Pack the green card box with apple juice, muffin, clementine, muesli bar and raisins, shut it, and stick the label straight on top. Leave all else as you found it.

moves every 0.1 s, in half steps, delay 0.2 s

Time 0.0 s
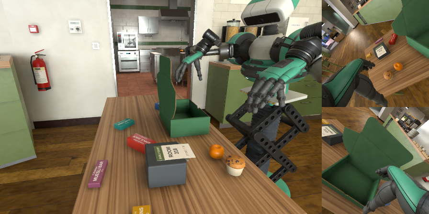C520 R534545472500600500403500475096t515488623i521606624m504606625r487607622l472604602e552521560 L575545372500600500597500525096t515512623i521394624m504394625r487393622l472396602e663550377

hold
R498500514
R495500538
R490498567
R488498593
R484498613
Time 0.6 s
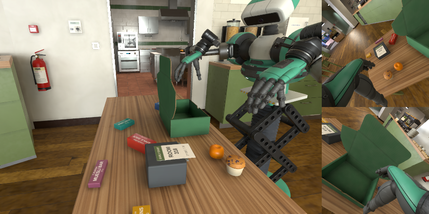C520 R533545479500600500403500475096t515488623i521606624m504606625r487607622l472604602e554521568 L575545372500600501597500525096t515512623i521394624m504394625r487393622l472396602e663550377

R485498623
R484498625
R487498624
R487498624
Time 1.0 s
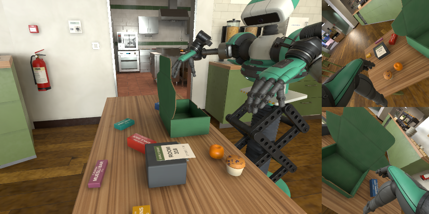C520 R530545504500600500403500475096t515488623i521606624m504606625r487607622l472604602e567520592 L575545372500600501597500525096t515512623i521394624m504394625r487393622l472396602e663550377

R488496626
R490496626
R495496625502500498500
R499496620
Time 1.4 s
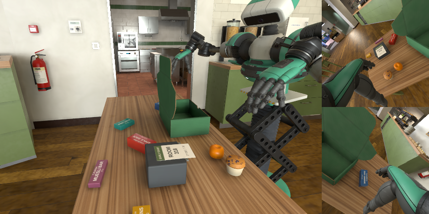C520 R528544530500600500403500475096t515488623i521606624m504606625r487607622l472604602e590513611 L575545372500600501597500525096t515512623i521394624m504394625r487393622l472396602e663550377

R503494610
R505494588
R505494564e561486509
R504496537
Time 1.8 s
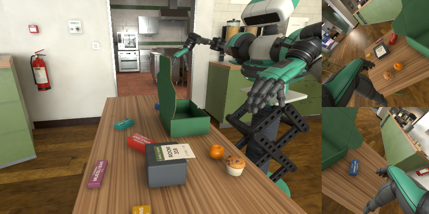C520 R529543553500600500403500475096t515488623i521606624m504606625r487607622l472604602e613504618 L575545372500600501597500525096t515512623i521394624m504394625r487393622l472396602e663550377

hold
hold
hold
R500500500
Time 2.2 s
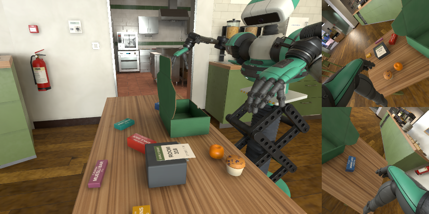C520 R529543557500600500403500475096t515488623i521606624m504606625r487607622l472604602e618504618 L575545372500600500597500525096t515512623i521394624m504394625r487393622l472396602e663550377

B502501500
B509502498
B517505496
B526507495
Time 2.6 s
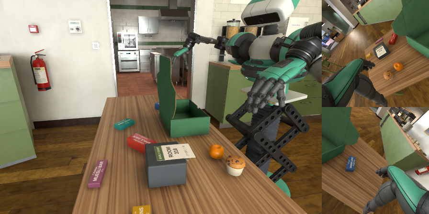C520 R529542557499600500403500476096t515488623i521606624m504606625r487607622l472604602e617504617 L573544371499600500597500525096t515512623i521394624m504394625r487393622l472396602e662550376

B533510494
B538511493
B541512492
B542511492
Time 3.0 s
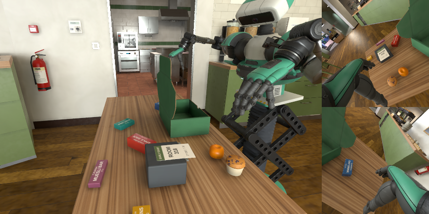C520 R518543552500600501403500477096t515488623i521606624m504606625r487607622l472604602e607504611 L560545366500600500597500523096t515512623i521394624m504394625r487393622l472396602e648550369

B541511492
B538511493
B534510493
B527508494
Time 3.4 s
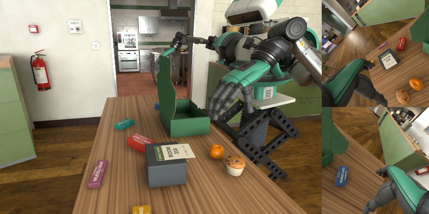C520 R504543547500600501402500479096t515488623i521606624m504606625r487607622l472604602e595504604 L541545359500600500598500521096t515512623i521394624m504394625r487393622l472396602e630550360

B519505496
B511503498
hold
hold
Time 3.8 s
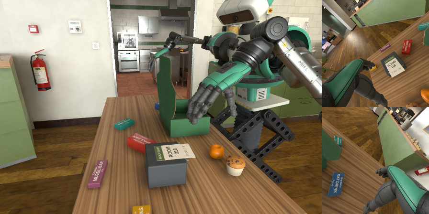C520 R496543544500600501402500481096t515488623i521606624m504606625r487607622l472604602e588504600 L532545356500600501598500520096t515512623i521394624m504394625r487393622l472396602e620550356

hold
hold
hold
hold
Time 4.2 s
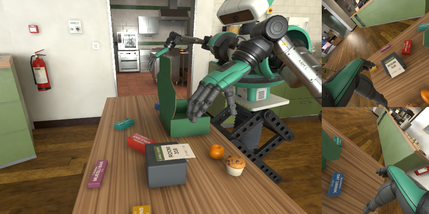C520 R497543544500600501402500481096t515488623i521606624m504606625r487607622l472604602e588504600 L532544356500600500598500520096t515512623i521394624m504394625r487393622l472396602e620550356

L496500501500502500500
L489500504502506500500
L476502510502512500500e482498497
L463506516504516501500e472498495
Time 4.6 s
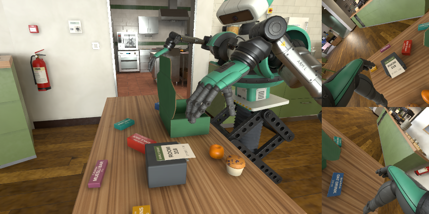C520 R497543544500600501402500481096t515488623i521606624m504606625r487607622l472604602e588504600 L531545356500600501598500518096t515512623i521394624m504394625r487393622l472396602e619549356

L450508520506522501500e465494492
L442510520506526501500e461488489
L437510522504528501500e455484490
L435510523504528503500e453480490
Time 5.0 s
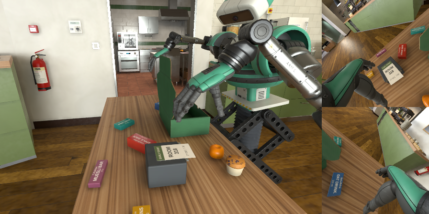C520 R497543544500600501402500481096t515488623i521606624m504606625r487607622l472604602e588504600 L521546360500600504600500503096t515512623i521394624m504394625r487393622l472396602e612548354

L433512521502528502500e453476490
L434512515500526502500e455472490
L437512509500524502500e459468491
L443512500500520502500e465466490
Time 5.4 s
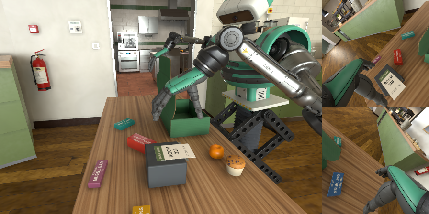C520 R497543544500600501402500481096t515488623i521606624m504606625r487607622l472604602e588504600 L508549365501600505599500483096t515512623i521394624m504394625r487393622l472396602e603543352

L451512491498516502500e471466491
L458510487495512503500e477468492
L465508482495510503500e483468493
L473508479495506503500e487472494
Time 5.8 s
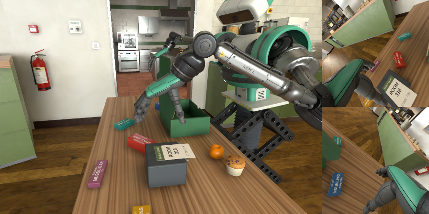C520 R497543544500600501402500481096t515488623i521606624m504606625r487607622l472604602e588504600 L497551364501600503596500471096t515512623i521394624m504394625r487393622l472396602e596536350

L481504480496504501500e493476495
L487504483e494486497
Le498492498
L496500497500500502500
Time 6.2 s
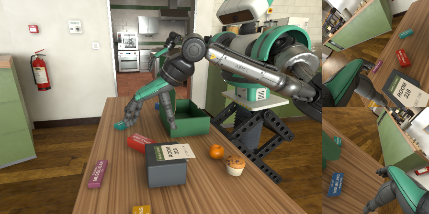C520 R497543544500600501402500481096t515488623i521606624m504606625r487607622l472604602e588504600 L492553360501600500595499467096t515512623i521394624m504394625r487393622l472396602e593531349

hold
hold
L502500500
hold
hold
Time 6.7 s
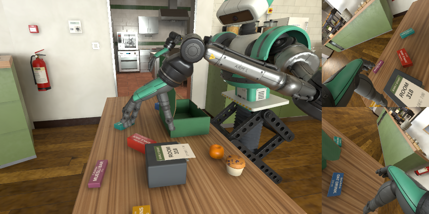C520 R497543544500600501402500481096t515488623i521606624m504606625r487607622l472604602e588504600 L492553360500600500595500467096t515512623i521394624m504394625r487393622l472396602e593530349

R500498498498500500500
R501498492494502499500
R502496486488506498500
R502496478482508497500 L500500500
R503492472474510496500
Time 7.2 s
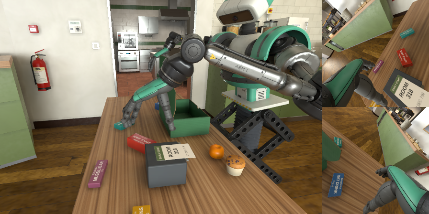C520 R497543543500600498402500482096t515488623i521606624m504606625r487607622l472604602e588504600 L492553360500600500595500467096t515512623i521394624m504394625r487393622l472396602e593530349

R504488464469514493500
R505484458463516492500
R504480452457518489500
R505476448452522486500
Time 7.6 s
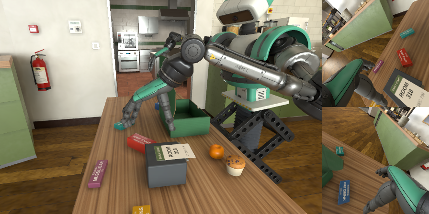C520 R497541536503598479400501490096t515488623i521606624m504606625r487607622l472604602e588505600 L492553360500600500595500467096t515512623i521394624m504394625r487393622l472396602e593531349

R504468444447526481500
R504460442441528478500
R504450442435530475500
R504444444431530468500
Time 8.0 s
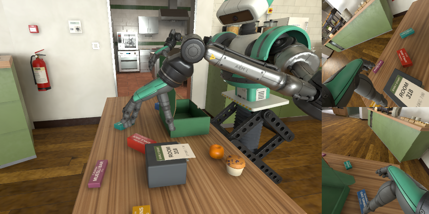C520 R498534523506583445401511505096t515488623i521606624m504606625r487607622l472604602e587505600 L492553360500600500595500467096t515512623i521394624m504394625r487393622l472396602e593531349

R501436447425532463500
R496428453422534456500
R493422460419534449500
R489416468417534443500
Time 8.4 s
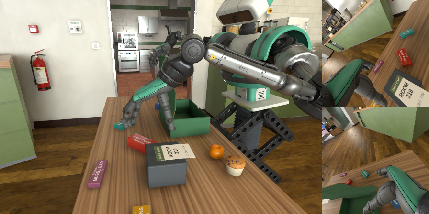C520 R498521510504543410409539514096t515488623i521606624m504606625r487607622l472604602e587505600 L492553360500600500595500467096t515512623i521394624m504394625r487393622l472396602e593531349

R486414477413532438500e496510501
R482416489410530432500
R476418500407528425500
R470424511405526418500
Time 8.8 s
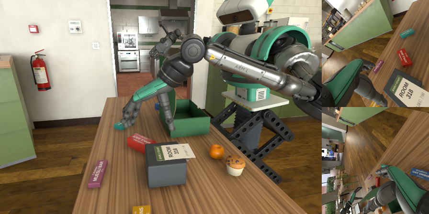C520 R495501504486484402435576497096t515488623i521606624m504606625r487607622l472604602e586507600 L492553360500600500595500467096t515512623i521394624m504394625r487393622l472396602e593530349

R466432519403522416500
R465442526400518412500e492510499
R462452532398514409500e492514501
R463464536396510407500
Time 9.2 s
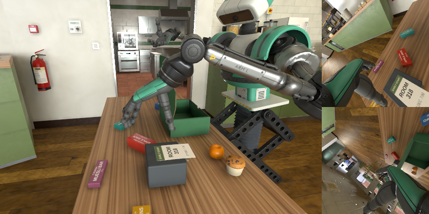C520 R487484508448443436478581446096t515488623i521606624m504606625r487607622l472604602e585507600 L492553360500600500595500467096t515512623i521394624m504394625r487393622l472396602e593530349

R463478538395508405500
R465490537393504404500
R468500533393502404500
R472510530391500406500
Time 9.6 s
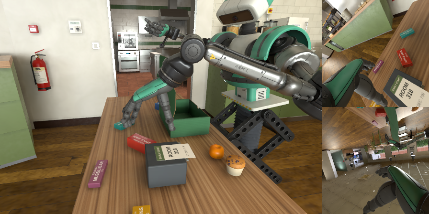C520 R476479519407466487510511401096t515488623i521606624m504606625r487607622l472604602e584508600 L492553360500600500595500467096t515512623i521394624m504394625r487393622l472396602e593530349

R477518525390500408500e496506499
R482520519390500410500e494502499
R487526514390502410500
R492528509391504412500
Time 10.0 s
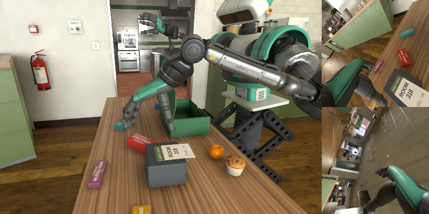C520 R471484525402517494495441419096t515488623i521606624m504606625r487607622l472604602e583509600 L492553360500600500595500467096t515512623i521394624m504394625r487393622l472396602e593530349

R497530504393504414500
R500532502395506417500
R502532500399512417500
R506524503410518419500
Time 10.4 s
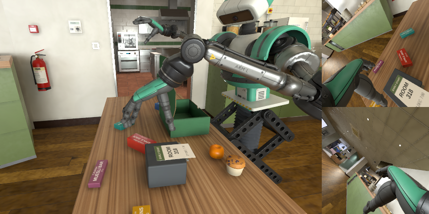C520 R471492525425556464447417483096t515488623i521606624m504606625r487607622l472604602e582510600 L492553360500600500595500467096t515512623i521394624m504394625r487393622l472396602e593530349

R507504517448520436500
R513480533498516463500
R524464539534506480500
R535462534545498486500
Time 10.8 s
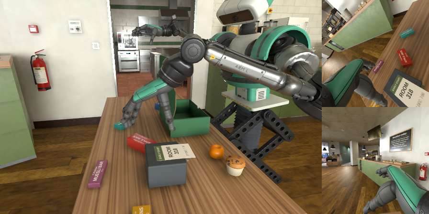C520 R473496527448562442415455528096t515488623i521606624m504606625r487607622l472604602e579509599 L492553360500600500595500467096t515512623i521394624m504394625r487393622l472396602e593530349

R546466528545490486500e485488495
R553470523541484485500e489488494
R559472520539478486500e489490494
R564478517537474486500e487496494
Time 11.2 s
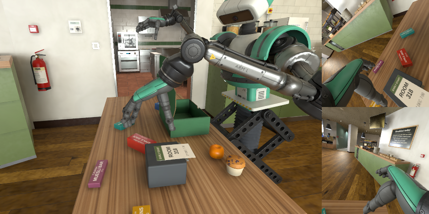C520 R482489534458582461409459512096t515488623i521606624m504606625r487607622l472604602e576507599 L492553360500600500595500467096t515512623i521394624m504394625r487393622l472396602e594530349

R558486514535472486500
R541504507533470485500
R520526503529470483500
R500544500528470480500
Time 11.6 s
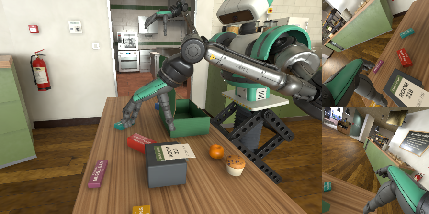C520 R495486537473594477406470485096t515488623i521606624m504606625r487607622l472604602e572506598 L492553360500600500595500467096t515512623i521394624m504394625r487393622l472396602e593530349

R490550496526472480500e453510488
R487548496521476483500e456516486 Le498504502
R490542496517480485500
R494532497512484488500
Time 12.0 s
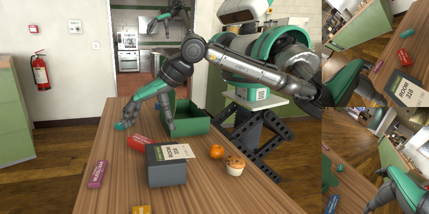C520 R496496538492599493410490458096t515488623i521606624m504606625r487607622l472604602e564508595 L492553360500600500595500467096t515512623i521394624m504394625r487393622l472396602e593531349

R498524500510486492500
R498516500507490495500
R498508500
hold
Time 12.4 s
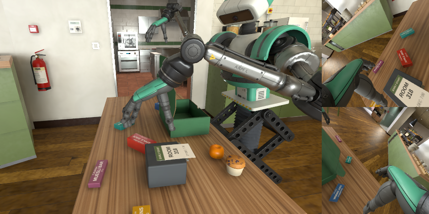C520 R495501538499600499414499449096t515488623i521606624m504606625r487607622l472604602e560509594 L492553360500600500595500467096t515512623i521394624m504394625r487393622l472396602e593531349

R500500500500500500500
hold
hold
L498512479502492498500t500496501i500504501m500504500r500505500l500503502
L494526454506484499500t500490501i500510501m500510500r500510500l500507504
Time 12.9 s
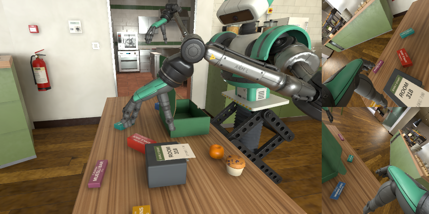C520 R495502537500600500414500448096t515488623i521606624m504606625r487607622l472604602e560510594 L492553360500600500595500467096t515512623i521394624m504394625r487393622l472396602e593531349

L491544425511472498500t500489501i500512501m500512500r500512500l500509505
L490554405513464498500t500487500i500512500m500512500r500512500l501509504
L488562392513460498500t500488500i500511500m500512500r500512500l501510504
L489566390514458500500t500495500i500502500m500502500r500506500l500505502
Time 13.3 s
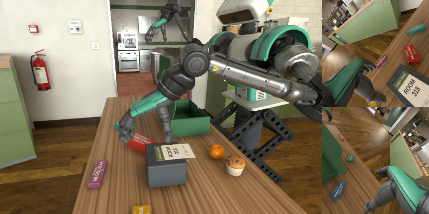C520 R495502538500600500414500448096t515488623i521606624m504606625r487607622l472604602e560510594 L490561346501600507599500485079t515500624i521407626m504406625r488406622l472405607e593532350

L489570401512462500500t500484500i500508500m500505500r500505500l500505501
L490568415510468502500t500498500i500502500m500503500
L492560450506480501500t500489500i500506500
L498548479t500505500i500499500l500501500
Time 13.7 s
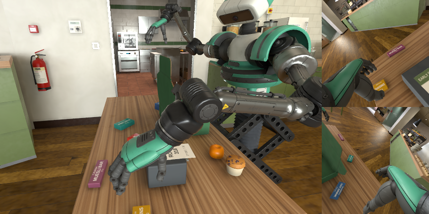C520 R495502537500600500414500448096t515488623i521606624m504606625r487607622l472604602e560510594 L488577325498598518599500513058t515487625i521416626m504414625r488414622l473415610e589536352

L500526498l500501500
L500508500l499496499
hold
hold
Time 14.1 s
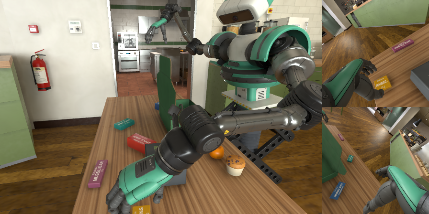C520 R495502538500600500414500448096t515488623i521606624m504606625r487607622l472604602e560510594 L488582324498598518599500515061t515491625i521415626m504414625r488414622l474418611e588538353

L500518500l500500499
L502536500500498500500l500500499
L502546500l500500499
L500546500l499495498e499510504
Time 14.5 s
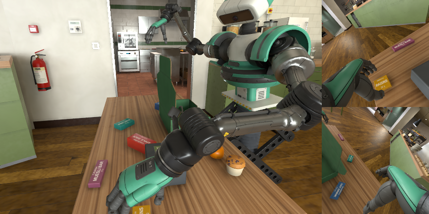C520 R495502538500600500414500448096t515488623i521606624m504606625r487607622l472604602e560510594 L488586324498598517599499515062t515491625i521415626m504414625r488414622l474417611e588539354

L500540500
L500528500
L500514500
hold
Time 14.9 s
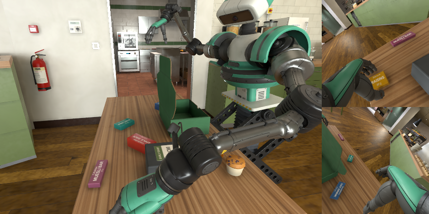C520 R495502537500600500414500448096t515488623i521606624m504606625r487607622l472604602e560510594 L488594324498598518599499516062t515491625i521415626m504414625r488414622l474416611e587541355

Ll500501500
Ll499496499
Lt500498500i500502500m500503500r500503500
Lt500492500i500508500m500508500r500508500l499499498
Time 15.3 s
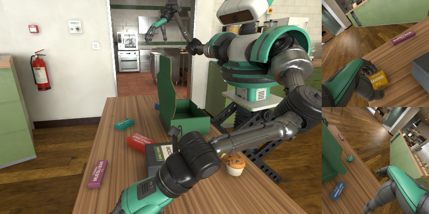C520 R495502537500600500414500448096t515488623i521606624m504606625r487607622l472604602e560510594 L488595324498598517599500516062t515491625i521415626m504414625r488414622l474418611e587541355

Lt500489500i500511500m500512500r500512500l499506499
Lt500489500i500512500m500512500r500512500
Lt500490500i500512500m500512500r500512500l499509499
Li500506500m500505500r500505500l500510500
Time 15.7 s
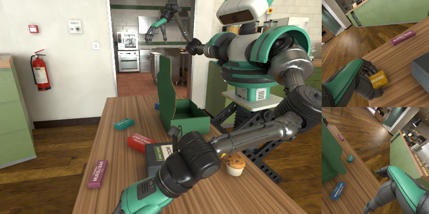C520 R495502537500600500414500448096t515488623i521606624m504606625r487607622l472604602e560510594 L488595323498598517599500516042t515482625i521425626m504426625r488426622l473421610e587541355

Lt500499499i500501499m500500499r500501500l500509500
Lt500493498i500502499m500500499r500501499
Lt500488498i500504499m500501499
Lt500487498i500505499m500502499
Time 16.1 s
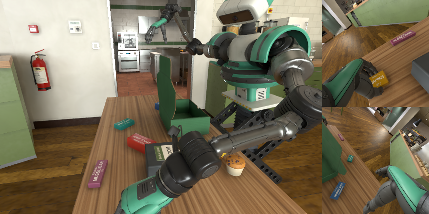C520 R495502537500600500414500448096t515488623i521606624m504606625r487607622l472604602e560510594 L488594323498598517599500516039t516482625i521428625m504428625r487429622l472431609e587541355

L500496500t500487498i500507499m500504499r500501500l500501500
L502480502t499488498l500502500
L505462505500502500500
L517442517501508496500
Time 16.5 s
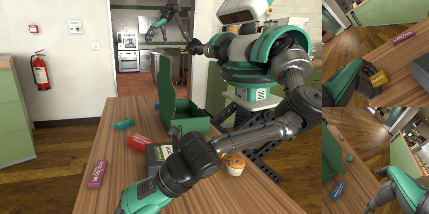C520 R495502537500600500414500448096t515488623i521606624m504606625r487607622l472604602e560510594 L488593324498598517599500516037t516481624i521429626m504428625r487428622l472432609e588541355

L528428535503516492500
L544418552506524489500
L557414567506530487500
L564416576507534485500
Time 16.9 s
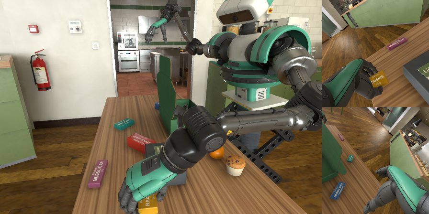C520 R495502537500600500414500448096t515488623i521606624m504606625r487607622l472604602e560510594 L493579330504598519600495506037t515481624i521429626m504428625r487428622l472433609e593536351

L565418582507536485500
L566424585504536487500
L568428589504538490500
L569434595505540493500e541458489
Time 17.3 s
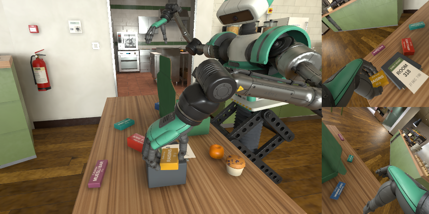C520 R495502537500600500414500448096t515488623i521606624m504606625r487607622l472604602e560510594 L507562346517597519597486482037t515481624i521429626m504428625r487428622l472433609e602529347

L570440597507542495500
L570446601507544497500
L567450605508546499500
L564456611508548501500
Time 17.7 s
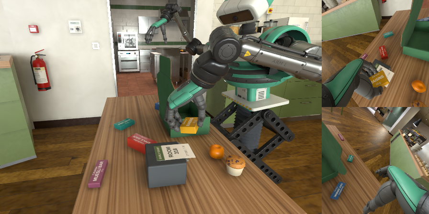C520 R495502537500600500414500448096t515488623i521606624m504606625r487607622l472604602e560510594 L521549365525596515587485454037t515481624i521429626m504428625r487428622l472433609e610520345

L562462612510552504500
L555470615511558504500
L547476618511562504500
L534490622511562504500
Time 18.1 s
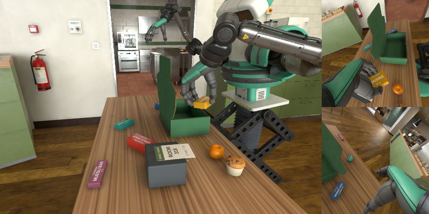C520 R495502538500600500414500448096t515488623i521606624m504606625r487607622l472604602e560510594 L534542388527596510565490425037t515481624i521429626m504428625r487428622l472433609e612518345

L523506626510558504500
R500500500 L508526627507546505500e410566529
L498540626505532507500
L491550622503520507500
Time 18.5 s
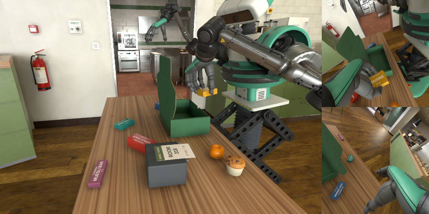C520 R495502537500600500414500448096t515488623i521606624m504606625r487607622l472604602e560510594 L539543413527596504531496405037t515481624i521429626m504428625r487428622l472433609e595532349

L485556619503510507500
L482562615503504509500
L481566610502500511500
L483566600503498509500
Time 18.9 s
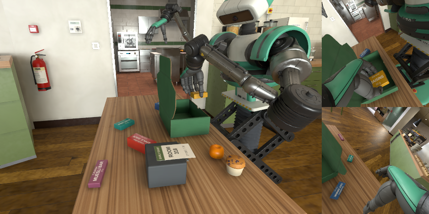C520 R495502537500600500414500448096t515488623i521606624m504606625r487607622l472604602e560510594 L536556441522598503521498402037t515481624i521429626m504428625r487428622l472433609e580543359

L483562588503498509500
L487554561r501503499
L492544533501498504500
L496526511
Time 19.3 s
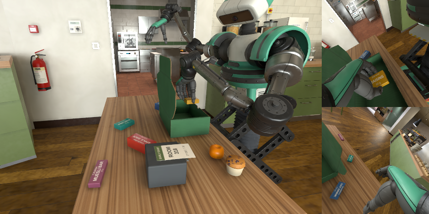C520 R495502538500600500414500448096t515488623i521606624m504606625r487607622l472604602e560510594 L533567456518598503521499402037t515481624i521429626m504428625r487428622l472433609e573551368

L500510502
hold
L500500500
L498502500
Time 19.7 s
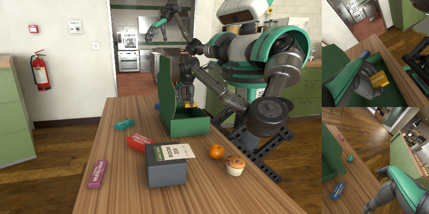C520 R495502537500600500414500448096t515488623i521606624m504606625r487607622l472604602e560510594 L533570458517598504522500402037t515481624i521429626m504428625r488429621l472433609e574553369

L495520503500502502500
L493540507500504502500
L495562505500504502500
L498574502
L500572500
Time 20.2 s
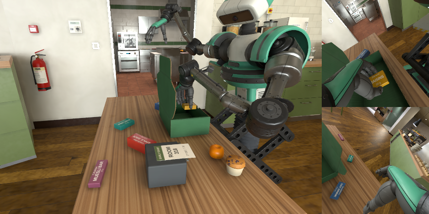C520 R495502537500600500414500448096t515488623i521606624m504606625r487607622l472604602e560510594 L532576458516599503520500402037t515481624i521429626m504428625r488429621l472433609e575555370

L500560500500500500500
L500546500
L500532500
L500516500
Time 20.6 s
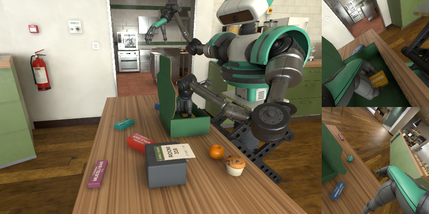C520 R495502537500600500414500448096t515488623i521606624m504606625r487607622l472604602e560510594 L532590459516599503520500402037t515481624i521429626m504428625r488429621l472433609e579559370

hold
Lr500501500
hold
Lt500491499i499505499m500502500
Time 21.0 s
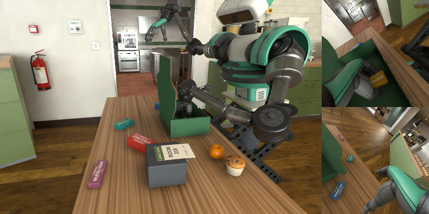C520 R495502537500600500414500448096t515488623i521606624m504606625r487607622l472604602e560510594 L532593459516599503520500402038t515481625i521429626m504428625r488428622l472433609e580559371

L502498500t500497500i500502500m500501500r500501500
Lt500501500i500499500m500499500r500500499l500499500
L500496500t500501500r500499500l500498500
Lt500501500i500498500m500498500r500498500l500497500
L500496500t500502500i500497500m500497500r500497500l500497500
L500492500t500505500i500493500m500494500r500493500l500493500
L500476500t500510500i500488500m500489500r500488500l500483500
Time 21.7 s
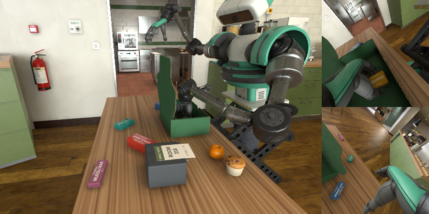C520 R495502537500600500414500448096t515488623i521606624m504606625r487607622l472604602e560510594 L532593459516599503520499402042t515483625i521427626m504427625r488427622l472431609e580559370

L500454498t500513500i500485500m500485500r500485500l499479499
L501428492r500488500l500484498
L504412476498502500500
L510414445498504502500
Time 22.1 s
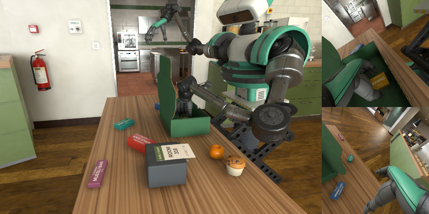C520 R495502537500600500414500448096t515488623i521606624m504606625r487607622l472604602e560510594 L532584458516599503520500402069t515496625i521411626m504411626r488411622l471409609e578557370

L517428414497504504500
L521450390495506505500
L523468378495508505500l500497499
L520480374495510505500t500499500
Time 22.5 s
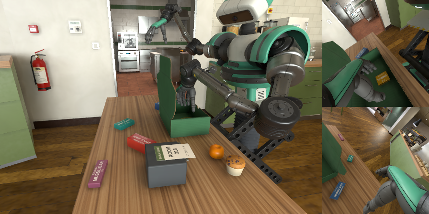C520 R495502537500600500414500448096t515488623i521606624m504606625r487607622l472604602e560510594 L534569442513599500517498401073t515498625i521410626m504410625r488409622l473410609e583548360

L516484373497510506500e588430448
L508490373497512508500e583426458
L500496372496516511500
L485504374497522516500
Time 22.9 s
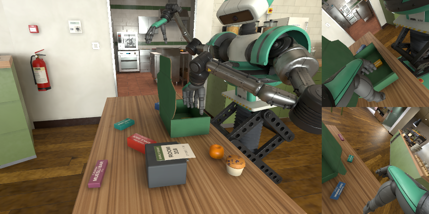C520 R495502537500600500414500448096t515488623i521606624m504606625r487607622l472604602e560510594 L537565416507600497510497401073t515497625i521410626m504410625r488409622l472407608e601534349

L466504378499524518500
L442496392499524520500
L418486411497524520500
L398478444495524517500
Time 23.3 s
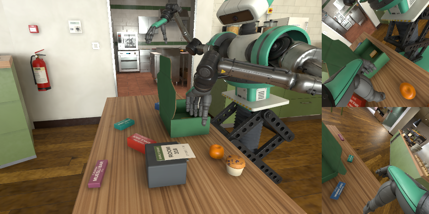C520 R495502537500600500414500448096t515488623i521606624m504606625r487607622l472604602e560510594 L532565394495600497496496400073t515497625i521410626m504410625r488409622l472407608e607528347

L384478476494524513500
L378492511493526507500
L381512540494530501500
L388528562494534499500
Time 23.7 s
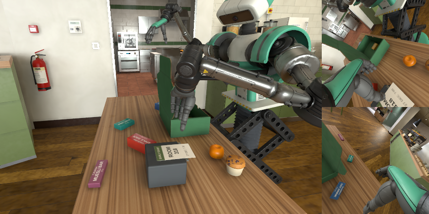C520 R495502537500600500414500448096t515488623i521606624m504606625r487607622l472604602e560510594 L511561383484599497480494402073t515497625i521410626m504410625r488409622l472407608e584537355

L397538569494534499500
L409546567494530499500
L425550558494526497500
L453548538494516499500
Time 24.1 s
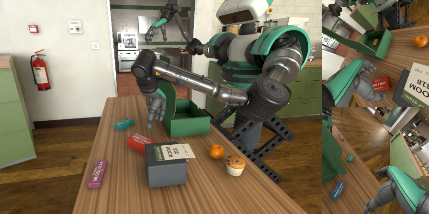C520 R495502537500600500414500448096t515488623i521606624m504606625r487607622l472604602e560510594 L489568395485599498458492410073t515497625i521410626m504410625r488409622l472407608e559537372

L478542521496508501500
R502498498 L495526507
L500510502
hold
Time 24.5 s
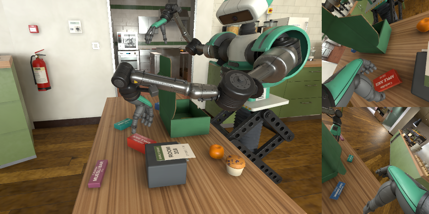C520 R495502537500600500414500448096t515488623i521606624m504606625r487607622l472604602e560510594 L481578402486599498448491415073t515497625i521410626m504410625r488409622l472407608e553536380

hold
hold
hold
L505520497
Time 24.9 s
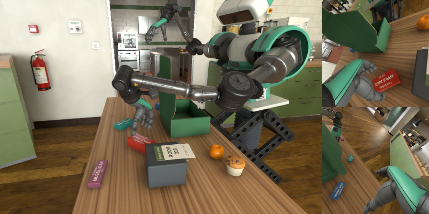C520 R495502537500600500414500448096t515488623i521606624m504606625r487607622l472604602e560510594 L481578402485599497448490415073t515497625i521410626m504410625r488409622l472407608e553536380

L507542493e509510495
L505558495e508514499
L503560496500498500500
L502552500
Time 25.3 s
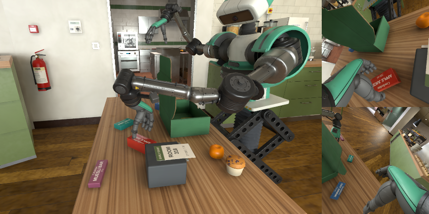C520 R495502537500600500414500448096t515488623i521606624m504606625r487607622l472604602e560509594 L481584402485599497449490415073t515497625i521410626m504410625r488409622l472407608e554538379

L500536500
L500518500
hold
hold
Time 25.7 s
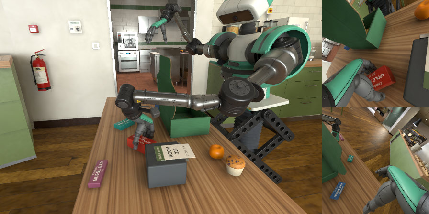C520 R495502537500600500414500448096t515488623i521606624m504606625r487607622l472604602e560510594 L481593401486599497449490414073t515497625i521410626m504410625r488409622l472407608e554541381

L500498500
Lt500499500i500501500m500503500r500503500l500503501
Lt500493500i500507500m500508500r500508500l500508501
Lt500489500i500510500m500512500r500512500l500511501
Lt500490500i500510500m500512500r500512500l500513500
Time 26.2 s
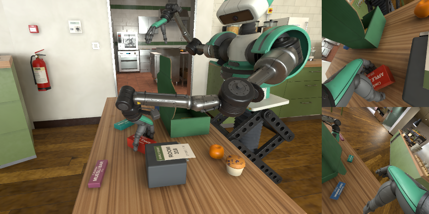C520 R495502537500600500414500448096t515488623i521606624m504606625r487607622l472604602e560510594 L481594401486599497449490414069t515496625i521411626m504412625r488412622l473411609e554541381

Lt500490500i500510500m500512500r500512500l500512500
Lt500491500i500512500m500507500r500499500l500505500
Lt500499499i500501499m500500499r500501500
Lt499493499i500500499m500500499r500501500
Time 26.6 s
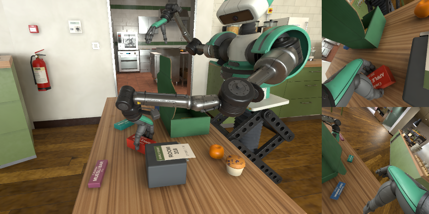C520 R495502537500600500414500448096t515488623i521606624m504606625r487607622l472604602e560510594 L481594401486599497449490414047t516487625i521425626m504424626r488423622l472425609e554541381

Lt500487498i500502499m500501499r500502500l500501500
Li500504499m500503499r500502499l500501500
L500496500t500485498i500508499m501507499r500503499
L502480500t499486498i500509499
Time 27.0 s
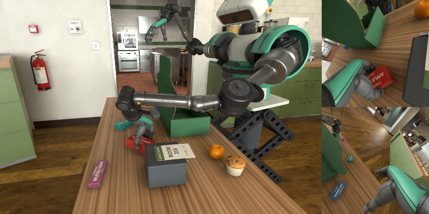C520 R495502537500600500414500448096t515488623i521606624m504606625r487607622l472604602e560510594 L481594401486599497449490414046t516485624i521424625m504423625r488423622l472424609e554541381

L504458499r500502500
L511428494500498500500m500506499
L520404487500498498500i499507499l501501500
L530384481500496498500r500502500e515464458
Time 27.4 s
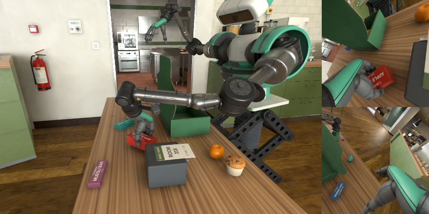C520 R495502537500600500414500448096t515488623i521606624m504606625r487607622l472604602e560510594 L483583400486599497450490414045t516485624i521425625m504424626r487423622l472424609e555539378

L536378478499494496500e521444449
L543374477499494496500e526426442
L547374478499492496500e530418446
L550376482499490496500e533420453
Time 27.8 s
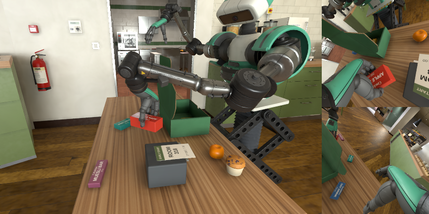C520 R495502537500600500414500448096t515488623i521606624m504606625r487607622l472604602e560510594 L489561397487599496452490413045t516485624i521425625m504424626r487424622l473425609e559529368

L551376489499490496500e533428463
L557380498499488496500e536436468
L565384509496484497500e540444470
L578400532494478497500
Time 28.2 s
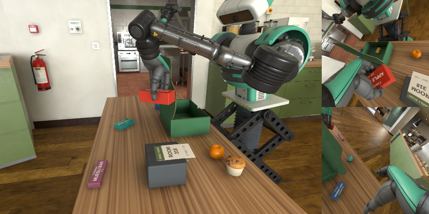C520 R495502537500600500414500448096t515488623i521606624m504606625r487607622l472604602e560510594 L500536394490599494458490410045t516485624i521425625m504424626r487424622l473425609e566514360

L588420552494474499500t498486498i500507499r500502500l499500500
L597450570494474499500
L604478577496474497500
L609506572501474496500e568500469
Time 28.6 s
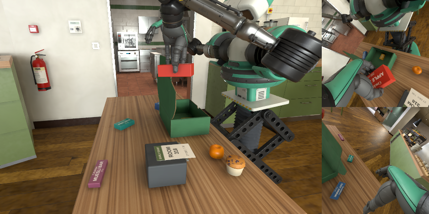C520 R495502537500600500414500448096t515488623i521606624m504606625r487607622l472604602e560510594 L520519405492599486476485404045t515485624i521425625m504424626r487424622l472424609e576508354

L607530563507476497500e578510469
L579564560511476498500
L542592562510474500500
L499606565508474503500
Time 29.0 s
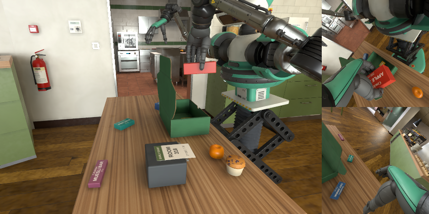C520 R495502537500600500414500448096t515488623i521606624m504606625r487607622l472604602e560510594 L538525416495599488491488401045t515485624i521425625m504424626r487424622l472424609e590510348

L470608568505474507500
L453606569503474507500
L448604566501476508500
L449598562501478508500
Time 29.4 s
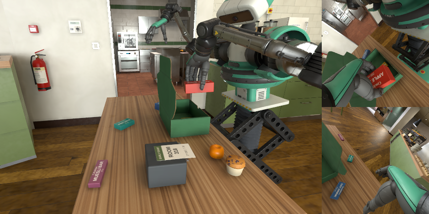C520 R495502537500600500414500448096t515488623i521606624m504606625r487607622l472604602e560510594 L535547430495599490510490401045t515485624i521425625m504424626r487424622l472424609e589516348

L454590555499480508500
L467572537499486506500e468526519
L482552521e484516511
L492526509501498504500
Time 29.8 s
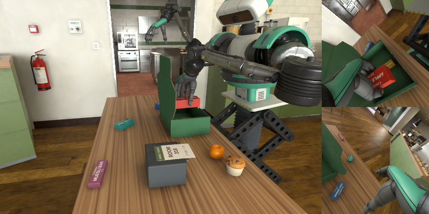C520 R495502537500600500414500448096t515488623i521606624m504606625r487607622l472604602e560510594 L526566440493599488523489403045t515485624i521425625m504424626r487424622l472424609e579524353

L497510504
L498500500
hold
L500502500
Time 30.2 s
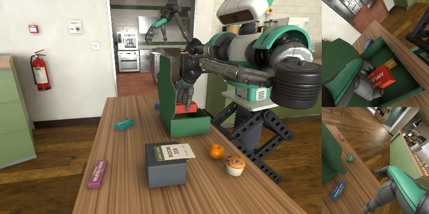C520 R495502537500600500414500448096t515488623i521606624m504606625r487607622l472604602e560510594 L525570442491599488524490404045t515485624i521425625m504424626r487424622l472424609e578525354

L498518502500508500500t498486498r501503499l501501500
L495538503498514500500
L495558503
L498568502500504500500
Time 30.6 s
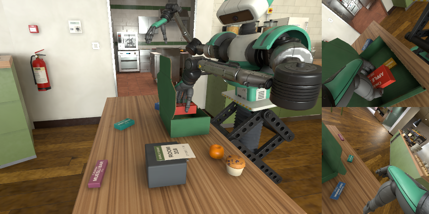C520 R495502537500600500414500448096t515488623i521606624m504606625r487607622l472604602e560510594 L524574442491599488520490402045t515485624i521425625m504424626r488424622l473424609e578527354

L502566500500502500500
L502556500
L502542500
L500528500
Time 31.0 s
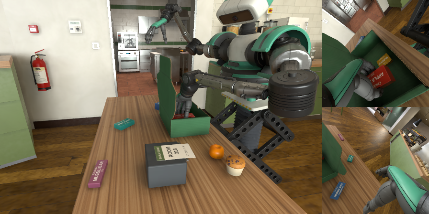C520 R495502537500600500414500448096t515488623i521606624m504606625r487607622l472604602e560510594 L524587442491599488518489402045t515485624i521425625m504424626r488424622l473424609e578532355

L500512500
hold
L502498500
hold
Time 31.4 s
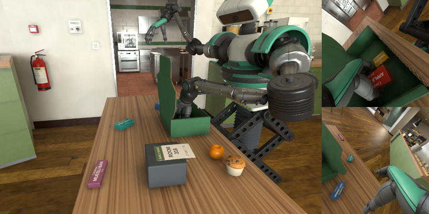C520 R495502537500600500414500448096t515488623i521606624m504606625r487607622l472604602e560510594 L524591442491599488518489402045t515485624i521425625m504424626r488424622l473424609e578533356

hold
Lt499486498r500502500l499501500
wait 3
Lt499493499i500503499m500503499r500501500
L500496500t499500500i500501500m500501500r500500499l501500500
Lt500501500i500499500m500499500r500499500l500499500
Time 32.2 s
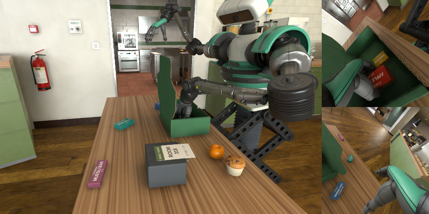C520 R495502537500600500414500448096t515488623i521606624m504606625r487607622l472604602e560510594 L524591442491599488518489402045t515485624i521425625m504424626r488424622l472425609e578533356

L500494500t500501500i500498500m500498500r500498500l500498500
Lt500501500i500497500m500497500r500497500l500497500
L502496500t500502500i500497500m500497500r500497500l500496500
L502496500t500507500i500491500m500491500r500492500l500489500
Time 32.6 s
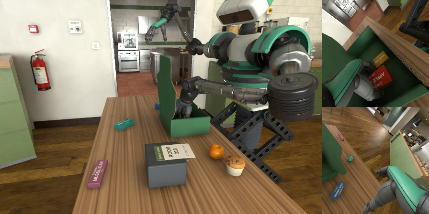C520 R495502537500600500414500448096t515488623i521606624m504606625r487607622l472604602e560510594 L524591442491599488518489402051t515488624i521423625m504422626r488421622l472422609e578533356

L500492500r500492500
L500476500t500504500r500494500
L500452498t500500499l500498500e495476495
L501420492t500499500i500499500
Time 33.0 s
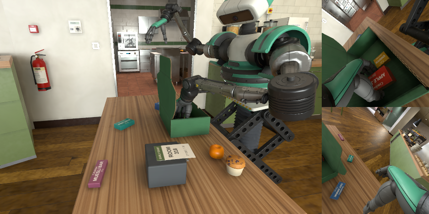C520 R495502537500600500414500448096t515488623i521606624m504606625r487607622l472604602e560510594 L524587442491599488518489402065t515494624i521414625m504414626r488413622l472412609e578532355

L505396485
L510384465500500502500
L517384446499498506500
L522390431501498506500
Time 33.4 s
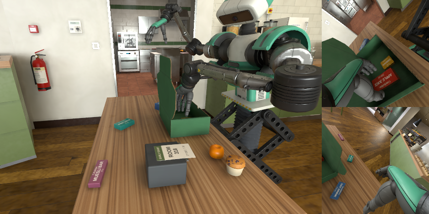C520 R495502538500600500414500448096t515488623i521606624m504606625r487607622l472604602e560510594 L525569438490599488518490402064t515493624i521414625m504413626r488413622l472411609e580524352

L522394421501498506500
L519400414501496506500
L516404409501494508500
L509410402501492508500
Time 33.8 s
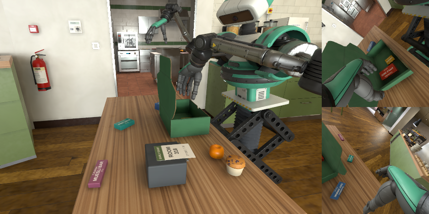C520 R495502537500600500414500448096t515488623i521606624m504606625r487607622l472604602e560510594 L529546423484598488520492402064t515493624i521414625m504413626r488413622l472411609e596515346

L498420394503486509500
L477442386503478507500
L457466385503468507500
L434498391503460507500
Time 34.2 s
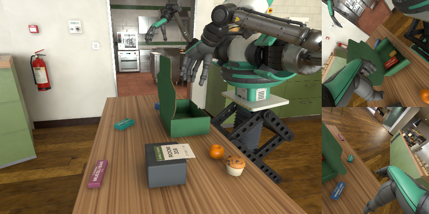C520 R495502537500600500414500448096t515488623i521606624m504606625r487607622l472604602e560510594 L528530401479597488530495405064t515493624i521414625m504413626r488413622l472411609e610511345

L418524402501454506500
L407548417499448506500
L403560430499444504500e468510498
L398570442499442504500
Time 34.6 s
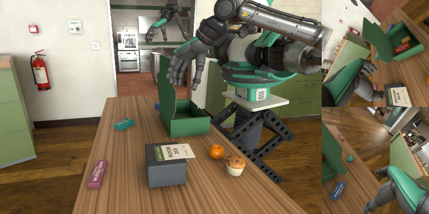C520 R495502537500600500414500448096t515488623i521606624m504606625r487607622l472604602e560510594 L513533381480597484559498419064t515493624i521414625m504413626r488413622l472411609e610512345

L395572451497440504500
L393578461500442500500
L390578469500446500500
L386578478502450500500
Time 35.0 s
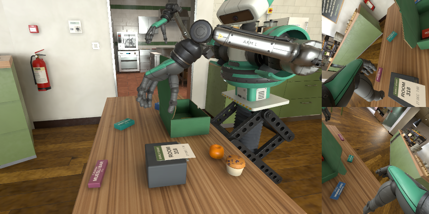C520 R495502537500600500414500448096t515488623i521606624m504606625r487607622l472604602e560510594 L492548370488597478586499450064t515493624i521414625m504413626r488413622l472411609e597516346

L385576484504454501500e400526537
L385576486504456501500
L386574488504460503500
L396578492504464503500
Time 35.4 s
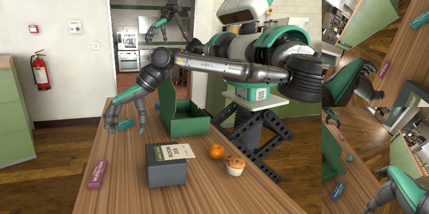C520 R495502537499600500414500448096t515488623i521606624m504606625r487607622l472604602e560510594 L469564366498598479598498481064t515493624i521414625m504413626r488413622l472411609e576521354

L412576495504470503500
L443566498502482502500
L473552501499492504500
L492530501
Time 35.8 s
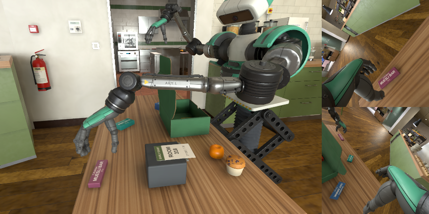C520 R495502537500600500414500448096t515488623i521606624m504606625r487607622l472604602e560510594 L452579365502598482600498502064t515493624i521414625m504413626r488413622l472411609e559527368

hold
hold
hold
hold
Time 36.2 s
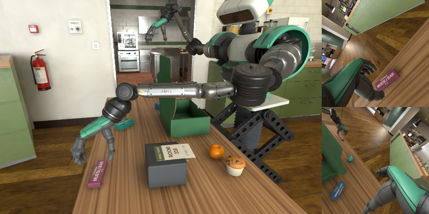C520 R495502537500600500414500448096t515488623i521606624m504606625r487607622l472604602e560510594 L450583365501598481600500503064t515493624i521414625m504413626r488413622l472411609e559528369

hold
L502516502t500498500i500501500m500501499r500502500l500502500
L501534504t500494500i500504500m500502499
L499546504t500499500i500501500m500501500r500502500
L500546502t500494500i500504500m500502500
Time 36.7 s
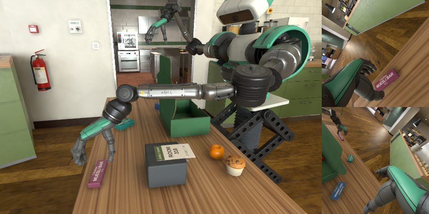C520 R495502537500600500414500448096t515488623i521606624m504606625r487607622l472604602e560510594 L451586365501598481600500503061t515491624i521415625m504415625r488414622l472413610e559530369

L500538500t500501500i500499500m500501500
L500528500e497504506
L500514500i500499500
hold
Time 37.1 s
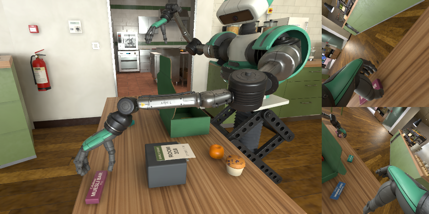C520 R495502537500600500414500448096t515488623i521606624m504606625r487607622l472604602e560510594 L450594365501598481600500503058t515489625i521416625m504416625r488415622l472413609e558533371

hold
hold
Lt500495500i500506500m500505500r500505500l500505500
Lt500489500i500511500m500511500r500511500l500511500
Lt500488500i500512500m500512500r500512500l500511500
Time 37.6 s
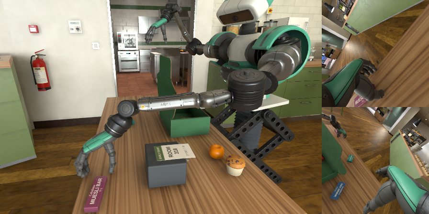C520 R495502537500600500414500448096t515488623i521606624m504606625r487607622l472604602e560510594 L450595365501598481600500503059t515490624i521416625m504416625r488415622l472413609e558532371

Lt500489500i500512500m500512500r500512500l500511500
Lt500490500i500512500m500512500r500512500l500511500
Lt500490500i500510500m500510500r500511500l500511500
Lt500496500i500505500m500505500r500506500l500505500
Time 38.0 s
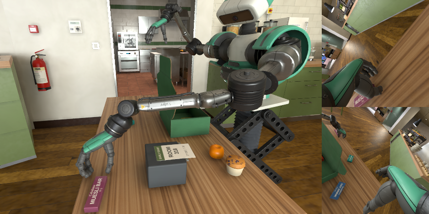C520 R495502537500600500414500448096t515488623i521606624m504606625r487607622l472604602e560510594 L450595365501598481600500503032t515477625i521431625m504430625r488429622l472427610e558532371

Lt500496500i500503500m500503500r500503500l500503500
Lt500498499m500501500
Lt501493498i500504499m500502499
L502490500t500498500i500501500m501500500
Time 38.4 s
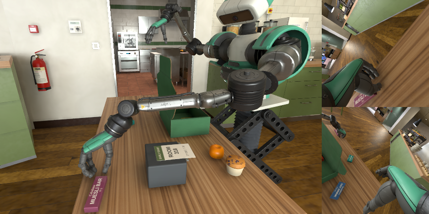C520 R495502537500600500414500448096t515488623i521606624m504606625r487607622l472604602e560510594 L450595365501598481600500503017t515470625i521438625m504438625r488438622l472435610e558532371

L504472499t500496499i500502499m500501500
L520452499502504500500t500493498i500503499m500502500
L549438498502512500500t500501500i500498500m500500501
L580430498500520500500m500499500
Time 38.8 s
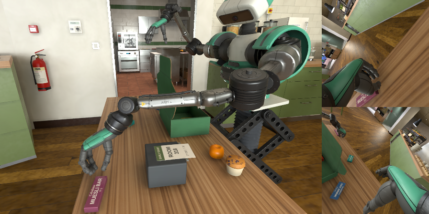C520 R495502537500600500414500448096t515488623i521606624m504606625r487607622l472604602e560510594 L452590365500598482600500502009t515464623i521441624m504439625r488438622l472436609e560531368

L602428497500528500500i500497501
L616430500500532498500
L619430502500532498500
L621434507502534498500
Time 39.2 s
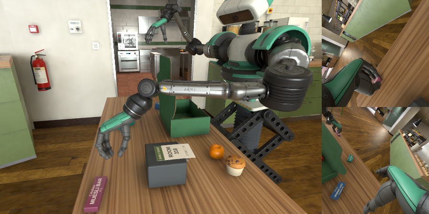C520 R495502537500600500414500448096t515488623i521606624m504606625r487607622l472604602e560510594 L471575364496598481599501484014t515467624i521439625m504438625r488438622l472436609e579526353

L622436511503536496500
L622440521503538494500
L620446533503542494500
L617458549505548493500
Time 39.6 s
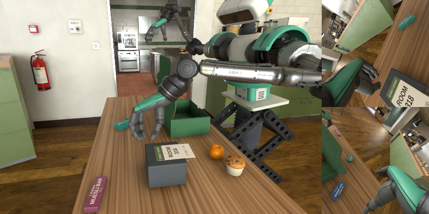C520 R495502537500600500414500448096t515488623i521606624m504606625r487607622l472604602e560510594 L495562367492598483592500460014t515467624i521439625m504438625r488438622l472436609e602518345

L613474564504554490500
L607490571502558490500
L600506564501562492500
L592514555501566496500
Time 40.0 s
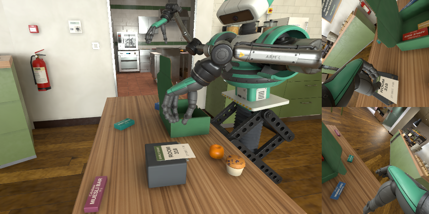C520 R495502537500600500414500448096t515488623i521606624m504606625r487607622l472604602e560510594 L518556378491599486571497430014t515467624i521439625m504438625r488438622l472436609e619511345

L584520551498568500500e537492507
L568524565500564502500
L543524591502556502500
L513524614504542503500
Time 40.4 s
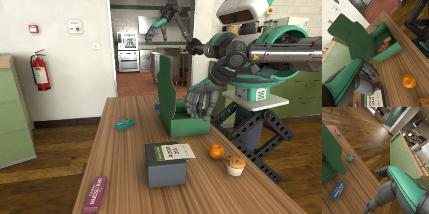C520 R495502537500600500414500448096t515488623i521606624m504606625r487607622l472604602e560510594 L535560390486598490533495406014t515467624i521439625m504438625r488438622l472436609e627508347

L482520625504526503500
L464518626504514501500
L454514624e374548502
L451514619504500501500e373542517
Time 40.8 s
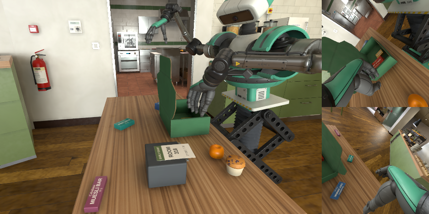C520 R495502537500600500414500448096t515488623i521606624m504606625r487607622l472604602e560510594 L533565418483598495511497401014t515467624i521439625m504438625r488438622l472436609e610515345

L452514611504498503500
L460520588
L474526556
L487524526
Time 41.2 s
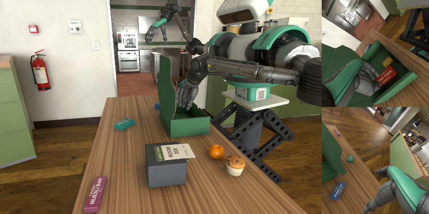C520 R495502537500600500414500448096t515488623i521606624m504606625r487607622l472604602e560509594 L525568438483598497511499401014t515467624i521439625m504438625r488438622l472436609e586524350

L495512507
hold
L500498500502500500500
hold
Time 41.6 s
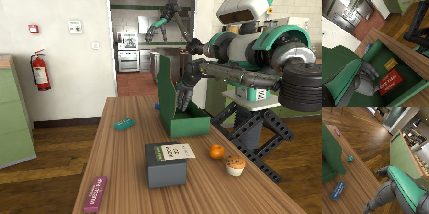C520 R495502537500600500414500448096t515488623i521606624m504606625r487607622l472604602e560509594 L523571441482598497511499401014t515467624i521439625m504438625r488438622l472436609e582526352

L500500500
L506496489t500507500i500494500m500494500r500494500l500494500
L513486470501500504500t500512500i500488500m500488500r500488500l501490500
L524470443503498507500t500517500i500483500m500486500l500487500
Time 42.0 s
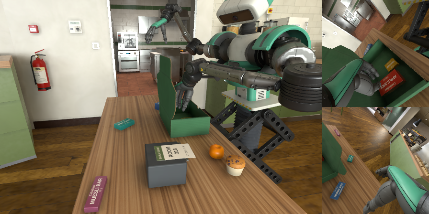C520 R495502537500600500414500448096t515488623i521606624m504606625r487607622l472604602e560510594 L524571441482598498511500401016t515468624i521438625m504437625r488437622l472435610e583526351

L534458419503496507500t500515500i500485500m500486500r500486500l500486500
L538452401503494509500r500490500
L537448391504490511500
L528448387504482513500m500498500
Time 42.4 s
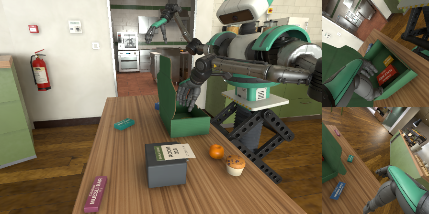C520 R495502537500600500414500448096t515488623i521606624m504606625r487607622l472604602e560509594 L529563425477597499514502401051t515486624i521420625m504420625r488421622l473418610e603518345

L516448385506472513500
L494454385504462515500e603462524
L467464389502450514500e568480520
L441476396498444514500e523494508
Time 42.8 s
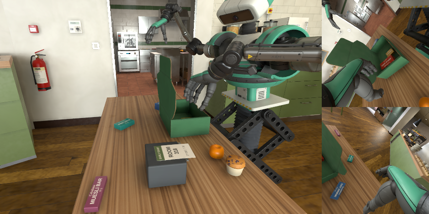C520 R495502537500600500414500448096t515488623i521606624m504606625r487607622l472604602e560510594 L532552402467594497531508405054t515488624i521419625m504419625r488418622l473417610e630506348

L419488407494446513500
L405496418488452510500
L395504425486458508500
L390510430485462505500
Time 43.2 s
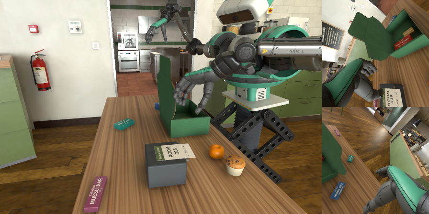C520 R495502537500600500414500448096t515488623i521606624m504606625r487607622l472604602e560510594 L517549381463591481563509423054t515488624i521419625m504419625r488418622l473417610e628507347

L388518434485464504500
L387526436488464500500
L387532440492462499500
L386542444496458497500e385538517
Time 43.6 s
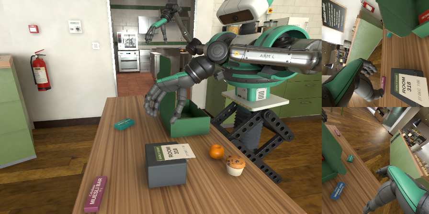C520 R495502537499600500414500448096t515488623i521606624m504606625r487607622l472604602e560510594 L491553364471588462583504444054t515488624i521419625m504419625r488418622l473417610e608516345

L388552446502452498500
L393558449508444499500
L399568452512440502500
L408572458513442504500
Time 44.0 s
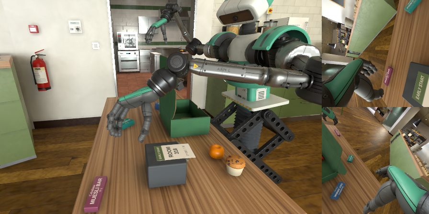C520 R495502537500600500414500448096t515488623i521606624m504606625r487607622l472604602e560510594 L472563354485590459596503472054t515488624i521419625m504419625r488418622l473417610e585523350

L421576466513448506500
L443570478509460506500
L469560491505478505500
L488540498
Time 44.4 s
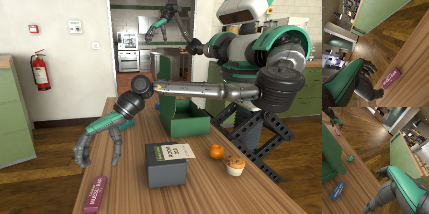C520 R495502537500600500414500448096t515488623i521606624m504606625r487607622l472604602e560510594 L457578347498594465599506509054t515488624i521419625m504419625r488418622l473417610e567530362

L498520502
hold
hold
hold
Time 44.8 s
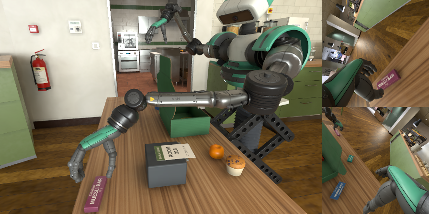C520 R495502537500600500414500448096t515488623i521606624m504606625r487607622l472604602e560510594 L456583346498594465599507512054t515488624i521419625m504419625r488418622l473417610e565532364

hold
L500516500
L500534502
L500546502
L500544500
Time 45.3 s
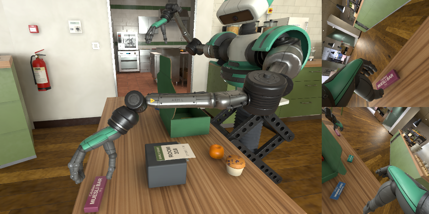C520 R495502537500600500414500448096t515488623i521606624m504606625r487607622l472604602e560510594 L455586347498594465599507512054t515488624i521419625m504419625r488418622l473417610e565534365

L500536500
L500526500
L500514500
hold
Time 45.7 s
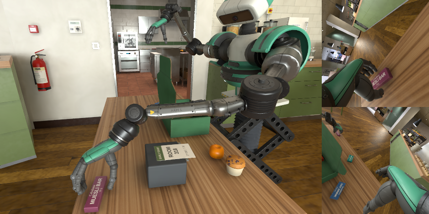C520 R495502537500600500414500448096t515488623i521606624m504606625r487607622l472604602e560510594 L455594347498594465599507512054t515488624i521419625m504419625r488418622l473417610e564536367

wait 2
Lt500493500i500506500m500505500r500506500l500504500
Lt500488500i500511500m500511500r500511500l500509500
Lt500488500i500512500m500512500r500512500l500510500
Lt500490500i500512500m500512500r500513500l500510500
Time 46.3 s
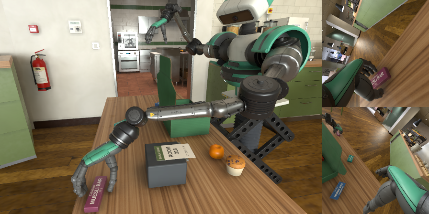C520 R495502537500600500414500448096t515488623i521606624m504606625r487607622l472604602e560510594 L455595347498594465599507512044t515483624i521424625m504423625r488423622l473421610e564537367

Lt500491500i500510500m500511500r500506500l500510500
Lt500501500i500501500m500500499r500505500l500506500
Lt501496499i500501499m500499499
Lt501490497i500502498m500500498
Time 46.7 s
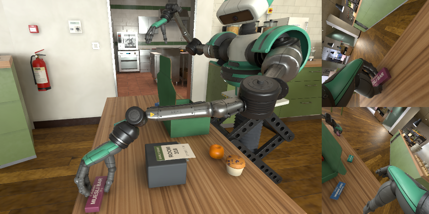C520 R495502537500600500414500448096t515488623i521606624m504606625r487607622l472604602e560510594 L455595347498594465599507512031t515478625i521433626m504432626r488434622l473433610e564537367

Lt501488497i500504498
Lt501490498m500503499r500501499
L502490500t500490498i500507499m500505499r500504499l500502499e499490496
L502474500e502484490
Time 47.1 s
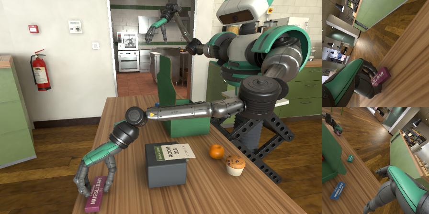C520 R495502537500600500414500448096t515488623i521606624m504606625r487607622l472604602e560510594 L455595347498594465599507512030t516476624i521431625m504430625r487435622l473433610e564537367

L514454500501506496500r500502499
L536444502503516492500r500501500
L558430504506530489500
L583424504507542485500
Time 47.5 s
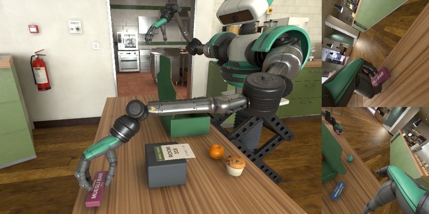C520 R495502537500600500414500448096t515488623i521606624m504606625r487607622l472604602e560510594 L458587347498594466600504507030t515476624i521432625m504431625r487438621l473435609e568533362

L598422509505548481500
L605426516504552478500
L605428524501552480500
L604432530499552482500
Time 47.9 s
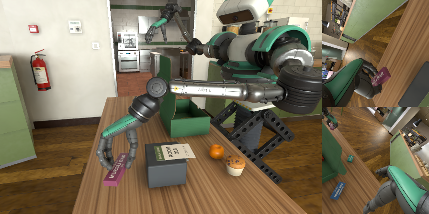C520 R495502537500600500414500448096t515488623i521606624m504606625r487607622l472604602e560510594 L477572349499595469597493475030t515476624i521432625m504431625r487439621l473435609e584526351

L605436539499550484500
L603440548496550487500
L601446560495548491500
L599454570495546495500
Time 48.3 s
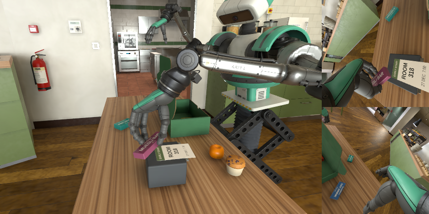C520 R495502537500600500414500448096t515488623i521606624m504606625r487607622l472604602e560510594 L498558356497594467581483443030t515476624i521432625m504431625r487439621l473435609e600519346

L598462578498546498500
L595472584500550500500
L593484585504554501500
L587500582506558499500
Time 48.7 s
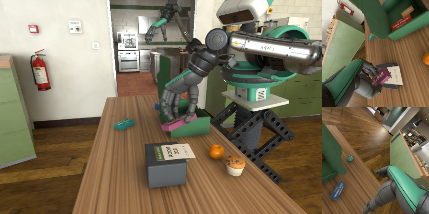C520 R495502537500600500414500448096t515488623i521606624m504606625r487607622l472604602e560510594 L517550372486593467557480420030t515476624i521432625m504431625r487439621l473435609e615512345

L577514580511560496500
L567528583513562494500
L549536590515554495500
L527542602517542497500
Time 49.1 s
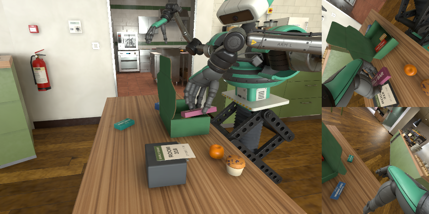C520 R495502537500600500414500448096t515488623i521606624m504606625r487607622l472604602e560510594 L533553389475595480519485403030t515476624i521432625m504431625r487439621l473435609e625507346

L505540612516524499500
L484536615516506503500
L470530617515492507500e426542495
L462526615513482508500e416544502
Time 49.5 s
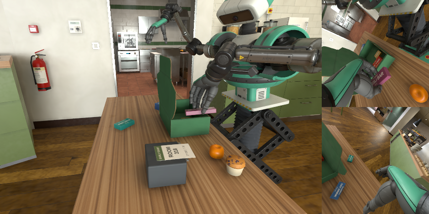C520 R495502537500600500414500448096t515488623i521606624m504606625r487607622l472604602e560510594 L535561412474596495500495400030t515476624i521432625m504431625r487439621l473435609e615513345

L460522611510478510500e416544506
L462522601510478512500
L468524580508482512500
L479528549507486507500
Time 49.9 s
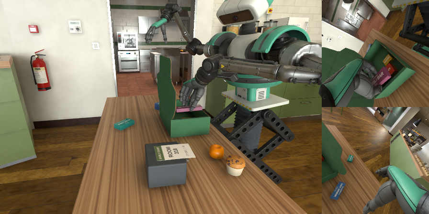C520 R495502537500600500414500448096t515488623i521606624m504606625r487607622l472604602e560510594 L528566434468595498514503401030t515476624i521432625m504431625r487439621l473435609e597523347

L490524523
hold
hold
L500500500
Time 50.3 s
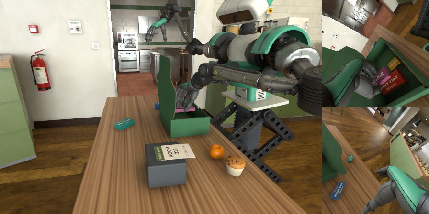C520 R495502537500600500414500448096t515488623i521606624m504606625r487607622l472604602e560510594 L525571441466594499520506402030t515476624i521432625m504431625r487439621l473435609e592527349

hold
hold
L500518500495502503500
L502536500491504507500
L502546502493504505500
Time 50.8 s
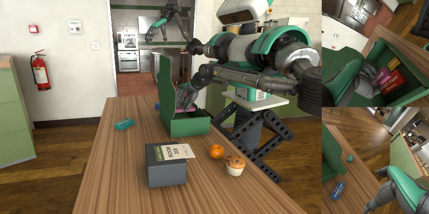C520 R495502537500600500414500448096t515488623i521606624m504606625r487607622l472604602e560510594 L525572441465594498519506402030t515476624i521432625m504431625r487439621l473435609e592528349

L500546500
L500540500
L502528500
L502514500
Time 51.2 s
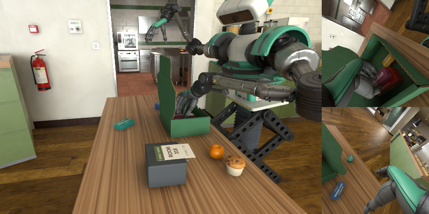C520 R495502537500600500414500448096t515488623i521606624m504606625r487607622l472604602e560510594 L525582442463593496517503402030t515476624i521432625m504431625r487439621l473435609e592531350

Lt499490498i499507498m501504499r500499500
hold
hold
Lt500495499i500503499m500502499
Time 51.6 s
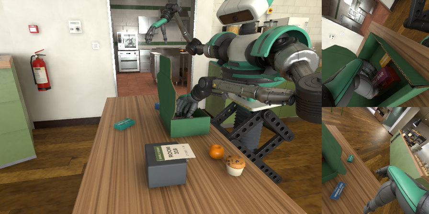C520 R495502537500600500414500448096t515488623i521606624m504606625r487607622l472604602e560510594 L525584442463593496517503402030t514476624i521432625m504431625r487438621l473435609e592532350

L500496500t501500500i501500500m499500500r500501500
Lt501501500i500499500m499499500r500499500l500499500
L500496500t501501500i500498500m500498500l500498500
Lt500502500i500497500m500497500r500497500l500497500
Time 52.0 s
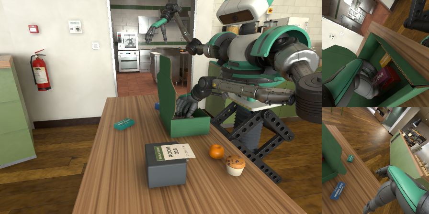C520 R495502537500600500414500448096t515488623i521606624m504606625r487607622l472604602e560510594 L525583442463593496517503402032t515478624i521431625m504430625r487438621l473435609e592532350

L500494500t500502500i500497500m500497500r500497500l500496500
L500476500t500508500i500491500m500492500r500487500l500487500
L500456498t500513500i500486500m500488500r500481500l499481501
L501430496t500517500i500483500m500484500r500476500l500479499
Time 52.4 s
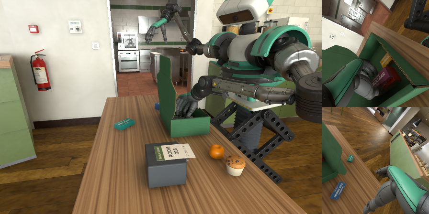C520 R495502537500600500414500448096t515488623i521606624m504606625r487607622l472604602e560510594 L525581442463593496517503402040t515481624i521427625m504426625r487433621l473429609e592531350

L500416488499504496500i500487500m500487500r500483500l500486498
L502430454499512482500r500490500
L506456418501522470500
L529480402502526466500
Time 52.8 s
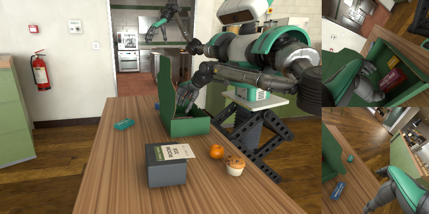C520 R495502538500600500414500448096t515488623i521606624m504606625r487607622l472604602e560510594 L525567438467594497514501401073t515497624i521409625m504409625r487409622l473408608e592525348

L558498400499528469500
L568510398495528471500
L565514396495530471500
L552520389497528473500
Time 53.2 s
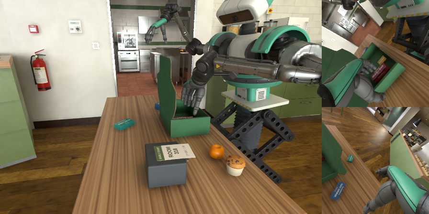C520 R495502537500600500414500448096t515488623i521606624m504606625r487607622l472604602e560510594 L535565417488599500495500400074t515498624i521409625m504408625r487408622l473407608e604519345

L543526384498526479500
L541536391496522485500
L540542408497516491500
L529546440499510496500
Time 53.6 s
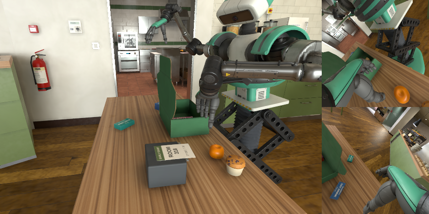C520 R495502537500600500414500448096t515488623i521606624m504606625r487607622l472604602e560510594 L545570395502600500476500403074t515498624i521409625m504408625r487408622l473407608e613515345

L515544472
L503530492
L500512500
hold
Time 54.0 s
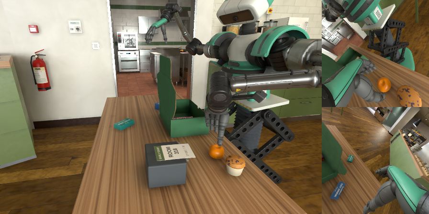C520 R495502537500600500414500448096t515488623i521606624m504606625r487607622l472604602e560510594 L549578387503600499472500404074t515498624i521409625m504408625r487408622l473407608e616515345

hold
L500522500
L500544502
L500560502
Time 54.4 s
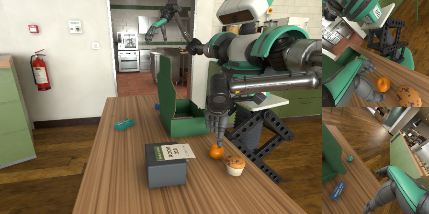C520 R495502537500600500414500448096t515488623i521606624m504606625r487607622l472604602e560510594 L549580387503600499472500404074t515498624i521409625m504408625r487408622l473407608e615515345

L500560500
L500550500
L502534498
L500518500
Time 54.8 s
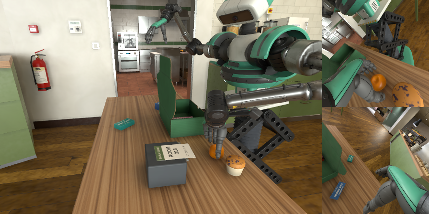C520 R495502537500600500414500448096t515488623i521606624m504606625r487607622l472604602e560510594 L549592387504600499472500404074t515498624i521409625m504408625r487408622l473407608e613519345

hold
L500500500
hold
Lt500496500i500503500m500503500r500503500l500508502
Lt500490500i500508500m500508500r500508500l500513502
Lt500487500i500512500m500512500r500512500l500516501
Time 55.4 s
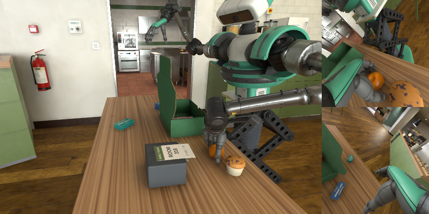C520 R495502537500600500414500448096t515488623i521606624m504606625r487607622l472604602e560510594 L549594387503600499472500404074t515498624i521409625m504408625r487408622l473407608e612519345

Lt500487500i500512500m500512500r500512500l500512500
Lt500489500i500512500m500512500r500512500l500509500
Lt500490500i500512500m500512500r500512500
Lt500503500i500502500m501500500r500505500
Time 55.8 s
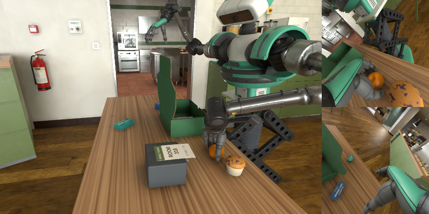C520 R495502537500600500414500448096t515488623i521606624m504606625r487607622l472604602e560510594 L549594387503600499472500404048t515484624i521422625m504421625r487421622l473425609e612519345

Lt500497499m501500499r500502500l500499500
Lt500491499i499501499
Lt501489499i499503499m500502499
L500496500t501489499i500506499m500505499r500501500
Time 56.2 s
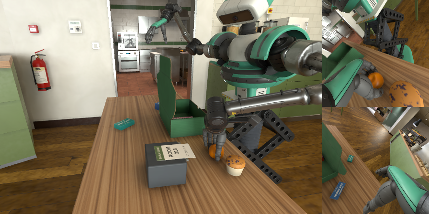C520 R495502537500600500414500448096t515488623i521606624m504606625r487607622l472604602e560510594 L549594387503600499472500404045t515484624i521425626m504423626r487429622l473428609e612519345

L500482502i500507499m500506499r500502500l500502500
L499462506500498500500
L494444521500492498500
L489432543499484496500r500501500
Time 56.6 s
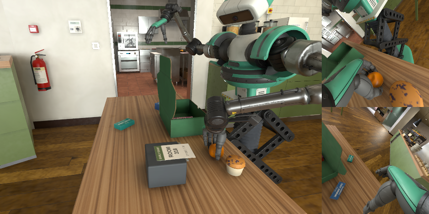C520 R495502537500600500414500448096t515488623i521606624m504606625r487607622l472604602e560510594 L549591387503600499472500404042t516482624i521425625m504424625r487430622l473428609e613518345

L482426568499476494500
L477428587499470492500e476496498
L473434599501466494500e467504500
L469442606501464496500e459512501
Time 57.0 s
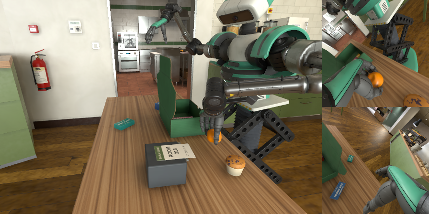C520 R495502537500600500414500448096t515488623i521606624m504606625r487607622l472604602e560510594 L546578398507600499485500401042t516482624i521426625m504424625r487431622l473429609e611517345

L471456611500462498500e448520505
L466464614498462500500e434516507
L466474616500460502500e427518514
L465482618501458504500
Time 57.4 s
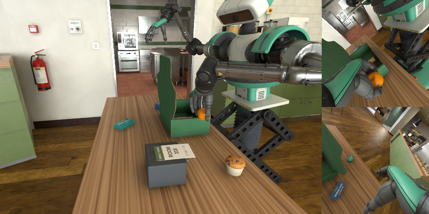C520 R495502537500600500414500448096t515488623i521606624m504606625r487607622l472604602e560510594 L539566423510600500514499401042t516482624i521426625m504424625r487431622l473429609e600520346

L467486620501454504500
L471490621503452505500
L475496621501450504500
L479504620499450506500
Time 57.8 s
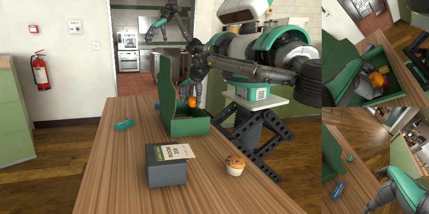C520 R495502537500600500414500448096t515488623i521606624m504606625r487607622l472604602e560509594 L533563448508600504544500410042t516482624i521426625m504424625r487431622l473429609e581525352

L486514613497450506500e390522582
L495522599497456506500e406524587
L499530567497470504500e438522566
L500534533498484502500
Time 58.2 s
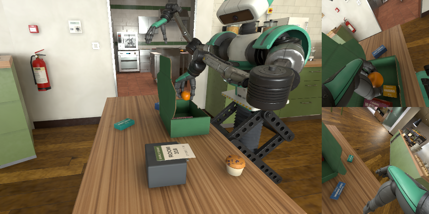C520 R495502537500600500414500448096t515488623i521606624m504606625r487607622l472604602e560510594 L530565469504600504569500428042t516482624i521426625m504424625r487431622l473429609e560530368

L498522510
L500508500500498502500
hold
hold
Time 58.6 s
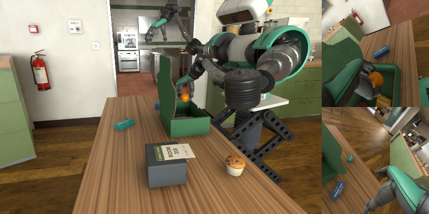C520 R495502537500600500414500448096t515488623i521606624m504606625r487607622l472604602e560510594 L530570475503600503576500435042t516482624i521426625m504424625r487431622l473429609e556532373

L499520504t499491498
L499542508
L501562506
L501570504
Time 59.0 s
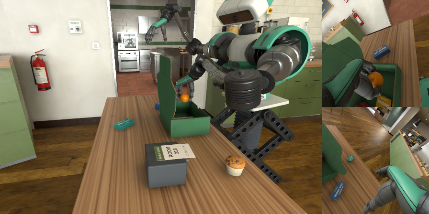C520 R495502537500600500414500448096t515488623i521606624m504606625r487607622l472604602e560510594 L530573476502600503576500436042t515482624i521426625m504424625r487431622l473429609e557535374

L502568500
L500558500
L500544500
L500530500
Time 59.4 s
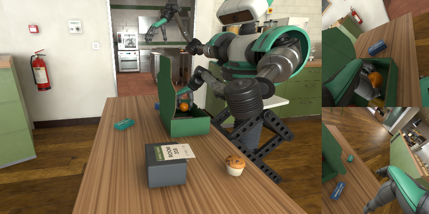C520 R495502537500600500414500448096t515488623i521606624m504606625r487607622l472604602e560510594 L530587476503600503576500435042t515482624i521426625m504424625r487431622l473429609e560541374

L502516500e502500500
hold
hold
hold
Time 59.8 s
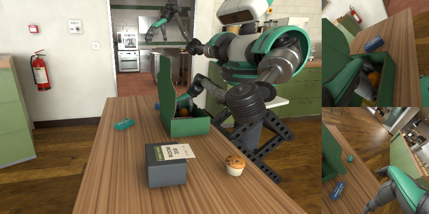C520 R495502537500600500414500448096t515488623i521606624m504606625r487607622l472604602e560510594 L530592477502600503576500435042t515482624i521426625m504424625r487431622l473429609e560542374

L500498500t501493500i500504500m500503500
L500496500t500498500i500501500m500501500
Lt500501500i500499500m500499500r500499500l500499500
L500496500t500501500i500499500r500498500l500498500
L500496500t500502500i500498500m500498500r500497500l500497500
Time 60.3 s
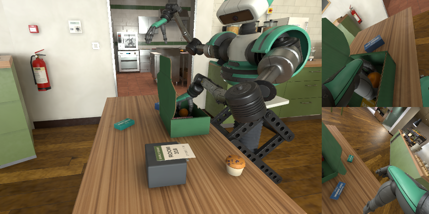C520 R495502537500600500414500448096t515488623i521606624m504606625r487607622l472604602e560510594 L530592477502600503576500436043t515482624i521425626m504423626r487431622l473429609e560542374

L500496500t500502500i500497500m500498500r500497500l500497500
L500496500t500505500i500494500m500494500r500493500l500493500
L500496500t500511500i500489500m500490500r500484500l500483499
L500496500t500515500i500485500m500486500r500483501l500481498
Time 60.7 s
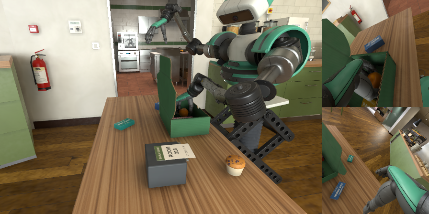C520 R495502537500600500414500448096t515488623i521606624m504606625r487607622l472604602e560510594 L530592477502600503576500436048t515485624i521422626m504421626r487428622l473426609e560542374

L500492500i500488500r500484500l500485497
L500476498r500490499
L500456498m500498499
L499430494500502500500
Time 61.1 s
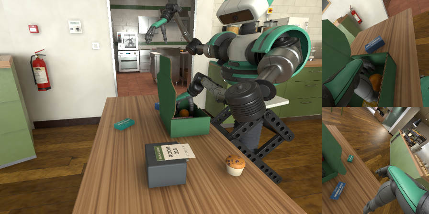C520 R495502537500600500414500448096t515488623i521606624m504606625r487607622l472604602e560510594 L530590477502600503576500436077t514499624i521407626m504407626r487409622l473405607e560541374

L499412482500508500500
L497416449498526500500
L493432413496542501500
L493456387498554502500
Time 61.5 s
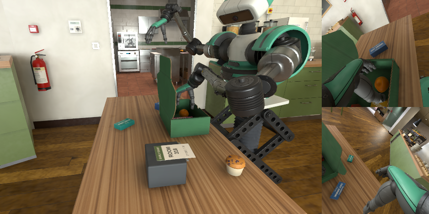C520 R495502538500600500414500448096t515488623i521606624m504606625r487607622l472604602e560510594 L530575474502600503573500432080t514501624i521406626m504406625r487405621l473404607e560533369

L499476376500558502500
L508490373499556504500
L518496373501554504500
L532500376501550504500
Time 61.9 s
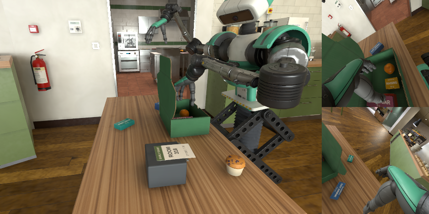C520 R495502537500600500414500448096t515488623i521606624m504606625r487607622l472604602e560510594 L529567451500600500543500410080t514501624i521406626m504406625r487405621l473404607e580524352

L544502378501546504500
L553504381501544504500
L557506382502544502500
L559510382500548502500
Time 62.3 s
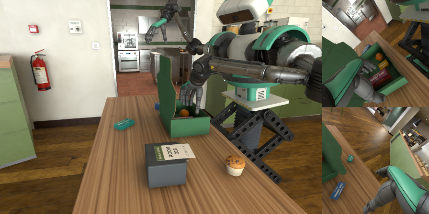C520 R495502537500600500414500448096t515488623i521606624m504606625r487607622l472604602e560510594 L535567425496600501510502401080t514501624i521406626m504406625r487405621l473404607e603518345

L557514382498552502500
L551516381497556504500
L548514378497558506500
L548508376499558506500
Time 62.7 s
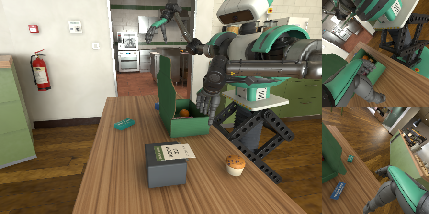C520 R495502537500600500414500448096t515488623i521606624m504606625r487607622l472604602e560510594 L547568401493600503475501403080t514501624i521406626m504406625r487405621l473404607e617513345

L550502379501554506500
L546502386505546509500e532494504
L539508401507538507500e523496506
L523522437505524505500
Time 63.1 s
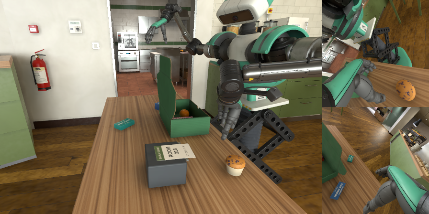C520 R495502537500600500414500448096t515488623i521606624m504606625r487607622l472604602e560510594 L557569374488599509437499422080t514501624i521406626m504406625r487405621l473404607e625509346

L509536473502512500500
L501528494
L500512500
hold
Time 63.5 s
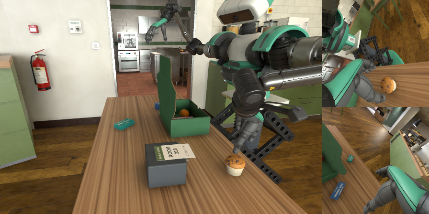C520 R495502537500600500414500448096t515488623i521606624m504606625r487607622l472604602e560510594 L560574366487598513428500430080t514501624i521406626m504406625r487405621l473404607e626509346

hold
hold
hold
L498516498t501497500m500501500r500502500l500502501
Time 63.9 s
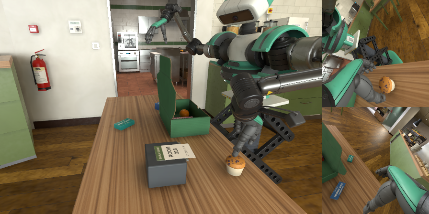C520 R495502537500600500414500448096t515488623i521606624m504606625r487607622l472604602e560510594 L560575366487598513428500430080t514501624i521406626m504406625r487405621l473404607e625509346

L495534495t501492501i500502500m500502500
L494548497t500498500i499500500m500501500
L494552501i500501500m500501500
L493550505
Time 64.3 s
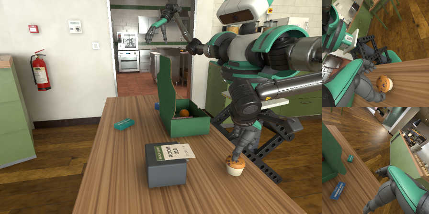C520 R495502537500600500414500448096t515488623i521606624m504606625r487607622l472604602e560510594 L559581365487598513428500430074t515496625i521407626m504407625r487407621l473406607e623511346

L495544505
L497536506
L497526504
L498514502
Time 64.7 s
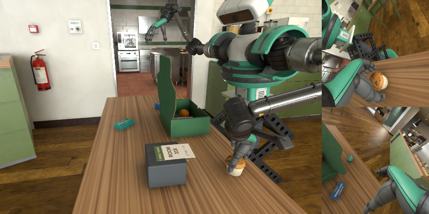C520 R495502537500600500414500448096t515488623i521606624m504606625r487607622l472604602e560510594 L558591366488598513428500430076t515498624i521407626m504407625r487407621l473406608e620513345

hold
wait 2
Lt500494500i500505500m500506500r500506500l500505502
Lt500488500i500510500m500511500r500512500l500511502
Lt500487500i500511500m500512500r500513500l500511501
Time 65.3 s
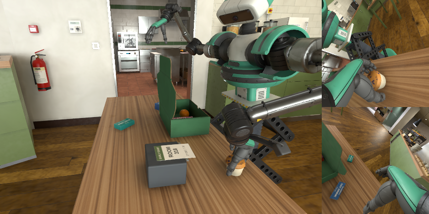C520 R495502537500600500414500448096t515488623i521606624m504606625r487607622l472604602e560510594 L557592367487598513428500430076t515498624i521407626m504408625r487407621l473406608e619514345

Lt500488500i500511500m500512500r500512500l500511500
Lt500490500i500511500m500512500r500512500l499510499
Lt500491500i500512500m500512500r500512500l499511500
Lt500502500m500501500r500507500l500506500
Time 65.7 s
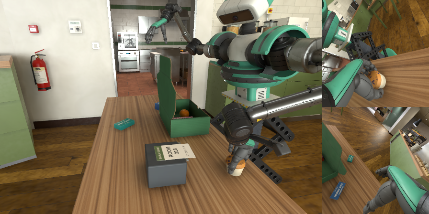C520 R495502537500600500414500448096t515488623i521606624m504606625r487607622l472604602e560510594 L557592367487598513428500430049t515485624i521421626m504422625r487422621l473420609e619514345

Lt500497499i500500499r500500501l500500501
Lt500494499m500499499r500498500l500498500
Lt501490499i499501499m500502499r500499500l500499500
L502490500r500502500l500502500
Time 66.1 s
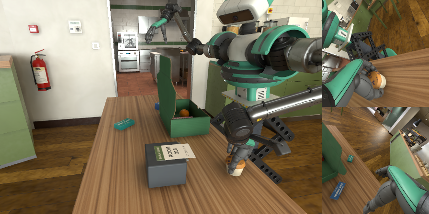C520 R495502537500600500414500448096t515488623i521606624m504606625r487607622l472604602e560510594 L557592367487598513428500430046t515486624i521425626m504424626r487430622l472427610e619514345

L502474500t500494500i500504500m500504500l500502500
L498456512500494500500
L490446537500484500500
L480444568502472500500m500503499
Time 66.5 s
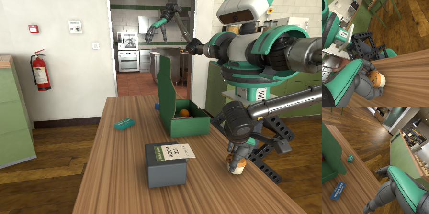C520 R495502537500600500414500448096t515488623i521606624m504606625r487607622l472604602e560510594 L558589367487598513429500430044t515483624i521424625m504424625r487430622l473428609e621512346

L470448592502464500500
L463452605502462500500
L458452611502464502500
L456454610500468502500
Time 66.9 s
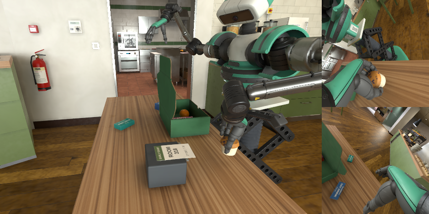C520 R495502537500600500414500448096t515488623i521606624m504606625r487607622l472604602e560510594 L553578382485598510445500417043t515483625i521425625m504425625r487431622l473429609e622511346

L453454609498474502500
L452460611498480502500
L455468616498482502500
L461478619498482502500t500494499i500504500m500503500r500501500l500501500e408522504
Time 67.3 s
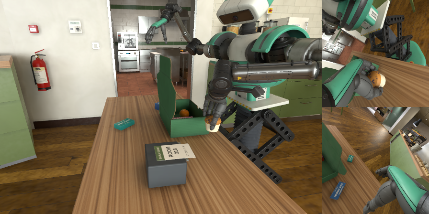C520 R495502537500600500414500448096t515488623i521606624m504606625r487607622l472604602e560510594 L544568404482598505463498407043t515483625i521425625m504425625r487431622l473429609e612515345

L461484621500480502500e400522513
L457490618500478502500e395520520
L453494618502476502500
L444498614502476502500
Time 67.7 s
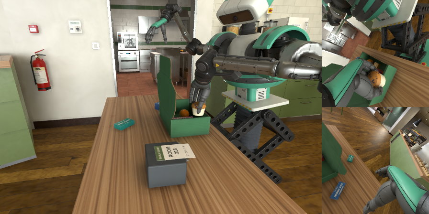C520 R495502537500600500414500448096t515488623i521606624m504606625r487607622l472604602e560510594 L536564429482598501476497403042t515482624i521426626m504425626r487431622l473429609e592520348

L438498613504476501500
L435502604504478501500
L437508595504480501500
L451514573502484500500e436508554
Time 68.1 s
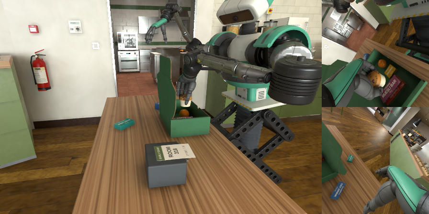C520 R495502537500600500414500448096t515488623i521606624m504606625r487607622l472604602e560510594 L523564455482598499495498400041t515482624i521426626m504425626r487431622l473429609e569524359

L470524545502490500500e464506534
L484522522502494502500
L493514507
hold
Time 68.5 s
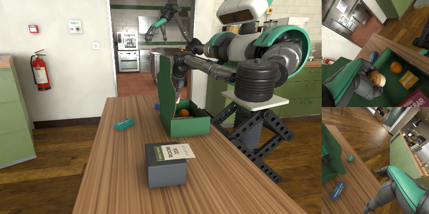C520 R495502538500600500414500448096t515488623i521606624m504606625r487607622l472604602e560510594 L516567465483599499503499400041t515482624i521426626m504425626r487431622l473429609e560526367

hold
hold
L499518504
L499540506
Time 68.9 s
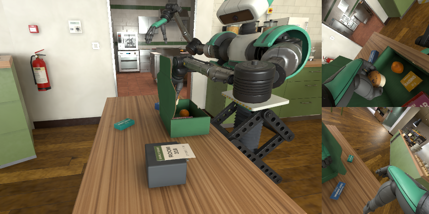C520 R495502537500600500414500448096t515488623i521606624m504606625r487607622l472604602e560510594 L515568466483598499504500400041t515482624i521426626m504426626r487431622l473429609e560526367

L499562506
L500572502
L502570500
L500558500
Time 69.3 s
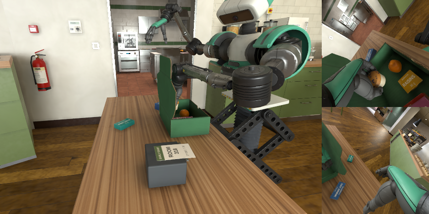C520 R495502537500600500414500448096t515488623i521606624m504606625r487607622l472604602e560510594 L515580467483598499504500400041t515482624i521426626m504426626r487431622l473429609e560531368

L500544500
L500530500
hold
L500504500
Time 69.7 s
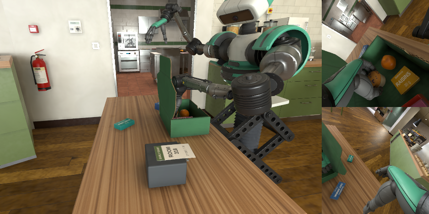C520 R495502537500600500414500448096t515488623i521606624m504606625r487607622l472604602e560510594 L515590467483598499504500400041t515482624i521426626m504426626r487431622l473429609e561536369

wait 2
Lt499497500i500502500
L500496500t500501500i500500501m500501500
Li500499500m500499500r500499500l500499500
L500494500t500502500i500498500m500498500r500498500l500498500
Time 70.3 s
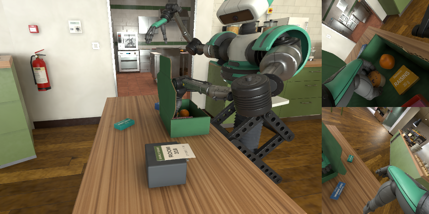C520 R495502537500600500414500448096t515488623i521606624m504606625r487607622l472604602e560510594 L515590467482598499504500400041t515482624i521426626m504426626r487432622l473429609e561536369

Lt500502500i500497499m500497500r500497500l500497500
L500496500t500503500i500497500m500497500r500496500l500496500
Lt500508500i500491500m500492500r500489500l500487500
L500496498t500512500i500487500m500488500r500484500l500482499
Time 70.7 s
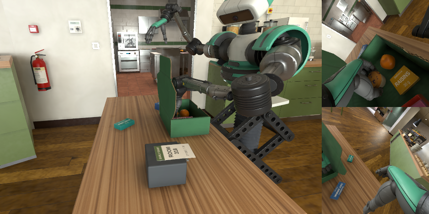C520 R495502537500600500414500448096t515488623i521606624m504606625r487607622l472604602e560510594 L515590467482598499504500400046t515485624i522424626m504423626r487429622l473427609e561535369

L502496498t500513500i500486499m500487499r500486500l500483498
L502496500t500508500r500487499
L500496500
hold
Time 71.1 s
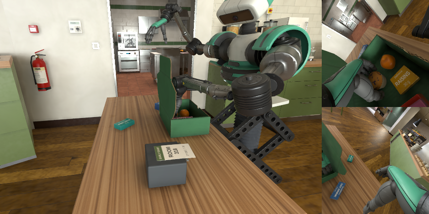C520 R495502537500600500414500448096t515488623i521606624m504606625r487607622l472604602e560510594 L515589467482598499504500400072t515497625i522410626m504410625r487413622l472408608e561535369

L500496500
L500494500
L500482500e494486497
L502466500
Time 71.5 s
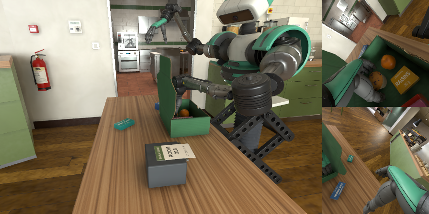C520 R495502537500600500414500448096t515488623i521606624m504606625r487607622l472604602e560510594 L515588467482598499504500400076t515499624i522407625m504408625r487407621l473406608e561535369

L502444500
L500430500
L500422500
L500424500
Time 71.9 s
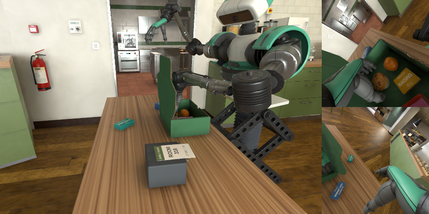C520 R495502537500600500414500448096t515488623i521606624m504606625r487607622l472604602e560510594 L515580467482598499504500400076t515499624i522407625m504408625r487407621l473406608e560530368

L500440500
L500458500
L500478500
hold
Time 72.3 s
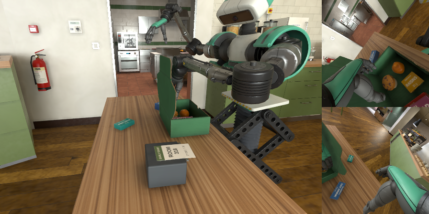C520 R495502537500600500414500448096t515488623i521606624m504606625r487607622l472604602e560510594 L515566467482598499504500400076t515499624i522407625m504408625r487407621l473406608e559525368

hold
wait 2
B499500500
B492500500
B479500500
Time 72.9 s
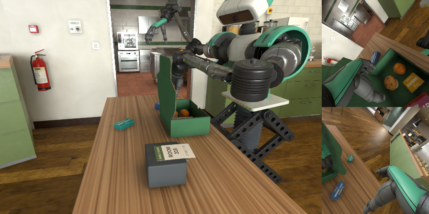C520 R495502537500600500414500448096t515488623i521606624m504606625r487607622l472604602e560510594 L515564467483598499504500400076t515499624i522407625m504408625r487407621l473406608e559525368

B463499500
B451499499
B442499499
B439500499
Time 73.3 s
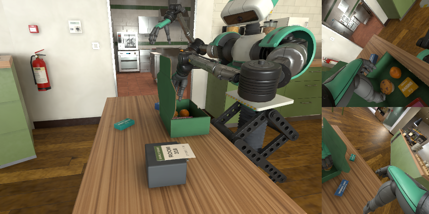C520 R507502540500600500414500448096t515488623i521606624m504606625r487607622l472604602e573510597 L527565469483599499504500400076t515499624i522407625m504408625r487407621l473406608e571525371

B440499500
B447499500
B456499500
B469500499
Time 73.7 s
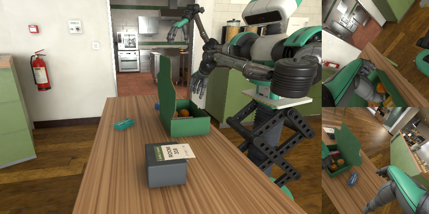C520 R533501545499600500414499449096t515488623i521606624m504606625r487607622l472604602e597510602 L553564475482598499503500400076t515499624i522407625m504408625r487407621l473406608e595525376

B484500500
hold
hold
hold
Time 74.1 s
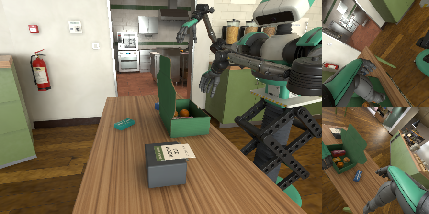C520 R542501547499600500414499449096t515488623i521606624m504606625r487607622l472604602e606510603 L561564476482598499503500400076t515499624i522407625m504408625r487407621l473406608e604525377

hold
hold
hold
hold
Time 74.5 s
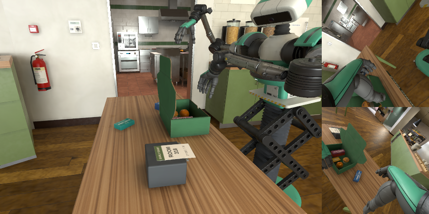C520 R540502547500600500414500449096t515488623i521606624m504606625r487607622l472604602e605510603 L560564476482598499503500400076t515499624i522407625m504408625r487407621l473406608e603525377

hold
hold
hold
Lt502499500i500499500
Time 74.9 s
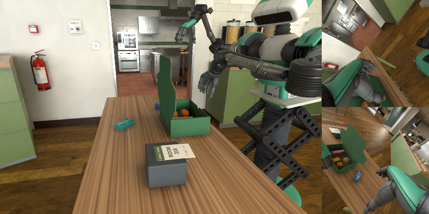C520 R540502547500600500414500449096t515488623i521606624m504606625r487607622l472604602e605510603 L560564476483598499503500400076t515499624i522407625m504408625r487407621l473406608e603525377

Lt522487501i500489498m500494501r500498500
Lt549461492i502470489m500475499r499489499l498496498
Lt555436474i504462482m500459493r498472494l495489494
Lt532422457i504467480m501454483r497462486l490477484
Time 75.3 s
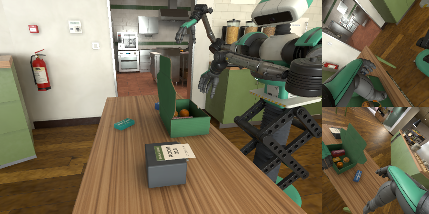C520 R540502547500600500414500449096t515488623i521606624m504606625r487607622l472604602e605510603 L560564476482598499503500400075t537487625i522395623m504400626r487404621l472406607e603525377

Lt497431457i503481486m501464479r496462479l489473479
Lt483457471i501491492r497476483l492480483
Lt483481489i501492492m500490491l496492491
Lt490494498r499495495l499497497
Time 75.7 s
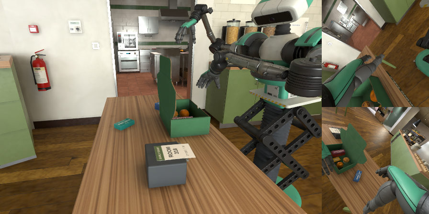C520 R540502547500600500414500449096t515488623i521606624m504606625r487607622l472604602e605510603 L560564476482598499503500400031t566402577i526362603m504350606r483360602l462381590e603525377

Rt501501500i500501500 Ll499499498
Rt524515503i501509496m500505499r500501500 Lt497499499i500499499m500499499l499498497
Rt552545494i503520490m500517497r499510496l499503498 Lm500499498
Rt558574475i505535476m500530490r498521491l496505496
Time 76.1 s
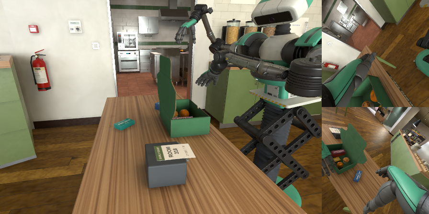C520 R540502547500600500414500449096t520491624i521607624m504607625r487607622l472604602e605510603 L560564476482598499503500400030t556396575i527356597m504346602r482355597l460378586e603525377

Rt531589456i505532474m500537481r496525486l491512490
Rt495575457i503519483m500529481r496526482l489518483 Lm500499498
Rt481545473m501515488 Lt500499500
Rt483520488i500503496m501506494r499511490l496509490
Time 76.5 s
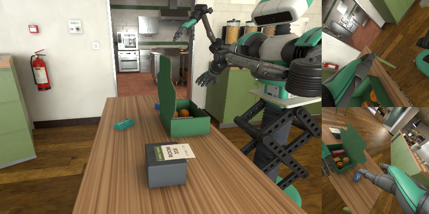C520 R540502547500600500414500449046t576582587i526641600m504647608r484634608l465614596e605510603 L560564476482598499503500400029t555396574i527356597m504348604r482355597l460377585e603525377

Rt489508496i500501498m500503497l498503496
R497502495498502498500m500502498l499502497 L498494498500496500500
R484512485494504489500i500500499 L490476490502488498500t501501500
R467522470489508480500i500501499 L477454480505476495500
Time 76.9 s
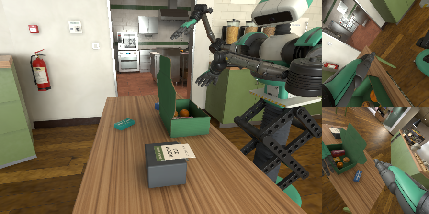C520 R540502547500600500414500449029t557603575i526641600m504653602r483644598l461620588e605510603 L560564476482598499504500400028t556396574i527356597m504349605r482355597l460377585e603525377

R447536452481516468500i500501499 L465432470507460493500t500500501
R435544440476522461500 L454416460510450492500
R430552435473524459500i500502498 L449402453514444492500
R428554435469526458500i501502497 L448398446513440494500e515454482
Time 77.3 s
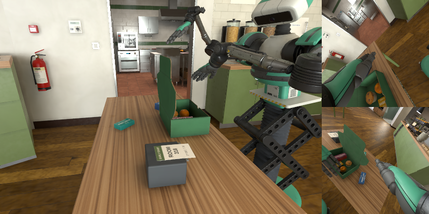C520 R531509538520597486410512458028t556604574i526641600m504653602r483644598l461621588e592514596 L554551470487599500529504405029t556396574i527356597m504349605r482355597l460377585e605520375

R430554435467530458500i500501498 L449398444513440496500e515452484
R432554435468534460500 L447400444515442496500e512456490
R432554435468536464500i500501499 L441404445517442497500
R432554435465536466500i500501499 L432414446516442499500
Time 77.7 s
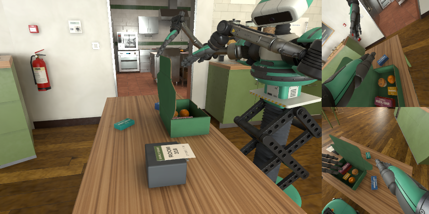C520 R517520523541582459409532472028t556604574i526640601m504653602r483644598l461621588e581520585 L543530459490599506566511426029t555396575i527356597m504349605r482355597l460377585e608511371

R434554438465538466500 L417436451516442499500
R438554438467540468500i500501498 L406464457516444499500
R440554437467540470500i501502497 L405498465515450496500
R442552435466540472500 L419526474513460498500e478502521
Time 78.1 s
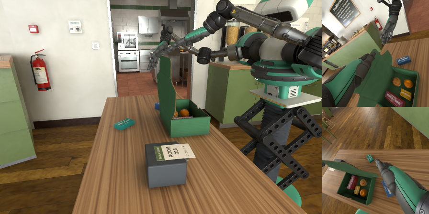C520 R504531509544558431414549486028t556604574i526641600m504653602r483644598l461621588e575527576 L526516449488598514591517461029t555396575i527356597m504349605r482355597l460377585e606506374

R453548433470538476500 L452540486506476499500
R469542436479530482500i500501499 L483538495
R489530447487518492500 L500526500
R501516462 L502508500500500502500
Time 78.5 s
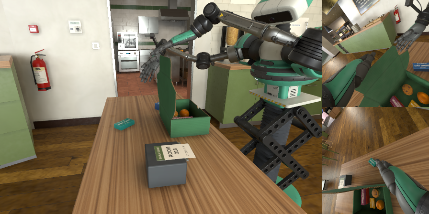C520 R493541494532536412421561496029t556604574i527643597m504653602r483645598l461621588e573534569 L515522446487598518597516480029t555396575i527356597m504349605r482355597l460377585e603507376

R503504480
L502500502
R500500502500500500500
hold
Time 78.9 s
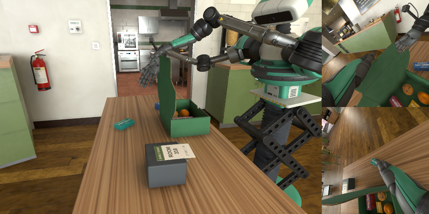C520 R493543489529533410421562497030t556604574i527644597m504653602r483645598l461621588e573536568 L515523446486597518597517481029t555396575i527356597m504349605r482355597l460377585e603508376

hold
hold
L502512500
L502524500
L506528501
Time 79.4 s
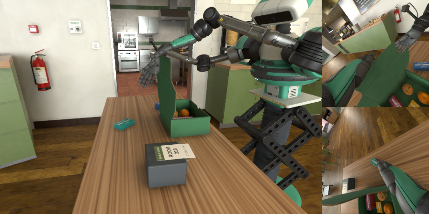C520 R493543489529533410422562497030t556604574i527644597m504653602r483645598l461621588e573536568 L515524446486597518597517480029t555396575i527356597m504349605r482355597l460377585e604508376

L510522504
L521518506
R502498500 L533518506500500502500
L543526508499500506500i500499499m500498497
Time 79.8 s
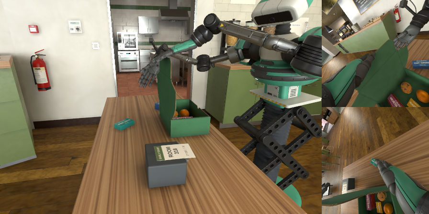C520 R493543489529533410422562497030t556604574i527644597m504653602r483645598l461621588e573536568 L517529447486597518597517480029t555396575i527356597m504349605r482355597l460377585e605511374

L545538508498500510500i500499499m500498497
L543554508496500513500i500500499m500498496e533520473
Re499494504 L537566507495500517500e533524473
L526582504494500525500m500497495
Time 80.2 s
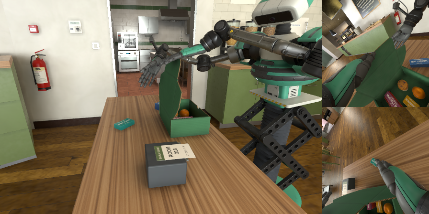C520 R494543489529533410421562497030t556604574i527644597m504653602r483645598l461621588e573536568 L525533448476596516594527480031t557397575i527353593m505349605r482355597l460377585e611513369

L510596500491498531500i500503504m499497495l500500501
L490590498489498543500t498498499i499503504m499497494
L480574497489498553500t497498499i499503503m500499498
L476564496490500555500t497498498i499503502l500499499
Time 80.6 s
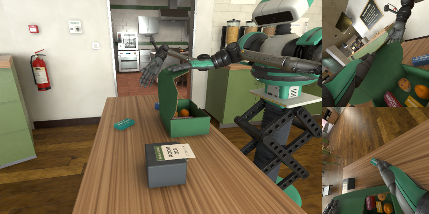C520 R493543489529533410422562497030t556604574i527644597m504653602r483645598l461621588e573536568 L527548448451587511584550478031t557397575i527355595m504348604r482355597l460377585e618524365

L472556495488500555500t496498499i500503502m500498498
L468550495489500549500i500502500m500498497l500499498e511568520
L467544492490500543500i501501499m501498496e504556523
L477530494493500527500i501500498m501499497
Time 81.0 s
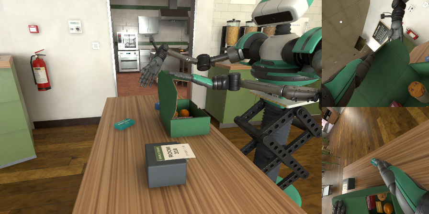C520 R493543489529533410421562497030t556604574i527644597m504653602r483645598l461621588e573536569 L521557447421562506558577474029t556396574i526356597m504347603r482355597l460376584e622539368

L490514498497500508500i501502500m501499497l500500499
L510490502503498480500i501499497m501499497l500501501
L526468502510498455500i501498497m501500497l500500499
L532450504512498443500i501499500
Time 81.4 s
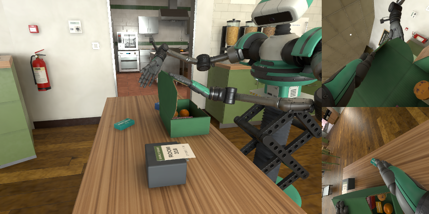C520 R493543489529533410421562497030t556604574i527644597m504653602r483645598l461621588e573536569 L519559447417555504552581472029t555396574i527357594m504346602r482355597l460377586e623542369

L530438505510500441500t498500501i500499500m500500498e479410482
L524430504510500441500i500500502m500500501l500499498
L512420502512500441500i499501503m500502504l500499497
L502416498512500441500i499502504m500501502l500498496e461440516
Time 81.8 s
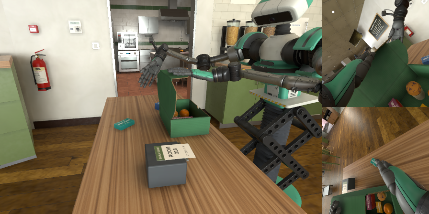C520 R493543489529533410421562497030t556604574i527644597m504653602r483645598l461621588e573535568 L526547448445583509580556477030t554396574i527355593m505346600r482355597l460379587e619525365

L488430486517498448500t501500500l499498497e469464515
L473456469524496455500i500501501
L457478454532492457500t502500500
L450490449536488456500
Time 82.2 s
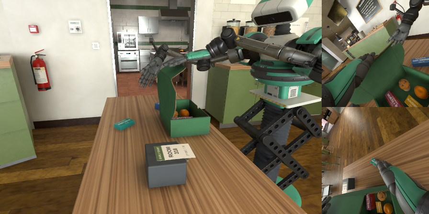C520 R493543489529533410421562497030t556604574i527644597m504653602r483645598l461621588e573536569 L524533444481596522596522484029t555396574i527357597m505347602r482355597l460379588e613516368

L448496448538484458500t499500500
L450496449538482458500t498499500
L457492444537478460500t501500500
L468490440537474464500t501500500
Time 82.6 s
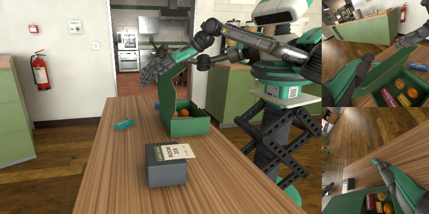C520 R493543489529533410421562497030t556604574i527644597m504653602r483645598l461621588e573536569 L515532436505590543600497496029t555396574i527356597m505347602r482355597l460379588e607516372

L479492435538470468500
L487494435538468468500t501500500
L492504440540466470500t499500500
L492514450539464474500
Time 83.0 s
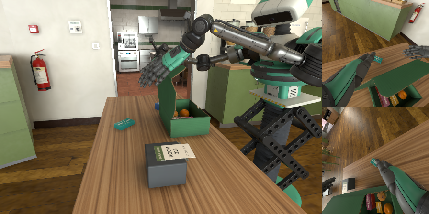C520 R493543489529533410421562497030t556604574i527644597m504653602r483645598l461621588e573536569 L511530424515572568595470511029t556396574i527356597m505347602r482355597l460379588e605517374

L491528458539464476500t497499500e521520485
L489536468539462476500t501500500
L491544484534464480500t499500500
L490546500529468483500t502501500
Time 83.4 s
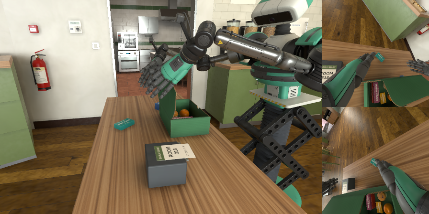C520 R493543489529533410421562497030t556604574i527644597m504653602r483645598l461621588e573535569 L508534415505547588583449523029t555396574i527356597m505347602r482355597l460379588e609521371

L489538516520478489500t499500500
L491526529509490495500t501500500
L496512526
L498504512500500500500
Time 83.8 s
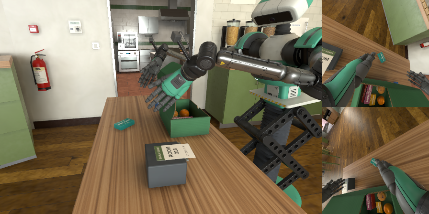C520 R493543489529533410421562497030t556604574i527644597m504653602r483645598l461621588e573535568 L505542419494534594574438527029t556396574i527356597m505347602r482355597l460379587e611526371

Lt499500500
Lt501500500
R500500498 Lt499500500
R502502488 L500498510
R506504475 L498498522t499500500
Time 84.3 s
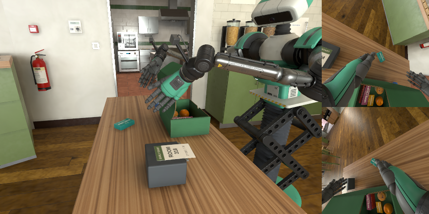C520 R493543489529533410421562497030t556604574i527644597m504653602r483645598l461621588e573535568 L505542419494533594574438527030t556396574i527356597m505347602r482355597l460379587e611526371

R509504471 L498500526l500498497
R510504475 L498500522
R513504486500504500500 L505500515500496500500
R519502493500508500500 L514500513500490500500
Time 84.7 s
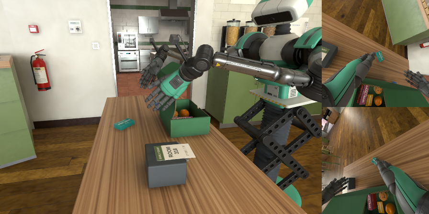C520 R494544484529533410421562497030t556604574i527644597m504653602r483645598l461621588e573536567 L505542424494533594574438527030t555396574i527356597m505347602r482355597l460379587e610527372

R525500496500514500500 L522500512500484500500
R529498495500518500500 L526498517500480500500
R532498491498522500500 L525500521500478500500l500498498e533488475
R532498489498524500500 L524500525500476500500l500498497
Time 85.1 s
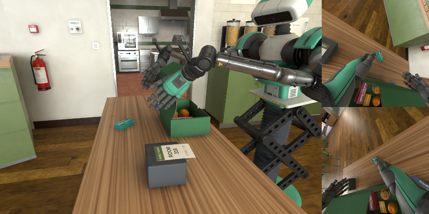C520 R498544483522534409421562503030t556604574i527644597m504653602r483645598l461621588e576538572 L507542426486534593571438533030t555396574i527356597m505347602r482355597l460379587e615527368

R534498480498526498500 L521498532502476500500
R531498473498526498500l499502496 L518498538502474500500l499499497
R524500470498526498500l499503496 L510500536502472500500
R517502471498526500500l499503495 L504500535502474500500l499498496
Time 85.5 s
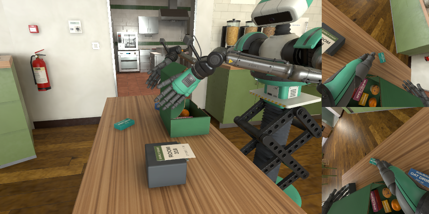C520 R503544480506534406423562518030t556604574i527644597m504653602r483645598l461621588e580539577 L511542430471534589565438545030t555396574i527356597m505347602r482355597l461379587e620524364

R511502470498524500500l500503495 L498500532502476500500l499498496
R507500471498524500500l500503495e490502486 L495502530500476500500l500498495
R505500470498522498500l500502495 L491502529500476500500l500497495
R501500470498522498500l499503495 L487500526502476500500l500498495
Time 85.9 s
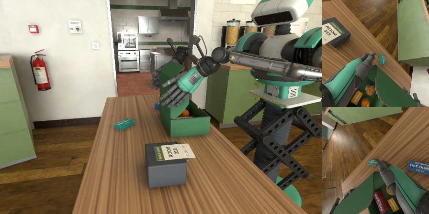C520 R505544475489534406427561531030t556604574i527644597m504653602r483645598l460623586e579539576 L512542436455534583556438556030t555396574i527356597m505347602r482355597l460378587e618524365

R501500472498518500500l498502495 L488500524502480500500l500499498
R500500476498516500500l498501496 L488500520500486502500t502500500l500499498
R502500476r499500500 L492500521500494502500t502501501l500500501
R504500476l499499500 L494500521t499501502l500501501
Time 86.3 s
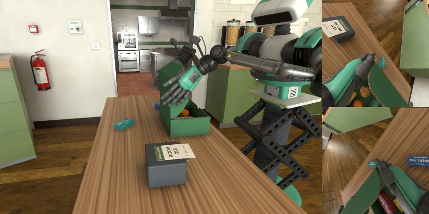C520 R505544471475533409433561541029t556605573i527644597m504653602r483645597l460626579e577541571 L509542440442533574546438564029t555396573i527356597m505347602r482355597l460375581e614525368

Rr499499501l500498504 L497502520500502500500t498501503l500501502
Rr499499501l501497506 L499502520
Rt500498504r499498502l501497506 Lt498501504l500502503
hold
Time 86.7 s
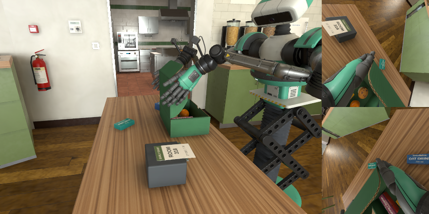C520 R504544470471533410435562544028t556606571i527644597m504653602r483646596l459626579e576541570 L509542440440533572544438565028t556395571i527356597m505347602r482355597l460375581e613526369

Rt500497505r499497503l501497505 Lt498502505l500502503
Rt501497505 Lt498502505l500502503
Rt500497506 Lt498502506l500502504
R508500479498496502500l502495506 L501504520t497502506
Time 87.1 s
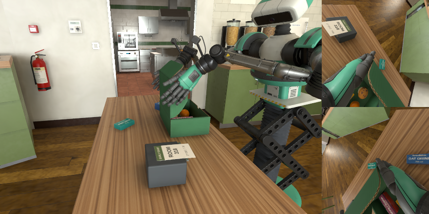C520 R504544470471533410435562544028t555606571i527644597m504653602r483645596l459625582e576541570 L509542440440533572544439565028t557395572i527356597m505347602r482355597l459375582e613525369

R516502480497496508500t500497505r498498503 L506506521499504506500t497502506l501504506
R523506482496494513500t500497505l502495506 L514510525498504514500t495501505l502505506
R531510485495494519500t500496506l502496505 L524512526497504520500t496502505l502506506
R539512486494496525500 L532516528498506526500l502505506
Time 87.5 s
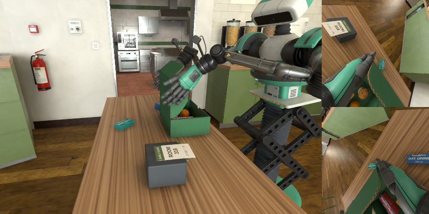C520 R505544471469532410433560544029t556605573i527644597m504653602r483645597l460623584e578542572 L510542440438532572546441566030t558397574i527356597m505347602r482355597l459376584e615526368

R545518487493496531500t500496506l501497504 L538522529496506532500l502503503
R548520490492496535500t499497505 L542524530496506536500t497502505e537552496
R548522490492496537500 L540526529495506538500l501502502e540564503
R546524490490496535500e557556508 L538526529496506536500e541568509
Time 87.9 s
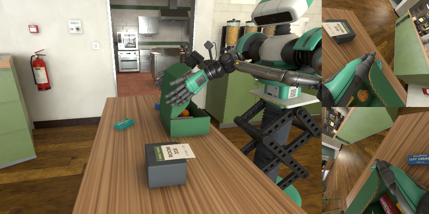C520 R512546472464523410423547543030t556604574i527644597m504653602r483645598l461622587e586547578 L517544441433523571556454568030t557397574i527356597m505347602r482355597l461378587e623532365

R542524491490496533500t499498505e565568499 L534528526496506532500e540568513
R540524493493496529500t501497504r498498501l501498502e566568493 L532528526497506530500l500501501e540566517
R538526492496496526500t499498504l500498501e567562489 L530528526496506526500t495501505e539562519
R536528492496496522500t499497505e568558483 L528530525496506522500e539556521
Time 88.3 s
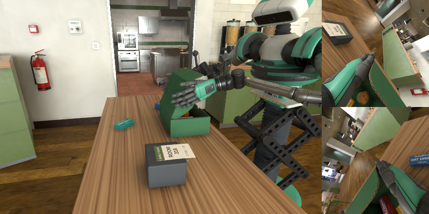C520 R520550474461509409413529540030t556603575i527644597m504653602r482645598l460621588e599558581 L525548442430509570566471570030t558397574i527356597m505347602r482355597l461378586e633544365

R532528493497496516500e564552483 L525530523497508516500t494501505l499502501e537552523
R529528495502494511500t501497504r499497503l500499500e553536489 L523530522494510509500e533542518
R527526497513486504500t501498503r498497503l500500499e525504510 L521530518486516498500t493500505l499501501e528514503
R527526499527476499500t501498502r498497503l500501499e492462537 L522530514476526488500l499502503e519482485
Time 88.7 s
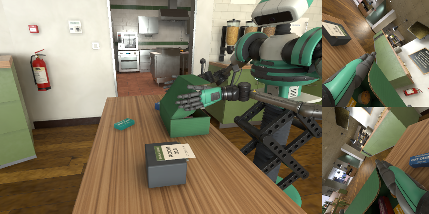C520 R527555474462502408409516538030t555603576i527644597m504653602r483645596l461621587e612567580 L531553443431502572571484569030t557397574i527356597m505347602r482355597l461378585e643553368

R526528501538470501500e462426556 L522532512464532484500t493501505e511458473
R524530502546466504500r499497503l500501499 L521536508456536484500t494501505l500501501
R521530506552462507500t502497504l500501499 L520536501452538486500l500498498
R519530509557460512500t502497505r500498503 L519536495446540486500
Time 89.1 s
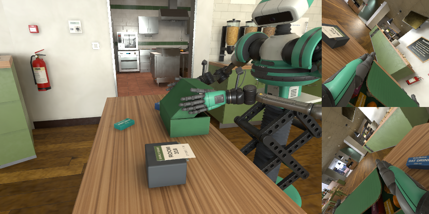C520 R532561477476520405404509526028t553605573i527644597m504653602r481644598l461622586e608554591 L537559443443521579580492560028t553394573i527356597m505347602r482355597l460380588e647544362

R516528513560458517500r501501500 L518534491441544488500t500504506l500498498
R511526516562458519500t507495505r502502498 L517530487439544489500
R504520521562460519500t507494505r501503497 L515524482441542492500
R499516530558464518500t505496502 L513516470442538494500t503503502
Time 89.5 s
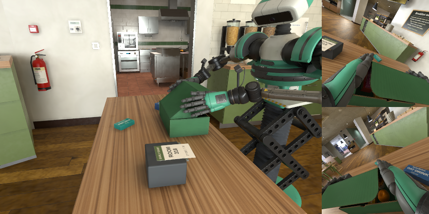C520 R536567482497552415400496501029t551605576i527644597m504653602r481643600l461623585e601534598 L543566440467553578593504537029t549396578i527356597m505347602r482355597l460377585e645529357

R499510530550468515500t503498501r500501499 L511510471448534495500t502501501
R498506526545470512500t500502497 L508506475456530494500t501500500
R496504522539474511500t498504496 L508504479463526493500t501499499
R497502516529480509500t497504496 L505502483470522495500t501499498
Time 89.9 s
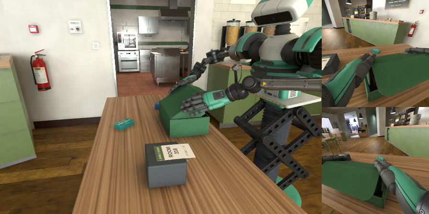C520 R537571489509580441404491474034t558600579i527644597m504653602r482645597l461623585e597526598 L546570434487581558599509510032t554399580i527356597m505347602r482355597l460377585e642522356

R499500508515488505500 L502502490482512497500
R500500502506496501500 Lt501499497
R500500500 Lt500498497
Lt500498497
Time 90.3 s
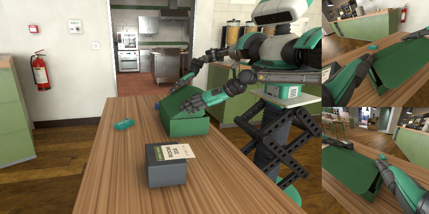C520 R537572493512590457408493461030t556604575i527644597m504653602r482645597l461623585e596525597 L547570431496590544600507496031t556398578i527356597m505347602r482355597l460377585e640521356

Rt501500500 Lt500498497
hold
L498500500t501500498
Lt501501500
Rt498501500 Lt499500501
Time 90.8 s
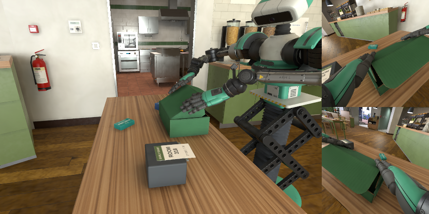C520 R537572493511590457408493461030t557603574i527644597m504653602r482645597l461623585e596525597 L547570431496590544600507496029t556396573i527356597m505347602r482355597l460377585e640521356

hold
hold
R483492491504498501500t500500501
R467486478508496499500t501499500 Lt500501501
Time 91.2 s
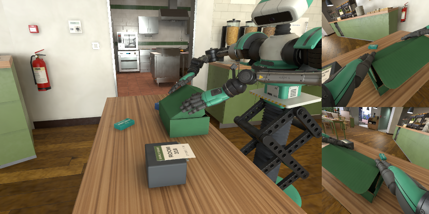C520 R537572493511590457408493461030t556604574i527644597m504653602r482645597l461623585e596525597 L546570431495590544600507496029t556396574i527356597m505347602r482355597l460377585e640521356

R458494464513492496500
R455512454516488493500t499501500
R452524447519486493500t498501500
R453526445521486494500t499501500 Lt499499500
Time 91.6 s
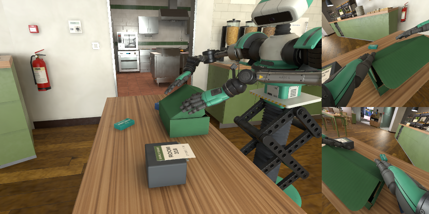C520 R529572486517592465410500456031t557603574i527644597m504653602r482645597l461623585e586528588 L546571430496590544600507496030t556397575i527356597m505347602r482355597l460377585e640521356

R456526448519488493500
R465526455517490495500t499500500 L500498498
R485524471513492498500t499500500 L495482491500504502500
R505524485508496499500 L494464489498508502500t501500500
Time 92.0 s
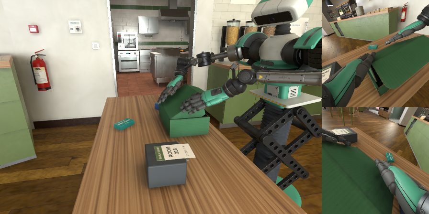C520 R520578477525595481415512448030t556604574i527644597m504653602r482645597l461623585e573531572 L546570430496590544600507496029t556396575i527356597m505347602r482355597l460377585e640521356

R509524495 L506448501495524505500
R504524499 L525440521493540507500
R502518502t499501500 L545440534490550510500t497499500
L558450542487554514500
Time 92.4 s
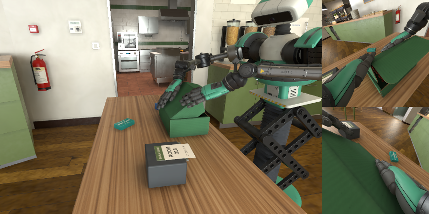C520 R521582475525595484416513447030t556604574i527644596m504653602r482645597l461623585e572532569 L548561431499591541598510480030t557397574i527356597m505347602r482355597l460377585e641518356

R502508502t499500501 L565472548489554516500e511488498
L566492554491554517500t501500500e506494499
R502508502 L557508557493556517500e494504501
Rt498500501i500498502 L549518559497556518500e483512503
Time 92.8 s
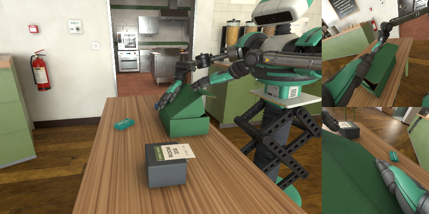C520 R521583474525596484416513447030t556604574i527645595m504653602r482645597l461623585e572533569 L561554440503595533581517444029t554396575i527356597m505347602r482355597l460377585e643516355

L546528561500550522500t501500500
L549530559503542527500
Ri499497503 L540538548504530525500
L523544530505520517500t497499500
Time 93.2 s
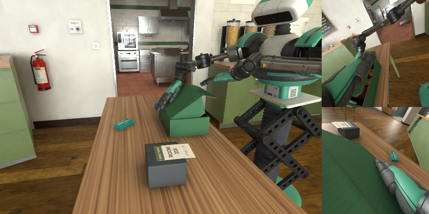C520 R520583475525595484416513447030t556604574i527644596m504653602r482645597l461623585e572533569 L571559452498595531553527419030t557396574i527356597m505347602r482355597l460377585e641519356

L504548513503510509500
Ri499497503 L491548503
Ri499497504 L488540498t501500500
L489532496
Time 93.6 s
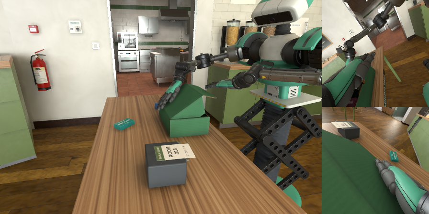C520 R520583474525595484416513447030t556604574i527644596m504653602r482645597l461623585e572533569 L573569456494594533543532416029t554395574i527356597m505347602r482355597l460377585e640523357

R504506503502500500500 L486528498
R504508503 L480528497t501500500
R504508503500500500500 L476526496l499500500
R504508503500500502500t499500501 L474524496
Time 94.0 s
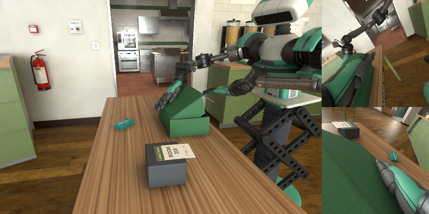C520 R520583475524596484416512447030t555604574i527644596m504653602r482645597l461623585e572533569 L570575456493594533543532416029t556396574i527356597m505347602r482355597l461377585e638526358

R504508503 L473520493t498499500
R504510501502500502500i500496504 L471518493t499500500l498500499e483504505
R504512503501500506500 L474516496l497500499
R504516503498500510500 L478514496t501500500
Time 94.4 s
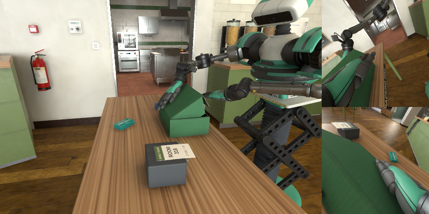C520 R520583474521596483416509447029t555604574i526643597m504653602r482645597l461623585e573533569 L564580454494594533542532415029t555396574i527356597m505347602r482355597l462377585e634528359

R504518503498498512500 L486516498t501500500l496501500
R506520503498498514500 L494516499
R506522503498500514500 L500516500
R506520503498500514500e508504514 L502514500t501500500l495501500
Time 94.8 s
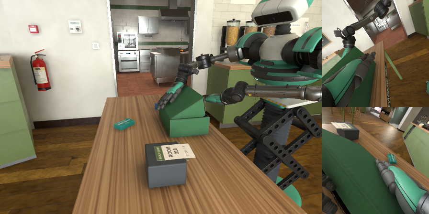C520 R520585474513597482416501446029t555604574i526643597m504653602r482645597l461623585e574535571 L562584454494594533542532415029t556396574i527356597m505347602r482355597l462378586e633530360

R504520503498500514500i501497504 L504512501
R504520503498500514500 L504510501502498500500t499500500
R504520503498500514500 L506506501t497499500l496499499
R504520503498498512500 L510502500t496499500
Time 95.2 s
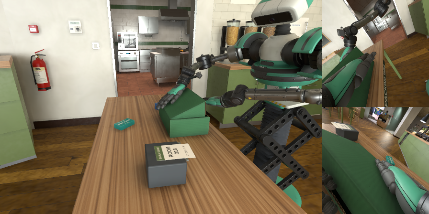C520 R519587474503598480416491447029t555604574i526643597m504653602r482645597l461623585e576536573 L563587455494594533542532415030t557397574i527356597m505347602r482355597l460380587e633531360

R504520503498498512500t500500501i501497503 L524494490t496499500l497498498
R504522503498500514500i501498503 L537486476498498498500t501500500l497498498
R504522503497500516500t500499501 L547474451495500495500l500498498
R502522502497500518500t498500501 L547462429489500494500l502499499
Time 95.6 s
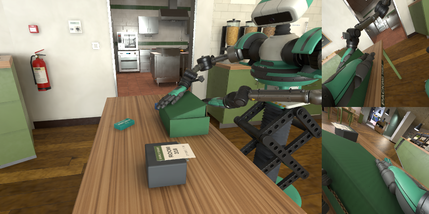C520 R518589474493597478417482447030t556604574i526644596m504653602r482645597l461623585e578538575 L568586452494594533543532416029t553395574i527356597m505347602r482355597l457378586e638529358

R500522502497500520500t500499501i501494506l499500500 L530444412486496498500l503499500
R500524502498500522500i500494506 L508434406487492502500
R500524502498500524500 L480434403493488503500
R500524500496500522500t500500501i500497503 L458444403498484502500l500500499
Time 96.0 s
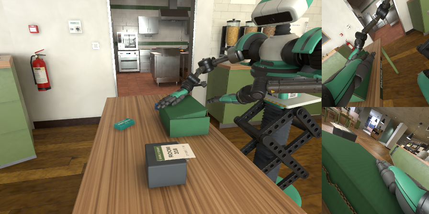C520 R517592474479595475420469448030t554604575i527644597m504653602r482645597l460623585e581543576 L574576435493597525546525415029t556396574i527356597m505347602r482355597l460376585e653519354

R498522500497500518500 L435460407498484502500
R498520502500498514500t501500500 L420472413497484504500l500499498
R500514502501498508500l501499501e508508501 L414480424497486504500l500499499
R502508502t502499500l501500500e502498502 L422484438495486503500
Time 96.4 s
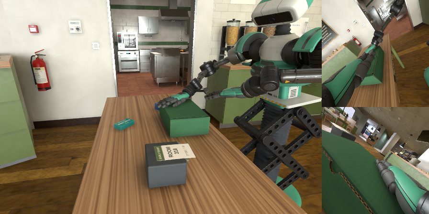C520 R516594474467590473426457449030t555604575i526644596m504653602r482645597l460623585e585548576 L562567416489597522555525420029t556396574i527356597m505347602r482355597l460378587e655517354

R501486504503500494500t502499500i501496504e491478505 L439488455495490503500l500498498
R504462511506498487500 L458492470497492504500l500498498
R513440533511494482500t500500501i500496504 L478496484
R523432557518492481500t499500500i500501499
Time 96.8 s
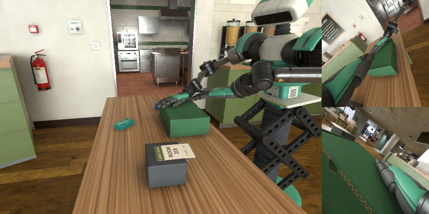C520 R516590475472593476424463447029t557603574i527640600m504653602r482645597l461623585e583544577 L547564405485597520560525424029t556396574i527356597m505347602r482355597l460376584e648518355

R528432570522490481500i500503497
R528438570521488483500t498501500 Ll500501500
R523450557517490485500t494503500
R517464542512494490500t498501500i499501499 Ll500501501
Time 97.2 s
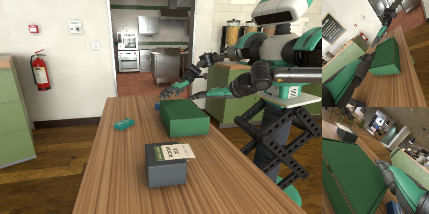C520 R522578488484598486424478439030t557603574i527643597m504653602r482645597l461623585e584529586 L547564405484597519560525424029t556396574i527356597m505347602r482355597l460376584e648519355

R508480522507496493500t499501500
Rt502499500
hold
Rt498501500
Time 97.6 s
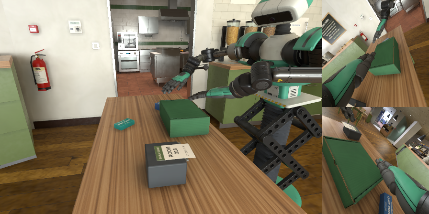C520 R524573493490599491425486435029t555604575i526644596m504653602r482645597l461623585e586525589 L547564405484597519560525424029t556396574i527356597m505347602r482355597l460377585e648519355

Rt501500500
Lt508507504i499505505m500502502r500501501
Rt501500500 Lt523532520i497515515m500513511r501506506l501501502
Rt499500500 Lt515562538i496524521m499526519r503516514l503506507
Lt483586546i495531521m499532517r504527520l507512513
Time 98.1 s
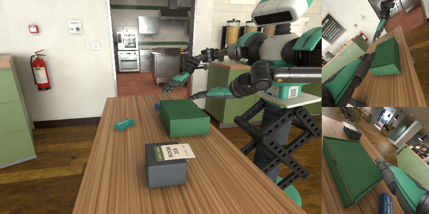C520 R524573493490599491425486435030t556604574i526644596m504653602r482645597l461623585e586525589 L547564405484597519560525424032t564403579i526362602m505351605r482356599l460377585e648519355

Rt497501500 Lt441588532m499528512r504530517l509514513
Rt499500500 Lt448559514i498515507m500519506r503521510l507509508
Lt468530500m500513503r502512504
Lt490512497l503505503
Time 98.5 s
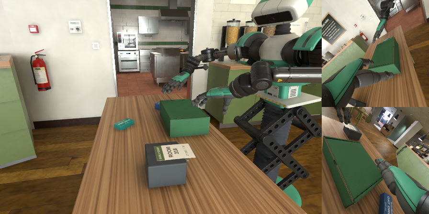C520 R524573493490599491425486435029t554604575i526644596m504653602r482645597l461623585e586525589 L547564405484597519560525424096t529500626i521392623m504386624r487388620l469391599e648519355

Rt501500500 Lt493505498l502503502
hold
hold
hold
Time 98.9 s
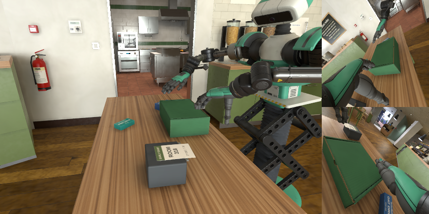C520 R524573493490599491425486435030t556604574i526644596m504653602r482645597l461623585e586525589 L547564405484597519560525424096t518511623i521394624m504393625r488393621l472398603e648519355

hold
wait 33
R500498512500492500500 L494498487504490503500t500496501i500503501m500501500r500502500l500501501
R502498523500484498500 L487496471509480508500t500488502i500511502m500507500r500508500l500506503
R503498531500478498500 L483494458514470513500t500483501i500516501m500512500r500513500l500509505
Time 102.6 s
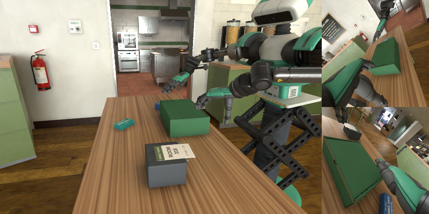C520 R524573493490599491425486435030t555604574i526644596m504653602r482645597l461623585e586524590 L547564405484597519561525425096t515512623i521394624m504393625r488393621l472397603e649518355

R503500531500476498500 L480494454515464517500t499486501m500512500r500513500
R502498533500476500500 L480494452515460519500t499489500i500510500m500512500r500513500l500507503
R504496533500476500500 L482494454515458521500t500489500i500510500m500512500r500513500l500509502
R504494537502476502500 L485494457512458522500t500487500i500512500m500512500r500513500l500512501
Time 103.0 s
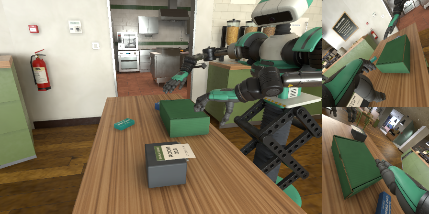C520 R525573499493599490436488424030t555604574i526644596m504653602r482645597l461623585e590522594 L543563396470593524573538443072t515495625i521410625m504406625r488407621l473406608e656517354

R504494535502476502500 L489494459510460524500t500489500i500511500m500512500r500512500l500511500
R503494531499478504500 L493494468506466521500t500491500i500511500m500512500r500512500
R498496524499482504500 L496496477505470519500t500497500i500505500m500511500r500505500l499507499
R496496522499484504500 L495494481503474517500t500498500i500505500m500505500r500504500l500504500
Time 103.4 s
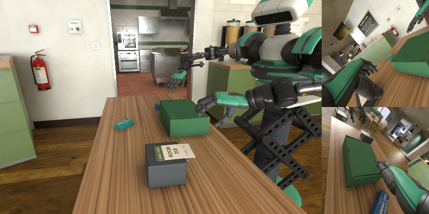C520 R526572506494599489451487414030t555604574i526644596m504653602r482645597l461623585e595521597 L539561387450584520578554469045t515482625i521424626m504420625r488422621l473421610e662514354

R492498523495484503500 L498494479503470519500t500501500i500502500m500501500r500502500l500505500
R489500527489484504500 L500494476500462522500t501493498i500506499m500501499l500502500
R492502525487484504500 L504496476499458526500t500498500i500501500m500502500
R494500521487486502500 L504498476499460528500t500495499i500502499
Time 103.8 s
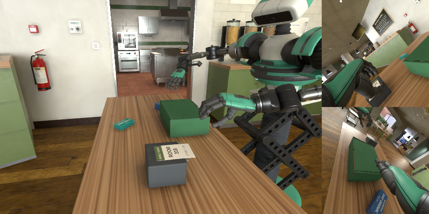C520 R525572511493599485462483409030t555604574i526644596m504653602r482645597l461623585e597521598 L538560382436576510575565487036t515480625i521430626m504427625r488428621l473426609e665513355

R496500511492492501500 L503514470499466530500t500490498i500504499m500503499
R497500504 L496530463498470532500t500501500i500498500m500501500
L476550465499484528500t500503501
L453564476500496522500m500499501
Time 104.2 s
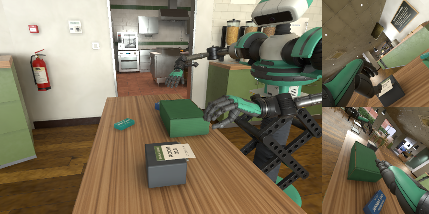C520 R524572514493597477470476408030t555604574i526644596m504653602r482645597l461623585e598522599 L538561376422561490561579505024t515471623i521434624m504430625r488429621l472427609e662517355

L454562486500502512500
L468550495
L486526498
L496508499
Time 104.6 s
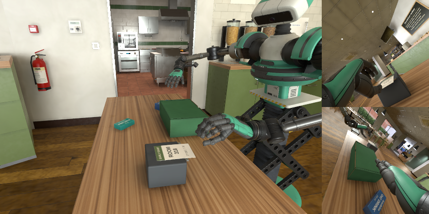C520 R524572514493597477470476408030t555604574i526644596m504653602r482645597l461623585e598522599 L530572371414550487550587508032t515476624i521430625m504430626r488429621l472427609e652528356

hold
hold
hold
hold
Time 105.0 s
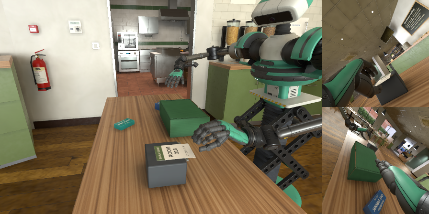C520 R524572514493597477470476408030t555604574i526644596m504653602r482645597l461623585e598522599 L528575371415550487550586508032t515476624i521430625m504430626r488429621l472427609e651529356

hold
hold
L500498498
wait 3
L488506498
L475512494
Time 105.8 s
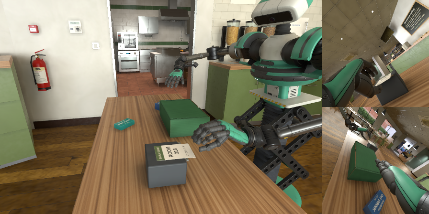C520 R524572514493597477470476408030t555604574i526644596m504653602r482645597l461623585e598522599 L528574371415550487550586508032t515476624i521430625m504430626r488429621l472427609e651529356

L469514493
L471514493
L474514496
L478512498
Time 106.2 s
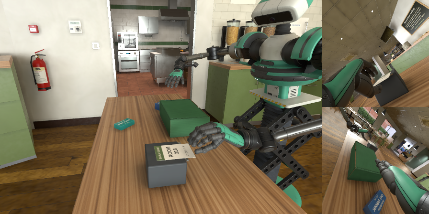C520 R524572514493597477470476408030t555604574i526644596m504653602r482645597l461623585e598522599 L523577369415550487550586508032t515476624i521430625m504430626r488429621l472427609e647532358

L486508498
hold
hold
hold
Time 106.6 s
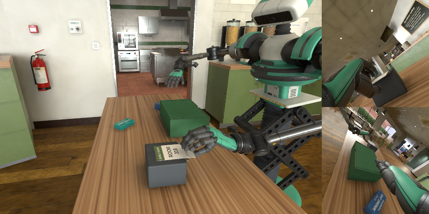C520 R524572514493597477470476408030t555604574i526644596m504653602r482645597l461623585e598522599 L520579369415550487550586508032t515476624i521430625m504430626r488429621l472427609e644534359

hold
Lt500497500i500502500m500503500r500502500l500503500
Lt500494500i500504500m500506500r500504500l500505500
Li500504500l500505500
Lt500495500i500504500m500506500r500504500l500505500
Lt500496500i500504500m500506500r500504500l500505500
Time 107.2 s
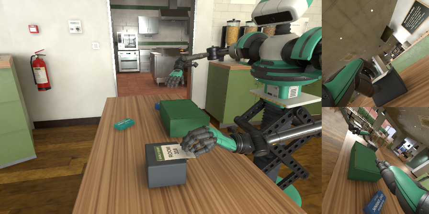C520 R524572514493597477470476408030t555604574i526644596m504653602r482645597l461623585e598522599 L520579369415550487550586508023t515472624i521433625m504435626r488432621l472431609e644534359

Lt500496500i500504500m500506500r500504500l500505500
Lt500496500i500505500m500506500r500504500l500505500
Lt500496500i500505500m500506500r500504500l501505500
Lt500496500i500505500m500506500r500504500l501505500
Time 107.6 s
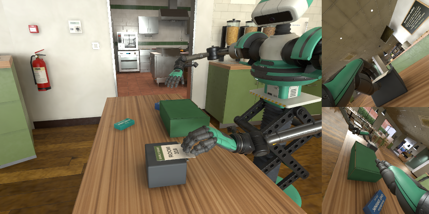C520 R524572514493597477470476408030t555604574i526644596m504653602r482645597l461623585e598522599 L520579369415550487550586508013t515467625i521438625m504441626r488436621l472437609e644534359

Lt500495500i500505500m500506500r500504500l500505500
Lt500495500i500505500m500501499r500504500l500505500
Lt499500500i500505500r500504500l500505500
Li500505500r500504500
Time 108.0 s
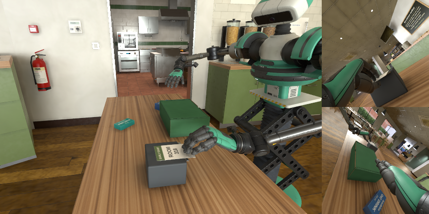C520 R524572514493597477470476408030t555604574i526644596m504653602r482645597l461623585e598522599 L520579369414550487550586508004t515463625i521444625m504446627r488441621l472443609e644534359

R500500500 Lt500495498i500502499m500503499r500506500l500505500
Lt502484495i500505498m500505499r500508500l500503500
Lt503476491i500508496m501507498
L500500500500500500500t503478491i499511495m501508496r500503499
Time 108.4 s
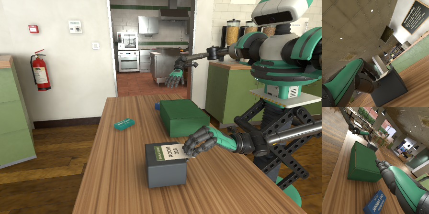C520 R524572514493597477470476408030t555604574i526644596m504653602r482645597l461623585e598522599 L520579369414550487550587508000t515461624i521446626m504445626r488447622l472449609e644534359

L500492500i499512495m501509496r501506497
L500482502
L500472500
L502466500
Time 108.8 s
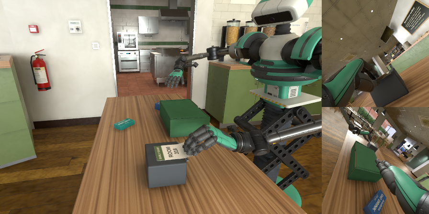C520 R524572514493597477470476408030t555604574i526644596m504653602r482645597l461623585e598522599 L519577369414550487550587507000t515458623i521447625m504447626r488448622l472449609e644534358

L504454503r500502499
L502444500t502483493i499512495r500499500
L500440500
L500438502
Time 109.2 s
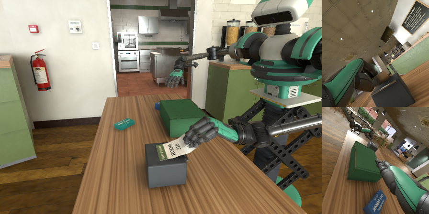C520 R524572514493597477470476408030t555604574i526644596m504653602r482645597l461623585e598522599 L520568369414550487550586508000t516457623i521446625m504447626r488453620l472449609e647530357

L502436514
L505434531
L508448560500502500500
L510464583
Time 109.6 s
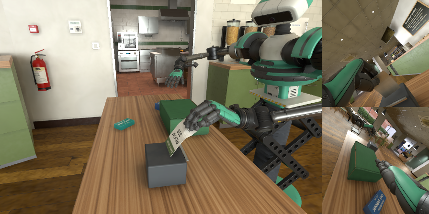C520 R524572514493597477470476408030t555604574i526644596m504653602r482645597l461623585e598522599 L520555372415550487550586508000t516457623i521446625m504447626r488451620l472449609e650525356

L508480595
L505486598
L503492600
L503496600
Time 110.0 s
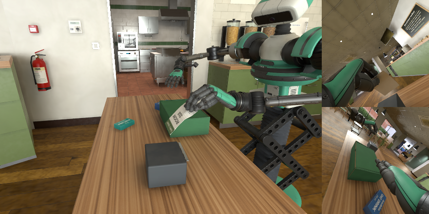C520 R524572514493597477470476408030t555604574i526644596m504653602r482645597l461623585e598522599 L522550390414550488550586507000t516457623i521446625m504447626r488451620l472449609e647527356

L503498600502498502500e448532517
L501498600
L501496600t502484494i499513494
L503498600
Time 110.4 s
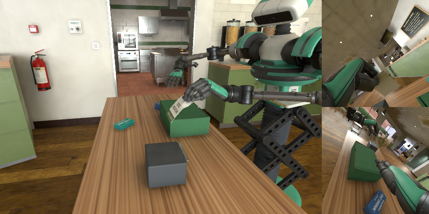C520 R524572514493597477470476408030t555604574i526644596m504653602r482645597l461623585e598522599 L523549414414549487549587509000t516457623i521446625m504447626r488451620l472449609e637534360

L505496600500498500500
L507496601
L507498599e436536552
L507498599498500500500e435532558
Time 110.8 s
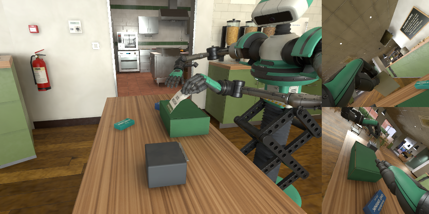C520 R524572514493597477470476408030t555604574i526644596m504653602r482645597l461623585e598522599 L524549432414550486549587509000t516456623i521446625m504447626r488451620l472449609e624543369

L508500597e440532563
L507502590498500500500e448530566
L506510568
L505516541
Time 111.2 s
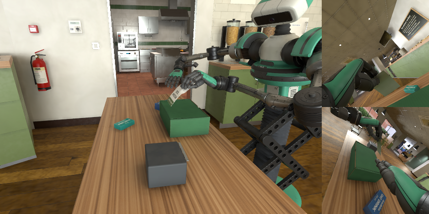C520 R524572514493597477470476408030t555604574i526644596m504653602r482645597l461623585e598522599 L525549452415550485549587509000t516456623i521446625m504447626r488451620l472449609e612550382

L503514519500500500500
hold
hold
hold
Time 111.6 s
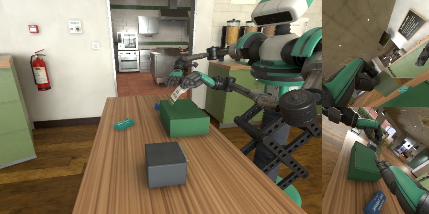C520 R524572514493597477470476408030t555604574i526644596m504653602r482645597l461623585e598522599 L526551458415550485549587508000t516456623i521446625m504447626r488451620l472449609e610552386

L500504500498500500500
L500510500494500499500t503485493m500508495
L498514500492500499500
L498514500492500499500
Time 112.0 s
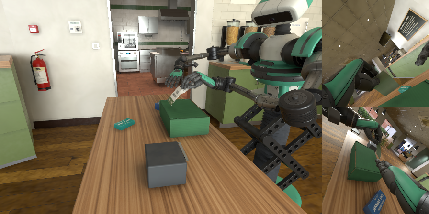C520 R524572514493597477470476408030t555604574i526644596m504653602r482645597l461623585e598522599 L526552458415550484549587507000t516457623i521446625m504447626r488451620l472449609e610552386

L500514502492500499500
L502514502492500499500
L500518500
L502522500
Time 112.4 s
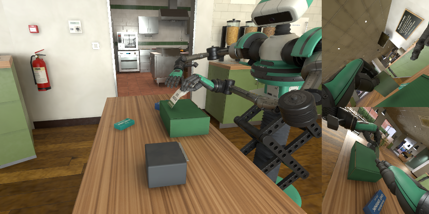C520 R524572514493597477470476408030t555604574i526644596m504653602r482645597l461623585e598522599 L526555458415550481550587502000t516457623i521447625m503448625r488451620l472449609e610553387

L508524501
L514522502
L518522503
R499500496 L520524503e506504499
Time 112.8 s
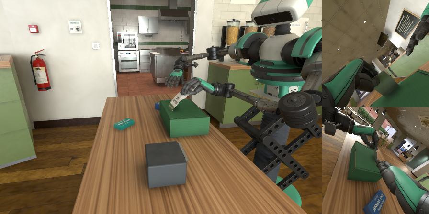C520 R524572514493597477470476408030t555604574i526644596m504653602r482645597l461623585e598522599 L527560458415549481550586501000t516457623i521447625m503448625r488451620l472449609e611554387

R494506477500494502500 L520526503
R488510453498486502500 L518526503
R481516434498480500500e445522456 L514530502
R477518423498476500500e439524445 L512530502t502485494i499514494
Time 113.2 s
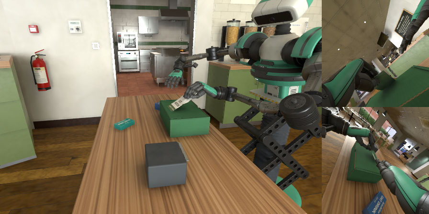C520 R523573510493597476475475407030t555604574i526644596m504653602r482645597l461623585e594524596 L531565459415549481550587501000t516457623i521447625m503448625r488451620l472449609e613556387

R478520419498474502500e438528436 L510528502
R479520421496476501500e443530431 L510526502
R480524429498478502500 L506516501
R484530440498482502500
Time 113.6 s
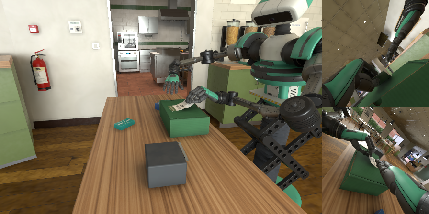C520 R517578491499596473493473404030t555604574i526644596m504653602r482645597l461623585e581529583 L533572459415549481550587501000t516457623i521447625m503448625r488451620l472449609e614558388

R490540464
R496546485
R498542498500500502500
R502534500
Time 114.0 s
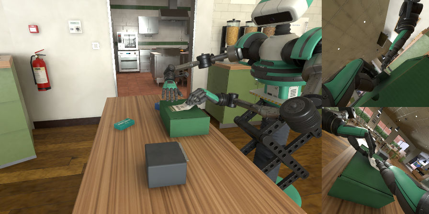C520 R515585485500596472499472404030t555604574i526644596m504653602r482645597l461623585e576535574 L533572459415549481550586501000t516457623i521447625m503448625r488451620l472449609e614558388

R500526502500500500500
R500524502 L502500500
R500518500
Ri500499502
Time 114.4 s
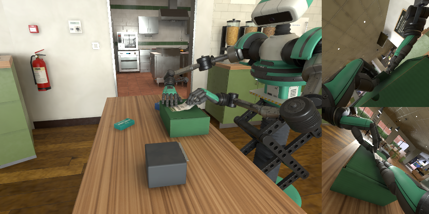C520 R515591485500596471500471404031t555604574i527645595m505656599r482646596l461623585e576538573 L533572459415549481550587501000t516457623i521447625m503448625r488451620l472449609e615558388

Rm499497504
Ri500497503m499496505r500498503
Ri500498502m498495506 Lt501489496i499511495m501505497
Rm498495506r500497504 Lt500496499i500504499m500502499
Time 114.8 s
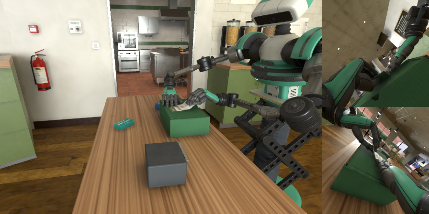C520 R515591485500595470500470405032t555604574i527645595m505656598r482647595l461623585e577538573 L534572459415549481550587501000t516457623i521447625m503448625r488451620l472449609e615558388

Ri500497503m498494507 Lt500501500i500499500m500499500l500499500
Ri500496504r500497504 Lt500501500i500499500m500499500r500498500l500498500
Rm498493507r500497504 Lt500502500i500498500m500498500r500497500l500497500
Ri500497504m498493508 Lt500502500i500497500m500497500r500496500l500497500
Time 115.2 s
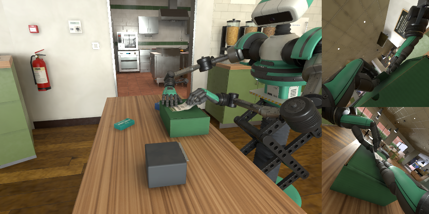C520 R516591485500595470500470405031t555604574i527644595m505655599r482646596l461623585e577538573 L534572459415549481550587501000t516459624i521445625m503447625r488451620l472448609e615558388

Ri500496504r500497503 Lt500506500i500494500m500493500r500492501l500494500
Rm498493508r501494506 Lt499513500i500491500m500489500r500492500l500486500
Ri501497504r501495505 Lt499515500r500491501
Ri501496505r500498502 Lt499514500r499491501
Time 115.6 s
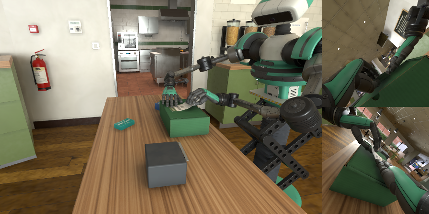C520 R516591484499595469500469405030t555604574i526643596m505654601r482645598l461623585e577538573 L534572459415549481550587501010t516465624i521440625m503440625r488443621l472441609e615558388

Rm498493507 Lt498511500
Ri500497503 Lt498510501
Lt497510501
Rm497493508 Lt497510502
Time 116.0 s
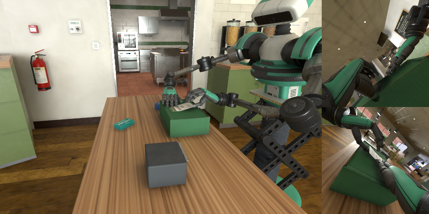C520 R515591484500595469500469405029t555604574i527643597m505654601r482645598l461623585e577538573 L533572459415549481550587501021t516471623i522435625m503435625r487435622l472433609e614558388

Ri501498503 Lt497510502
hold
Ri501498503r501498502 Lt497510502
Rm498493507
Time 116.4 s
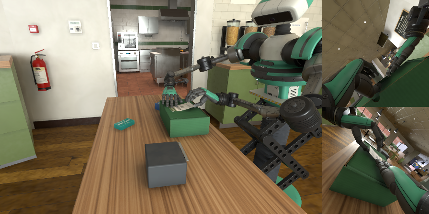C520 R516591485500595469500469405030t555604574i527644597m504654601r482645597l461623585e577538573 L533572459415549481550587501022t515472623i522435625m503435625r487434622l472433609e614558388

Ri501498502
L500506498498500498500t497510502
Ri501497502m498492508 L502506498
Ri501499501 L516504501
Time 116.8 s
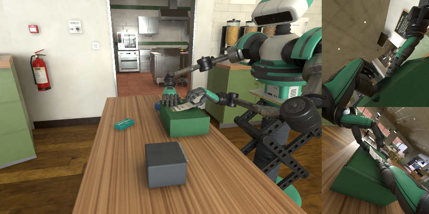C520 R516591484500595469500469405029t555604574i527643598m504654601r482645597l461623585e577538573 L534571459415549481550587501022t515472624i522435625m503435625r487434622l472433609e614558388

R500510502 L532504504
R499506504i500499500m497492508 L544502504500502498500t498510501
R503500505i499499499 L546500492500504498500
R517500507i499499499e504484515 L536498466500508498500t500509501
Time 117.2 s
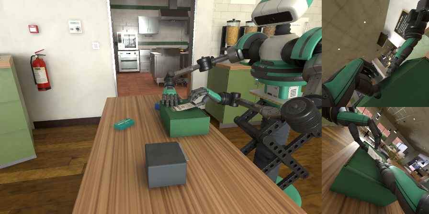C520 R516590484500595469501469405029t555604574i528642599m505653602r482644598l461623585e577538573 L539571460415549481550587501024t513474625i522435625m503435625r487434622l472433609e616559387

R535504510i500500498r500500499e511484528 L527498438500514500500t500507501
R549506513i501502496r500501499 L523496417500516500500
R553508509i501503495 L522496408500518500500t499505500e573424409
R539516507i501504493m502495506 L520494406500520498500t499503500
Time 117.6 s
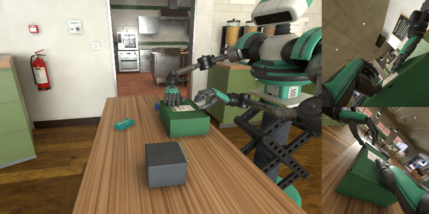C520 R521590486500596471499471404027t555604574i526641600m500651604r483644598l461623585e579536578 L545570449414549488550586497027t515477625i522435625m503435625r487434622l472433609e626552374

R522522504i501504492 L519492412500518498500t499501500
R510520502i501505492m504495506 L516494430500514500500t500499500
Ri501504493r500500501 L511496449500512500500t501495499
R508504501i500499501m507494507 L505498472t501493499
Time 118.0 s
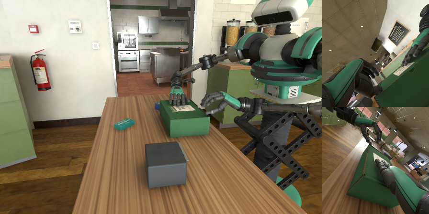C520 R526591487499595470499470405031t555604574i527645594m497655600r482646596l461623585e582536581 L549569432413550499550586490029t514479625i521435625m503435625r487434622l472433609e642536360

R512496502i500498504m508492508
R526496504506496499500m508493508r500499501
R541500509i500498503m508493507r500501499
R549504511m508494506
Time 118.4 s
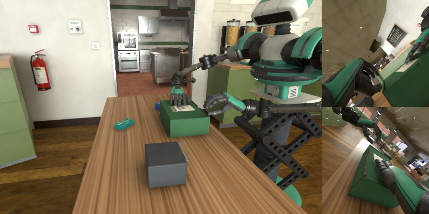C520 R528590487500596471499471404030t555604574i527645594m502652603r482645598l461623585e583535582 L549569429414550502550586489023t515473625i521435625m503435625r487434622l472433609e645533358

R549506511
R533514506m505495505r500501498
R518520503
R508520501m503495505
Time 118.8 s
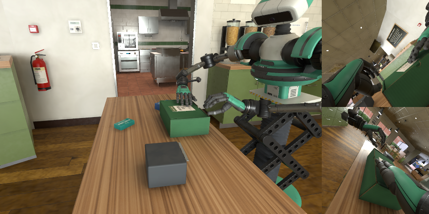C520 R536591488499596471499471404029t555604574i527644596m506653603r482646596l461623585e587534587 L549568429413550502550586489022t515472625i521435625m503435625r487434622l472433609e645533358

Rm503494507r500500499
R506512501r500499501 L500500498
Ri500499501m503493508r500499500
R506508501m502493508 L501498496t500502500i500496500m501497500r500497500l500497500
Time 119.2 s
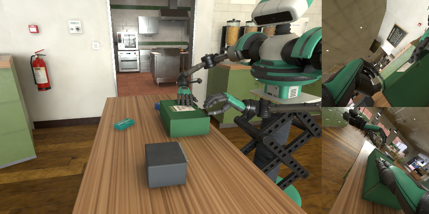C520 R536592489499595469499469405030t555604574i527644596m506655600r482646597l461623585e587535587 L549569429413550502550586489022t515472625i521435625m503435625r487434622l472433609e645533358

R506490501 L501490480500504500500t500508500i500491500m501492500r500491500l500491500
R505468505i500499501r501499500 L503480462500506500500t500513500i499486500m500487500r500486500l501488500
R503452519506500499500i500500501m502493507r501500498e503468517 L505472448500508500500t500517500i499483500m500485500r500485500l500484500
R499446540504504501500i500501500m499499501r500503496e517462529 L508468444500510502500t500518500i500482500m500483500r500483500l500483499
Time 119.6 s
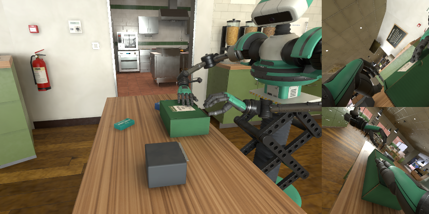C520 R537589489500596471500471404028t555604574i527643597m507650606r482643600l461623585e587534588 L549567425414550504549586488037t515479625i521427625m504427625r487426622l472425609e649530356

R497456566502510500500m497504495e536464541 L508468443500512500500t500519500i500482500m500482500r500483500l500483497
R493468584500514500500m497506494e549466545 L506468444500512500500t501516500i500482500m500481500r500482500l500485495
R492476594500514500500i500499500m498504495 L506470442502510500500t500517498i500485499m500482500r501485500l500488494
R492476594502514498500 L506470442502510500500t500511498
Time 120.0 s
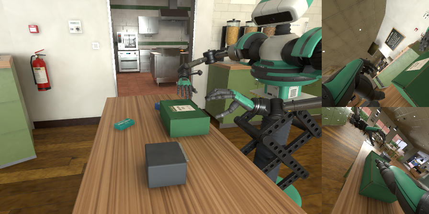C520 R536580501498596472493472404029t555604574i527644597m505651604r483643600l461623585e594526596 L551560413414550510548586483082t515501625i521403626m504405626r487405622l472404607e661519355

R492476594502514498500 L506472442500510500500i500496499r500494499
R492478592500514500500m500501499 L506470444500510500500
R492478592500514500500 L505474450500508500500
R493478586500514498500 L503478458500506500500r500499500
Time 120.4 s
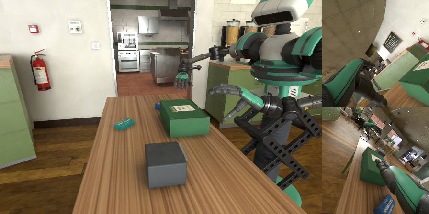C520 R535575521495596472484472405029t555604574i527643597m504653602r483643600l461623585e606519603 L552554402415550517547586480096t515512623i521395624m504394625r487394621l472396602e670511356

R494482568502510498500 L502488476500504500500
R496488548502508500500
R496494524
R499498508 L500500500
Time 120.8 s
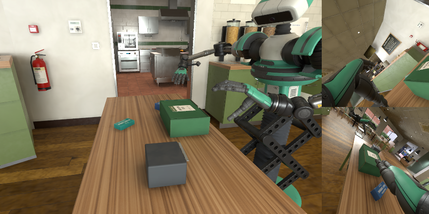C520 R534571535493596473476472407029t555604574i527643597m504654602r483643600l461623585e613514606 L552551396416550520546586479096t515512623i521394624m504393625r487393621l472396602e673509356

hold
hold
hold
R500500500
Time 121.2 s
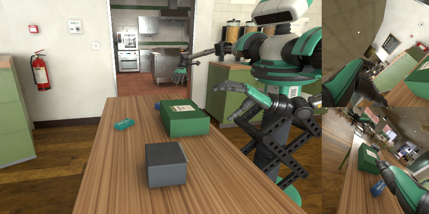C520 R534571536493596473475472407029t555604574i527643597m504654602r483643600l461623585e614514606 L552551396416550519546586479096t515512623i521394624m504393625r487393621l472396602e673509356

hold
hold
hold
hold
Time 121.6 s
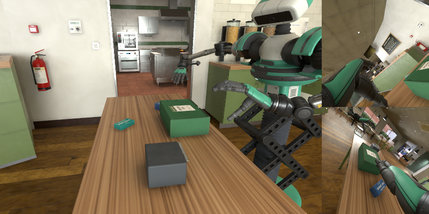C520 R534571536493596473475472407029t555604574i527643597m504654602r483643600l461623585e614514606 L552551396416550519546586479096t515512623i521394624m504393625r487393621l472396602e673509356

hold
hold
hold
hold
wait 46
done
